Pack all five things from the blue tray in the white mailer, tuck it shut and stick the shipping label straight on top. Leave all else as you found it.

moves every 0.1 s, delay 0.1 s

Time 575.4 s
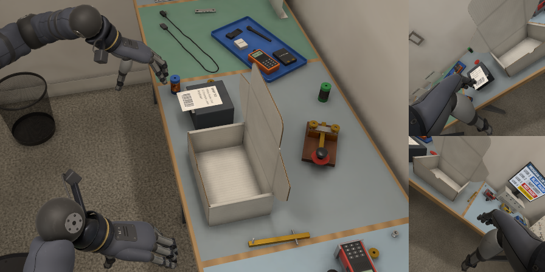C548 R468701359500600500597500524096t515488623i521606624m504606625r487607622l472604602e426688283 L460698479500600500403500475096t515512623i521394624m504394625r487393622l472396602e383688521

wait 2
Li501500500r500511501l500502501
Li502500500m501500500r500542494l502524507
Li502500500m502500500r502563467l506554496
Lr503551448l507561468
Lr502524457l504537454
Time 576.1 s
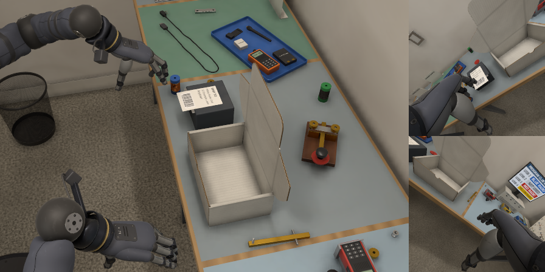C548 R468701359500600500597500524096t515488623i521606624m504606625r487607622l472604602e426688283 L460698479500600500403500475096t515512623i523395624m505394625r488437614l474423609e383688521

Ll502511463
Lr500500495l500500484
Lr500499495l501500495
Lr500500498
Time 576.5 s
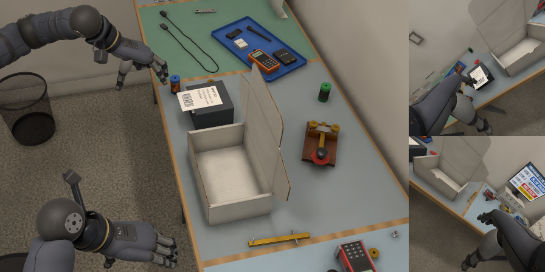C548 R468701359500600500597500524096t515488623i521606624m504606625r487607622l472604602e426688283 L460698479500600500403500475096t515512623i523394624m506394625r490461571l479461562e383688521

Ri501500500r500489501l500498501 Lr500500498
Ri502500500m501500500r500458494l502476507 Lr500500498
Ri502500500m502500500r502437467l506446496 Lr500500498
Rm502500500r503449447l507439468 Lr500499499
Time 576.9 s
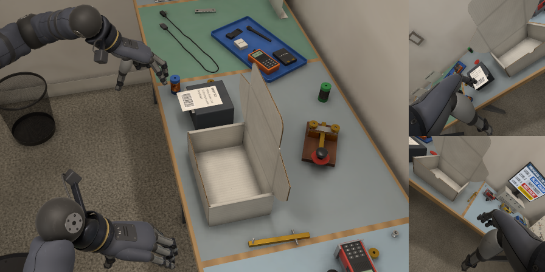C548 R468701359500600500597500524096t515488623i522605624m504606625r487590622l472598605e426688283 L460698479500600500403500475096t515512623i523394624m506394625r490460568l479461560e383688521

Rr502476457l505461455
Rl501489465
Rl500501484
Rt500501500i501498501m500499500r500501495l500501494 Lt500499500i501502501m500501500
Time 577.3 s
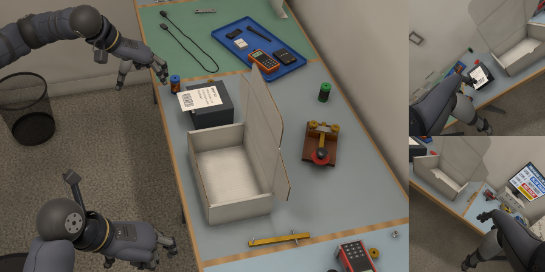C548 R468701359500600500597500524096t515488623i523606624m506606625r490539571l479538566e426688283 L460698479500600500403500475096t515512623i523394624m506394625r490460567l479461560e383688521

R497498498504500501500t500509501i500488501m500491500l501500497 L493500511500498500500t500491501i501512501m500509500
R494495496511501503500t500511501i500486501m500488500 L483500529500496500500t500488501i500514501m500512500
R490494494514501504500t500515501i500488500m500488500 L476499541500495500500t500486501i500512500m500512500
R489493494515501503500t500512500i500490499m500488500 L474499544500495500500t500489500i500503499m500512500
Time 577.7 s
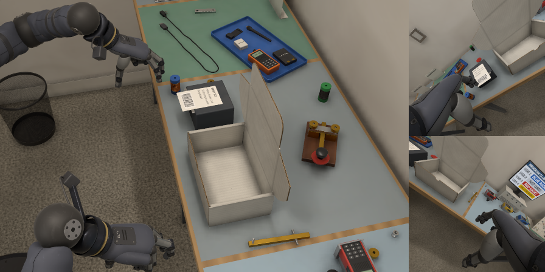C548 R467700359498600508597500524086t515495624i523594626m506599625r490540567l479539560e422688280 L457698485500600500404500472086t515505624i524406626m506402625r490460567l479461560e378688524

R490493494516501503500t500513500i500489500m500488500 L475500543500494500500i500504500m500505500
R491494493516501504500t500507500i500495500m500488500 L476500542500494500500i500504500m500505500
R491494493516501504500t500506500i500495500m500495500 L476500543500495500500t500496500i500505500r500500499l500500499
R491494494515501504500t500499500i501500500m500499500 L475499543500494500500t500492500i500505500m500505499r500500497l500500498
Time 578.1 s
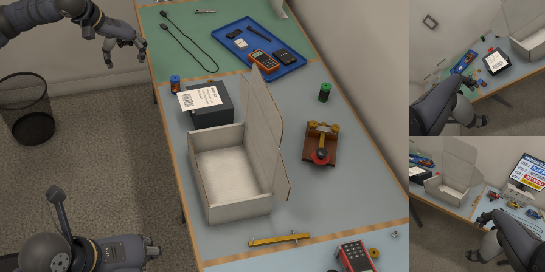C548 R462697357493595531597500522058t515510624i523582625m506584625r490540567l479539560e409684270 L446698504500600500407500464067t515494624i524412625m506411625r490460567l479461560e360687531

R490494494515501504500t500509499i500494499m500497499r500500498l500500499 L475499543500494500500t500500501i500499500m500501500r500500499l500500499
R490494494516501504500t500503500i500498500m500497500r500500499 L476500543500494500500t500503500i500498500
R494495495512501503500t500509499i499495500m500495499 L482500531i500498500r500500501l500500501
R498497498t500498500i500501500m500500501 L492500513r500500501
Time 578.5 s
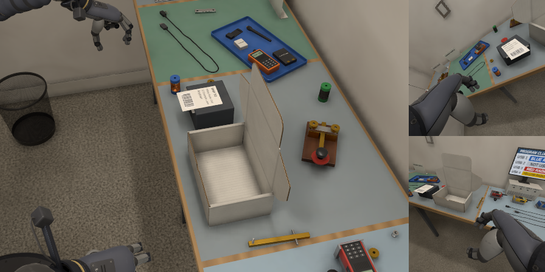C548 R458694355489585552598500521048t515516624i524578625m506580625r490540566l479539559e391672262 L435698524500600500410500456063t515492625i524414625m506414625r490460565l479461559e342682533

Ri500501500m500501500
L502501500500499501500
hold
hold
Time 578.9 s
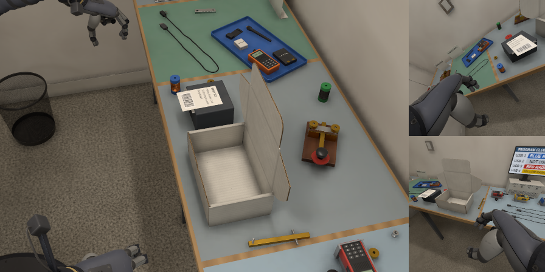C548 R457693355488582556598500520050t515515624i523579625m506579625r490540566l479539559e388670262 L433698527500600500411500455065t515494624i524413625m506414625r490460566l479461560e339681533

hold
B501500501
B506500510
B515500525
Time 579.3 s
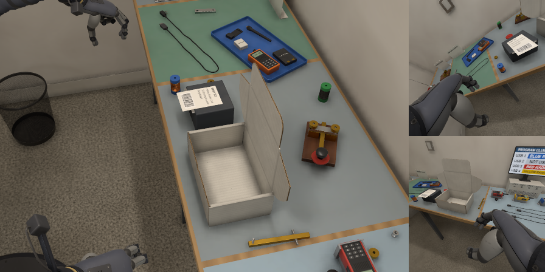C548 R457693355488582556598500521050t515514624i523579625m506580625r490540566l479539559e388670262 L433698527500600500411500455065t515494624i524413625m506414625r490460566l479461560e339681533

R502501501500500500500 B525501542
R503501503 L502502503500500500500 B534502554
L501502503 B539502562
B541502565
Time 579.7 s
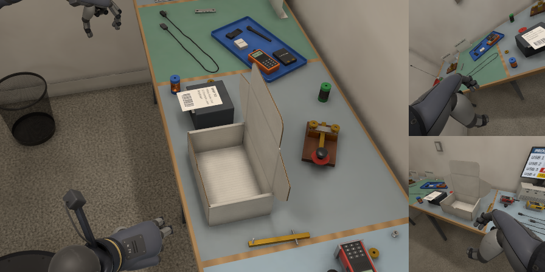C548 R470693372482582554595500532050t515514624i523579625m506580625r490540566l479539559e413670271 L426698540500600500417500445065t515494624i524413625m506414625r490460566l479461560e332681535

B541503566
L498499500 B538502563
B533502552
B525501539
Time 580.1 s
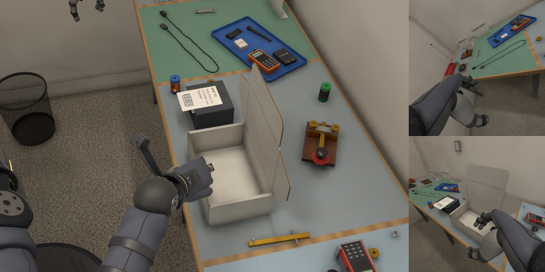C548 R489693405471582549587500550050t515514624i523579625m506580625r490540566l479539559e452670295 L412698561500600500429500429065t515494624i524413625m506414625r490460566l479461560e320681537

L500499498 B516501525
hold
R499499496 L500498497 B504500493
B508500479
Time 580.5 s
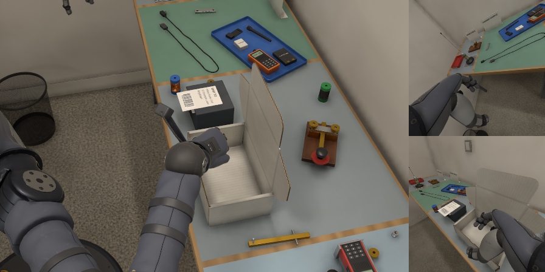C548 R495693420467582547582500557050t515514624i523579625m506580625r490540566l479539559e467670307 L405698569500600500435500424065t515494624i524413625m506414625r490460566l479461560e315681538

R501501500 B514500466
R503502502 L504502502 B519500455
R502501500 L503501501 B523499445
B527499436
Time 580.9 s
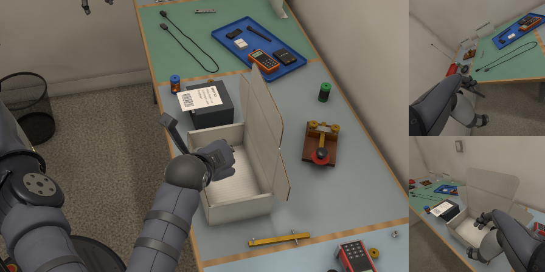C548 R499693411472582550587500549050t515514624i523579625m506580625r490540566l479539559e462670301 L424698568500600500429500430065t515494624i524413625m506414625r490460566l479461560e332681545

L501499498 B530498430
B531498425
L502501500500501500500 B532498423
R499500499 B532498425
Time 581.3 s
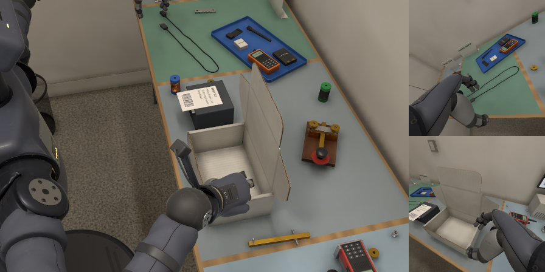C548 R508693391483582554595500530050t515514624i523579625m506580625r490540566l479539559e448669291 L468698560500600500416500446065t515494624i524413625m506414625r490460566l479461560e373681557

B531498428
B528498433
B525498440
B521499450
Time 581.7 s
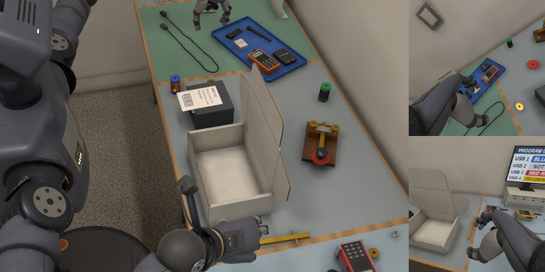C548 R513693368495582557600500509050t515514624i523579625m506580625r490540566l479539559e432669284 L510698542500600500406500466065t515494624i524413625m506414625r490460566l479461560e417681560

L498499500 B517499463
R500499501 L498499501 B511499475
B506499487
R499499501 L497499502500499500500
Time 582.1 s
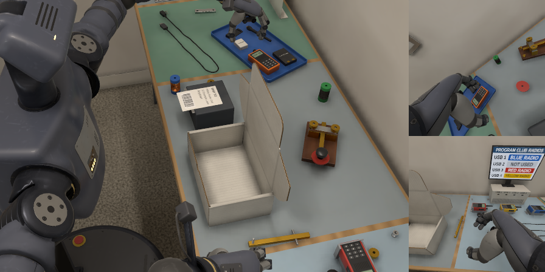C548 R514693355502582557600500496050t515514624i523579625m506580625r490540566l479539559e423669281 L532698528500600500402500478065t515494624i524413625m506414625r490460566l479461560e442681557

hold
R499500501
hold
hold
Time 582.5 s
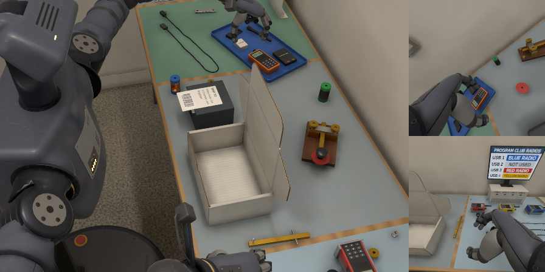C548 R513693354502582557600500496050t515514624i523579625m506580625r490540566l479539559e423669281 L532698528500600500402500478065t515494624i524413625m506414625r490460566l479461560e443681557

hold
L500500500
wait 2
B500500500
Le498496501
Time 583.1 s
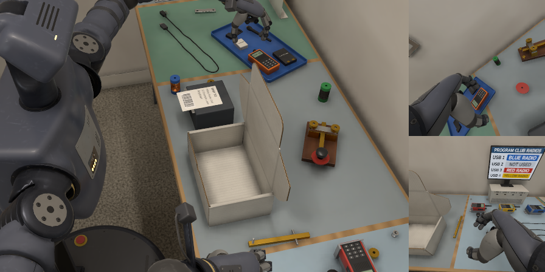C548 R514693354502582557600500496050t515514624i523579625m506580625r490540566l479539559e423669281 L532698528500600500402500478065t515494624i524413625m506414625r490460566l479461560e443681557

Le497491502
Le496491502
Le497492501
Re499496501 Le497492501
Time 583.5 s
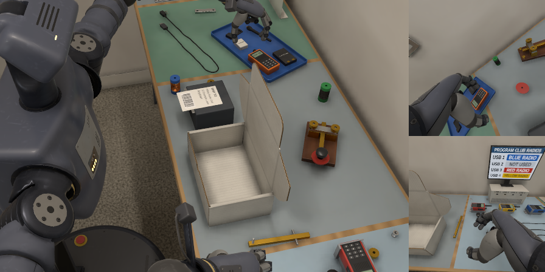C548 R513693354502582557600500496050t515514624i523579625m506580625r490540566l479539559e423670281 L532698527500600500402500478065t515494624i524413625m506414625r490460566l479461560e442678557

hold
Re500500501 Le497493501
Re502504500
Re501504501 Le497493500
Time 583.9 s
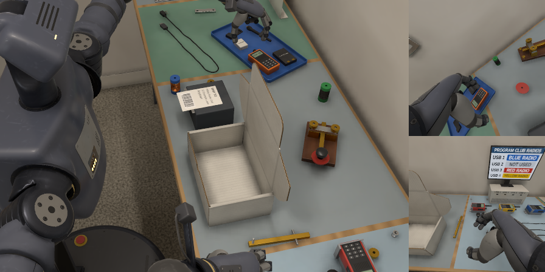C548 R514693354502582557600500496050t515514624i523579625m506580625r490540566l479539559e423668281 L532698527500600500402500478065t515494624i524413625m506414625r490460566l479461560e440675557

hold
Re500500501 Le498493500
hold
Le497495500
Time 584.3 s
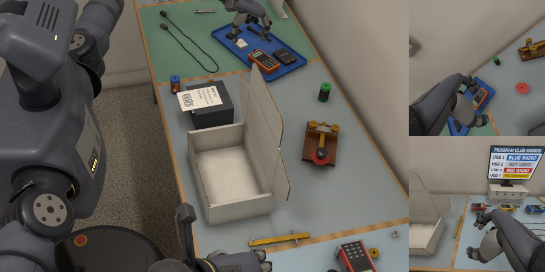C548 R513693354502582557600500496050t515514624i523579625m506580625r490540566l479539559e423670281 L532698527500600500402500478065t515494624i524413625m506414625r490460566l479461560e439673557

hold
hold
hold
hold
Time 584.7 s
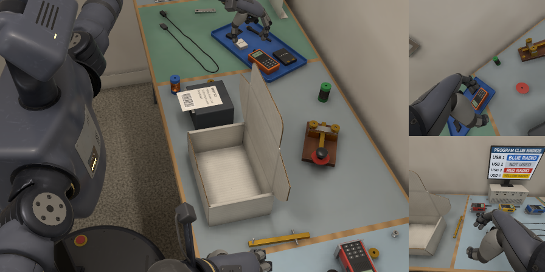C548 R514693354502582557600500496050t515514624i523579625m506580625r490540566l479539559e423669281 L532698527500600500402500478065t515494624i524413625m506414625r490460566l479461560e439671557

L499509518500497500500t500494500i500505500m500505500
L499519535500493500500
L498523542500492500500i500505500m500505500
L499523543500492500500t500496500i500505500m501505500
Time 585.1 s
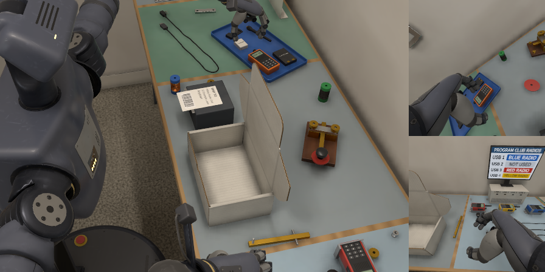C548 R513693354502582557600500496050t515514624i523579625m506580625r490540566l479539559e423669281 L532703537500600500404500472056t515489624i524417625m506418625r490460566l479461560e436673558

L499523541500492500500t500496500i500505500m501505500
L499523541501493500500t500496500m500503500
L499522541501493500500t500497500m500502500
L498522541500492499500t500490499i500505500m500505499r500500498l500500498
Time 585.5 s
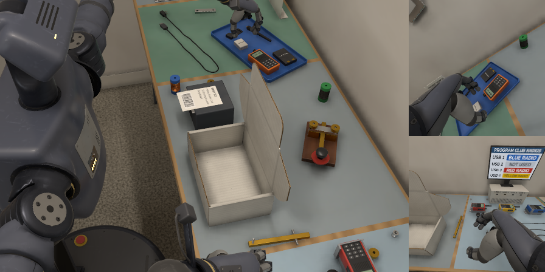C548 R514693354502582557600500496050t515514624i523579625m506580625r490540566l479539559e423669281 L532713556499600500408499461047t515485624i524423625m506423625r490460566l479461560e431675559

L498523541500492499500t500498500i500502500m500502500r500500499l501500500
L499521538500493500500t500501500i500499500m500499500r500500501
L499513523501495500500i500498500r500500501l500500501
L500504507
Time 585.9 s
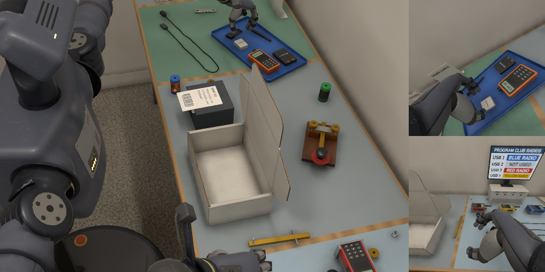C548 R514693355502582557600500496050t515514624i523579625m506580625r490540566l479539559e423669281 L531723573500600499413499451042t515482624i524424625m506424625r490460566l479461559e429675559

hold
hold
hold
hold
L500514498
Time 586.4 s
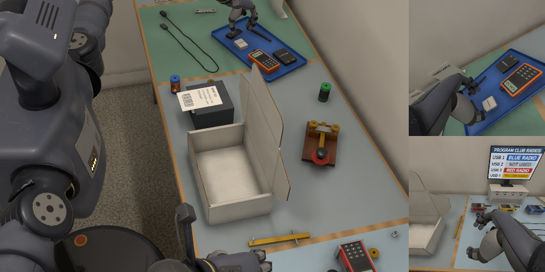C548 R513693354502582557600500496050t515514624i523579625m506580625r490540566l479539559e423669281 L531723573500600500413500450045t515483624i524424625m506423625r490460566l478461560e429675559

L500528496
L500529497499500500500
L500522499
L500516500
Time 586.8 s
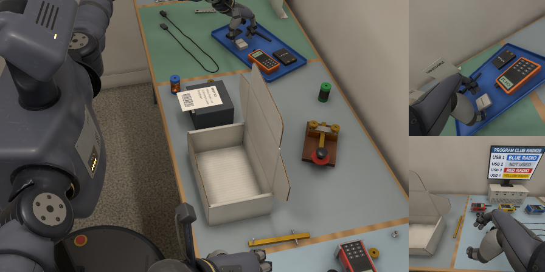C548 R514693354502582557600500496050t515514624i523579625m506580625r490540566l479539559e423669281 L532732572500600500413500450045t515483624i524424625m506423625r490460566l478461560e430676559

L500512500
L499507500
hold
hold
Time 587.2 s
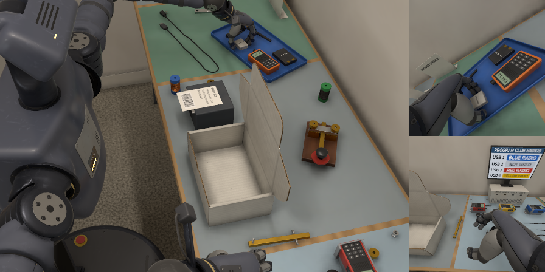C548 R514693354502582557600500496050t515514624i523579625m506580625r490540566l479539559e423669281 L531738572500600500413500450044t515483624i524424625m506423625r490460566l478461560e430676559

L500500500t500495500i500505500m500505500
L500499500
Lt500495500i500505500m500505500
Lt500496500i500505500m500505500
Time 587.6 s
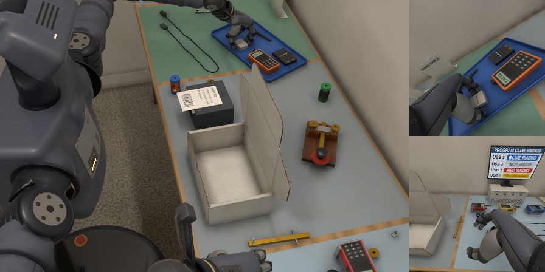C548 R514693354502582557600500496050t515514624i523579625m506580625r490540566l479539559e423669281 L531737572500600500413500450036t515479624i524428625m506428625r490460566l478461560e430676559

Lt500496500i500505500m500505500
Li500505500m500505500
Lt500501500i500505500m500502500
Lt500496499i500501499
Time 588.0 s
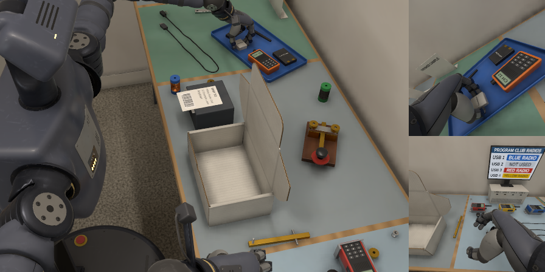C548 R514693354502582557600500496050t515514624i523579625m506580625r490540566l479539559e423669281 L531737572500600500413500450030t515477625i524432626m506432625r490460566l478461560e430676559

L500497500t501491498i499502499m500502499r500500498l501500498
L500485500t501487497i499503499m500504498r500500497
L499471498i499505499r500500497l501499497
L496466488500504500500i500506499m499506498r500500497
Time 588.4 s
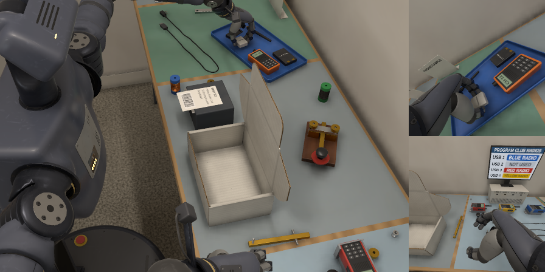C548 R514693355502582557600500496050t515514624i523579625m506580625r490540566l479539559e423669281 L531733572500600500413500450028t515475624i523432625m507432625r490460564l479461558e430676559

L493468477500508500500r500500497l501500498
L488475465500511500500r500500497l500500498
L485480457500514500500r500500497l500500498
L484482453500516501500
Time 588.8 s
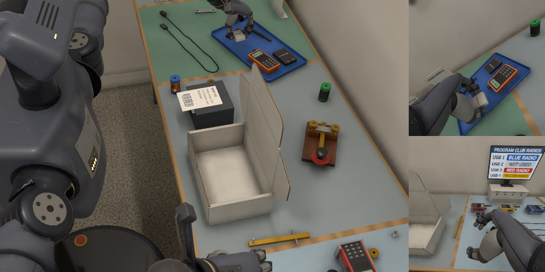C548 R514693354502582557600500496050t515514624i523579625m506580625r490540566l479539559e423669281 L527720560500600500407500462028t515475624i524432625m506432625r490460561l479460555e425675559

L484483452500516501500r500499497l500499498
L484485451500517500500
L484486451499518500500
L484488451499518501500r500499499l500499498e497503501
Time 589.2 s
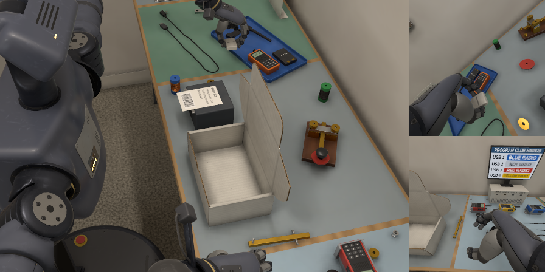C548 R514693354502582557600500496050t515514624i523579625m506580625r490540566l479539559e423669281 L520713539500600501401501487028t515475624i524433625m506432625r490459558l479459553e420675559

L485490451499518501500e500503501
L485493452499519500500e502501501
L485495454499519500500t500490498r499499499e504499500
L486497456500518500500e507499500
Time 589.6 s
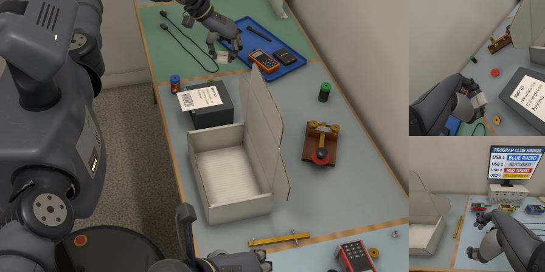C548 R514693354502582557600500496050t515514624i523579625m506580625r490540566l479539559e423669281 L513709518500600500401500515028t515475624i524433625m506432625r490458557l478458551e419676559

L487498457500518500500e510498501
L487500457499519501500e512498501
L488500457499519501500e516498500
L490500457499519500500
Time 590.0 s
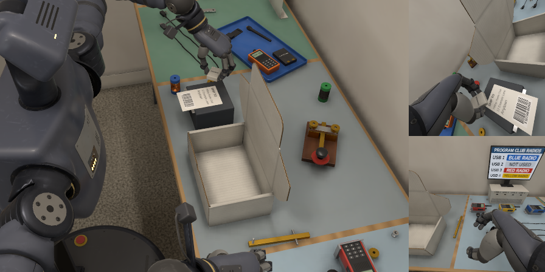C548 R514693354502582557600500496050t515514624i523579625m506580625r490540566l479539559e423669281 L507708499500600500409500542028t515475624i524433625m506433625r490458556l478458551e423675559

L492500456499518500500
L494501455500518500500
L496501454500519500500
Re500500501 L499501453499519500500e545492491
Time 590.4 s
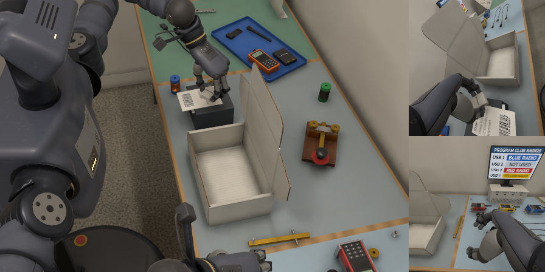C548 R513693354502582557600500496050t515514624i523579625m506580625r490540566l479539559e423669281 L503709479500600501425500566028t515475624i524433625m506433625r490458556l478458551e435674558

L502501452499518500500
L504500452500518500500
L505501451500518500500
L507501450499518500500
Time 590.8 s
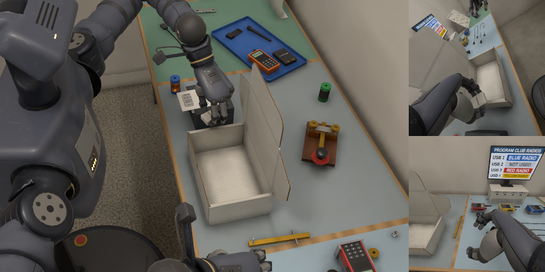C548 R513693354502582557600500496050t515514624i523579625m506580625r490540566l479539559e423669281 L504709458500600501446499584028t515475624i524433625m506433625r490458556l478458551e457671552

L508501450499518500500e550494468
L507501450499518500500
L506501454500517500500
L504501472500511499500
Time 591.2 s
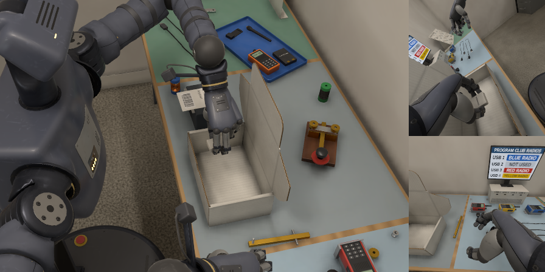C548 R514693354502582557600500496050t515514624i523579625m506580625r490540566l479539559e423669281 L507710435499600500472500596028t515475624i524433625m506433625r490458556l478458551e479669538

L501500491
L499500501499500500500
hold
L500502501
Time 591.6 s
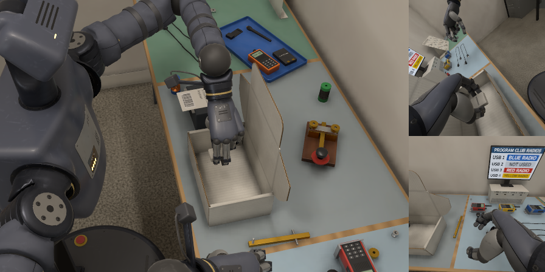C548 R513693355502582557600500496050t515514624i523579625m506580625r490540566l479539559e423669281 L508710431500600500478500598028t515475624i524433625m506433625r490458556l478458551e486669532

L496515499t501489498i499506498r500499499
L492530498
L494536499
L497537500e499516501
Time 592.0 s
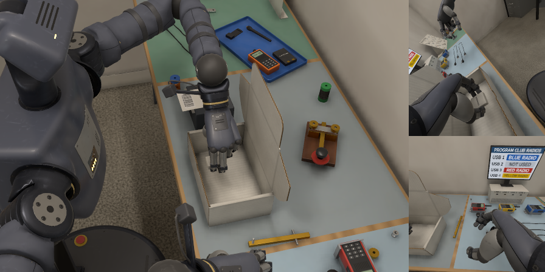C548 R513693354502582557600500496050t515514624i523579625m506580625r490540566l479539559e423669281 L506719430500600500478500597028t515476624i524433625m506433625r490457556l478458551e486672532

L499537500e500514499
L500534499
L499525500
L499516500
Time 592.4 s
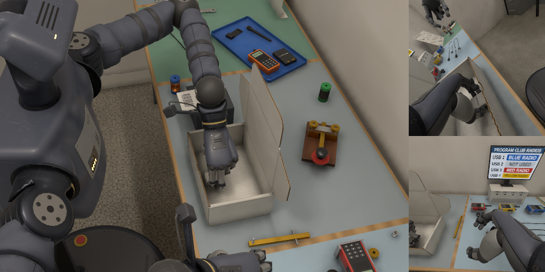C548 R514693354502582557600500496050t515514624i523579625m506580625r490540566l479539559e423669281 L505734430499600500478500597028t515476624i524433625m506433625r490457556l478458551e486679532

L500508500
L500502500m501504499
hold
hold
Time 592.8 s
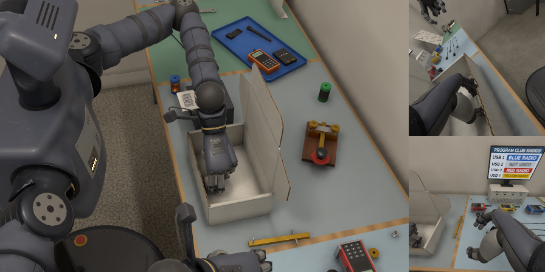C548 R514693354502582557600500496050t515514624i523579625m506580625r490540566l479539559e423669281 L505737430500600500478500597028t515476624i524433625m506433625r490457556l478458551e486682532

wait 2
L500500500t501495499i499503499m500502499
Lt500501500i500501500m500501500
Lt500502500i500499500m500498500
Lt500502500i500497500m500497500
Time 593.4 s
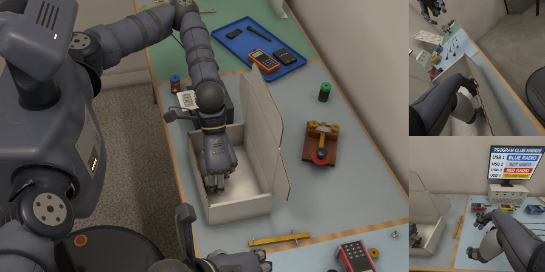C548 R514693354502582557600500496050t515514624i523579625m506580625r490540566l479539559e423669281 L505737430500600500478500597029t515476624i524433625m507432625r490457556l478458551e485682532

Lt500503500i500496500m500496500
Li500496500m500496500
Li500497500m500497500r500501502l500501501
Li500498500r500502506l501502505
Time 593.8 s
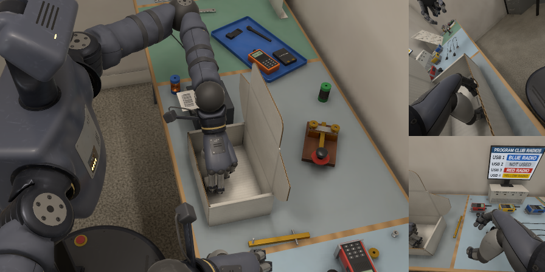C548 R514693354502582557600500496050t515514624i523579625m506580625r490540566l479539559e423669281 L505737430500600500478500597036t515480624i524429625m507428625r490457556l478458551e485682532

L500490500m499499500r500501505l500501504
L501471500i500499500r500501503l500501503
L502457501r500502504l501502503
L505451502l501502503
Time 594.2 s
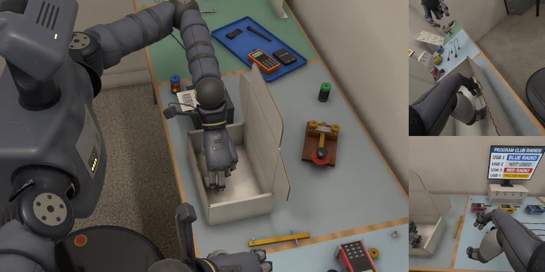C548 R514693354502582557600500496050t515514624i523579625m506580625r490540566l479539559e423669281 L505731430500600500478500597039t515480624i524427625m506426625r490459561l478460555e486679532

L505455511500497500500t500495500i500508500m500505500r500500504l501500504
L502464527500491500500i500509500e478480520
L498477540500486500500t500495500i500504500m500505500r500499502
L494489548500483500500t500496500i500503500m500505500
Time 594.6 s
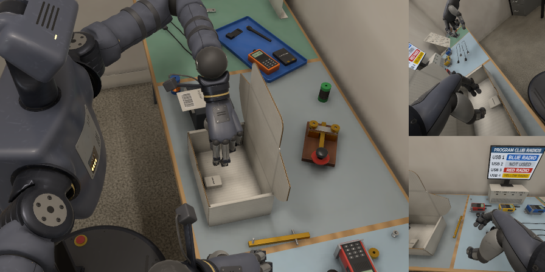C548 R514693354502582557600500496050t515514624i523579625m506580625r490540566l479539559e423669281 L507712436500600500472500596031t515477624i524432625m506430625r490460565l479461559e481670536

L492496551500482500500t500496500m500505500
L492498551500481500500t500496500
L494499550500481501500t500497499i500501500m500502499r500500499
L496499550501482501500t500498500m500501500r500501500
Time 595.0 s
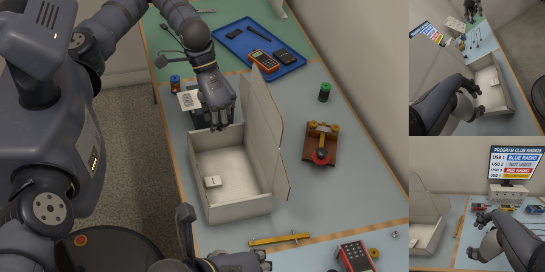C548 R514693355502582557600500496050t515514624i523579625m506580625r490540566l479539559e423669281 L504709458501600499446501584022t515472624i524435625m506435625r490460566l479461560e459671551

L498499550501482501500t500497500i500501500m500502500r500500499
L501499550500482500500t501494499i499503499m500503499r500500498l500500498
L505499550501482500500t500501500i500500501m500499500r500499500l500501500
L509499549501481500500t500502500i500499500r500500501l500500501
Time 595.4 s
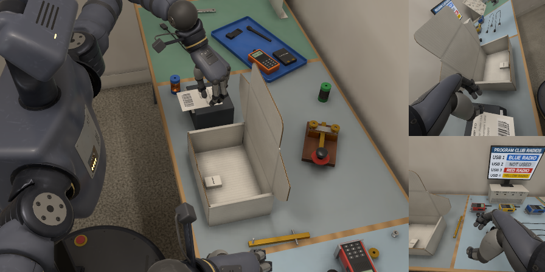C548 R514693354502582557600500496050t515514624i523579625m506580625r490540566l479539559e423669281 L504709480500600499425501566017t515469624i524437625m506438625r490460565l479461559e436674558

L513499548500481500500l500500501
L516500548500482500500
L518500549501482500500
L520500549501482500500
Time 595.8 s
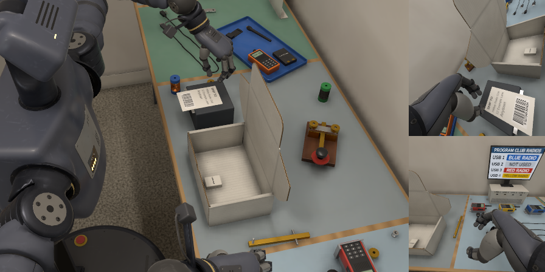C548 R513693354502582557600500496050t515514624i523579625m506580625r490540566l479539559e423669281 L509708502500600499409501542020t515470624i524436625m506436625r490460566l478461560e423675559

L521500548501482500500
L521500548501482500500
L522500548500481500500
L523500548500482500500
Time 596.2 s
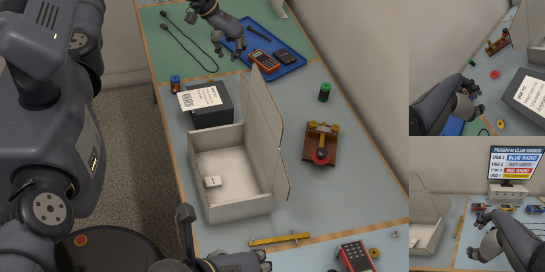C548 R514693354502582557600500496050t515514624i523579625m506580625r490540566l479539559e423669281 L518708523500600500401500516020t515470624i524436625m506436625r490460566l478461560e422675559

L523501548501482500500
L522503548501482500500
L522505547501482499500
L521508546501482499500
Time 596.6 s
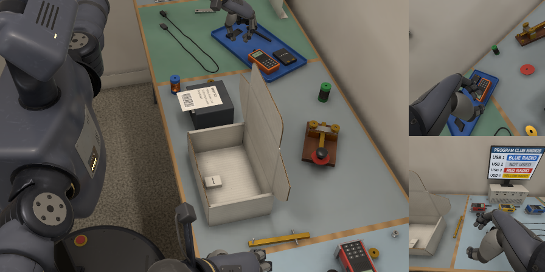C548 R514693354502582557600500496050t515514624i523579625m506580625r490540566l479539559e423669281 L528709545499600499401499488020t515470624i524436625m506436625r490460566l478461560e427674559

L520512546501482500500
L519515545501481500500
Re500500501 L519517544501481500500e521498498
L518519544501482499500
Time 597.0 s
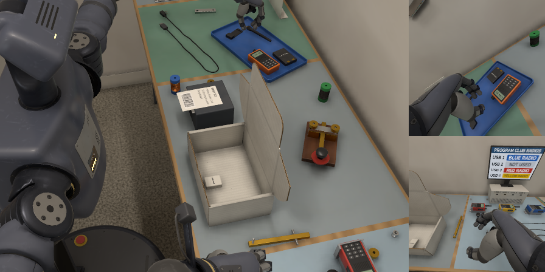C548 R514693354502582557600500496050t515514624i523579625m506580625r490540566l479539559e423669281 L537714565499600499408499460020t515470624i524436625m506436625r490460566l478461560e435675558

L518519544501482499500
L517521543500481500500
L513516533501485500500
L507508515
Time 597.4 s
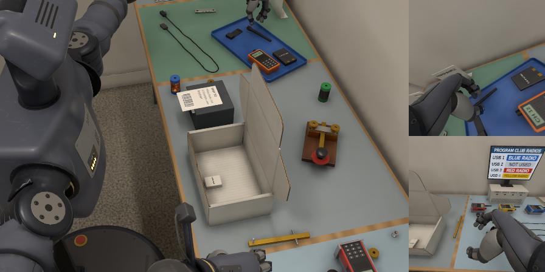C548 R513693354502582557600500496050t515514624i523579625m506580625r490540566l479539559e423668281 L545722585500600499423499436020t515470624i524436625m506436625r490460566l478461560e447675556

hold
hold
hold
hold
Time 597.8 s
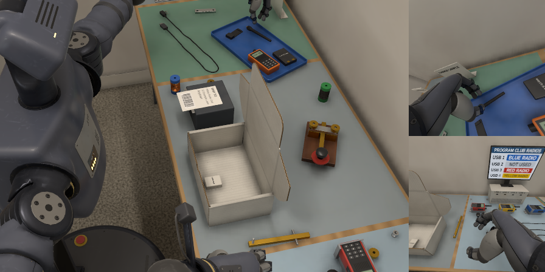C548 R513693354502582557600500496050t515514624i523579625m506580625r490540566l479539559e423669281 L546724589500600500427500432020t515470624i524436625m506436625r490460566l478461560e450676555

hold
hold
L500500499
hold
L501501500
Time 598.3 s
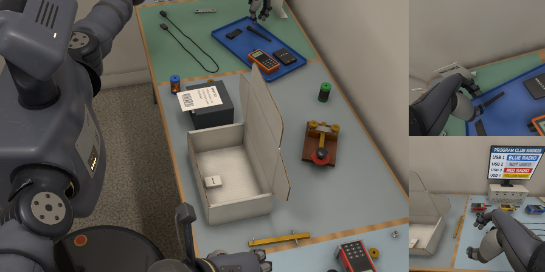C548 R513693354502582557600500496050t515514624i523579625m506580625r490540566l479539559e423669281 L547725589500600500427500432020t515470624i524436625m506436625r490460566l478461560e450676555

hold
L500502500
L500514501500499500500
L501528502
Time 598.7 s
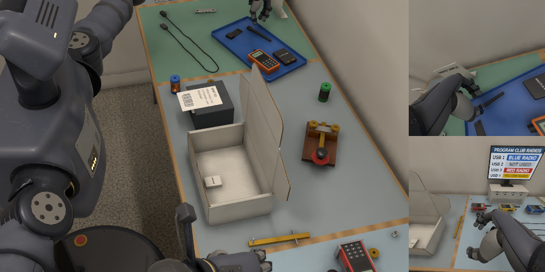C548 R514693354502582557600500496050t515514624i523579625m506580625r490540566l479539559e423669281 L547726589500600500427500432020t515470624i524436625m506436625r490460566l478461560e450676555

L501529502500499500500
L500522501
L499512500e500500500
L499503500500500499500e500497501
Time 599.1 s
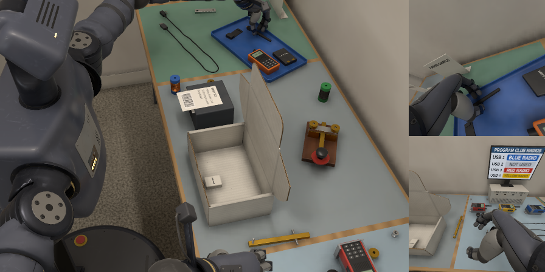C548 R514693355502582557600500496050t515514624i523579625m506580625r490540566l479539559e423669281 L547737589499600500428500431020t515470624i524436625m506436625r490460566l478461560e451679554

L498501498
L497501497
L496501497
L496501496
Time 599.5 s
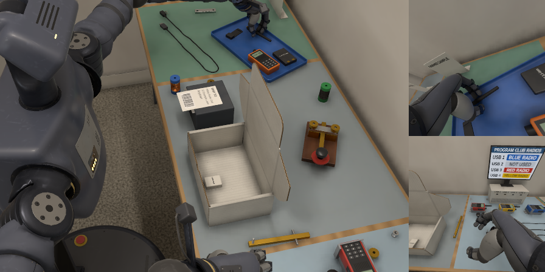C548 R514693354502582557600500496050t515514624i523579625m506580625r490540566l479539559e423669281 L546738588500600500428500431020t515470624i524436625m506436625r490460566l478461560e450678555

hold
hold
hold
Lt500496500i500504500m500505500
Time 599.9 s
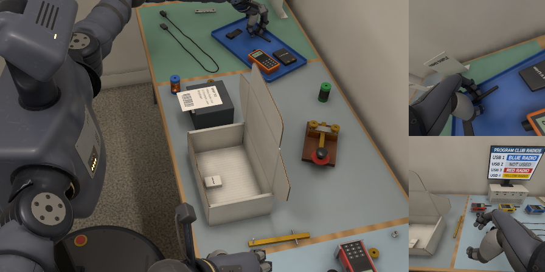C548 R514693354502582557600500496050t515514624i523579625m506580625r490540566l479539559e423669281 L545738588500600500428500431020t515470624i524436625m506436625r490460566l478461560e449678555

hold
Li500504500m500505500
Lt500497500i500504500m500505500
Lt500497500i500504500m500505500
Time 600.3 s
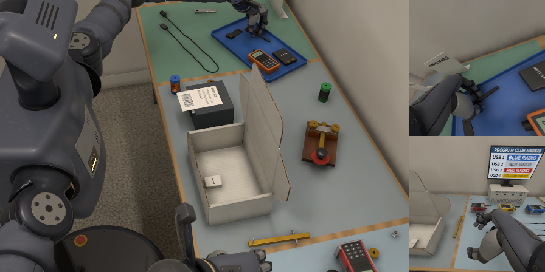C548 R513693354502582557600500496050t515514624i523579625m506580625r490540566l479539559e423669281 L545738588500600500428500431012t515467624i524440625m506440625r490460566l478461560e449678555

Li500504500m500505500
Lt500497500i500504500m500505500
Lt500501500i500505500m500500499
Lt500497499i500501500m500502499
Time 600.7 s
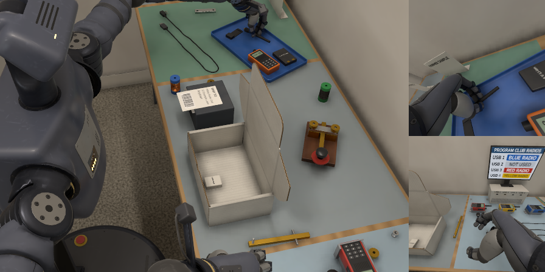C548 R513693354502582557600500496050t515514624i523579625m506580625r490540566l479539559e423669281 L545737588500600500428500431006t515466624i524444626m506445626r490460566l478461560e449678555

Lt500492498i499502499m500503498r500500498l501500498
Lt501487496i499503498m500505498r500500497
Li499504498l501500497
Li499505498m499506498r500500497
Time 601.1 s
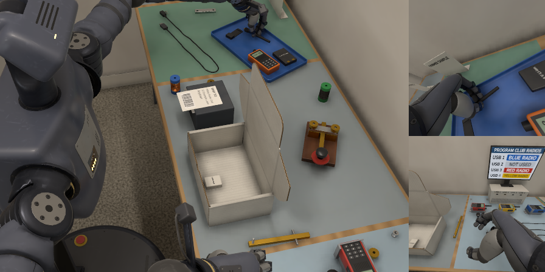C548 R513693354502582557600500496050t515514624i523579625m506580625r490540566l479539559e423669281 L545737588500600500428500431005t515464624i524444625m507445625r490460564l479461558e449678555

Lr500500497l501500497
Lm499507497r500500497
Lr500500497l500500498
Lr500500497l500500498
L500492500
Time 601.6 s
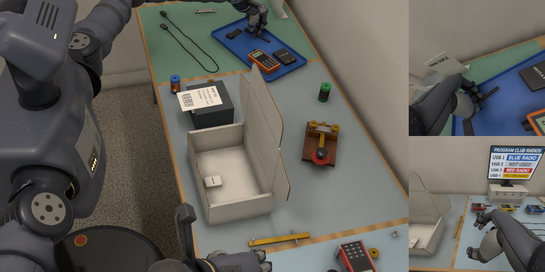C548 R513693354502582557600500496050t515514624i523579625m506580625r490540566l479539559e423669281 L545737588500600500428500431004t515464624i524444625m506445625r490460560l479461555e449678555

L500478500r500499498l500499498
L498467494500502500500
L495465483500506500500
L493469470500511500500r499499499l500499499
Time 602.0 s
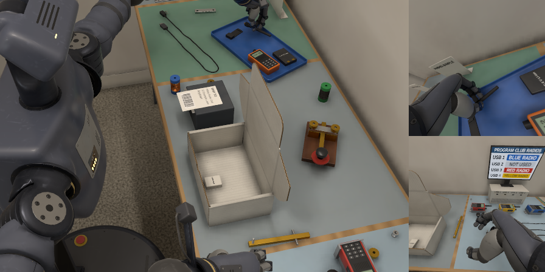C548 R514693355502582557600500496050t515514624i523579625m506580625r490540566l479539559e423669281 L545729587500600500427500432004t515464624i524444625m506446625r490459558l479460552e447676556

L490474460500516500500
L488478454499518500500
L488479452499519501500r500499499l500499499
L488479451500519500500
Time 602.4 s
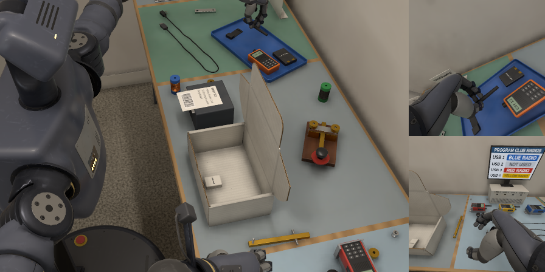C548 R514693354502582557600500496050t515514624i523579625m506580625r490540566l479539559e423669281 L541718570500600500414500449004t515464624i524444625m506446625r490459557l478459551e439675558

L487481451500518500500
L486483451499518501500
L485485450499517501500
L482488451499517500500
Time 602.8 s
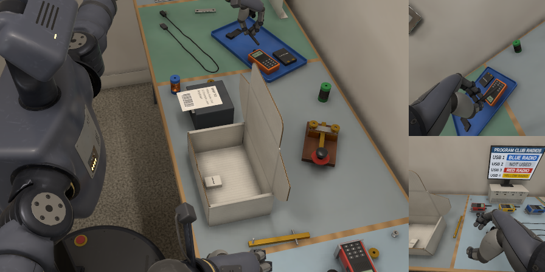C548 R513693354502582557600500496050t515514624i523579625m506580625r490540566l479539559e423669281 L535709549500600501403500475004t515464624i524444625m506446625r490458556l478458551e433674558

L478491452499518500500
L475494453499518500500
L473496454499518500500
L473497456499519501500
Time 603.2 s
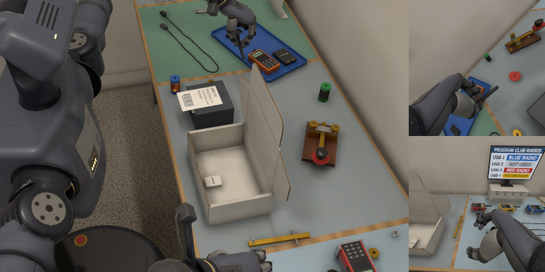C548 R514693354502582557600500496050t515514624i523579625m506580625r490540566l479539559e423669281 L525705528501600500400501501004t515464624i524444625m506446625r490458556l478458551e428674559

L472498458500519501500
L472498459500519500500
L472498459499519500500
L474498458499519501500
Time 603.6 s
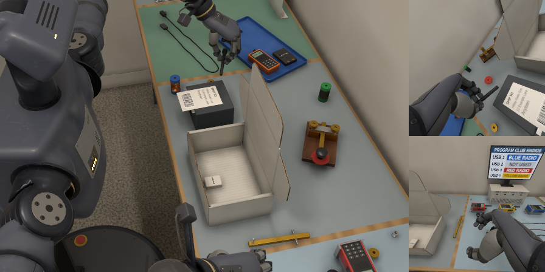C548 R514693354502582557600500496050t515514624i523579625m506580625r490540566l479539559e423669281 L513704509501600501404500529004t516464624i524444625m506446625r490458556l478458551e424674559

L477499458499519501500
L481500456499519500500t500490497r500499500
L486501454499519500500
Re500500501 L493502451499519501500e538494497
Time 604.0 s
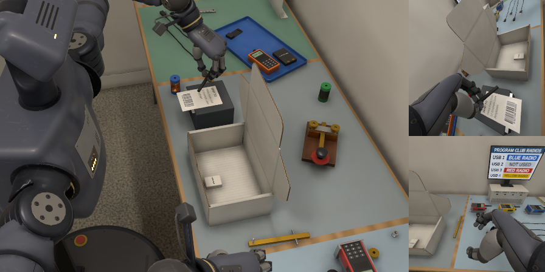C548 R513693354502582557600500496050t515514624i523579625m506580625r490540566l479539559e423669281 L502703491501600500417500555004t515464624i524444625m506446625r490458556l478458551e427674559

L501503449500518501500e549491494
Re499498500 L507504449500517500500e556491487
L513506449499517500500e559493482
L517506450499516500500e559493477
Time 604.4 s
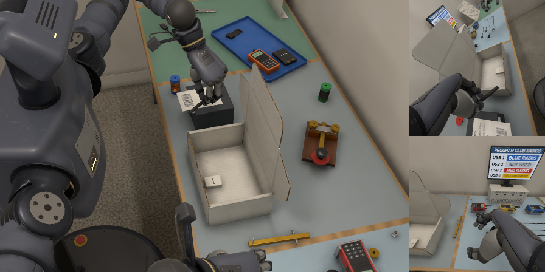C548 R514693354502582557600500496050t515514624i523579625m506580625r490540566l479539559e423669281 L501705469500600501435499576004t515464624i524444625m506446625r490457556l478458551e447671556

L518506450500516500500e557493473
L518506450500516500500
L519506450499515500500
L519506450499515500500
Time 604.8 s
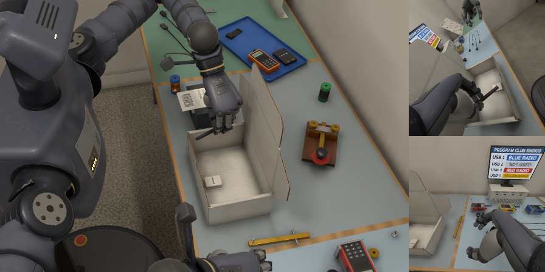C548 R514693354502582557600500496050t515514624i523579625m506580625r490540566l479539559e423669281 L509707446500600501456499590004t515464624i524444625m506446625r490457556l478458551e473668543

L518506450499516499500
L514505462499512499500
L506502483
L501499498
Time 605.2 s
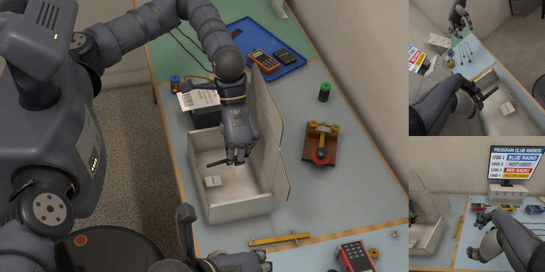C548 R514693354502582557600500496050t515514624i523579625m506580625r490540566l479539559e423669281 L516710426499600500477500597004t515464624i524444625m506446625r490457556l478458551e491670526

L499499502
hold
hold
L505516499e501505499
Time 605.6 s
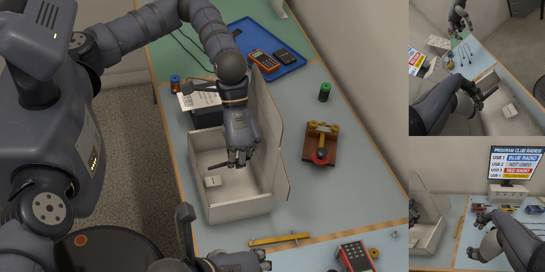C548 R513693355502582557600500496050t515514624i523579625m506580625r490540566l479539559e423669281 L516710425500600500477500597004t515464624i524444625m506446625r490457556l478458551e491670525

L508531500e502513498
L507538500e502518499
L504538500e500517501
L501537500
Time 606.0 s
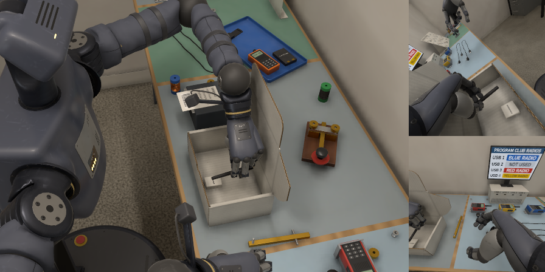C548 R514693354502582557600500496050t515514624i523579625m506580625r490540566l479539559e423669281 L519721425500600500477500597004t515464624i524444625m506446625r490457556l478458551e492675525

L500533500
L499525500
L499517501
L500508501
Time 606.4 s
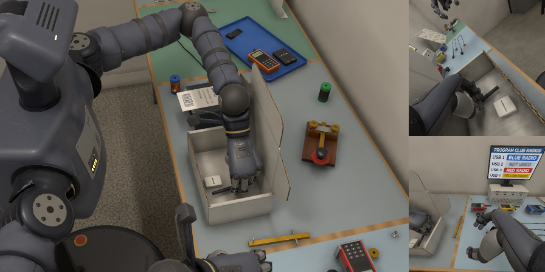C548 R514693354502582557600500496050t515514624i523579625m506580625r490540566l479539559e423670281 L519735425500600500477500597004t515464624i524444625m506446625r490457556l478458551e492682524

hold
hold
hold
hold
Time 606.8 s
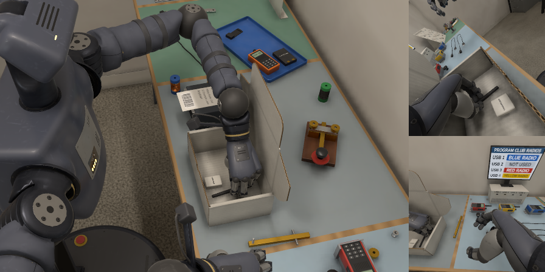C548 R514693354502582557600500496050t515514624i523579625m506580625r490540566l479539559e423670281 L519738425500600500477500597004t515464624i524444625m506446625r490457556l478458551e492683524

hold
L499499500
hold
L500499500
hold
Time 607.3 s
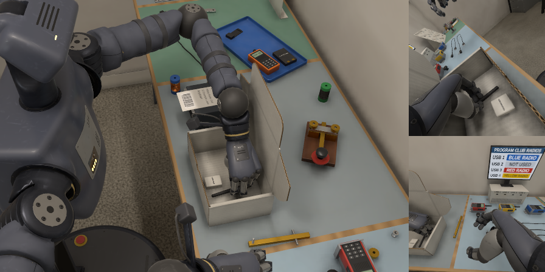C548 R514693354502582557600500496050t515514624i523579625m506580625r490540566l479539559e423670281 L519737425500600500477500597004t515464624i524444625m506446625r490457556l478458551e491683525

hold
Lt500495498i499503499m500503498
Lt501500500i500501500m500501500
Lt500501500i500498500m500498500
Lt500502500i500497500m500497500
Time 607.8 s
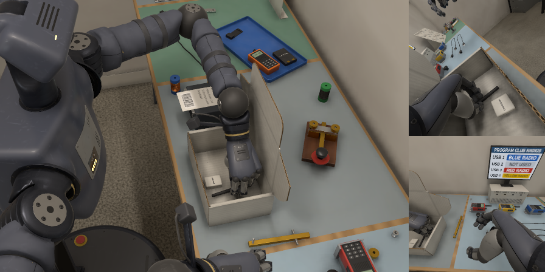C548 R514693354502582557600500496050t515514624i523579625m506580625r490540566l479539559e423670281 L519737425500600500477500597006t516466624i524444625m506445625r490457556l478458551e492683524

Lt500503500i500496500m500496500
Lt500503500i500496500m500496500
Lt500501500i500497500m500495500r500500503l500501501
Li500498500r500501504l501502505
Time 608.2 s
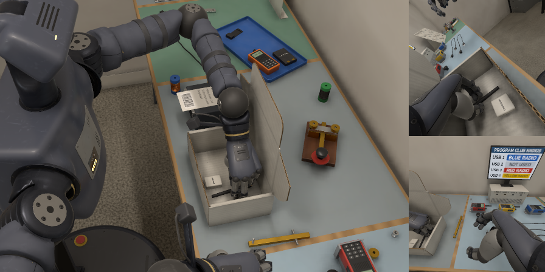C548 R514693354502582557600500496050t515514624i523579625m506580625r490540566l479539559e423670281 L519737425500600500477500597014t515469624i524439625m506441625r490457556l478458551e492683524

L500490500r500502507l500501504
L499472500l501501506
L497458501r500500503
L494451502r500500502l501501504e498474503
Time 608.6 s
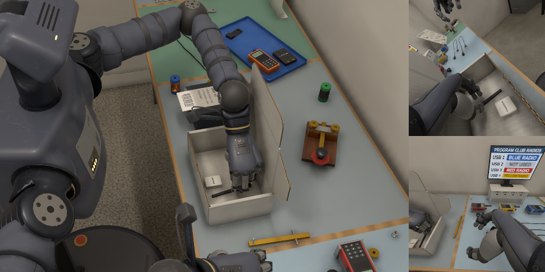C548 R514693354502582557600500496050t515514624i523579625m506580625r490540566l479539559e423670281 L519729425500600500477500597015t515468624i524438625m506438625r490459563l479460557e492680525

L490454509500497500500t500507500i500493500m500493500r500500502l500500502e492473510
L486462521500492500500
L484473533500487500500r500501501
L483484541500484501500r500501501
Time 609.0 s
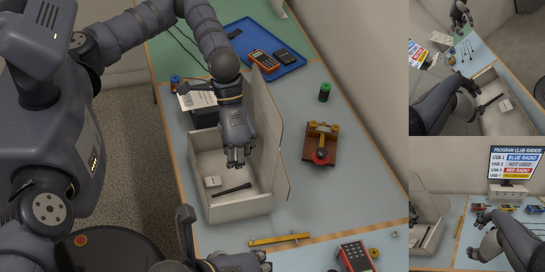C548 R514693354502582557600500496050t515514624i523579625m506580625r490540566l479539559e423668281 L514711431501600500469501595027t515474624i524432625m506432625r490459565l479461559e488670530

L484492543500482501500
L485494544501482500500
L486495544501482500500
L489496546500482501500
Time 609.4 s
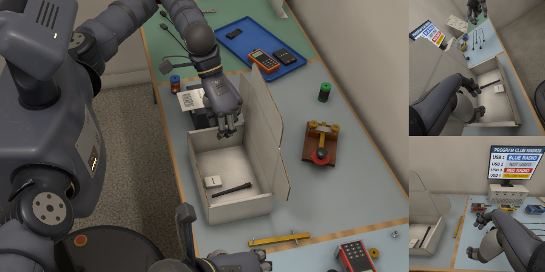C548 R514693354502582557600500496050t515514624i523579625m506580625r490540566l479539559e423668281 L507707451501600500444501583029t515475624i524431625m506431625r490460566l479461559e470668545

L491496547500482501500
L494497549501482500500
L498498550501482500500
L501499551500482501500
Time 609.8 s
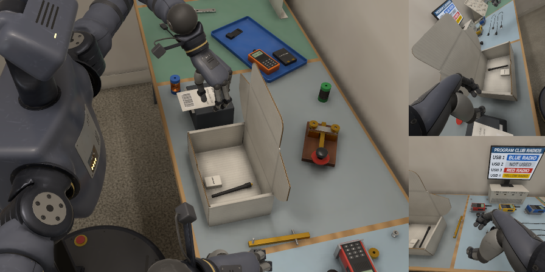C548 R514693354502582557600500496050t515514624i523579625m506580625r490540566l479539559e423668281 L504705472501600500423501564029t515475624i524431625m506431625r490460566l479461559e448671555

L504500552500483501500
L507501552501484500500
L509501552501484500500
L509501552500484500500e473506501
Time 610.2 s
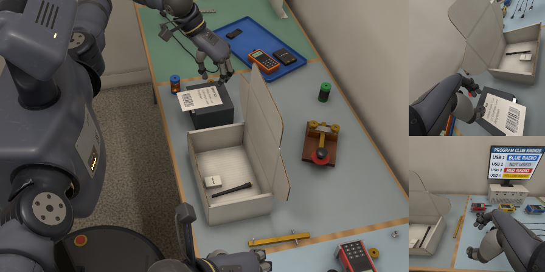C548 R513693354502582557600500496050t515514624i523579625m506580625r490540566l479539559e423668281 L506705495500600500409500542029t515475624i524431625m506431625r490460566l479461559e429674559

L509502552500484500500e478506499
L509502552501483500500e481505499
Re499496500 L509501552501483500500e486502498
L508501551501484500500e488503498
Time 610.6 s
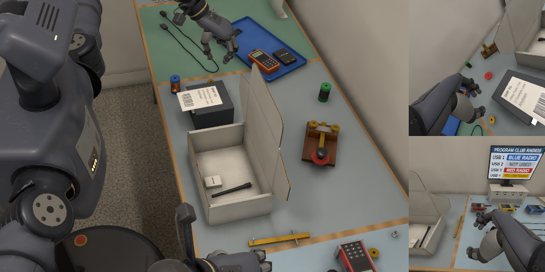C548 R513693354502582557600500496050t515514624i523579625m506580625r490540566l479539559e423670281 L510706518500600499402500518029t515475624i524431625m506431625r490460566l479461559e418676558

L509502551501484500500
L509503551500483500500
L509502551500482500500
L509502551501482500500
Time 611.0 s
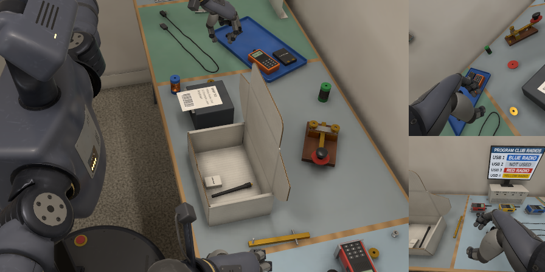C548 R514693354502582557600500496050t515514624i523579625m506580625r490540566l479539559e423668281 L515707541500600499400500492029t515475624i524431625m506431625r490460566l479461559e415677558

L509504548501482500500
L508508544501482500500
L507512540501482499500
L507515537501482499500
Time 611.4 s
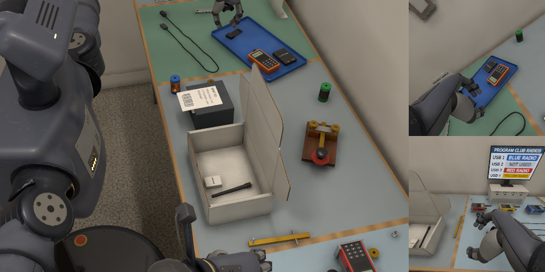C548 R514693354502582557600500496050t515514624i523579625m506580625r490540566l479539559e423668281 L518710562500600499406499465029t515475624i524431625m506431625r490460566l479461559e416676558

L506517535501481500500
L506520533500481500500
L506522531500482500500
L506523530501482500500
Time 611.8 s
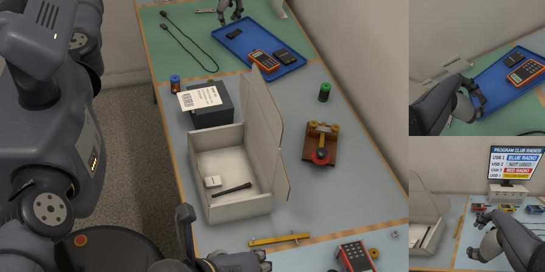C548 R514693354502582557600500496050t515514624i523579625m506580625r490540566l479539559e423668281 L521718577500600499420499440029t515475624i524431625m506431625r490460566l479461559e420675559

L504517523501486500500
L502508510
hold
hold
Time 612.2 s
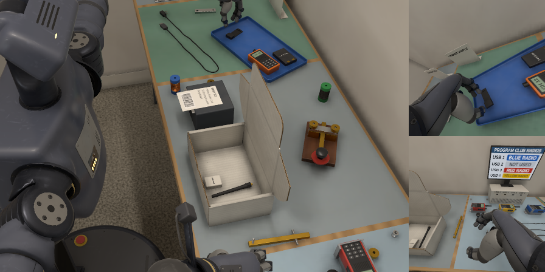C548 R514693355502582557600500496050t515514624i523579625m506580625r490540566l479539559e423668281 L523724585500600500430500428029t515475624i524431625m506431625r490460566l479461559e425675559

hold
L500500500500499500500
L500503500
L500516500
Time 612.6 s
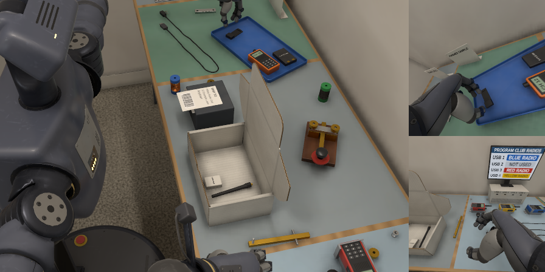C548 R514693354502582557600500496050t515514624i523579625m506580625r490540566l479539559e423668281 L523724585500600500431500428029t515475624i524431625m506431625r490460566l479461559e425675559

L500528501
L500529501
L500524501
L500513500
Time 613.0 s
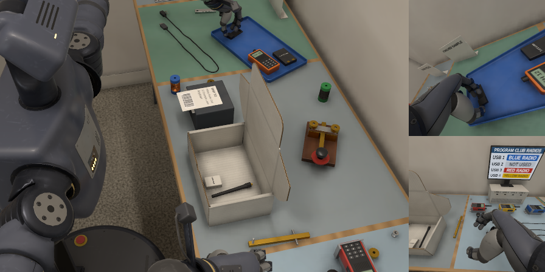C548 R514693355502582557600500496050t515514624i523579625m506580625r490540566l479539559e423668281 L523735585500600500431500428029t515475624i524431625m506431625r490460566l479461559e426676559

hold
hold
Lt500496500i500503500m500504500
Lt500495500i500504500m500505500
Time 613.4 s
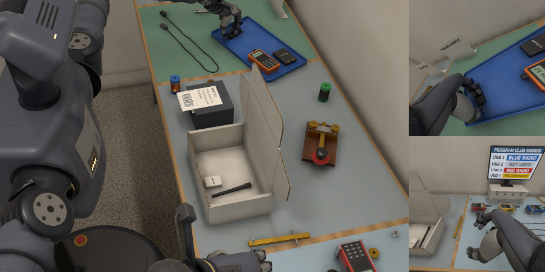C548 R513693354502582557600500496050t515514624i523579625m506580625r490540566l479539559e423668281 L523737585500600500431500428029t515475624i524431625m506431625r490460566l479461559e426676559

Li500504500m500505500
Lt500496500i500504500m500505500
Lt500496500i500504500m500505500
Li500505500m500505500
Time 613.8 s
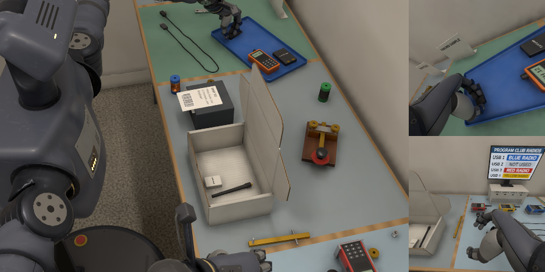C548 R513693354502582557600500496050t515514624i523579625m506580625r490540566l479539559e423668281 L523737585500600500431500428018t515470624i524436625m506438625r490460566l479461559e426676559

Lt500501500i500505500m501500500
Li500505500
Lt500495499i500501500m500502499
Lt501489497i499501499m499505498r500500498l500500498
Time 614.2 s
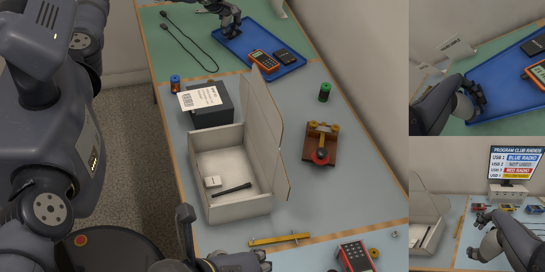C548 R513693354502582557600500496050t515514624i523579625m506580625r490540566l479539559e423668281 L523737585500600500431500428017t515471625i524441626m507439625r490460566l479461559e426676559

Lt501485496i499503498m499507498r500500497
Lm500506498l501500497
Lt501489497i499505498r500500497
Lr500500497l501499498
Lr500500497l500500498
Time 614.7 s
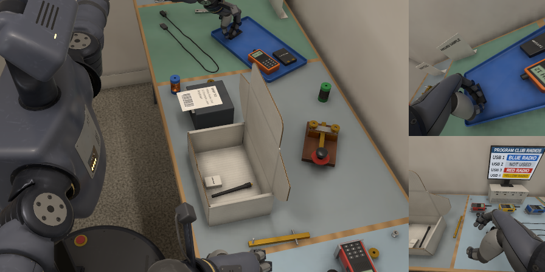C548 R513693354502582557600500496050t515514624i523579625m506580625r490540566l479539559e423668281 L523737585500600500431500428014t515468624i523439625m507440625r490460563l479460556e426676559

hold
Lr500500497l500500498
L500501500
hold
Lr500499498l500499498
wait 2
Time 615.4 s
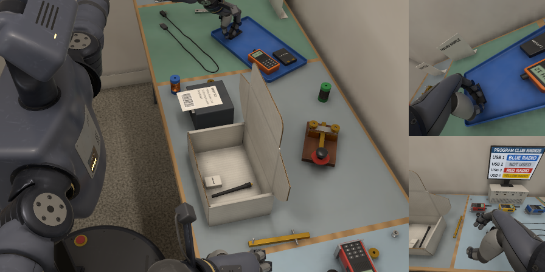C548 R513693354502582557600500496050t515514624i523579625m506580625r490540566l479539559e423668281 L523737585500600500431500428014t516468624i523440625m507440625r490460558l479459552e426676559

L500486500t500489497r499499499l500499499
L500470498
L500464489500501500500
L499467477500502500500m499506497r500498499
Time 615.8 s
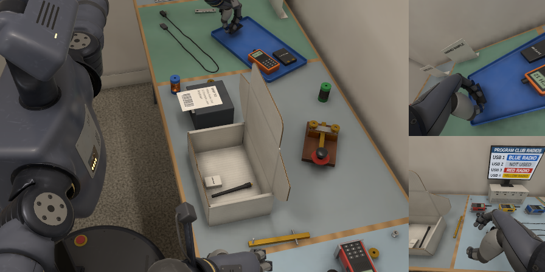C548 R514693355502582557600500496050t515514624i523579625m506580625r490540566l479539559e423668281 L523729584500600500431500428013t515468624i523440625m507440625r490459556l478458551e425675559

L499472463500504500500
L499476454500506500500
L498479451500506500500
L498479451500506500500
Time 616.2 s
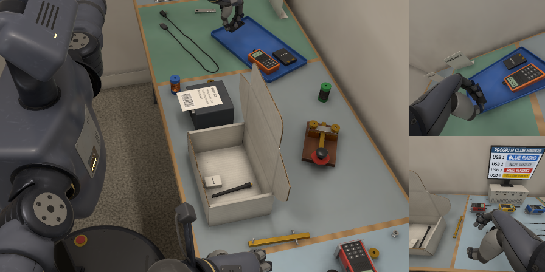C548 R514693354502582557600500496050t515514624i523579625m506580625r490540566l479539559e423668281 L522717567500600500426500433013t515468624i523440625m506440625r490457556l478458551e423675559

L498479451499506500500
L498479450499506501500
L496479450500505501500
L494480451500505500500
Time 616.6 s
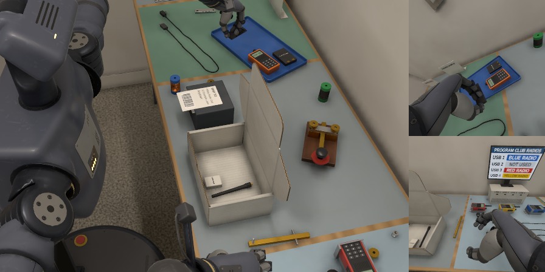C548 R513693354502582557600500496050t515514624i523579625m506580625r490540566l479539559e423668281 L521707545500600500420500440013t515468624i523440625m506440625r490457556l478458551e425674559

L491480451499505500500
L489480451499505500500
Re500500501 L487480452499504501500e521492498
L486481452500504501500e523489496
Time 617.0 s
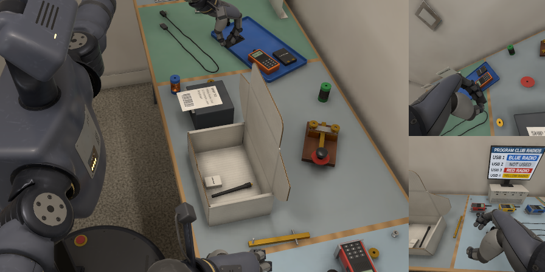C548 R513693354502582557600500496050t515514624i523579625m506580625r490540566l479539559e423668281 L516699524501600500416501446013t515468624i523440625m506440625r490457556l478458551e432674558

L484481453500504500500
L482481453500504501500
L482481453499503501500
L483482452499503501500
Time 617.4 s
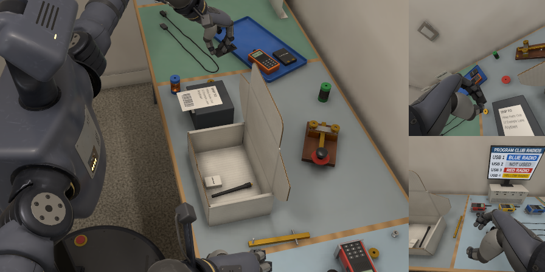C548 R513693354502582557600500496050t515514624i523579625m506580625r490540566l479539559e423669281 L509690503500600501413501450013t515468624i523440625m506440625r490457556l478458551e444668556

L485486450499504501500
L489490448499505501500e538467477
L494497447500505500500e534459473
L499504447500506500500e531458468
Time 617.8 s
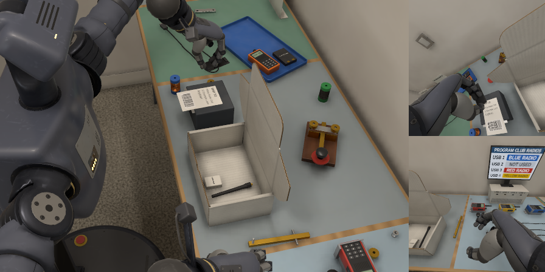C548 R514693355502582557600500496050t515514624i523579625m506580625r490540566l479539559e423669281 L503685481500600500410500456013t515468624i523440625m506440625r490457556l478458551e461657548

L505513449499506501500e528463466
L511520453499506501500e531476464
L516525456499506500500e535491464
L518528458499506500500
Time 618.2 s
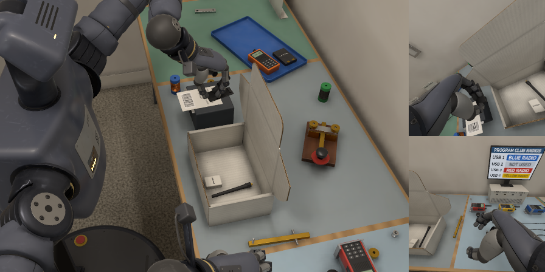C548 R513693354502582557600500496050t515514624i523579625m506580625r490540566l479539559e423669281 L505691459500600501407500464013t515468624i523440625m506440625r490457556l478458551e475642533

L518529458499507500500
L518529458499507500500
L518529458499506500500
L517527461499505499500e524511464
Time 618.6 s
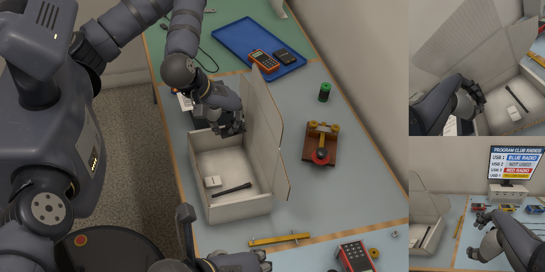C548 R514693354502582557600500496050t515514624i523579625m506580625r490540566l479539559e423669281 L513704441499600500404499473013t515468624i523440625m506440625r490457556l478458551e490644516

L511517476499504499500
L504506492
Lt499489497i500504499m500505498
hold
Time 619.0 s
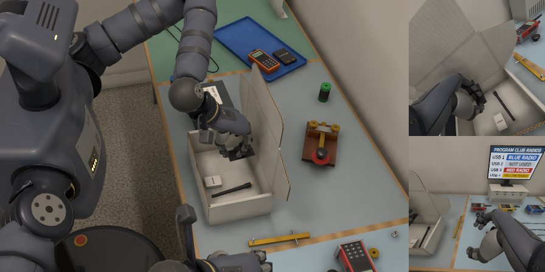C548 R514693354502582557600500496050t515514624i523579625m506580625r490540566l479539559e423669281 L516710432500600500403500478013t515468624i523440625m506440625r490457556l478458551e496647506

L500499501500500500500
hold
L503511500
L507531502
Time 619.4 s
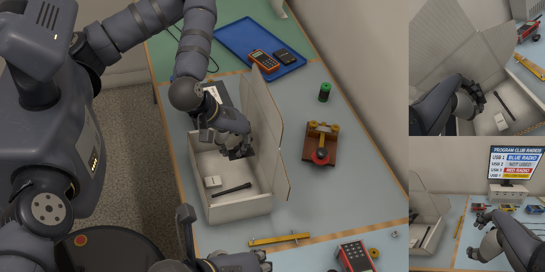C548 R514693354502582557600500496050t515514624i523579625m506580625r490540566l479539559e423669281 L517710432500600500403500478013t514468624i524440625m506440625r490457556l478458551e496647506

L507546502
L504550501e510526494
L501543500e508522493
L500531499e506518494
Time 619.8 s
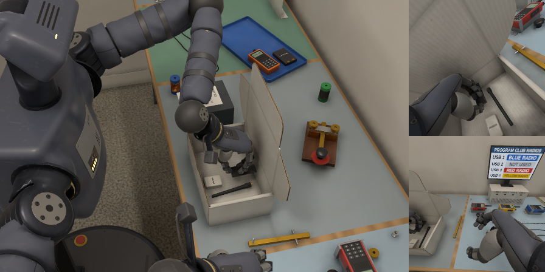C548 R514693354502582557600500496050t515514624i523579625m506580625r490540566l479539559e423669281 L519730433500600500403500478013t514468624i524440625m506440625r490457556l478458551e500657504

L500519500e503511497
Re499497500 Le501504499
hold
L499500500
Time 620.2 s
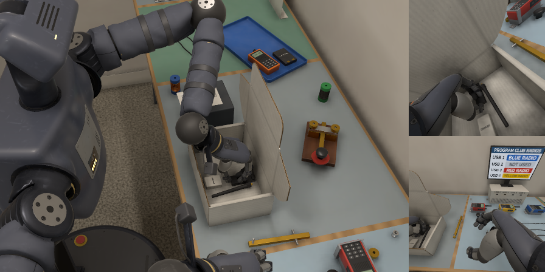C548 R514693354502582557600500496050t515514624i523579625m506580625r490540566l479539559e423669281 L519737432500600500403500478013t514468624i524440625m506440625r490457556l478458551e502662503

hold
Lt500494499i500502500m500503499
Lt501500500i500501500m500501500
Lt500502500i500499500m500499500
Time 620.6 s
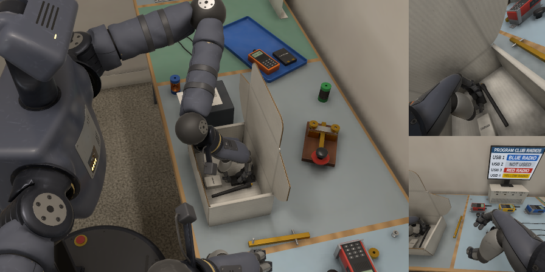C548 R514693354502582557600500496050t515514624i523579625m506580625r490540566l479539559e423669281 L519737432500600500403500477014t514469624i524440625m506439625r490457556l478458551e502662503

Lt500503500i500497500m500497500
Lt500503500i500496500m500496500
hold
Lt500501500i500498500m500498500r500501502l500501501
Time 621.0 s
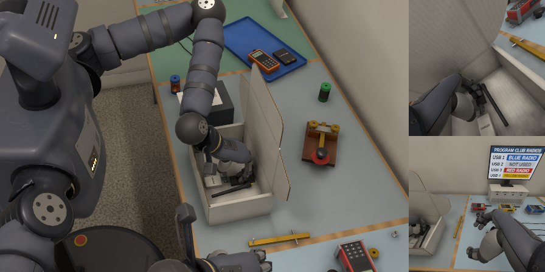C548 R514693354502582557600500496050t515514624i523579625m506580625r490540566l479539559e423669281 L519737432500600500403500477021t515472625i524436625m506436625r490457556l478458551e502662503

Lr500502506l501502505
L500490500i500499500m500499500r500501505l500502504
L500472500r500501503l501502504
L498458500r500502504l501501504
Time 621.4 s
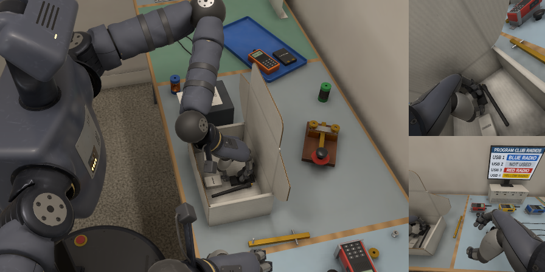C548 R514693354502582557600500496050t515514624i523579625m506580625r490540566l479539559e423669281 L519734432500600500403500478023t515473625i524435625m506435625r490459561l478460555e502661503

L495453500l501500504e490470505
L491452503500499500500t500507500i500492500m500492500r500501503
L488452509500498500500t500516500i500483500m500484500r500500502
L485455516500497500500m500484500
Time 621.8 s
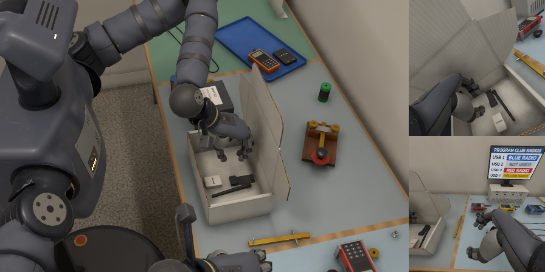C548 R514693354502582557600500496050t515514624i523579625m506580625r490540566l479539559e423669281 L516713433500600500403500476031t514476625i524430625m506430626r490461565l479461559e497650506

L484459524500496500500r500499501
L485462530500496501500
L487465534501496501500t501502500e472486531
L492468538501495500500e469490533
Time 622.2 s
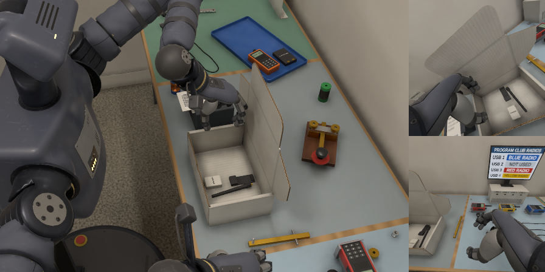C548 R514693354502582557600500496050t515514624i523579625m506580625r490540566l479539559e423669281 L509695444500600499404500471056t514488625i524418625m506417626r490460566l479461559e488641516

L498470541500496500500
L503474544500496501500
L507479546
L511485546501497500500
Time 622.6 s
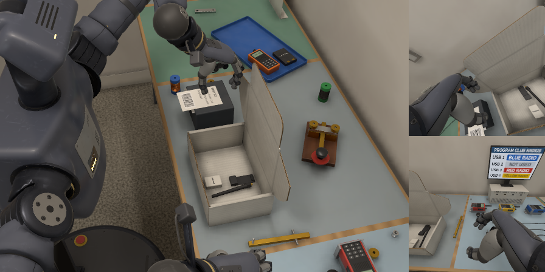C548 R513693354502582557600500496050t515514624i523579625m506580625r490540566l479539559e423669281 L509682463500600499406500465057t515489625i524418625m506417626r490460566l479461559e474641532

L515490547
L520497546500498500500
L523504545e477521520
L526510543e480519516
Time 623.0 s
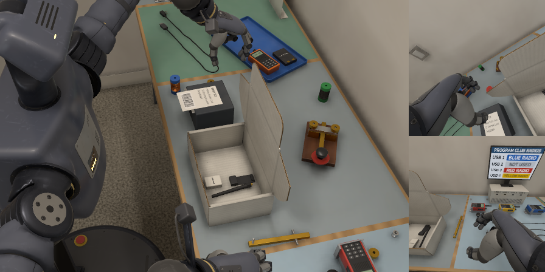C548 R513693354502582557600500496050t515514624i523579625m506580625r490540566l479539559e423669281 L517679483500600499407499462057t515489625i524418625m506417626r490460566l479461559e462650545

L527515540e485519512
L528519537e489518509
L529521536e491515507
L530522536500499499500e493511505
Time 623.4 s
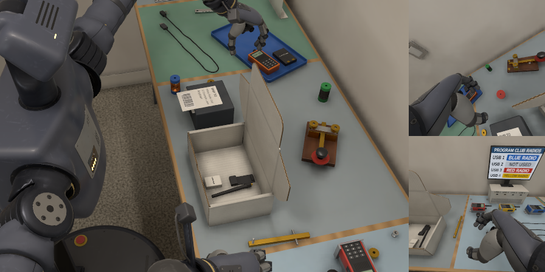C548 R513693354502582557600500496050t515514624i523579625m506580625r490540566l479539559e423669281 L529686501499600500407499462057t515489625i524418625m506417626r490460566l479461559e455658551

L530521535e497510503
L529521535
L529522535
L530522535
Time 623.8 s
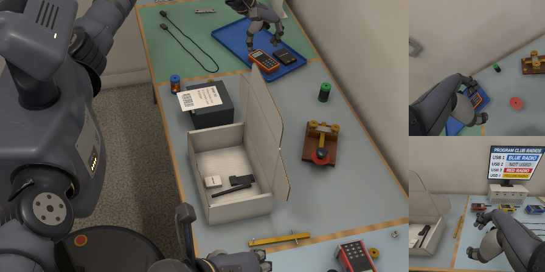C548 R514693354502582557600500496050t515514624i523579625m506580625r490540566l479539559e423668281 L542696517500600499408499462057t515489625i524418625m506417626r490460566l479461559e453663553

L530523534500499499500
L529524534501498499500
L528525534501497500500
L527527533500496500500e514503494
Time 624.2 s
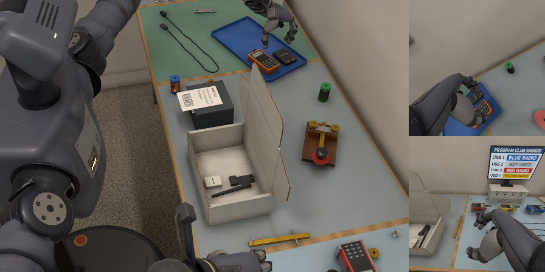C548 R514693354502582557600500496050t515514624i523579625m506580625r490540566l479539559e423668281 L555706533500600500408500460057t515489625i524418625m506417626r490460566l479461559e456666552

L526530532500494499500e516503493
L525530531500493499500
L523532530500491499500
L518526522500492499500
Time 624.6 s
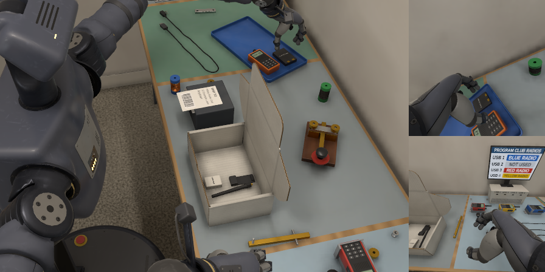C548 R514693354502582557600500496050t515514624i523579625m506580625r490540566l479539559e423669281 L566719548499600500413499451057t515489625i524418625m506417626r490460566l479461559e463668549

L509513509
hold
hold
hold
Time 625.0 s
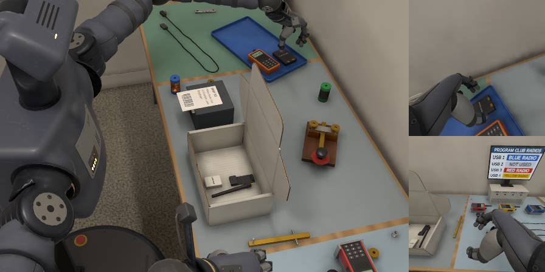C548 R514693354502582557600500496050t515514624i523579625m506580625r490540566l479539559e423669281 L569725552500600500415500447057t515489625i524418625m506417626r490460566l479461559e468670546

hold
L499515502
L497530504
L497531503
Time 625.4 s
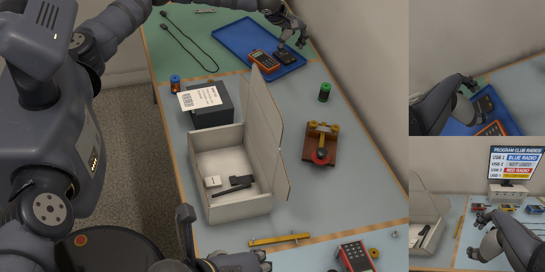C548 R513693354502582557600500496050t515514624i523579625m506580625r490540566l479539559e423669281 L569729552500600500415500447057t515489625i524418625m506417626r490460566l479461559e468671547

L499524501
L500513500
hold
hold
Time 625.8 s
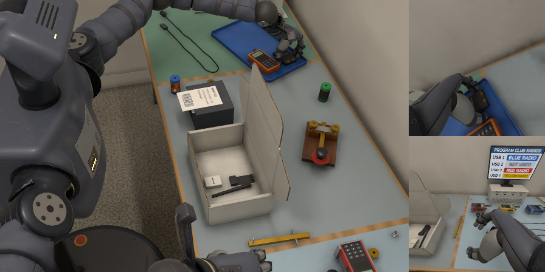C548 R513693354502582557600500496050t515514624i523579625m506580625r490540566l479539559e423669281 L568737553500600500415500447056t515489625i524418625m506418625r490460566l479461559e468675547

Lt500496500i500504500m500504500
Lt500495500i500505500m500505500
Li500505500m500505500
Lt500496500i500505500m500505500
Lt500496500i500505500m500505500
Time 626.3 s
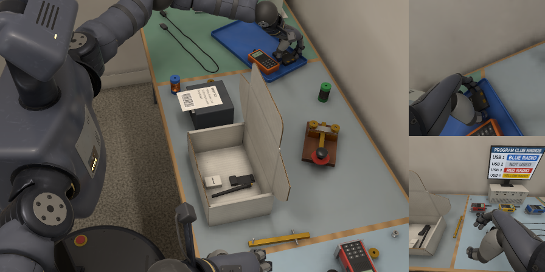C548 R514693354502582557600500496050t515514624i523579625m506580625r490540566l479539559e423669281 L568737553500600500415500447048t515485625i524422625m506422625r490460566l479461559e468675547

Lt500501500i500505500m500501500
Lt500496499i500501499m500501499
Lt500490499i499503500m500503499r500500498l500500498
Lt501483497i499505499m500506498r500500497
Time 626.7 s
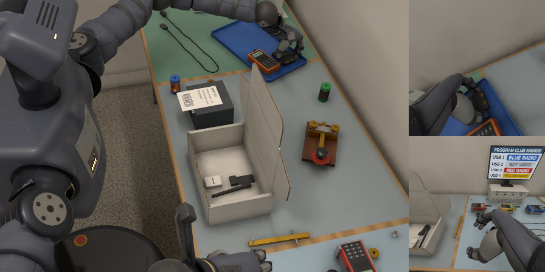C548 R514693354502582557600500496050t515514624i523579625m506580625r490540566l479539559e423669281 L568737553500600500415500447046t515486625i524426625m506425625r490460566l479461559e468675547

Lt501485498l501500497
Lt501485497i499508498m500509498r500500497
Lt501486498i499509499r500500497l501500498
Ll500500498
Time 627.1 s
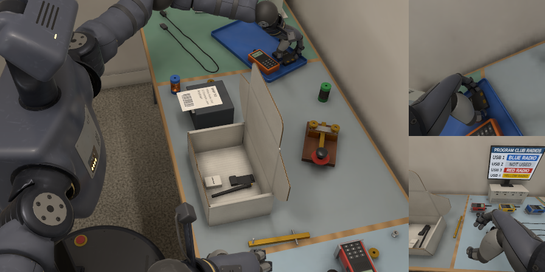C548 R514693354502582557600500496050t515514624i523579625m506580625r490540566l479539559e423669281 L568737553500600500415500447043t515483624i524425625m507425625r490460562l479460556e468675547

Lt501485498r500500497l500500498
hold
L500497500i500507499r500499497l500499498
L500485500e499491500
L499471499
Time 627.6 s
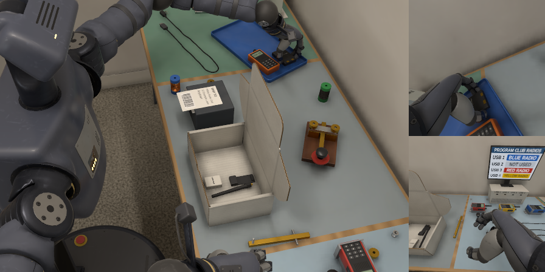C548 R514693355502582557600500496050t515514624i523579625m506580625r490540566l479539559e423669281 L568736553500600500415500447043t515484624i524426626m507426625r491460558l479460553e468675547

L493465493m499507498r499499499l500499498
L486466486
L477470478
L470474472r500499499
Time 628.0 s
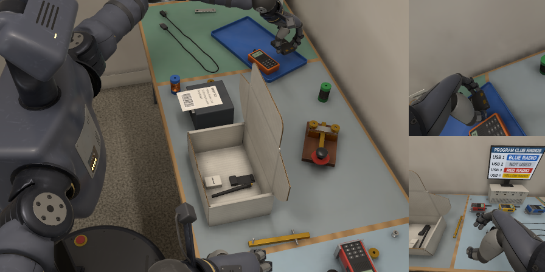C548 R514693354502582557600500496050t515514624i523579625m506580625r490540566l479539559e423668281 L564722549500600500415500447043t515484624i524426626m506425625r490459557l478459551e464670548

L468475469
L468475468
L468476467
L468477466500501501500
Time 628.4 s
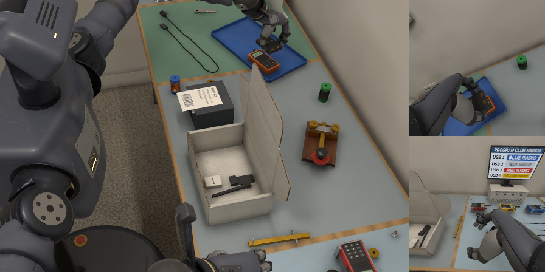C548 R514693354502582557600500496050t515514624i523579625m506580625r490540566l479539559e423668281 L550711535501600500415501447043t515484624i524426626m506425625r490458556l478459551e455668553

L467478466500502501500
L467478466499503501500
L467479466499504501500e492492501
L468480465500504501500
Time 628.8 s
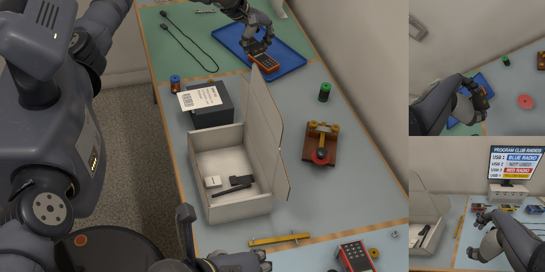C548 R514693354502582557600500496050t515514624i523579625m506580625r490540566l479539559e423668281 L536701520501600500414501450043t515484624i524426626m506425625r490458556l478459551e449667555

L468480464500503500500
L468480464499504501500
L468480464499504501500
L469481463500504501500
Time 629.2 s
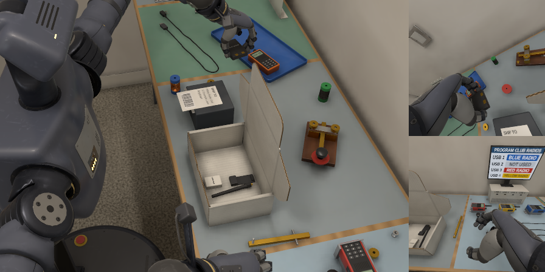C548 R514693354502582557600500496050t515514624i523579625m506580625r490540566l479539559e423669281 L521692505501600500411501454043t515484624i524426626m506425625r490458556l478459551e448664555

L471484460500505501500
L474487457500506501500
L480493453499507501500e524477485
L487499450499507501500e530473479
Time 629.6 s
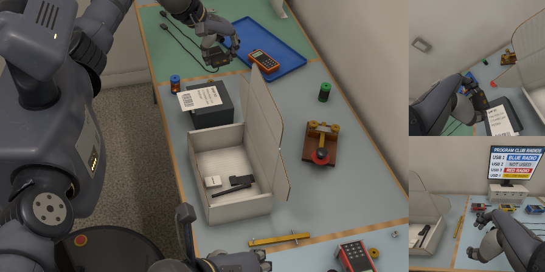C548 R513693354502582557600500496050t515514624i523579625m506580625r490540566l479539559e423669281 L509686488501600500408501461043t515484624i524426626m506425625r490458556l478459551e453658552

L494506450500507501500
L500512450500507501500
L504515450499506501500
L506516451499505500500
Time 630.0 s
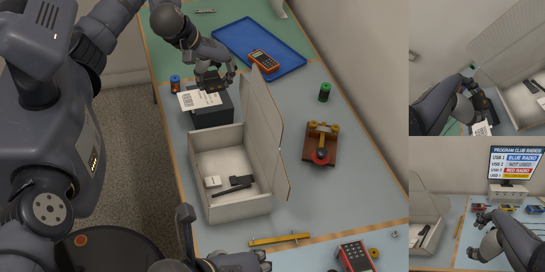C548 R514693354502582557600500496050t515514624i523579625m506580625r490540566l479539559e423669281 L507689466500600500404500471043t515484624i524426626m506425625r490458556l478459551e468647540

L507517452500504500500e538489459
L508518453500503500500e535491455
L508518453e533496454
L509519453499501500500e530500452
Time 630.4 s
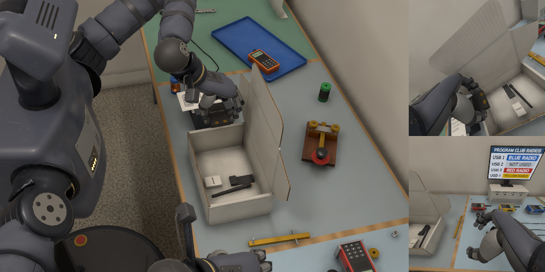C548 R514693354502582557600500496050t515514624i523579625m506580625r490540566l479539559e423669281 L510697445500600501403500476043t515484624i524426626m506425625r490458556l478459551e486643522

L509519454
L509519454
L509519454
L509518457
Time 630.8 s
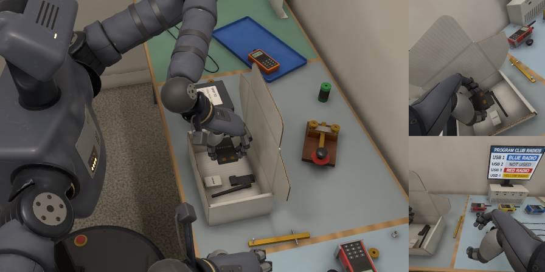C548 R514693354502582557600500496050t515514624i523579625m506580625r490540566l479539559e423669281 L514706424500600500403500477043t515484624i524426626m506425625r490458556l478459551e498644500

L505511474
hold
L500499502499501499500
hold
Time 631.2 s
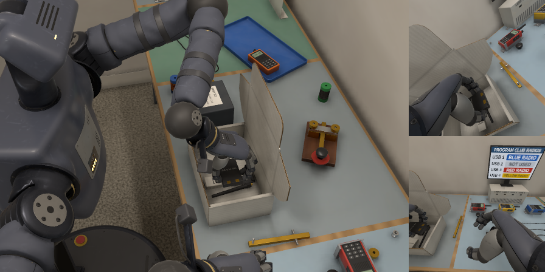C548 R514693354502582557600500496050t515514624i523579625m506580625r490540566l479539559e423669281 L515710414500600500403500477043t515484624i524426626m506425625r490458556l478459551e502647487

hold
L502516496e502505494
L503531494
L502537496
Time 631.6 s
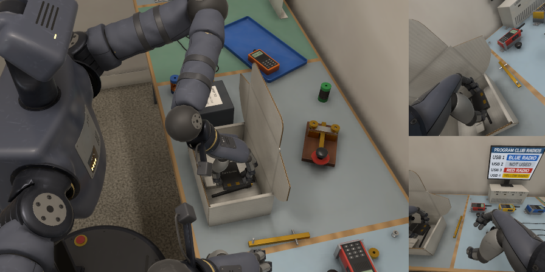C548 R513693354502582557600500496050t515514624i523579625m506580625r490540566l479539559e423669281 L516715413501600500403500477043t515484624i524426626m506425625r490458556l478459551e502648487

L502537499500500500500
L500536500
L500533500e505518494
L500525500e503512495
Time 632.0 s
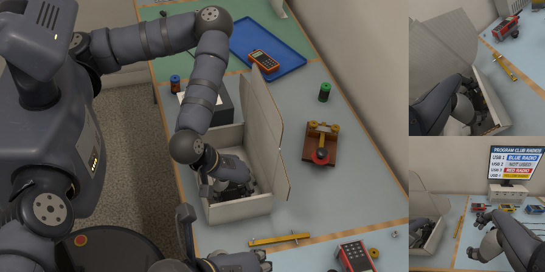C548 R514693354502582557600500496050t515514624i523579625m506580625r490540566l479539559e423669281 L516731413500600500403500478043t515484624i524426626m506425625r490458556l478459551e505657483

L499516500i498508498r500499499e502508497
L499508500e501504498
hold
hold
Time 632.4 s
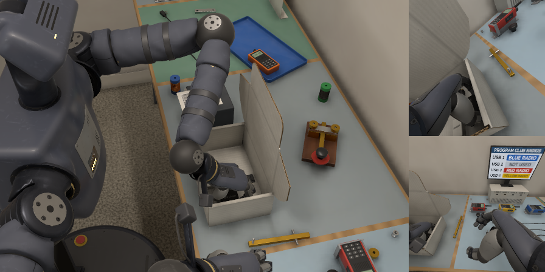C548 R514693354502582557600500496050t515514624i523579625m506580625r490540566l479539559e423669281 L517737412501600500403500478043t515484624i523426625m506426625r490457556l478459551e506661481

hold
Lt501488498i500505499m500505499
Lt500496500i500502500m500502500
Lt500501500i500499500m500499500
Lt500502500i500498500m500498500
Lt500503500i500497500m500497500
Lt500504500i500496500m500496500
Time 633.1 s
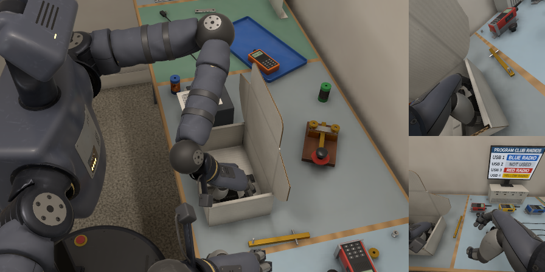C548 R514693354502582557600500496050t515514624i523579625m506580625r490540566l479539559e423669281 L516737413500600500403500478047t515486624i523424625m506424625r490457556l478459551e506661481

Lt500503500i500495500m500496500r500502504l500500503
Lt500501500m500496500r500501503l500501503
L500497500r500502507l501502506
L500481501r500501504l500501504
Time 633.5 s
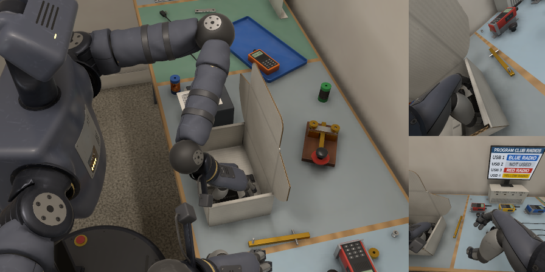C548 R514693354502582557600500496050t515514624i523579625m506580625r490540566l479539559e423669281 L516737413500600500403500478055t515489624i523419625m506419625r490459558l478459553e506661481

L500463501l500500503
L498452504r500500502l500500502
L496450509t500503500i500497500m500497501r500500502e490471516
L494455520r500500502e487472524
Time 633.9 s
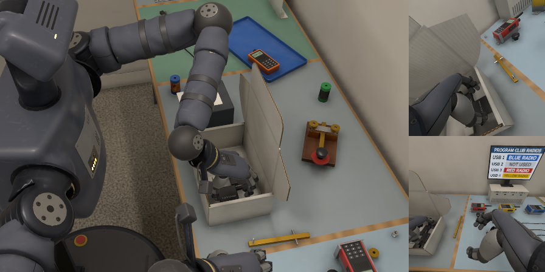C548 R514693354502582557600500496050t515514624i523579625m506580625r490540566l479539559e423669281 L516724413501600500403500477055t515489624i523419625m506418625r490459563l478460557e504654485

L492461531t500502500r500500502l500500501e484477533
L491470540500499501500e482484543
L490477547
L490480549500499500500r500500501
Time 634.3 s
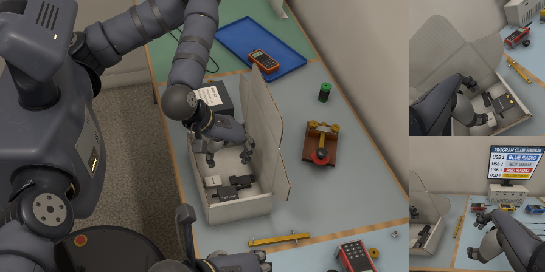C548 R514693354502582557600500496050t515514624i523579625m506580625r490540566l479539559e423669281 L513706426500600500403500477060t515491624i523416625m506415626r490460565l478460559e498644499

L490480548l501501501
L490481548501498500500
L491481549501497501500
L492481549501495501500e461503544
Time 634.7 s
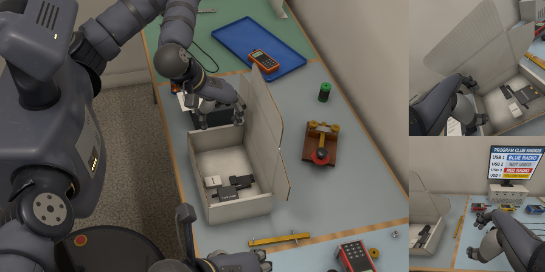C548 R514693354502582557600500496050t515514624i523579625m506580625r490540566l479539559e423669281 L509697447501600499403501475061t515491624i523416625m506415626r490460566l479461560e485643522

L492481549500494500500e458506540
L493482550500492500500e459512537
L496485550501490500500e462515532
L502492551501490500500e464519527
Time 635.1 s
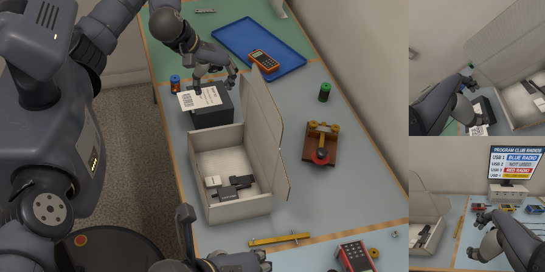C548 R513693354502582557600500496050t515514624i523579625m506580625r490540566l479539559e423669281 L505689469500600499406500466061t515491624i523416625m506415626r490460566l479461560e467647541

L510499551501492501500e466524524
L517507549500494500500e469525519
L522513546500495500500
L526517543
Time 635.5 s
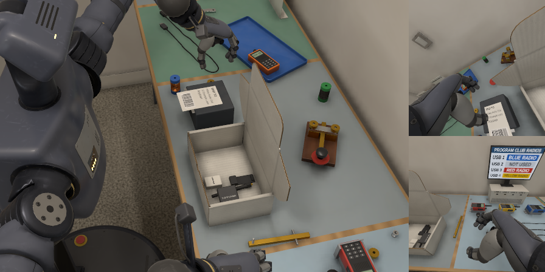C548 R513693354502582557600500496050t515514624i523579625m506580625r490540566l479539559e423669281 L509688492500600499411500455061t515491624i523416625m506415626r490460566l479461560e452657552

L528519541
L529520540501499499500
L529521540
L529522539500498499500
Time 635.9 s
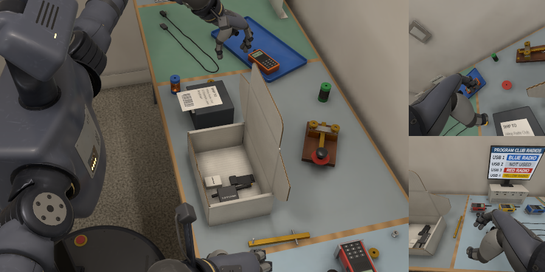C548 R514693354502582557600500496050t515514624i523579625m506580625r490540566l479539559e423668281 L521696510499600500412499452061t515491624i523416625m506415626r490460566l479461560e444666556

L528522539
L528523538501498499500
L527526538501496499500
L527528537500495499500
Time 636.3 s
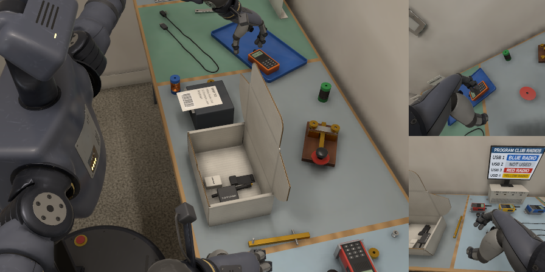C548 R513693354502582557600500496050t515514624i523579625m506580625r490540566l479539559e423668281 L533706528499600500413499450061t515491624i523416625m506415626r490460566l479461560e443669557

L526529536500495499500
L525531535500494499500e514499496
L523530532500493499500
L515518519
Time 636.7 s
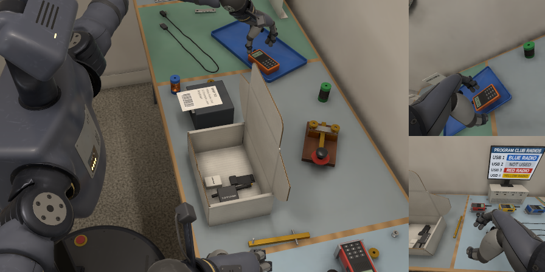C548 R514693354502582557600500496050t515514624i523579625m506580625r490540566l479539559e423668281 L544719545499600499418499443061t515491624i523416625m506415626r490460566l479461560e447670556

hold
hold
hold
hold
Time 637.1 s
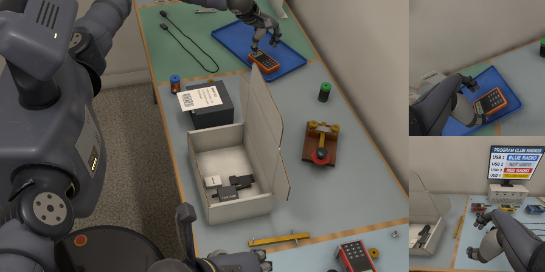C548 R513693354502582557600500496050t515514624i523579625m506580625r490540566l479539559e423668281 L548724550500600500420500440061t515491624i523416625m506415626r490460566l479461560e449671555

hold
L501500499
hold
hold
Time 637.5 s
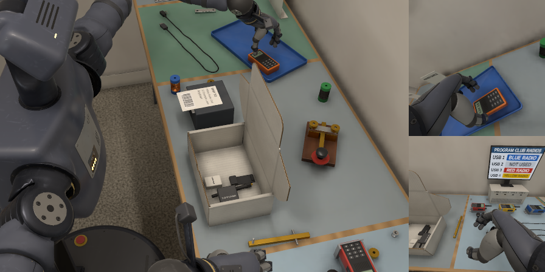C548 R514693354502582557600500496050t515514624i523579625m506580625r490540566l479539559e423668281 L548724549500600500420500440061t515491624i523416625m506415626r490460566l479461560e450671555

hold
L502516499500501500500
L504530499500502500500
L503531500
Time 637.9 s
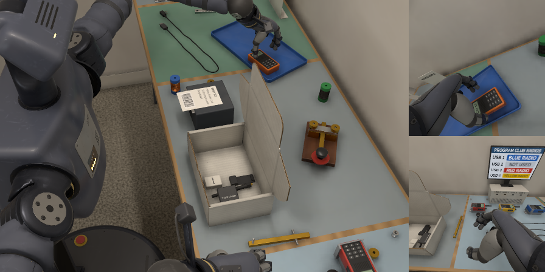C548 R513693354502582557600500496050t515514624i523579625m506580625r490540566l479539559e423668281 L549729549500600500419500441061t515491624i523416625m506415626r490460566l479461560e450671555

L500524500
L499513500
hold
hold
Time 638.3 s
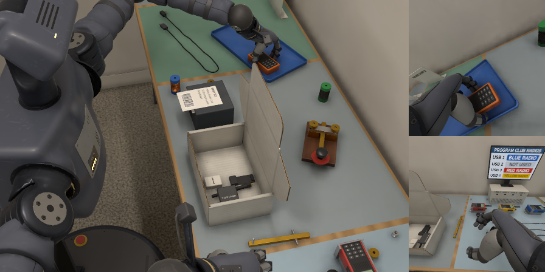C548 R514693354502582557600500496050t515514624i523579625m506580625r490540566l479539559e423668281 L549737549500600500419500441060t515491624i523416625m506415626r490460566l479461560e452673554

Lt500496500i500504500m500505500
Lt500495500i500505500
Li500505500m500505500
Lt500501500i500505500m500506500
Li500505500m500506500
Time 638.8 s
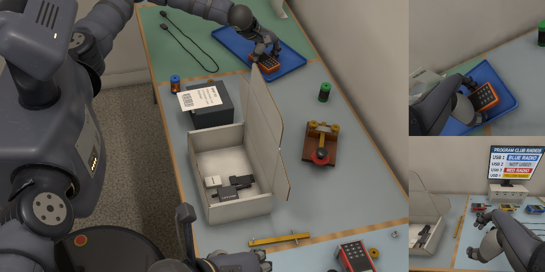C548 R514693354502582557600500496050t515514624i523579625m506580625r490540566l479539559e423668281 L549737549500600500419500441052t515487625i523420625m506420626r490460566l479461560e452673554

Li500505500m500506500
Li500505500m500500499
Li500505500
Lt500495500i500501500m500503499
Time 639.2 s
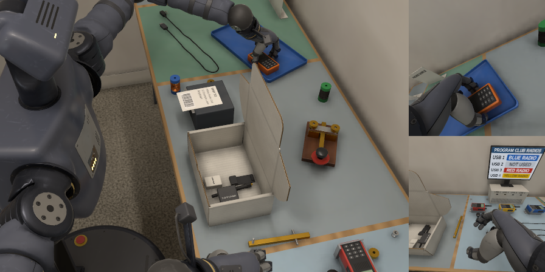C548 R514693354502582557600500496050t515514624i523579625m506580625r490540566l479539559e423668281 L549737549500600500419500441050t515490624i523425625m506425626r490460566l479461560e452673554

Lt501487499i500504499m500508499r500500498l500499498
Lt502479498i499507499m500511498r500500497l501500497
Lt502478497i499509498m500510497l501500497
Lt501477497i499511498m500511497r500500497l501500497
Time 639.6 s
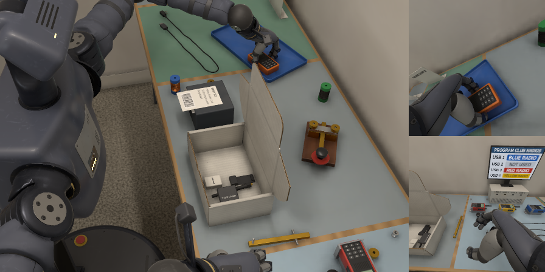C548 R514693354502582557600500496050t515514624i523579625m506580625r490540566l479539559e423668281 L549737549500600500419500441048t515489624i524426625m506426625r490460565l479461558e452673554

Lm500512497r500500497
Ll500500498
Lr500500497l500500498
hold
Lr500500497l500499498
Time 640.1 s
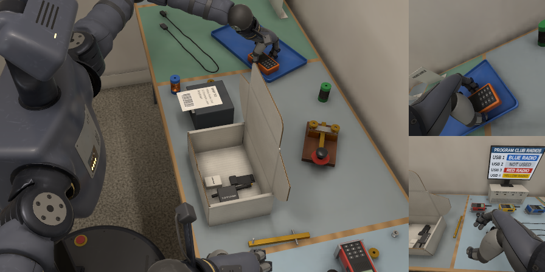C548 R514693354502582557600500496050t515514624i523579625m506580625r490540566l479539559e423668281 L549737549500600500419500441047t515489625i524427625m506427625r491460560l479461554e452673554

hold
hold
L499500501r499499499l500499499
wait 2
Lr500499499l500499499
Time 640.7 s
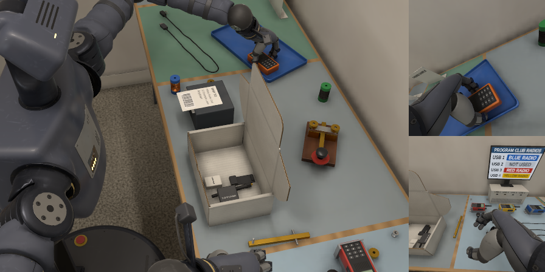C548 R514693354502582557600500496050t515514624i523579625m506580625r490540566l479539559e423668281 L549737549500600500419500441047t515489625i524427625m506427625r490459557l478459552e451673554

hold
L500492500
L500477500r500499499
L496466495500503500500
L490465486500508500500
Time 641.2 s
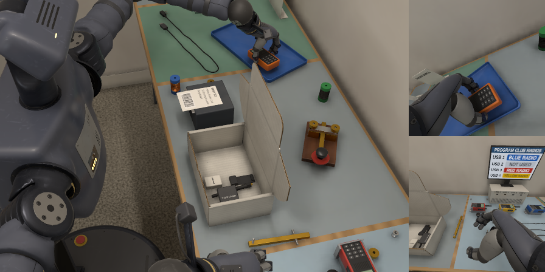C548 R514693355502582557600500496050t515514624i523579625m506580625r490540566l479539559e423668281 L549731549500600500419500442047t515489625i524427625m506427625r490458556l478458551e451673555

L484472478500513500500
L479479473500516500500
L477483470500518500500
L476485469500519500500
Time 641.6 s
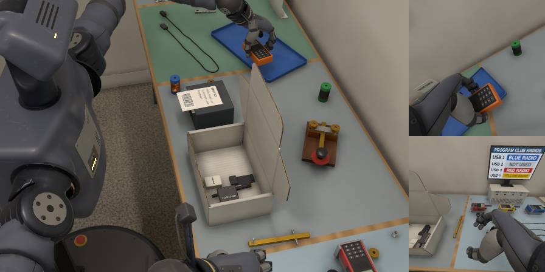C548 R514693354502582557600500496050t515514624i523579625m506580625r490540566l479539559e423668281 L541719539500600500408500460047t515489625i524427625m506427625r490458556l478458551e443672557

L477486468500519500500
L477487468500519501500
L477488469500519501500
L478489470499519500500
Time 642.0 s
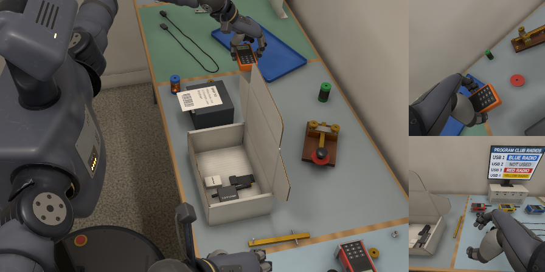C548 R514693354502582557600500496050t515514624i523579625m506580625r490540566l479539559e423668281 L531713525500600501401500488047t515489625i524427625m506427625r490458556l478458551e435673558

L478490469499519500500
L478492469499519500500
L479494469500519501500
L479496469500519501500
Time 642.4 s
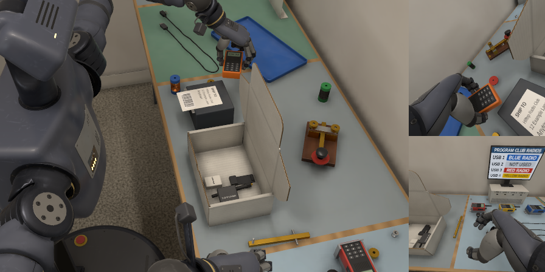C548 R514693354502582557600500496050t515514624i523579625m506580625r490540566l479539559e423668281 L521710512501600500401501517047t515489625i524427625m506427625r490458556l478458551e430674559

L479497469499519500500
L479498470499518500500
L480498470500518500500
L481499470500519500500
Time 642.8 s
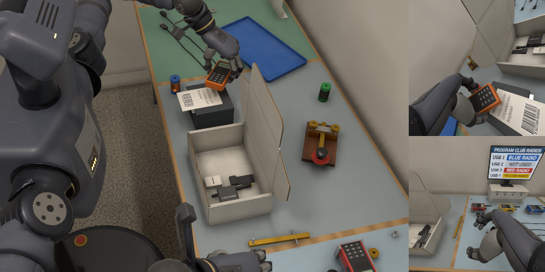C548 R513693354502582557600500496050t515514624i523579625m506580625r490540566l479539559e423668281 L511709498501600500410500544047t515489625i524427625m506427625r490458556l478458551e428675559

L483500469500519501500
L485500467500519501500
L488500465499519500500
Re500500501 L492500464499518500500e525489497
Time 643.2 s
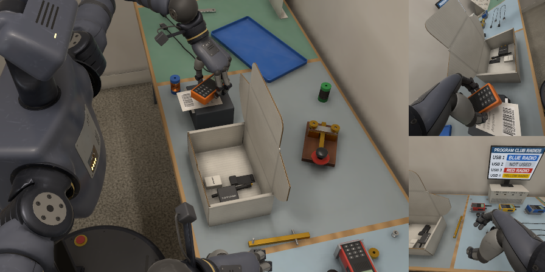C548 R514693354502582557600500496050t515514624i523579625m506580625r490540566l479539559e423668281 L504709484500600501427500568047t515489625i524427625m506427625r490458556l478458551e432673558

L496500462500518500500e532484494
L501500459500519500500
L507501456500519501500
L513502454499518500500
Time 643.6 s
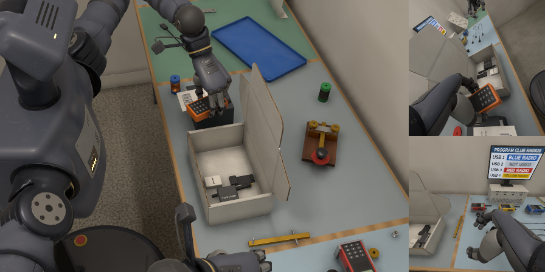C548 R513693354502582557600500496050t515514624i523579625m506580625r490540566l479539559e423669281 L503709466500600501450500586047t515489625i524427625m506427625r490458556l478458551e446667555

L517502453499518500500
L520501451500518500500e556487466
L516501461500514500500e541489472
L508501482e517497488
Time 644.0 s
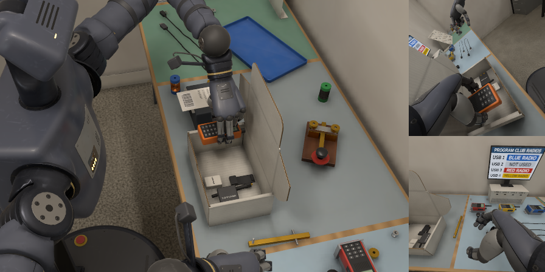C548 R514693354502582557600500496050t515514624i523579625m506580625r490540566l479539559e423669281 L510710445500600501475499597047t515489625i524427625m506427625r490458556l478458551e471661543

L501499498499501499500
hold
hold
hold
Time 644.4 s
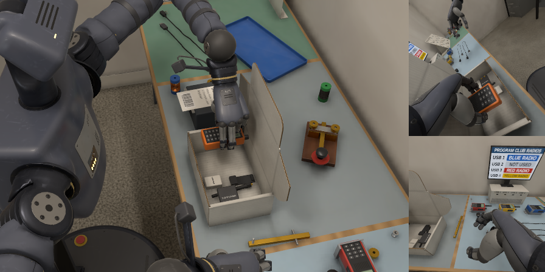C548 R513693355502582557600500496050t515514624i523579625m506580625r490540566l479539559e423669281 L511710444500600500478500597047t515489625i524427625m506427625r490458556l478458551e476660540

L503515504
L505530510
L504537510
L502537505e501513501
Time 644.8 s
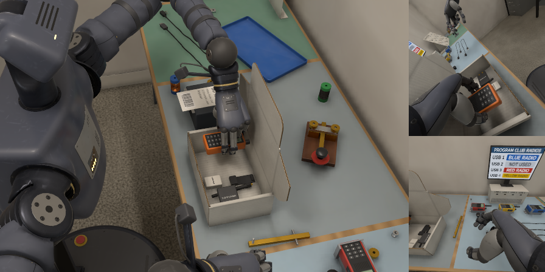C548 R513693354502582557600500496050t515514624i523579625m506580625r490540566l479539559e423669281 L513718446500600500477500597047t515489625i524427625m506427625r490458556l478458551e475664541

L501536501e503510499
L500533500
L500525500
L499516501
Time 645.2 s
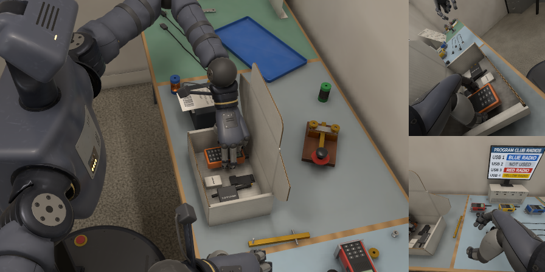C548 R514693354502582557600500496050t515514624i523579625m506580625r490540566l479539559e423670281 L513734446500600500478500597047t515489625i524427625m506427625r490458556l478458551e476670541

L499507501
hold
L500499499
hold
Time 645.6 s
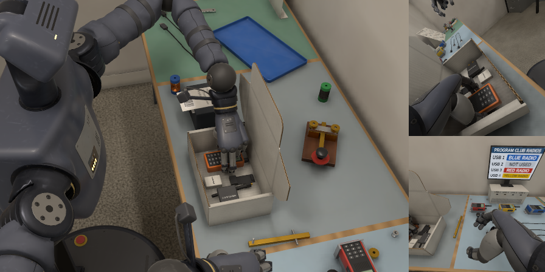C548 R514693354502582557600500496050t515514624i523579625m506580625r490540566l479539559e423669281 L513737447500600500477500597047t515489625i524427625m506427625r490458556l478458551e476672541

Lt502483498i499507499m499509497r500499500
Lt500494500i500502500m500503499r500499500
Lt500501500i500499500m500499500r500501500
Lt499502500i500498500m500498500r500501500
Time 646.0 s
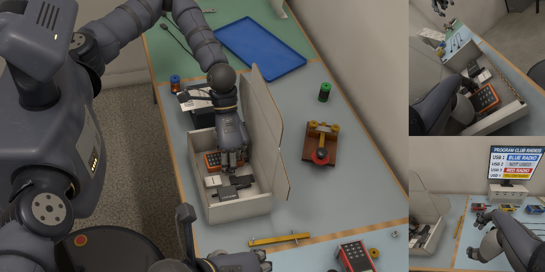C548 R514693354502582557600500496050t515514624i523579625m506580625r490540566l479539559e423670281 L513737447500600500477500597048t516489625i524426626m506426625r490457556l478458551e476672541

L500500500t500503500i500497500m500497500
Lt500504500i500496500m500496500
Lt500504500i500492500m500491500r500500503l501502502
Lt500500499m500493500r500501504l501503503
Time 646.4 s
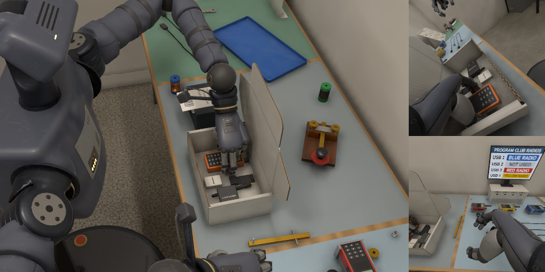C548 R514693354502582557600500496050t515514624i523579625m506580625r490540566l479539559e423670281 L513737447500600500477500597056t515493625i524422626m506422626r490458556l478458551e476672541

L500497500t500497500r500501507l500501504
L500482500l500501503
L499465500t500498500r500501504
L497456497r500500502l500500502
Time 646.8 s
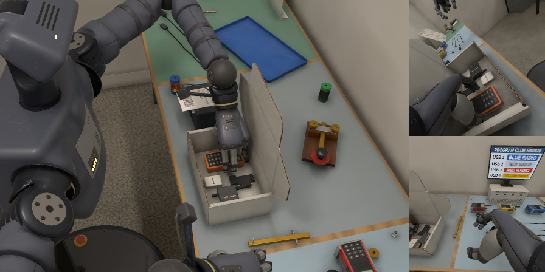C548 R514693354502582557600500496050t515514624i523579625m506580625r490540566l479539559e423670281 L513731446500600500477500597060t515491625i524417626m506416626r490459563l479461555e476671541

L494454494t500496500i500504500m500504500r500500503l500500504e499478497
L490455488t500488500i500512500m500512500
L485457483m500512500
L480462478t500489500i500512500m500513500
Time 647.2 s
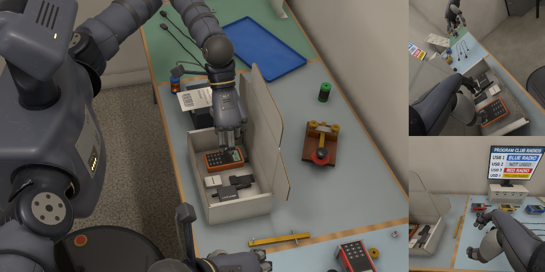C548 R514693354502582557600500496050t515514624i523579625m506580625r490540566l479539559e423669281 L510711443501600500477500597045t515484625i524424626m506424626r490460566l478461559e475662540

L479468476t500490500i500509500m500511500
L487481484t500490500m500506500
L495494494t500500499i500503499m500502499
Lt500493498i499507498m500505498r500500498l501500499
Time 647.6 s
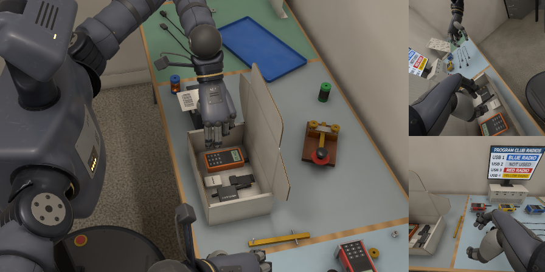C548 R513693354502582557600500496050t515514624i523579625m506580625r490540566l479539559e423669281 L503700435501600500477500597022t516472625i524435626m506435626r490460566l478461560e478654536

Lt500499500i500502500m500502500r500500499l501500500
Lt500491498i500504499m500504499r500500498l500500499
Lt501486497i499505499m500506498r500500497l500500497
Lt499500500i500500501m500501500r500500501l500500501 B497500502
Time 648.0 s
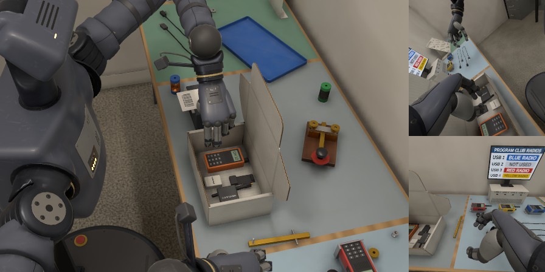C548 R514693354502582557600500496050t515514624i523579625m506580625r490540566l479539559e423669281 L503700435500600500478500597013t516467623i523439625m506439624r490460565l479461559e478654535

Lt500498500i500501500m500501500r499500500l501500500 B487500507
Lt499508503i501496501m500495502r500500502l500500502 B474500514
Lr500500501 B461499521
B451499527
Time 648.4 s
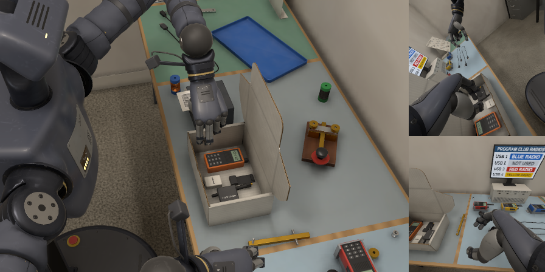C548 R508694357500582557600501499050t515514624i523579625m506580625r490540566l479539559e420669281 L495701437500600500475500597012t515466624i523439625m506439625r490460565l479461559e470654537

L497498501t500502500 B443498530
B440498532
R500500501 B440498532
B443498529
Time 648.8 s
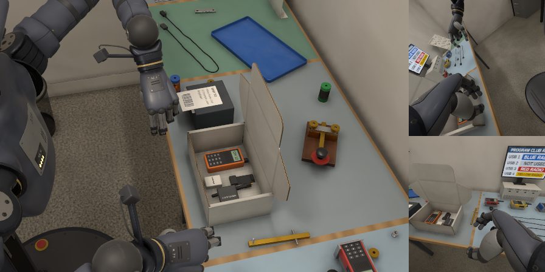C548 R488693366495582557600500508050t515514624i523579625m506580625r490540566l479539559e409669282 L467700445500600500466500594017t515469624i524437625m506437625r490460566l479461559e435654541

B450499526
R501500499 B459499521
R502501499 B471499515
L503501500 B485500508
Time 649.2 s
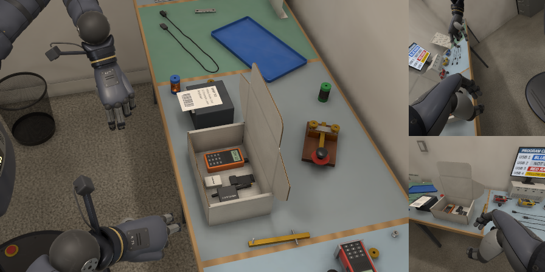C548 R471693372491582556599500516050t515514624i523579625m506580625r490540566l479539559e398669282 L444700448501600500458500591017t515470624i524437625m506437625r490460566l479461559e403654542

hold
L504502500
hold
hold
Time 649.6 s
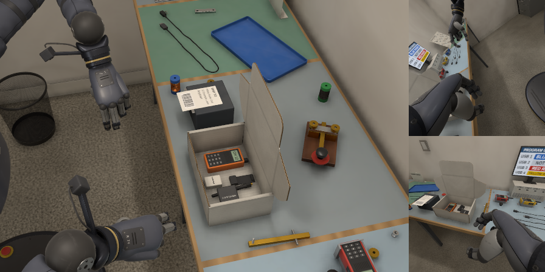C548 R470693372490582556599500516050t515514624i523579625m506580625r490540566l479539559e396669282 L443700449500600500458500591017t515470624i524437625m506437625r490460566l479461559e397654542

hold
Le502505500
Le505515501
Le506521502
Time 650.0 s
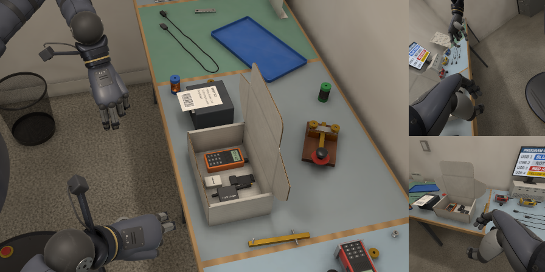C548 R469693372491582556599500517050t515514624i523579625m506580625r490540566l479539559e396669282 L442700448500600500458500591017t515470624i524437625m506437625r490460566l479461559e398655542

Le506521501
Le507520499
Le506520500
hold
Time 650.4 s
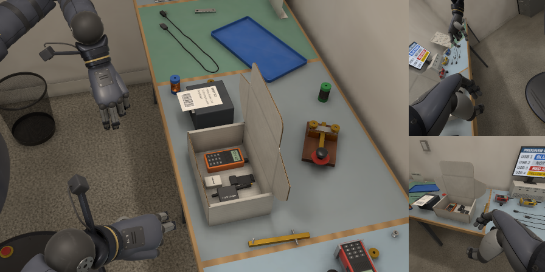C548 R469693372491582556599500517050t515514624i523579625m506580625r490540566l479539559e396669282 L442700449500600500458500591017t515470624i524437625m506437625r490460566l479461559e400664543

hold
hold
L503498499500499500500
L518491496499493498500
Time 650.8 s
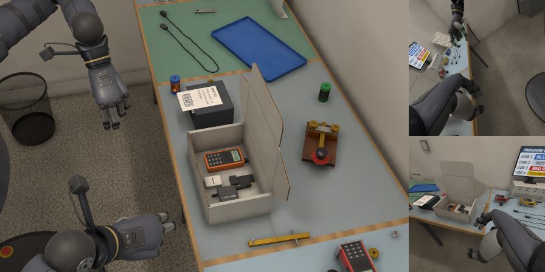C548 R469693372490582556599500517050t515514624i523579625m506580625r490540566l479539559e396669282 L442700449500600500458500591017t515470624i524437625m506437625r490460566l479461559e401667542

L534483494498486496500
R500500499 L540479494498483495500
L540478494498482495500
L539478494497482495500
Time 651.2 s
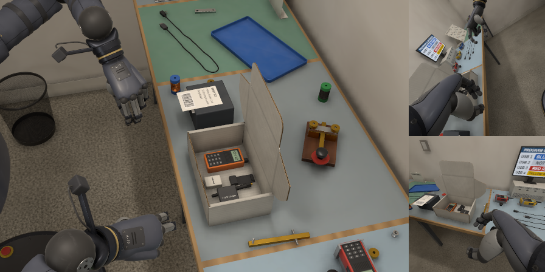C548 R469693372490582556599500517050t515514624i523579625m506580625r490540566l479539559e396669282 L457693446506600498440505580017t515470624i524437625m506437625r490460566l479461559e406663539

L538478494497482495500
L539478494498482495500
R503501501 L539479494498483495500e515482480
R519506509500498499500 L539479493498483495500
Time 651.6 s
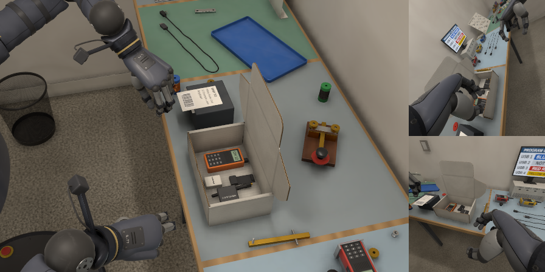C548 R469693372491582556599500516050t515514624i523579625m506580625r490540566l479539559e396669282 L475683443513599497421513560017t515470624i524437625m506437625r490460566l479461559e413658531

R535511517501496499500 L539478494498482495500
R544514521501496499500 L540479494498482495500
R545514521500496498500 L540479494497482495500
R542513521500496498500 L538478494497482495500
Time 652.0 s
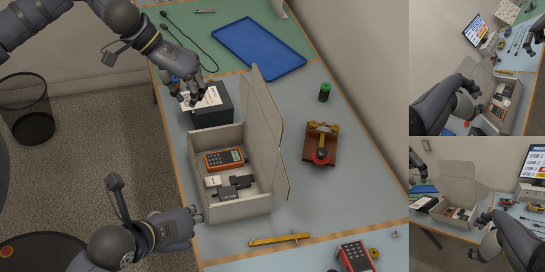C548 R485698379489582557598498522050t515514624i523579625m506580625r490540566l479539559e413683287 L492674440521598498409520537017t515470624i524437625m506437625r490460566l479461559e420650521

R542513521500496498500 L537477494498483494500e513484468
R543513521500496498500e535518530 L538478493498483495500e513484465
R543513521500496497500 L540479493498482495500e513487461
R540514522501497497500 L540480493498482495500e513489456
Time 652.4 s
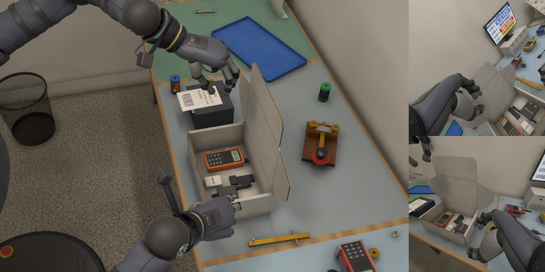C548 R504704388486582556596496529050t515514624i523579625m506580625r490540566l479539559e431695301 L510664437527596500404527510017t515470624i524437625m506437625r490460566l479461559e426644506

R534515525501497498500 L540480494498483495500
R520515528 L544487498499486495500
R506514528 L545495501499490496500
R499509518 L529499502499494498500
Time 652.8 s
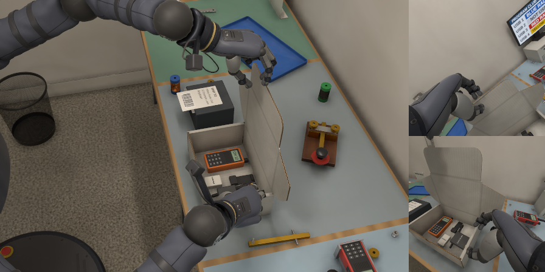C548 R516711400485582556594494533050t515514624i523579625m506580625r490540566l479539559e442701314 L529657436533594505407533487017t515470624i524437625m506437625r490460566l479461559e432641486

R498503506
L500499501
hold
R500500500 L500503501
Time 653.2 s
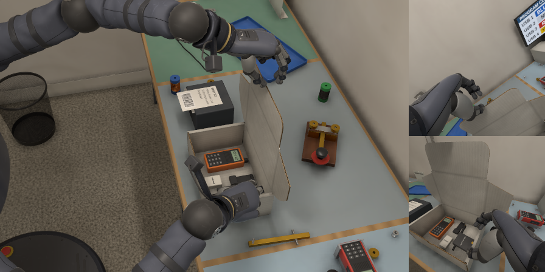C548 R515712403486582556595494532050t515514624i523579625m506580625r490540566l479539559e443702316 L534656436534594506407534484017t515470624i524437625m506437625r490460566l479461559e433643477

R500505501 L499512502500501500500
R498510502 L498521504t500495500i500504500m500504500
R498511502 L499521504i500505500m500505500
R499509501 L500517502t500495500i500505500m500505500e500504508
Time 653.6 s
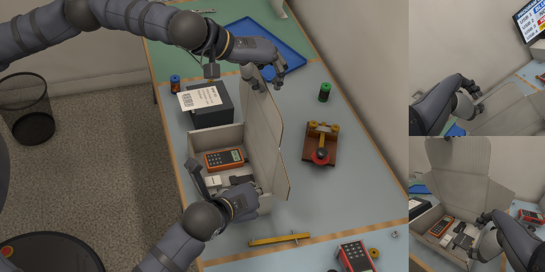C548 R515715403486582556595494532050t515514624i523579625m506580625r490540566l479539559e443703316 L533663437534594505407534484013t515467624i524439625m506439626r490460566l479461559e434645481

R500508500 L500509500t500495500i500505500m500505500
R500508499 Lt500496500i500505500m500505500
R500508500m500500501 L500500500501500500500t500495500i500506500m500506500
R500508500 L500502501501500498500t500495500i500504500m500505500
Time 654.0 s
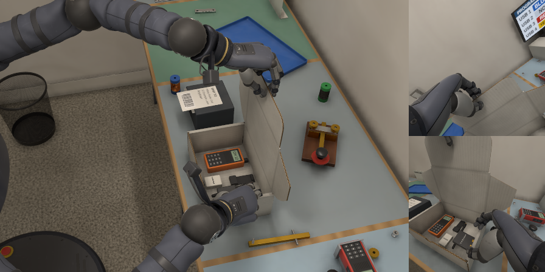C548 R515717403487581557594493532050t516515624i523579625m507580625r490540566l479539559e442704316 L533666437534594505407534485002t515462625i524445626m506445626r490460566l479461559e434646483

L499505500502500492500t501493497i499504498m500503498
Rt498500501 L496509500502500486500t502481492i497509496m499507495r500500498l500500498
Rt497499501m498500501 L494514499503500483500t504471485i496515492m499513491r500500497l501500497
L493517499503500483500t504471485i496517492m498515491
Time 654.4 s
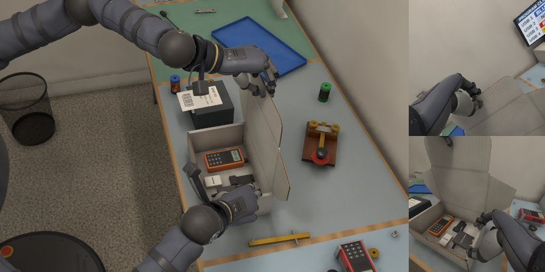C548 R515717403487581557594493532049t517515624i523579625m508580625r490540566l479539559e442704316 L532667437548587508414549486000t516459624i524445626m507446625r490460565l479461558e433647489

L492520498503500483500t503474487m497516491r500500497l501499497
Rt497497500m498498500 L492524497503500484500i494519492r500500497e500511512
L492529496503501486500t502474487i493517493m495515492l500500498e501512508
L491532496503501489500t502475487m497516491r500500497l500500498
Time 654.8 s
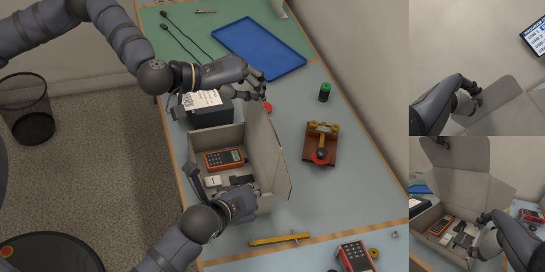C548 R514716403487581557594492532049t516516625i523579625m506581626r490540566l479539559e442704316 L527669437570570512431571488000t517456622i529445626m507445625r490460561l479460555e433649496

Rt497496500m499497500 L487533495502501494500
L483531495t502480490i495512495m499512494
L481533494500500505500t501492497i499503499m498505498r500500501
Rt497497500 L482536495499500510500t500498499i501498500m498500500l500500501e502508501
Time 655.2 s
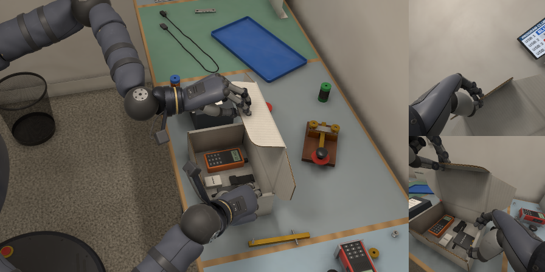C548 R515716404487581557594493532049t516515625i523579625m506580625r490540566l479539559e442705316 L519680435577563512438578490001t516461624i526446626m506444625r491460559l479460553e433655498

L491537498498500513500t501497498i502497500m499499500e501506502
Rt496496500 L501533500498500514500t500494497i501497499m499501499
L510525502499500510500t500496498i501496500m499502498
Rm499498500 L514518503499500506500t499507500i499491500m500494499r500500502l500500502
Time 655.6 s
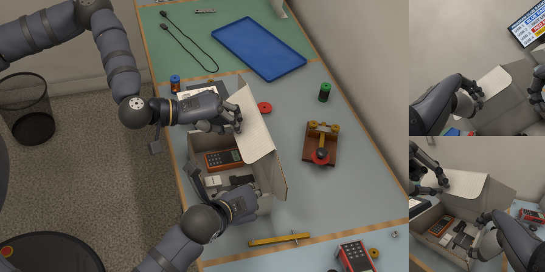C548 R515716404487581557594493532050t516515625i523579625m506579625r490540566l479539559e442704316 L516693434566574511427567488005t516461623i528442625m505440625r491460560l479460554e434658499

L510511503t499509501m501492500l500500503
Lt499508501i496495499m501495500l500500503
Lt500505501i496498500m501499500r500500502
Rt496496499 Ll500500502
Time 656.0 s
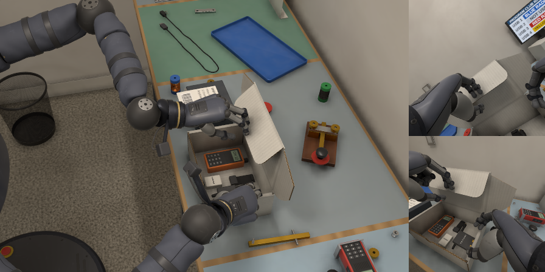C548 R515716403487581557594493532050t515514625i523579625m506579625r490540566l479539559e442704316 L518696434564576510425565488021t515470624i526434625m506434625r491460562l478460557e435660499

L501499500i498501500m500501500r500500502
L494486498r500500502
L487471496i499502500e495481502
L486462496499500499500i500501500m500500501r499500502l501501501e493476502
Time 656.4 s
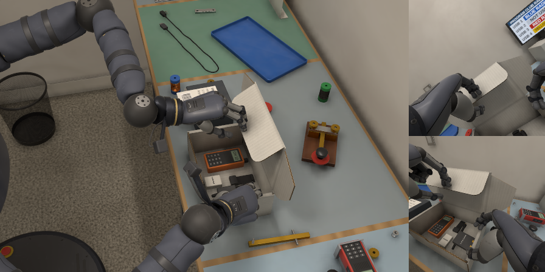C548 R515716404487581557595493532051t515513624i523579625m506578625r490540566l479539559e442704316 L516692434564576510425565488022t515471624i523434625m506435624r491460565l478460559e434659499

Rt496498500 L489461498t500505500i501495500m500494501e492477503
Rt495498501m499499501 L495462504498500500500t500514500i501486500m500484500e491481507
L503463514497500500500t500516500i501484500m500483500e489485513
L511468527497501501500m500489500e487490521
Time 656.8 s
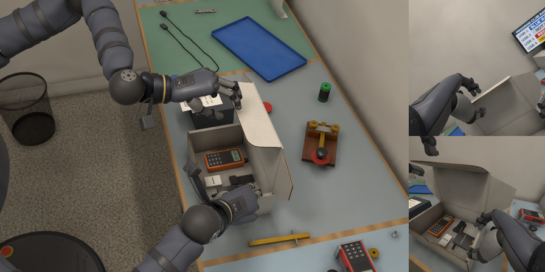C548 R515716404487581557595492532050t515514624i523579625m506579625r490540566l479539559e442704316 L512674435565576509425565486040t515480624i524426625m506425625r490460566l479461560e431649501

R500507499t495494500i500503500m498503501 L517475536496502502500i500495500e486496526
R501497496 L520485543495502503500e486502528
R504486489498500500500t495493499m499504500 L520494546495502503500e486506528
R512479477498501496500t499496499 L519500546496502502500e487509526
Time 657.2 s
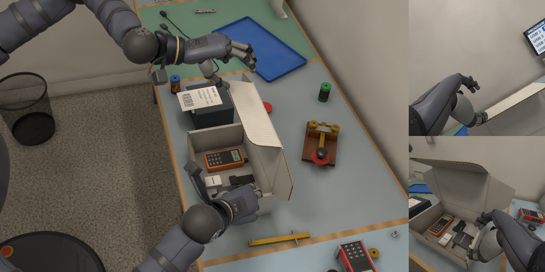C548 R515715402486582556595494532057t512510625i523582625m505581626r490540566l479539559e442704316 L519665451562578502423561484055t515488624i524418625m506418625r490460566l479461560e425647511

R518478467498502492500t503501500m501501499 L517503546496502502500e488511524
R522480461497504489500t504503500 L516507547495502503500e488512522
R526482461496505488500 L516511547495502503500e489512519
R534482472496505486500m501500500 L515519544495502503500e491515517
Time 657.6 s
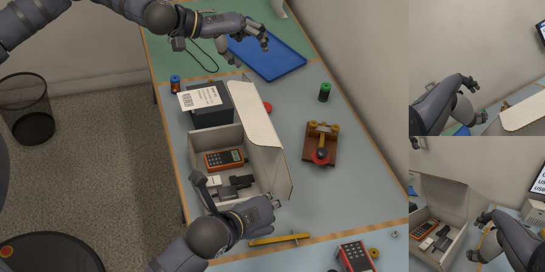C548 R524706387500585553594483528058t514510624i523582625m506583625r490540566l479539559e441699311 L527667471558581495420557483056t515488624i524418625m506418625r490460566l479461560e419651522

R540481487495506484500 L513527540494502503500e493517515
R543482503494507483500 L510534537494502503500e493519514
R543482513495507483500 L507539530494502503500e494521512
R540484524496506486500 L504543514495502503500e498521507
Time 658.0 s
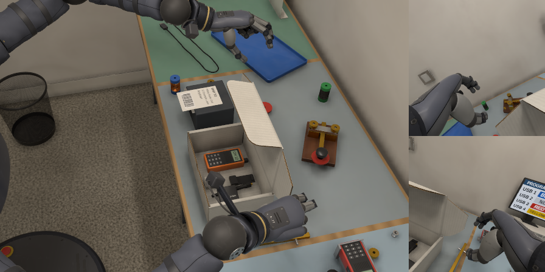C548 R542698383525586545590463522057t515511624i523582625m506583625r490540566l479539559e445697315 L532680488554583486416551481056t515488624i524418625m506418625r490460566l479461560e416658529

R534487529497504490500 L502542500496502503500e502519502
R520492520498502494500 L501527495
R507497507 L500509497499500500500
R500499501
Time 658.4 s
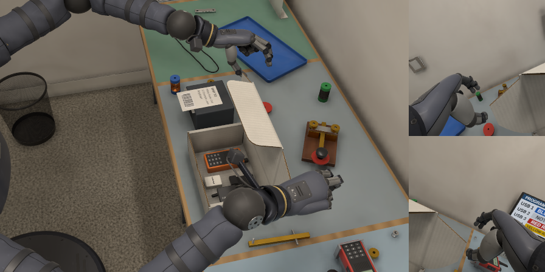C548 R555693391537584540586453520057t515511624i523582625m507583625r490540566l479539559e453695327 L533694489551584481414547480056t515488624i524418625m506418625r490460566l479461560e416666531

L499498499
hold
hold
R500501501
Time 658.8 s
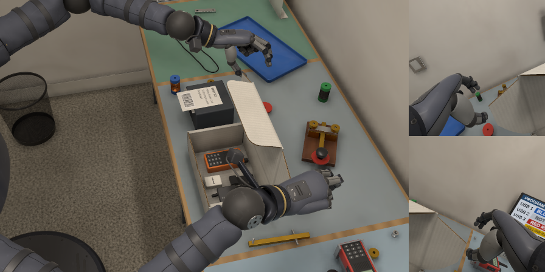C548 R555693391537584540586452520057t515511624i523582625m507583625r490540566l479539559e453695328 L533694489551584480414548480056t515488624i524418625m506418625r490460566l479461560e416666531

R500501501 L500500500
hold
hold
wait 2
R499500505500500502500 L501500493499499502500
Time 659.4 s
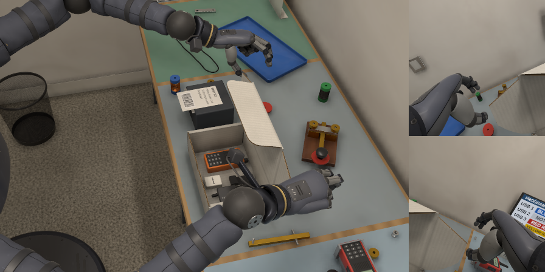C548 R555694392537584540586452520057t515511624i523582625m507583625r490540566l479539559e453695328 L533694489551584481414548480056t515488624i524418625m506418625r490460566l479461560e416667531

R498501510500501503500 L502500487499499504500
R494501509499501503500 L497499487
R488501504 L491499490500500501500
R484499502 L486499492
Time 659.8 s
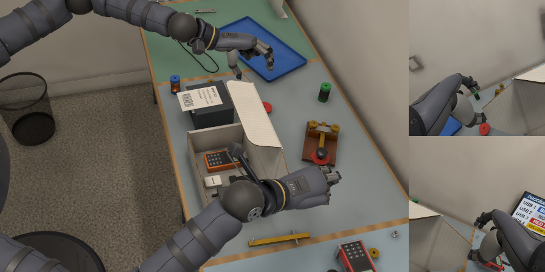C548 R554694394535585539588456519056t514511624i523582625m507583625r490540566l479539559e454694329 L533694485548585480413544479055t515488624i524418625m506418625r490460566l479461560e418666529

R483499502t503500501 L485499491500500500500
R482499504499500498500t505500501 L485498489503499499500t504501501
R481498505497501496500t506500501 L485498487505498498500
R480498507495502495500t508500501 L485497484506498498500t508501501e500494499
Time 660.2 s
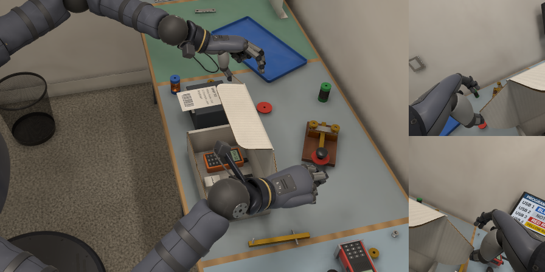C548 R547694394536586538587455520056t510511624i523582625m507583625r490540566l479539559e451696325 L527694482549586482413545479056t510488624i524418625m506418625r490460566l479461560e415666531

R479497510494502495500t510501500 L485498481507498499500
R480498512495502496500t510501500 L488499479507498499500t510499500
R482500514497501498500t508502500 L491500479504499500500t508499500
R487500514500499503500e502497502 L495500482498501503500t506499500
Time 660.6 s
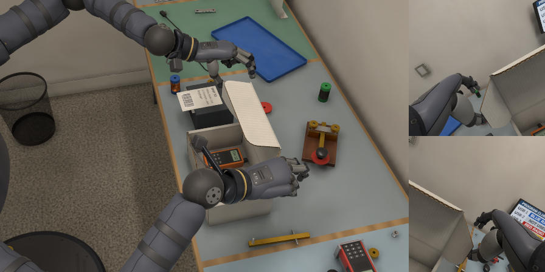C548 R539693397543585530584451521057t515511624i523582625m507583625r490540566l479539559e449698322 L521693475551586492415549482057t514490625i524418625m506418625r490460566l479461560e416664530

R492500513504496508500 L499500486493504505500t504499500
R498500510507494512500t502501500 L502501491489506507500
R501500507508492514500 L504501495487507508500t502498500
R502500505509492514500t501500500 L505500497486508509500t501499500
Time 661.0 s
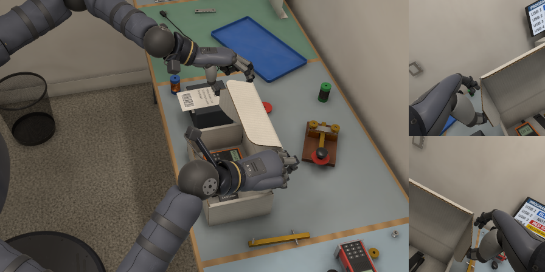C548 R535693403532588536588458524056t518512624i523582625m507583625r490540566l479539559e451696324 L520693469544588483411541482056t518489624i524418625m506418625r490460566l479461560e417663529

R502500506509492514500t501500500 L504500497486508509500
R502500505508492514500t500500501 L504500496486508508500t500499500
R502500505508492514500t500500501 L504501496485508508500
R502501505509493514500t501500500 L504500496485508509500
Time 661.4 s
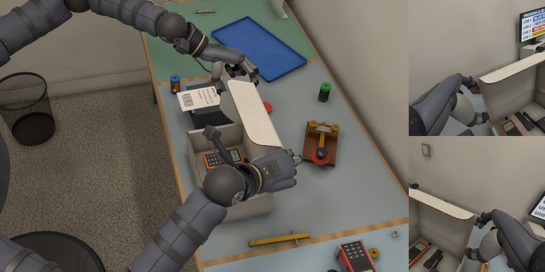C548 R535694405508587549592474531056t517512625i523582625m507583625r490540566l479539559e453694328 L521694467529587460404526487056t516489624i524418625m506418625r490460566l479461560e417665529

R502501506509493514500t501500499 L504501496485508509500
R502501506508492514500t500502499i500498500m500498500 L504501496486508509500
R502501506508492514500t500501500i500500501m500499500 L503502496486508509500t501499500
R501501506508492514500 L503501495486508509500
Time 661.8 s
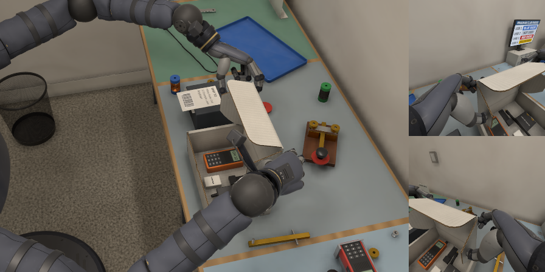C548 R535694408483578560591489540056t514511624i523582625m507582625r490540566l479539559e457693336 L523694464511578439401510495056t515489624i524418625m506418625r490460566l479461560e421671526

R499501506508493513500t502500500i500501500m500501500 L502501494487507508500
R495502504507495506500 L497502494491505501500
R490503500506497497500t503500500 L491503494496503494500
R484504497505498490500t503501500 L485504495500502489500e485508518
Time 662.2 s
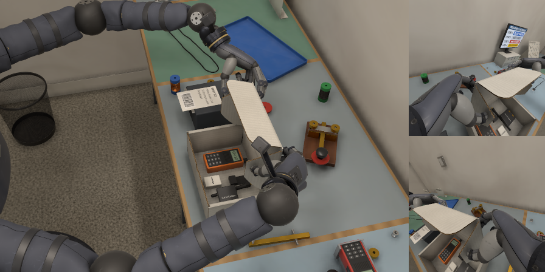C548 R534694411464566566587499549057t513511624i523582626m506582625r490540566l479539559e459691343 L523694461497566425400501505056t515488624i524418625m506418625r490460566l479461560e424678522

R481506496504500486500t503501500 L481506495503501486500t502500500
R480512495503500487500t503501500 L480512495503500487500
R480516495503500489500 L480516494502500489500
R482520496503500491500 L482520495502500491500
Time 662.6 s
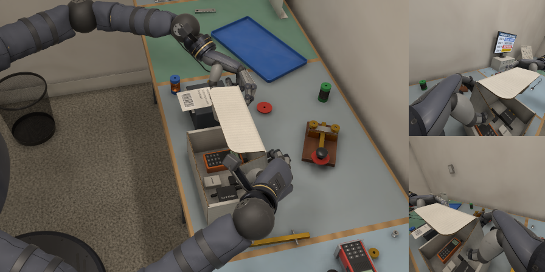C548 R527697409475568569585480550056t515512624i524583625m507582625r490540566l479539559e453703333 L516697460508568427402520507055t515488624i524417625m506418625r490460566l479461560e416682531

R485523497502500493500 L485523496502500493500
R489524497501500494500t501500501 L488524497501500494500
R492524497501500494500 L491524499501500494500
R496516499i500498500 L496517500i499502500
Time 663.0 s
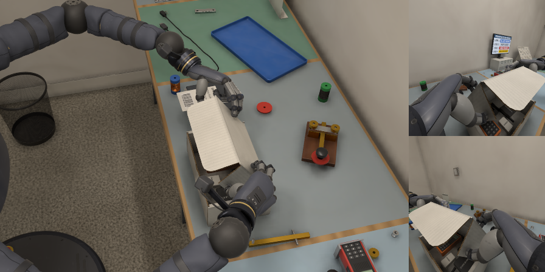C548 R521706408484568571581469549058t516511624i524583625m507584625r490540566l479539559e445712326 L509706458517568429405532508058t516489624i524417625m506416625r490460566l479461560e410687536

Rm499498500 Lt500499500m500503500
Rt501503500m499497500
Rm499496500 Lt500498500
R501502500500499500500t500499499i500503500m499500500 L500500501501500501500t500502500i500497500m499500499
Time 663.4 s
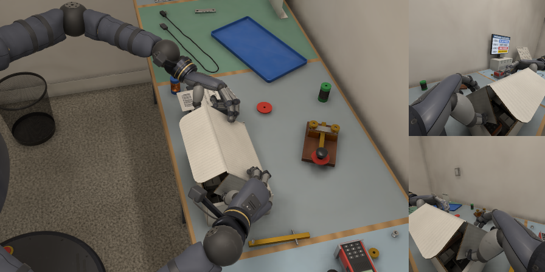C548 R520710407486568572580465548059t516509625i524582625m506584625r490540566l479539559e443715325 L508710458519568429407535508059t515490624i523418625m507415625r490460566l479461560e408689536

R501502499499495499500i500504500m499501500 L496490508502500499500i500496500
R502501497497491498500t500498499i500504500 L491478514503499497500t501503500i500496500m499499499e489485511
R503501498496489497500m499500500 L488465513504499495500i500498500m500499500e488478512
R503501498496489497500t500499500m500499500 L485459506505500494500t500501500e488475511
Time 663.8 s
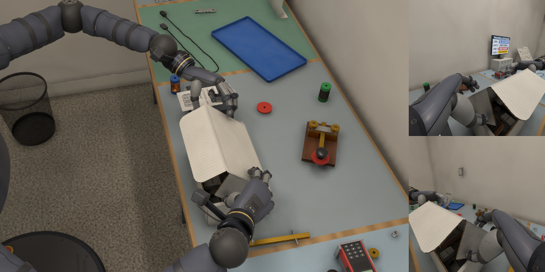C548 R520710407482570570576465555063t515508624i524586625m506587625r490540566l479539559e444714327 L506706461521569431407537508062t515492624i523414625m506415625r490460566l479461560e406686539

R503500497496489497500m500499500 L483456497506500493500m500499501
R503500498496489496500i500499500 L483457487507500492500
R503500498496489496500m500499500 L483472471507500492500
R504500498496489497500 L482491458507501493500
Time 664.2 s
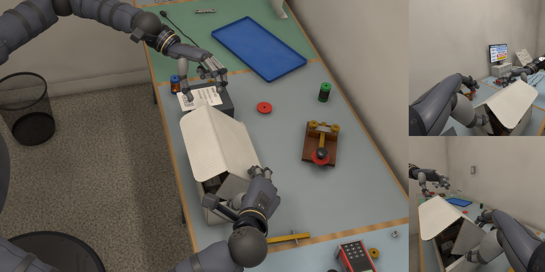C548 R521711405475575562563464569065t515507624i524588625m506587625r490540566l479539559e449710332 L499687461529572437412546512064t515493624i523414625m506414625r490460566l479461560e401675543

R505500498496490497500i500497500 L483502451506501493500
R504500499496490497500 L485506450505500493500
R502499499498494498500i499496500 L488513452505500493500
R501500500499498499500i499495500 L490520454506500492500
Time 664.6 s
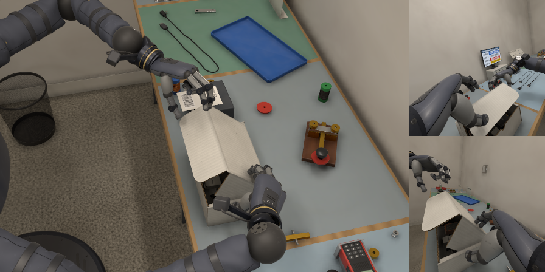C548 R523711404470579553550465580066t515507624i524589625m506586625r490540566l479539559e455703339 L492686441537574444417554517065t515493624i523414625m506414625r490460566l479461560e409678537

L493526455506500492500
L495526460505500493500e521528471
Ri500495500 L498517476e512516482
L499506492e504504494
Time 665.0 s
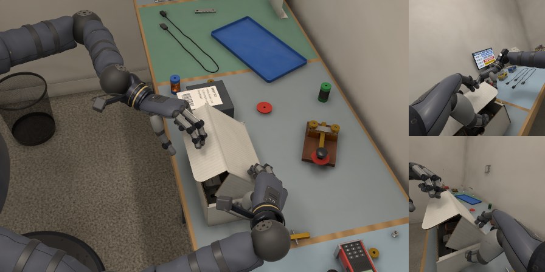C548 R523710404469580552548466581065t515507624i524588625m506586625r490540566l479539559e455702340 L489697422545574450424561522065t515493624i523414625m506414625r490460566l479461560e419691525

R499500500i499495501
Ri499494501
hold
L501502500
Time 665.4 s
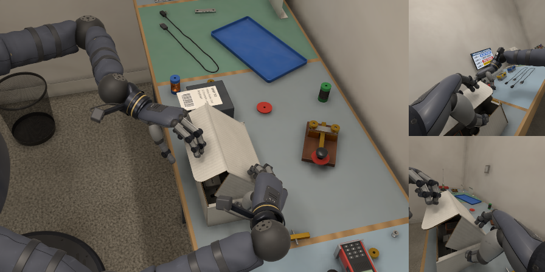C548 R523710405470580552548466581065t515507624i523587626m506586625r490540566l479539559e455702340 L488698420546574451424561522064t515493624i523414625m506414625r490460566l479461560e420692524

R500501500 L502510502
L503519502500501500500
L503523502
R498502499 L503523501
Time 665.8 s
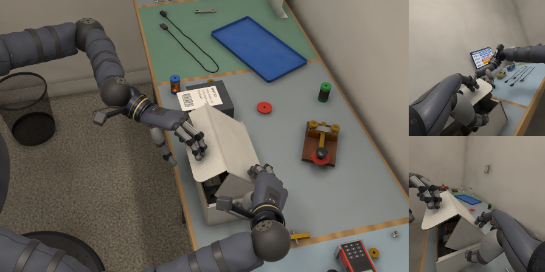C548 R523710404470580552548466581064t515507624i524586626m506586625r490540566l479539559e455702340 L489702420545574450424561523064t515493624i523414625m506414625r490460566l479461560e419695524

R497503499 L504521501m500501500
R497503499i500497499 L505520501
R497504499i500498499 L506519501
R497504499 L505518501e498507498
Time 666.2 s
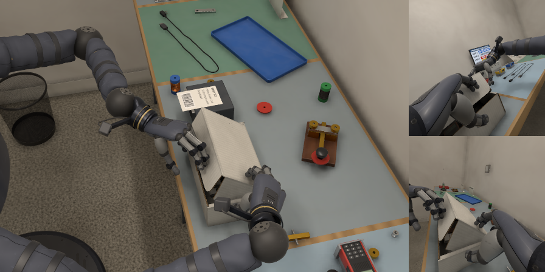C548 R522711404470580552548466581064t515507624i523585626m506586625r490540566l479539559e455704339 L491711421545574450425562523064t515493624i523414625m507414625r490460566l479461560e417701524

R496505499 L502516500
R495507499 L499516500
R494508499i501497500m501499500 L497516500
R495509499 L496514499
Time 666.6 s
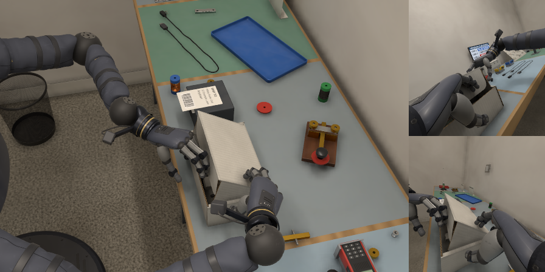C548 R521713404470580552548465580065t515507624i523586625m506588625r490540566l479539559e453705337 L491719421546574450425562523064t515493624i523414625m507415625r490460566l479461560e416706523

R496507500 L497508500
Ri500498501m500496501 Lm498498500
Rm500495501
R499503502m500494500
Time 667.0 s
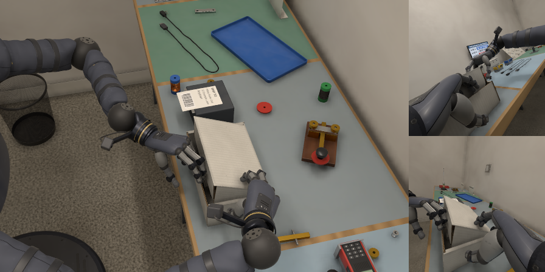C548 R519715403470580553548465580065t515507624i524585625m506590625r490540566l479539559e452707336 L490723420545574450425562523064t515493624i523414625m507415625r490460566l479461560e414709523

R499504502i499500500 L500499501m499497500
R497507501m500493500 L496500500
R496511501 L491499501
R495513501m500492500e498503496 L484492507501498500500
R495514501i500501499m500492500 L480486516502495500500
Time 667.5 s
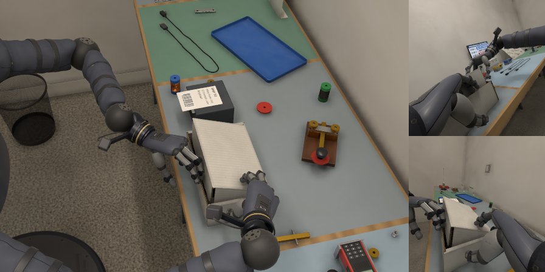C548 R519716403471579553548464580065t515507624i523585626m506589625r490540566l479539559e452708336 L487723420545574450425561523064t515493624i523414625m506414625r490460566l479461560e413710523

R496513500m500492500 L483483522504490501500m501500500
R497511500i500502500 L489482526506485501500m501501500e499487508
Rm500493500 L492482527507483501500e503485505
R499505499 L493482527507483502500m500501500
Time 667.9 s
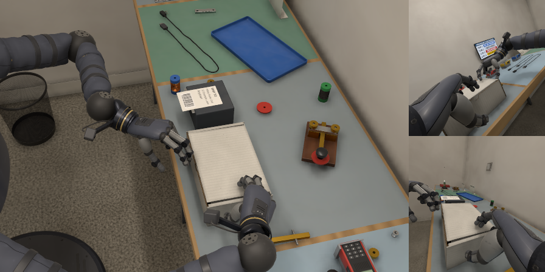C548 R518720403470580553548465580064t515507624i523586625m507587625r490540566l479539559e450710334 L481716430551577462421560515065t515493624i523414625m506413625r490460566l479461560e411706528

L494482528507483502500
Rm499493500 L494482526507484501500
L496489516505490501500
L499496505502496500500
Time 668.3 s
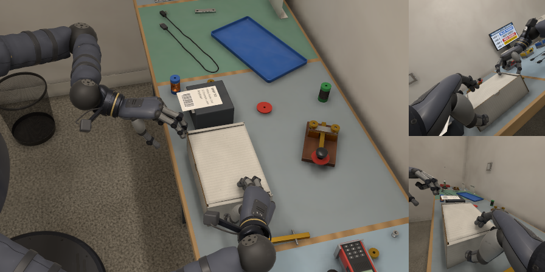C548 R518720403470580553548465580065t515507624i523587625m507587625r490540566l479539559e450710334 L478708443557581483418558501065t515493624i523414625m506413625r490460566l479461560e412701529

hold
Rm498492499
hold
R500504500
L501500499
hold
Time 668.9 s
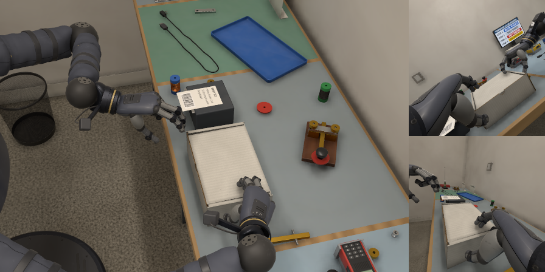C548 R518720403470579553548465580065t515507624i523587625m507586625r490540566l479539559e450710334 L478707445557581487418558499065t515493624i523414625m506413625r490460566l479461560e413700528

L501500499
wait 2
R500487498 L501503519502495498500t500495500i500504500m500504500
R500470496 L502506538504491496500t500488500i500512500m500512500e480499519
R499458491m500501500 L501507546504489495500t500488500m500512500e475498522
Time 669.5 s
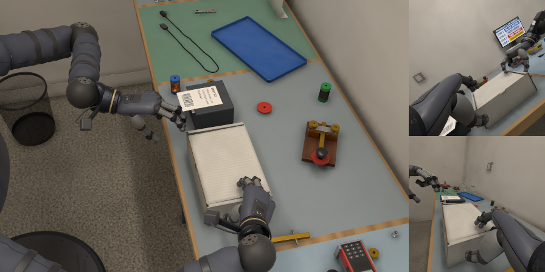C548 R518718403470580552548465581062t515507624i523587625m506582625r490540566l479539559e450709334 L478708447559580490419559497063t515492624i523414625m506414625r490460566l479461560e412701530

R498458487498501499500t500506500i500496500m501496500 L500506547504489494500t500489500i500512500m500512500e474499519
R502470491495503494500i500495500 L500506546505489494500t500490500i500512500m500511500e473500518
R506486499491504489500t500506501 L501506545505489494500t500491500i500505500m500505500e474500516
R509497506489505487500t500505501i500495500m500496501 L502507545504489495500t500497500i500505500m500505500e476500513
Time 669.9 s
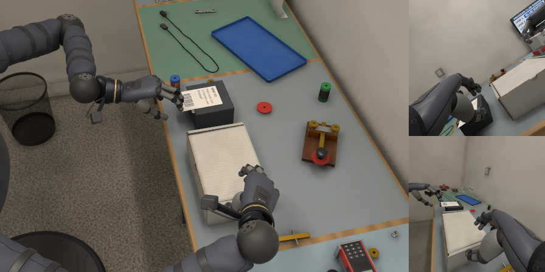C548 R518702399474583550548467581055t515511624i523584625m506577625r490540566l479539559e452701331 L479710469566575505426566488034t515478624i523430626m506430626r490460566l479461560e400700539

R510503510488506487500t500504500i500495500m500496501 L502507542504489495500t500497500e479499512
R510505509488506487500t500504500i500495500m500496500 L501504525t500498499m500502499r500500499
R509505509489506487500t499504500i500495500m500494500 L501501508501498499500t500492499i500505499m500504499r500499498l500500498
R509505509489506487500t499504500i500495500m500494500 Lt500499500i500501500m500501500r500499500l500500499
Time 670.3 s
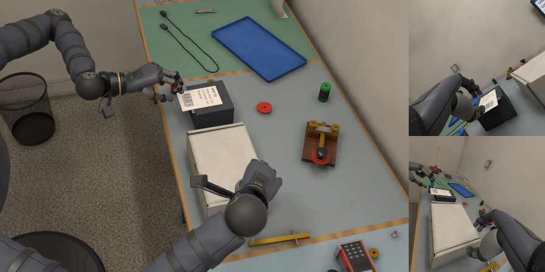C548 R523703401495594535549472582044t516516625i523578625m506573626r490540566l479539559e453699330 L480712485569570518432572482024t515473624i523434626m506434625r490460566l479461560e391699544

R509505509490505488500t500505500i500495500m500495500 Lt500496499i500503499m500503499r500500499
R506503506494503492500t500505500i500495500m500494500 Lt500503500i500498500m500498500r500500501l500500501
Rt500505500i500495500m500495500
Rt500505500i500495500m500495500 Lt500503501m500498501
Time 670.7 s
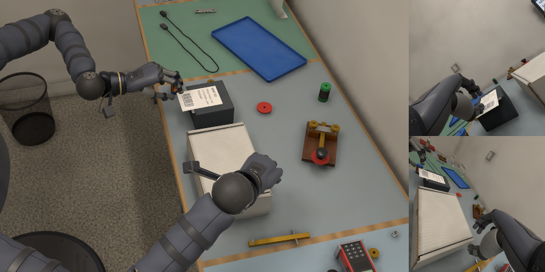C548 R527705404512597521551475583032t515522625i523572625m506566625r490540566l479539559e453698331 L480712486569570518433572482017t515469623i523437625m506437624r490460565l479461559e391700544

R500500500500500500500t500506500i500495500m500494500
Rt500506500i500495500m500495500
Rt500506500i500495500m500494500
R499500500t500505500i500495500m500494500
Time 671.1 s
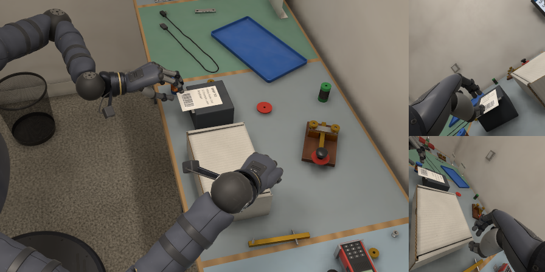C548 R527705404513597521551475583019t515528625i523565626m506559626r490540566l479539559e453698331 L480712486569570518433572482022t515472624i523435625m506435625r490460566l478461559e392700544

Rt500506500i500494500m500494500
Rt500506500i500494500m500495500
Rt500506500i500494500
Rt500506500i500494500 L499502500501500498500
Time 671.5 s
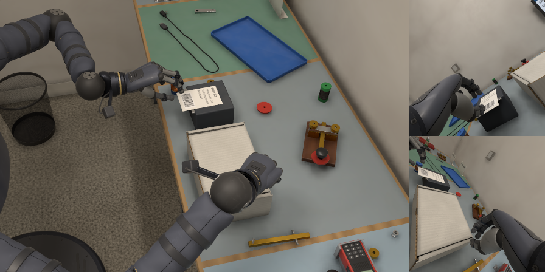C548 R527705404513597521551475583005t515535625i523559626m506552626r490540566l479539559e453698331 L480712486569570518433572482022t515472624i523435625m506435625r490460566l478461559e392700544

Rt500506500i500494500 L498510501502500493500
Rt500504499i500497499m500499499 L497517501503500488500
Rt500508497i499496498m500496498r500501499l500500499 L497519502504500485500
Rt501512496i499495498m499495497r500500497l501500498 L499518502504500486500
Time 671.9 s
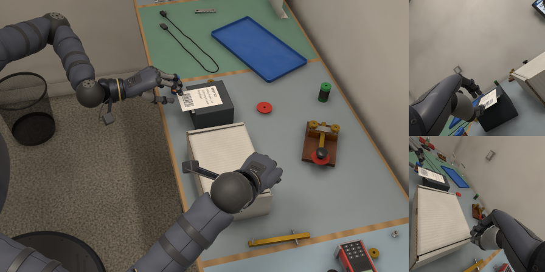C548 R527705404513597521551475583000t515541625i523552626m506551626r490540566l479539559e453698331 L480716486576562520440579484022t515472624i523435625m506435625r490460566l478461559e389704544

Rt501509497i499496499r500500497l501501497 L504516502503500489500
Rt500503499i500498500m500498499r500500497 L510511502502500491500
Rr500500497l500500498 L514506504502500494500
Rr500501498l500500498 L514503504501500497500e506500498
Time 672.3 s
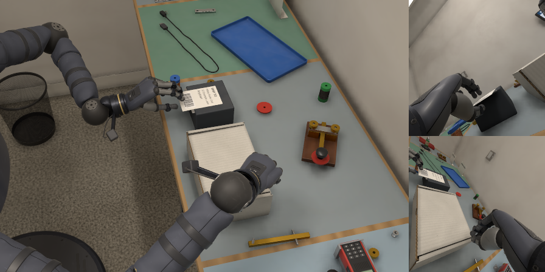C548 R527705404513597521551475583000t515543624i523552626m506550625r490540563l479540556e453698331 L482722487586546523455589488022t515472624i523435625m506435625r490460566l478461559e387710542

Rl500501499 L508501502e505497500
L502500501
hold
Lt500495500i500504500m500505500
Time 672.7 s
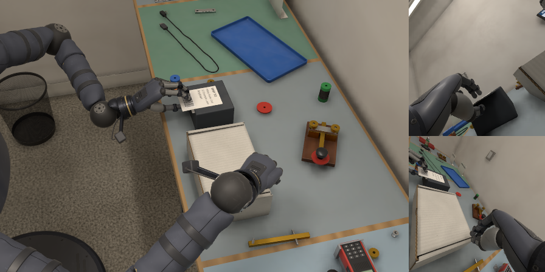C548 R527705404513597521551475583000t515542624i524551626m507550625r490541561l479540555e453698331 L486723488587544523458590489022t515472624i523435625m506435625r490460566l478461559e389710541

hold
Lt500495500i500504500m500505500
Lt500496500i500504500m500505500
Lt500496500i500504500m500505500
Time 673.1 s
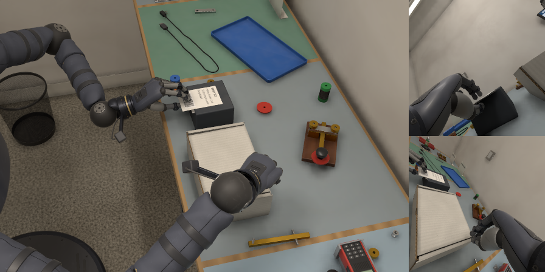C548 R527705404513597521551475583000t515542624i524551626m507550625r490541561l479541555e453698331 L486723488587544523458590489013t515467624i523439625m506439625r490460566l478461559e389710541

Lt500496500i500504500m500505500
Lt500496500i500505500m500505500
Lt499496500i500505500m500505500
Lt499496500i500505500m500501500
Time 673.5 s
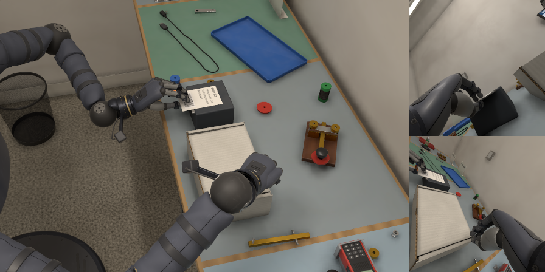C548 R527705404513597521551475583000t515542624i524551626m507550625r490541561l479541555e453698331 L486723488587544523458590489003t516463624i524444625m506445626r490460566l478461559e389710541

Lt500498499i500501500m500502499
Lt501493497i499502498m500505497r500500499l501500499
Lt501488495i499505497m499508496r500500497l501500497
Lt501487495i498507497m499509496
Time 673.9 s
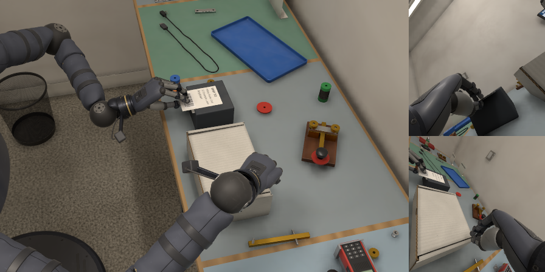C548 R527705404513597521551475583000t515542624i524551626m507550625r490541561l479541555e453698331 L486723488587544523458590489000t515461624i524446626m507446626r490460566l478461559e389710541

Lr500500497l501500497
Lm499509496r500500497l501499497
Li499506498
Lr500500497l500500498
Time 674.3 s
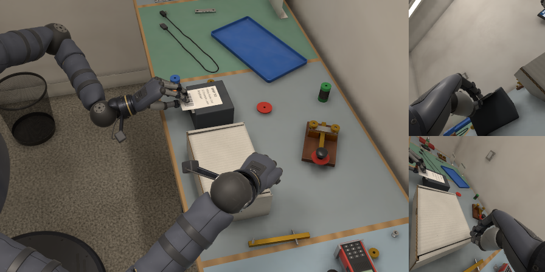C548 R527705404513597521551475583000t515542624i524551626m507550625r490541561l479541555e453698331 L486722488587543523458590489000t515459623i523447625m506446626r490460562l479461555e389710541

Lt502489496r500499497l500500498
hold
hold
L501491500r500499498l500499499
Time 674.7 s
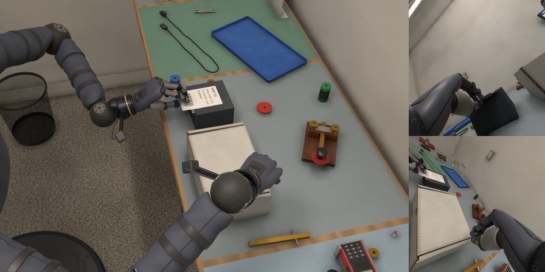C548 R527705404513597521551475583000t515542624i524551626m507550625r490541561l479541555e453698331 L486722488587543523458590489000t515459623i523447625m506446626r490459558l479460553e389710541

L501481500
L502474500
L503470500r500499499l500499499
L505466502e505484505
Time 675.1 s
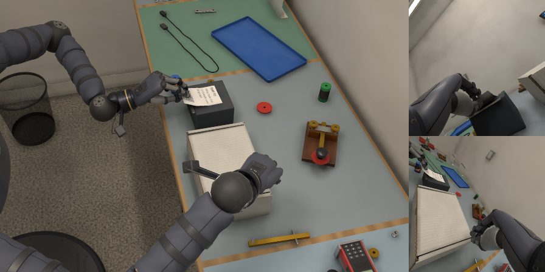C548 R527705404513597521551475583000t515542624i524551626m507550625r490541561l479541555e453698331 L487716488587544523458590489000t515458623i523447625m506448625r490458557l478459552e390707542

L507464501e508482504
L510464496
L511466487
L513477472500501500500
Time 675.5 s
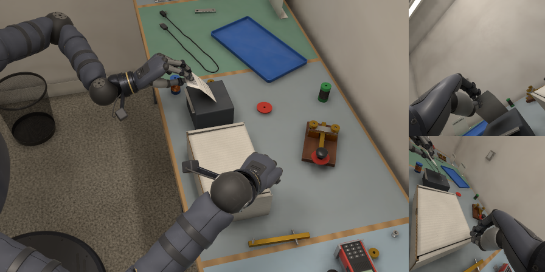C548 R527705404513597521551475583000t515542624i524551626m507550625r490541561l479541555e453698331 L490700488587544523458590489000t515459623i523447625m506448625r490458556l478458551e393701543

L515490458e538505474
L516497451e542507466
L516498450501501499500e539507463
L515500450e535508461
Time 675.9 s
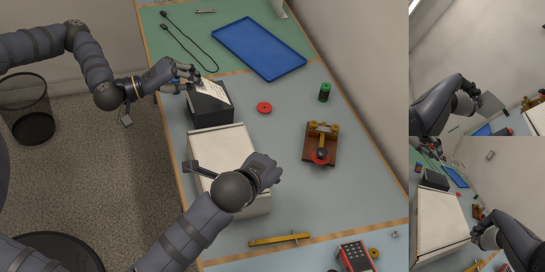C548 R527705404513597521551475583000t515542624i524551626m507550625r490541561l479541555e453698331 L496694472587544522457590489000t515458623i523447625m506448625r490458556l478458551e409702532

L514500451500501500500e532506459
L514501451e528505458
L515503450500501500500e525504456
L515504450500502500500e522503456
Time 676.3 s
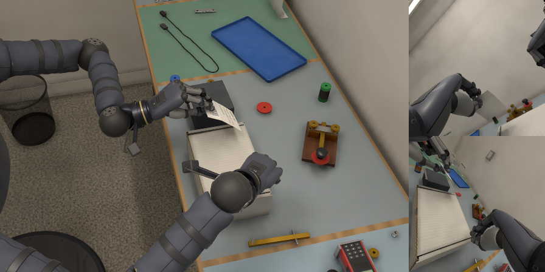C548 R527705404513597521551475583000t515542624i524551626m507550625r490541561l479541555e453698331 L502694450587544521457590490000t515458623i523447625m506448625r490458556l478458551e423705513

L513503454e518502459
L508501472
hold
hold
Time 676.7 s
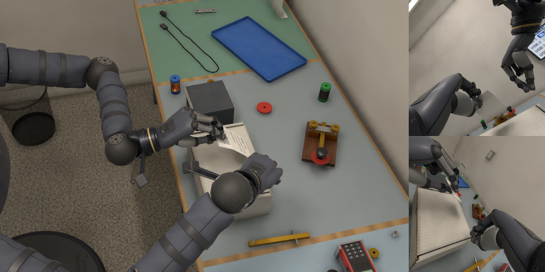C548 R527705404513597521551475583000t515542624i524551626m507550625r490541561l479541555e453698331 L508695431588544520457590491000t515458623i523447625m506448625r490458556l478458551e431706496

L499500502
hold
hold
L500500500t501490497i499506497r499499499
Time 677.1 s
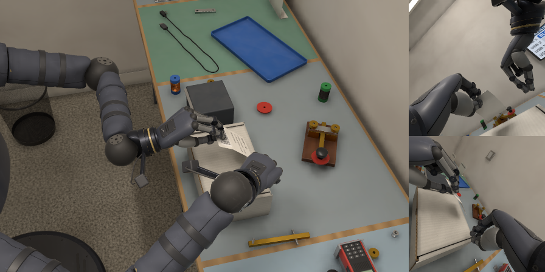C548 R527705404513597521551475583000t515542624i524551626m507550625r490541561l479541555e453698331 L508695431588544520457590491000t515458623i523447625m506448625r490458556l478458551e431706497

hold
hold
hold
hold
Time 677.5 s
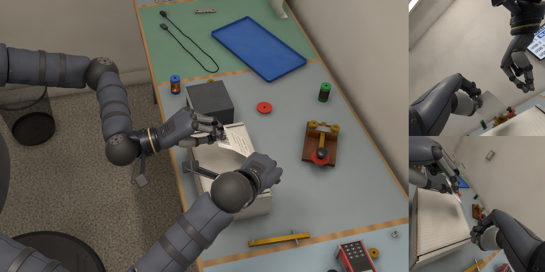C548 R527705404513597521551475583000t515542624i524551626m507550625r490541561l479541555e453698331 L508695431588544520457590491000t515458624i524447624m506448625r490457556l478458551e431706497

hold
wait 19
R500502507500498500500 L500511500503501501500
R501503514500496500500 L500521500506501501500
R501504517499495500500 L500521501504501501500
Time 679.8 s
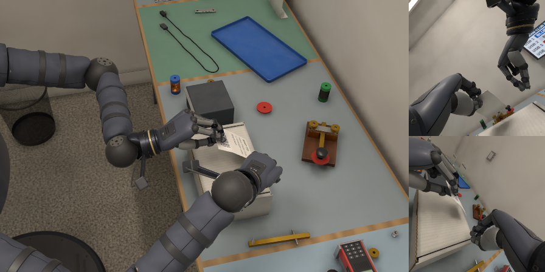C548 R527706406512597521549475584000t515542624i524551626m507550625r490541561l479541555e454698331 L508699431588544521457590494000t515458624i524447624m506448625r490457556l478458551e430707497

R501504516499495500500 L498516500
R500504516500494500500 L494513499e498504500
R500504515500495500500 L492512498
R500504515500495500500 L492512498
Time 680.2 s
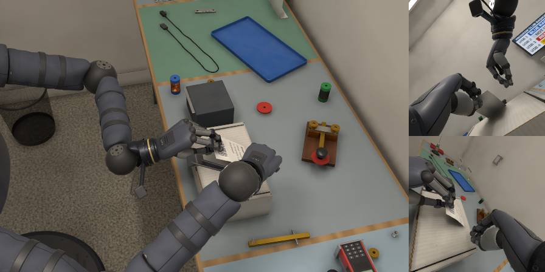C548 R528708413510597522542476588000t515542624i524551626m507550625r490541561l479541555e456698338 L506706431587544521456590496000t515458624i524447624m506448625r490457556l478458551e429710498

R500504517500495500500 L493514499
R496507523 L495514499
R492510528 L496513499
R491512529 L498508500
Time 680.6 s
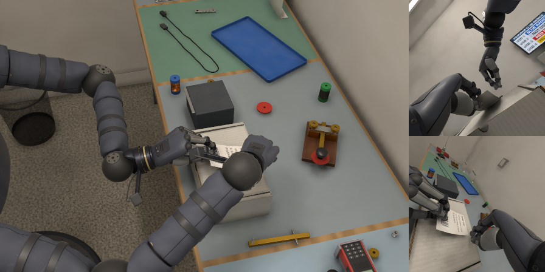C548 R527710422509597522537476590000t515542624i524551626m507550625r490541561l479541555e458698344 L504712430587544521456590496000t515458624i524447624m506448625r490457556l478458551e427713497

R492513527 Lt500493497i498505498m500505497
R494514518 L500500500t500498499i499502499m500502499
R497513508 Lt500501500i500499500m500499500
R498512502e498504498 Lt500502500i501498500m500498500
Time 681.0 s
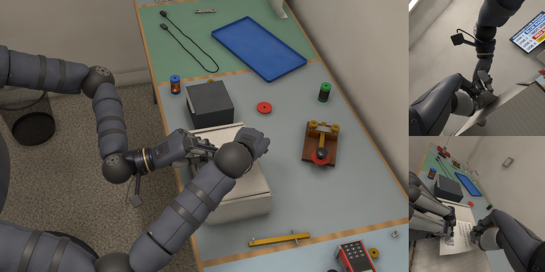C548 R524716432509597522538476590000t515542624i524551626m507550625r490541561l479541555e458702349 L503713430587544521456590496000t515459623i523447624m506448625r490457556l478458551e426714497

R498512501 Lt500503500i501496500m500496500
R499513501t500505498i499498498m499497498 Lt500504500i501495500m500495500
Rt501510497i499495498m499494497r500501499 Lt500505500m500493500r500502504l500502504
R500512502t502512495i498493497m499493496r500501498l500500498 Lt500505500i500497501m500495500l500501503
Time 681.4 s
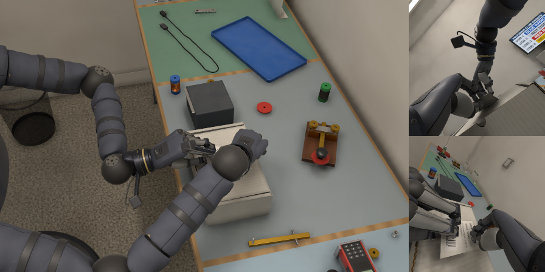C548 R523717432510597523537475589000t515544623i524552625m506551625r490541561l479541555e457702348 L503713430588544521456590496006t515464624i524442624m506443625r490457556l478458551e426714497

Rr500501497 Lt500505500i499498501r500502507l501502506
Rm499494497l500501498 Lr500500504l501500503
Rt502510496r500501498l500501498 L501500502r500500504l500500503
Rm500494497r500501498 L500500501i500499500l500500502
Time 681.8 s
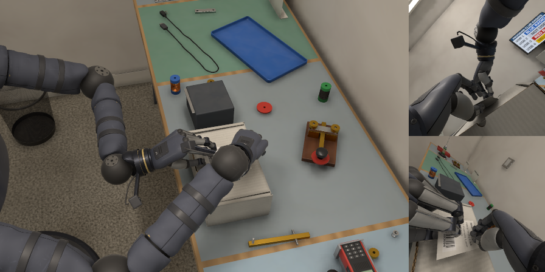C548 R523717432510597523537475589000t515545623i523551625m505550625r490542558l478541553e457703348 L503713430588544521456590496015t515470624i524440625m506439625r490459563l478460557e426714497

Rt502511496 L498500501r500500502
Rm500493496l500500499 L497500500t499499500r500500502
Lt499498500l501500501
R501511502m500493497 L497499499t499497500r500501501
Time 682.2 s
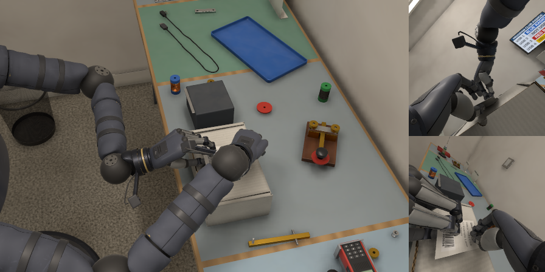C548 R523717432510597523537475589000t515545623i523551625m506550625r490543556l478542551e457703348 L502713430587544521456590496017t515471625i524439625m506439625r490459565l478461559e426714497

Lt500497500
R501511501 L498500498t500496500
L498500499t500496499
L498500499
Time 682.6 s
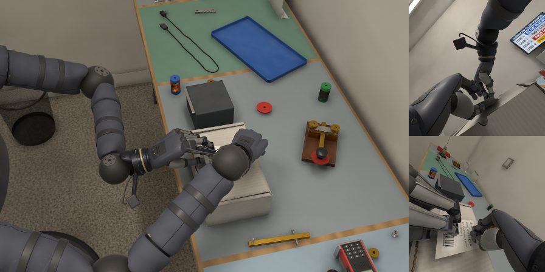C548 R523717432510597523537475589000t515545623i523551625m507550625r490543556l478542551e457703348 L501712430588543521456590496014t515468625i524439625m506439625r490460566l479461559e426714497

Lt500499499
L501501500t500501500
hold
L501501501
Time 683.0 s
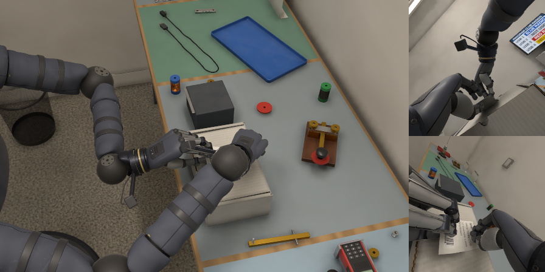C548 R523717432510597523537475589000t515545623i523551625m507550625r490543556l478542551e457703348 L501712429588544521456590496013t515467624i524439625m506439625r490460566l479461559e426714497

hold
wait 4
L502502502
hold
hold
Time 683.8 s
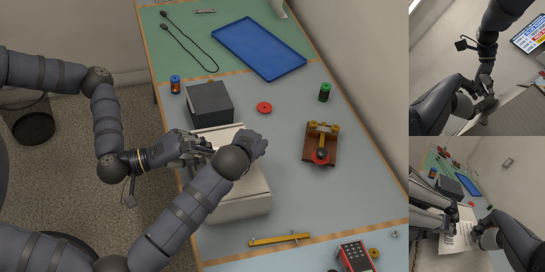C548 R523717432510597523537475589000t515545623i523551625m507550625r490543556l478542551e457703348 L501712430588544521456590496013t515467624i524439625m506439625r490460566l479461559e426714497

hold
R498501502 L494501499e501498500
R493493502 L486500499t500505500i500496500m500495500
R483492499 L482497504500500502500t500513500i500487500m500487500
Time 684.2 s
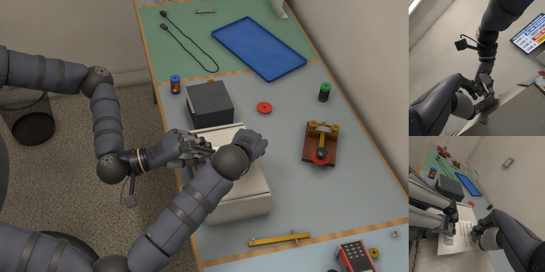C548 R523717432510597522538476589000t515545623i523551625m507550625r490543556l478542551e457702348 L500712430587544521456590496013t515467624i524439625m506439625r490460566l479461559e426714498

R475496494 L481494512498499504500t500521500i500480500m500480500
R480507495 L485489525496499507500t500524500i500476500m500477500
R492515497 L491486536495499511500e490489533
R498512500 L496484543494499512500e489484535
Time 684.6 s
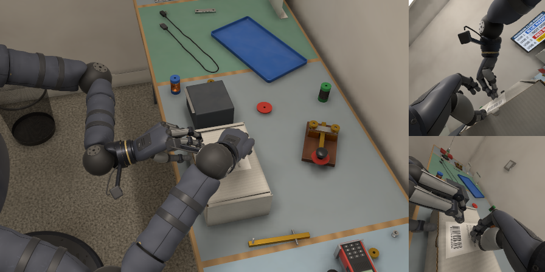C548 R515716431510597522538476589000t515544623i523551625m507550625r490543556l478542551e455705343 L492710435584550520450587493052t515487625i524419626m506419625r490460566l479461559e423715504

R499507500 L498485541494499512500i500498500e488486532
R496499500 L500491524496499508500
R490491499 L501497508
R483491496
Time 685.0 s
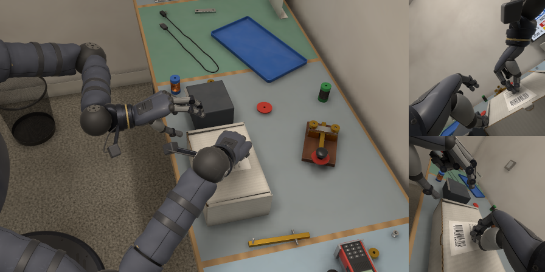C548 R513717431509597522538476590000t516545623i523551625m507550625r490543556l478542551e455706342 L490705451575564517437577486070t515496624i524411626m506411625r490460566l479461559e419709516

R477498494
R482509495 L499500499
R492515498
R498512500
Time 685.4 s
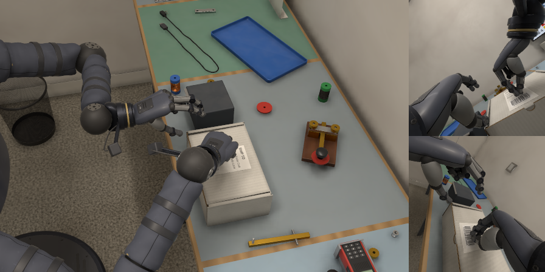C548 R505717429510597522538476590000t516545623i523551625m507550625r490543556l478542551e452707337 L490704451575564517437577486070t515496624i524411626m506411625r490460566l479461559e419709517

hold
hold
R499492500t501507497i499496498m499497497l500500501
R499477497t500494500i501507500m500508499r500499502l501499503
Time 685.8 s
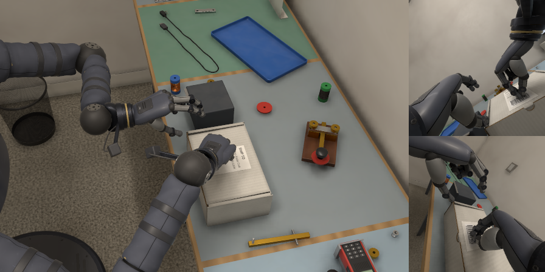C548 R505718429510597523537475589000t515545623i523551625m507550625r490543556l478542551e452708336 L490705451575564517437577486070t515496624i524411626m506411625r490460566l479461559e419709516

R503467487t499480502i501516501m500516501r500498507l501498507
R505469473t499474502i500520501m500520501r500498505l501498505
R507475462t500480501i499516500m500517501e496485477
R509480457m500510500r500500502l500500502
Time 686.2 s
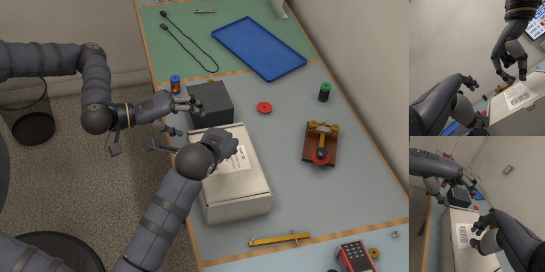C548 R506707423509597522538476590021t515529625i524566626m506564625r490541562l479540556e453703334 L490705451575564517437577486070t515496624i524411626m506411625r490460566l479461559e419709516

R510482456
R509482459t500499500r500500502
R505488475r500500502l500500501
hold
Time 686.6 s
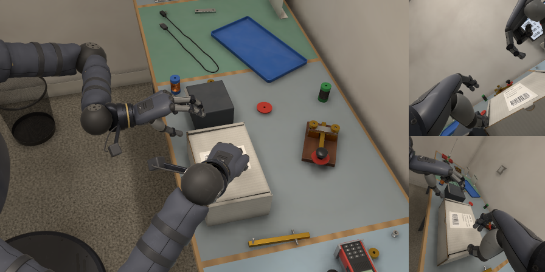C548 R509698404509597522538476590039t515520624i523574625m506574626r490541564l478539558e450698324 L491705451575564517437577486070t515496624i524411626m506411625r490460566l479461559e419709516

R500500500r500500502l501500501
hold
hold
hold
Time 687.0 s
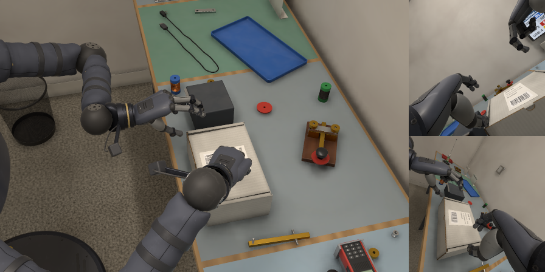C548 R510697402509597522537476590040t515519624i523574625m506574626r490541566l479539559e450697323 L491705451575564517437577486070t515496624i524411626m506411625r490460566l479461559e419709516

hold
R499500499
hold
hold
hold
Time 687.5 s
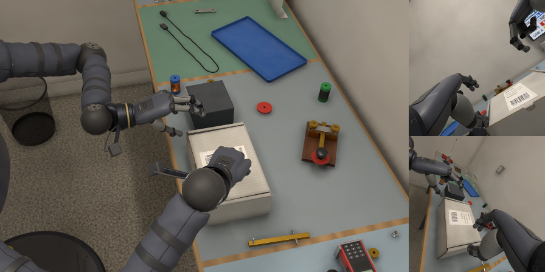C548 R510697402509597522537476590040t515519624i523574625m506574626r490541566l479539559e449697322 L491705451575564517437577486070t515496624i524411626m506411625r490460566l479461559e419709516

hold
hold
hold
hold
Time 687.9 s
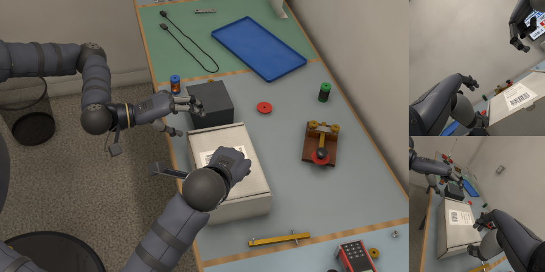C548 R510697402509597522538476590040t515519624i523574625m506574626r490541566l479539559e449697322 L491705451575564517437577486070t515496624i524411626m506411625r490460566l479461559e419709516

hold
hold
hold
hold
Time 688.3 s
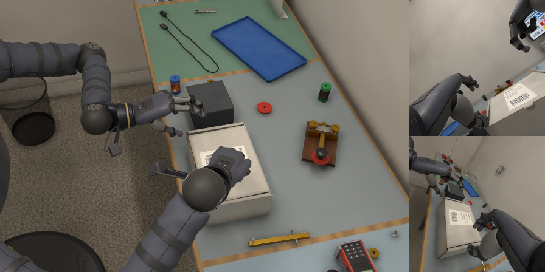C548 R510697402509597522538476590040t515519624i523574625m506574626r490541566l479539559e449697322 L491705451575564517437577486070t515496624i524411626m506411625r490460566l479461559e419709516

done
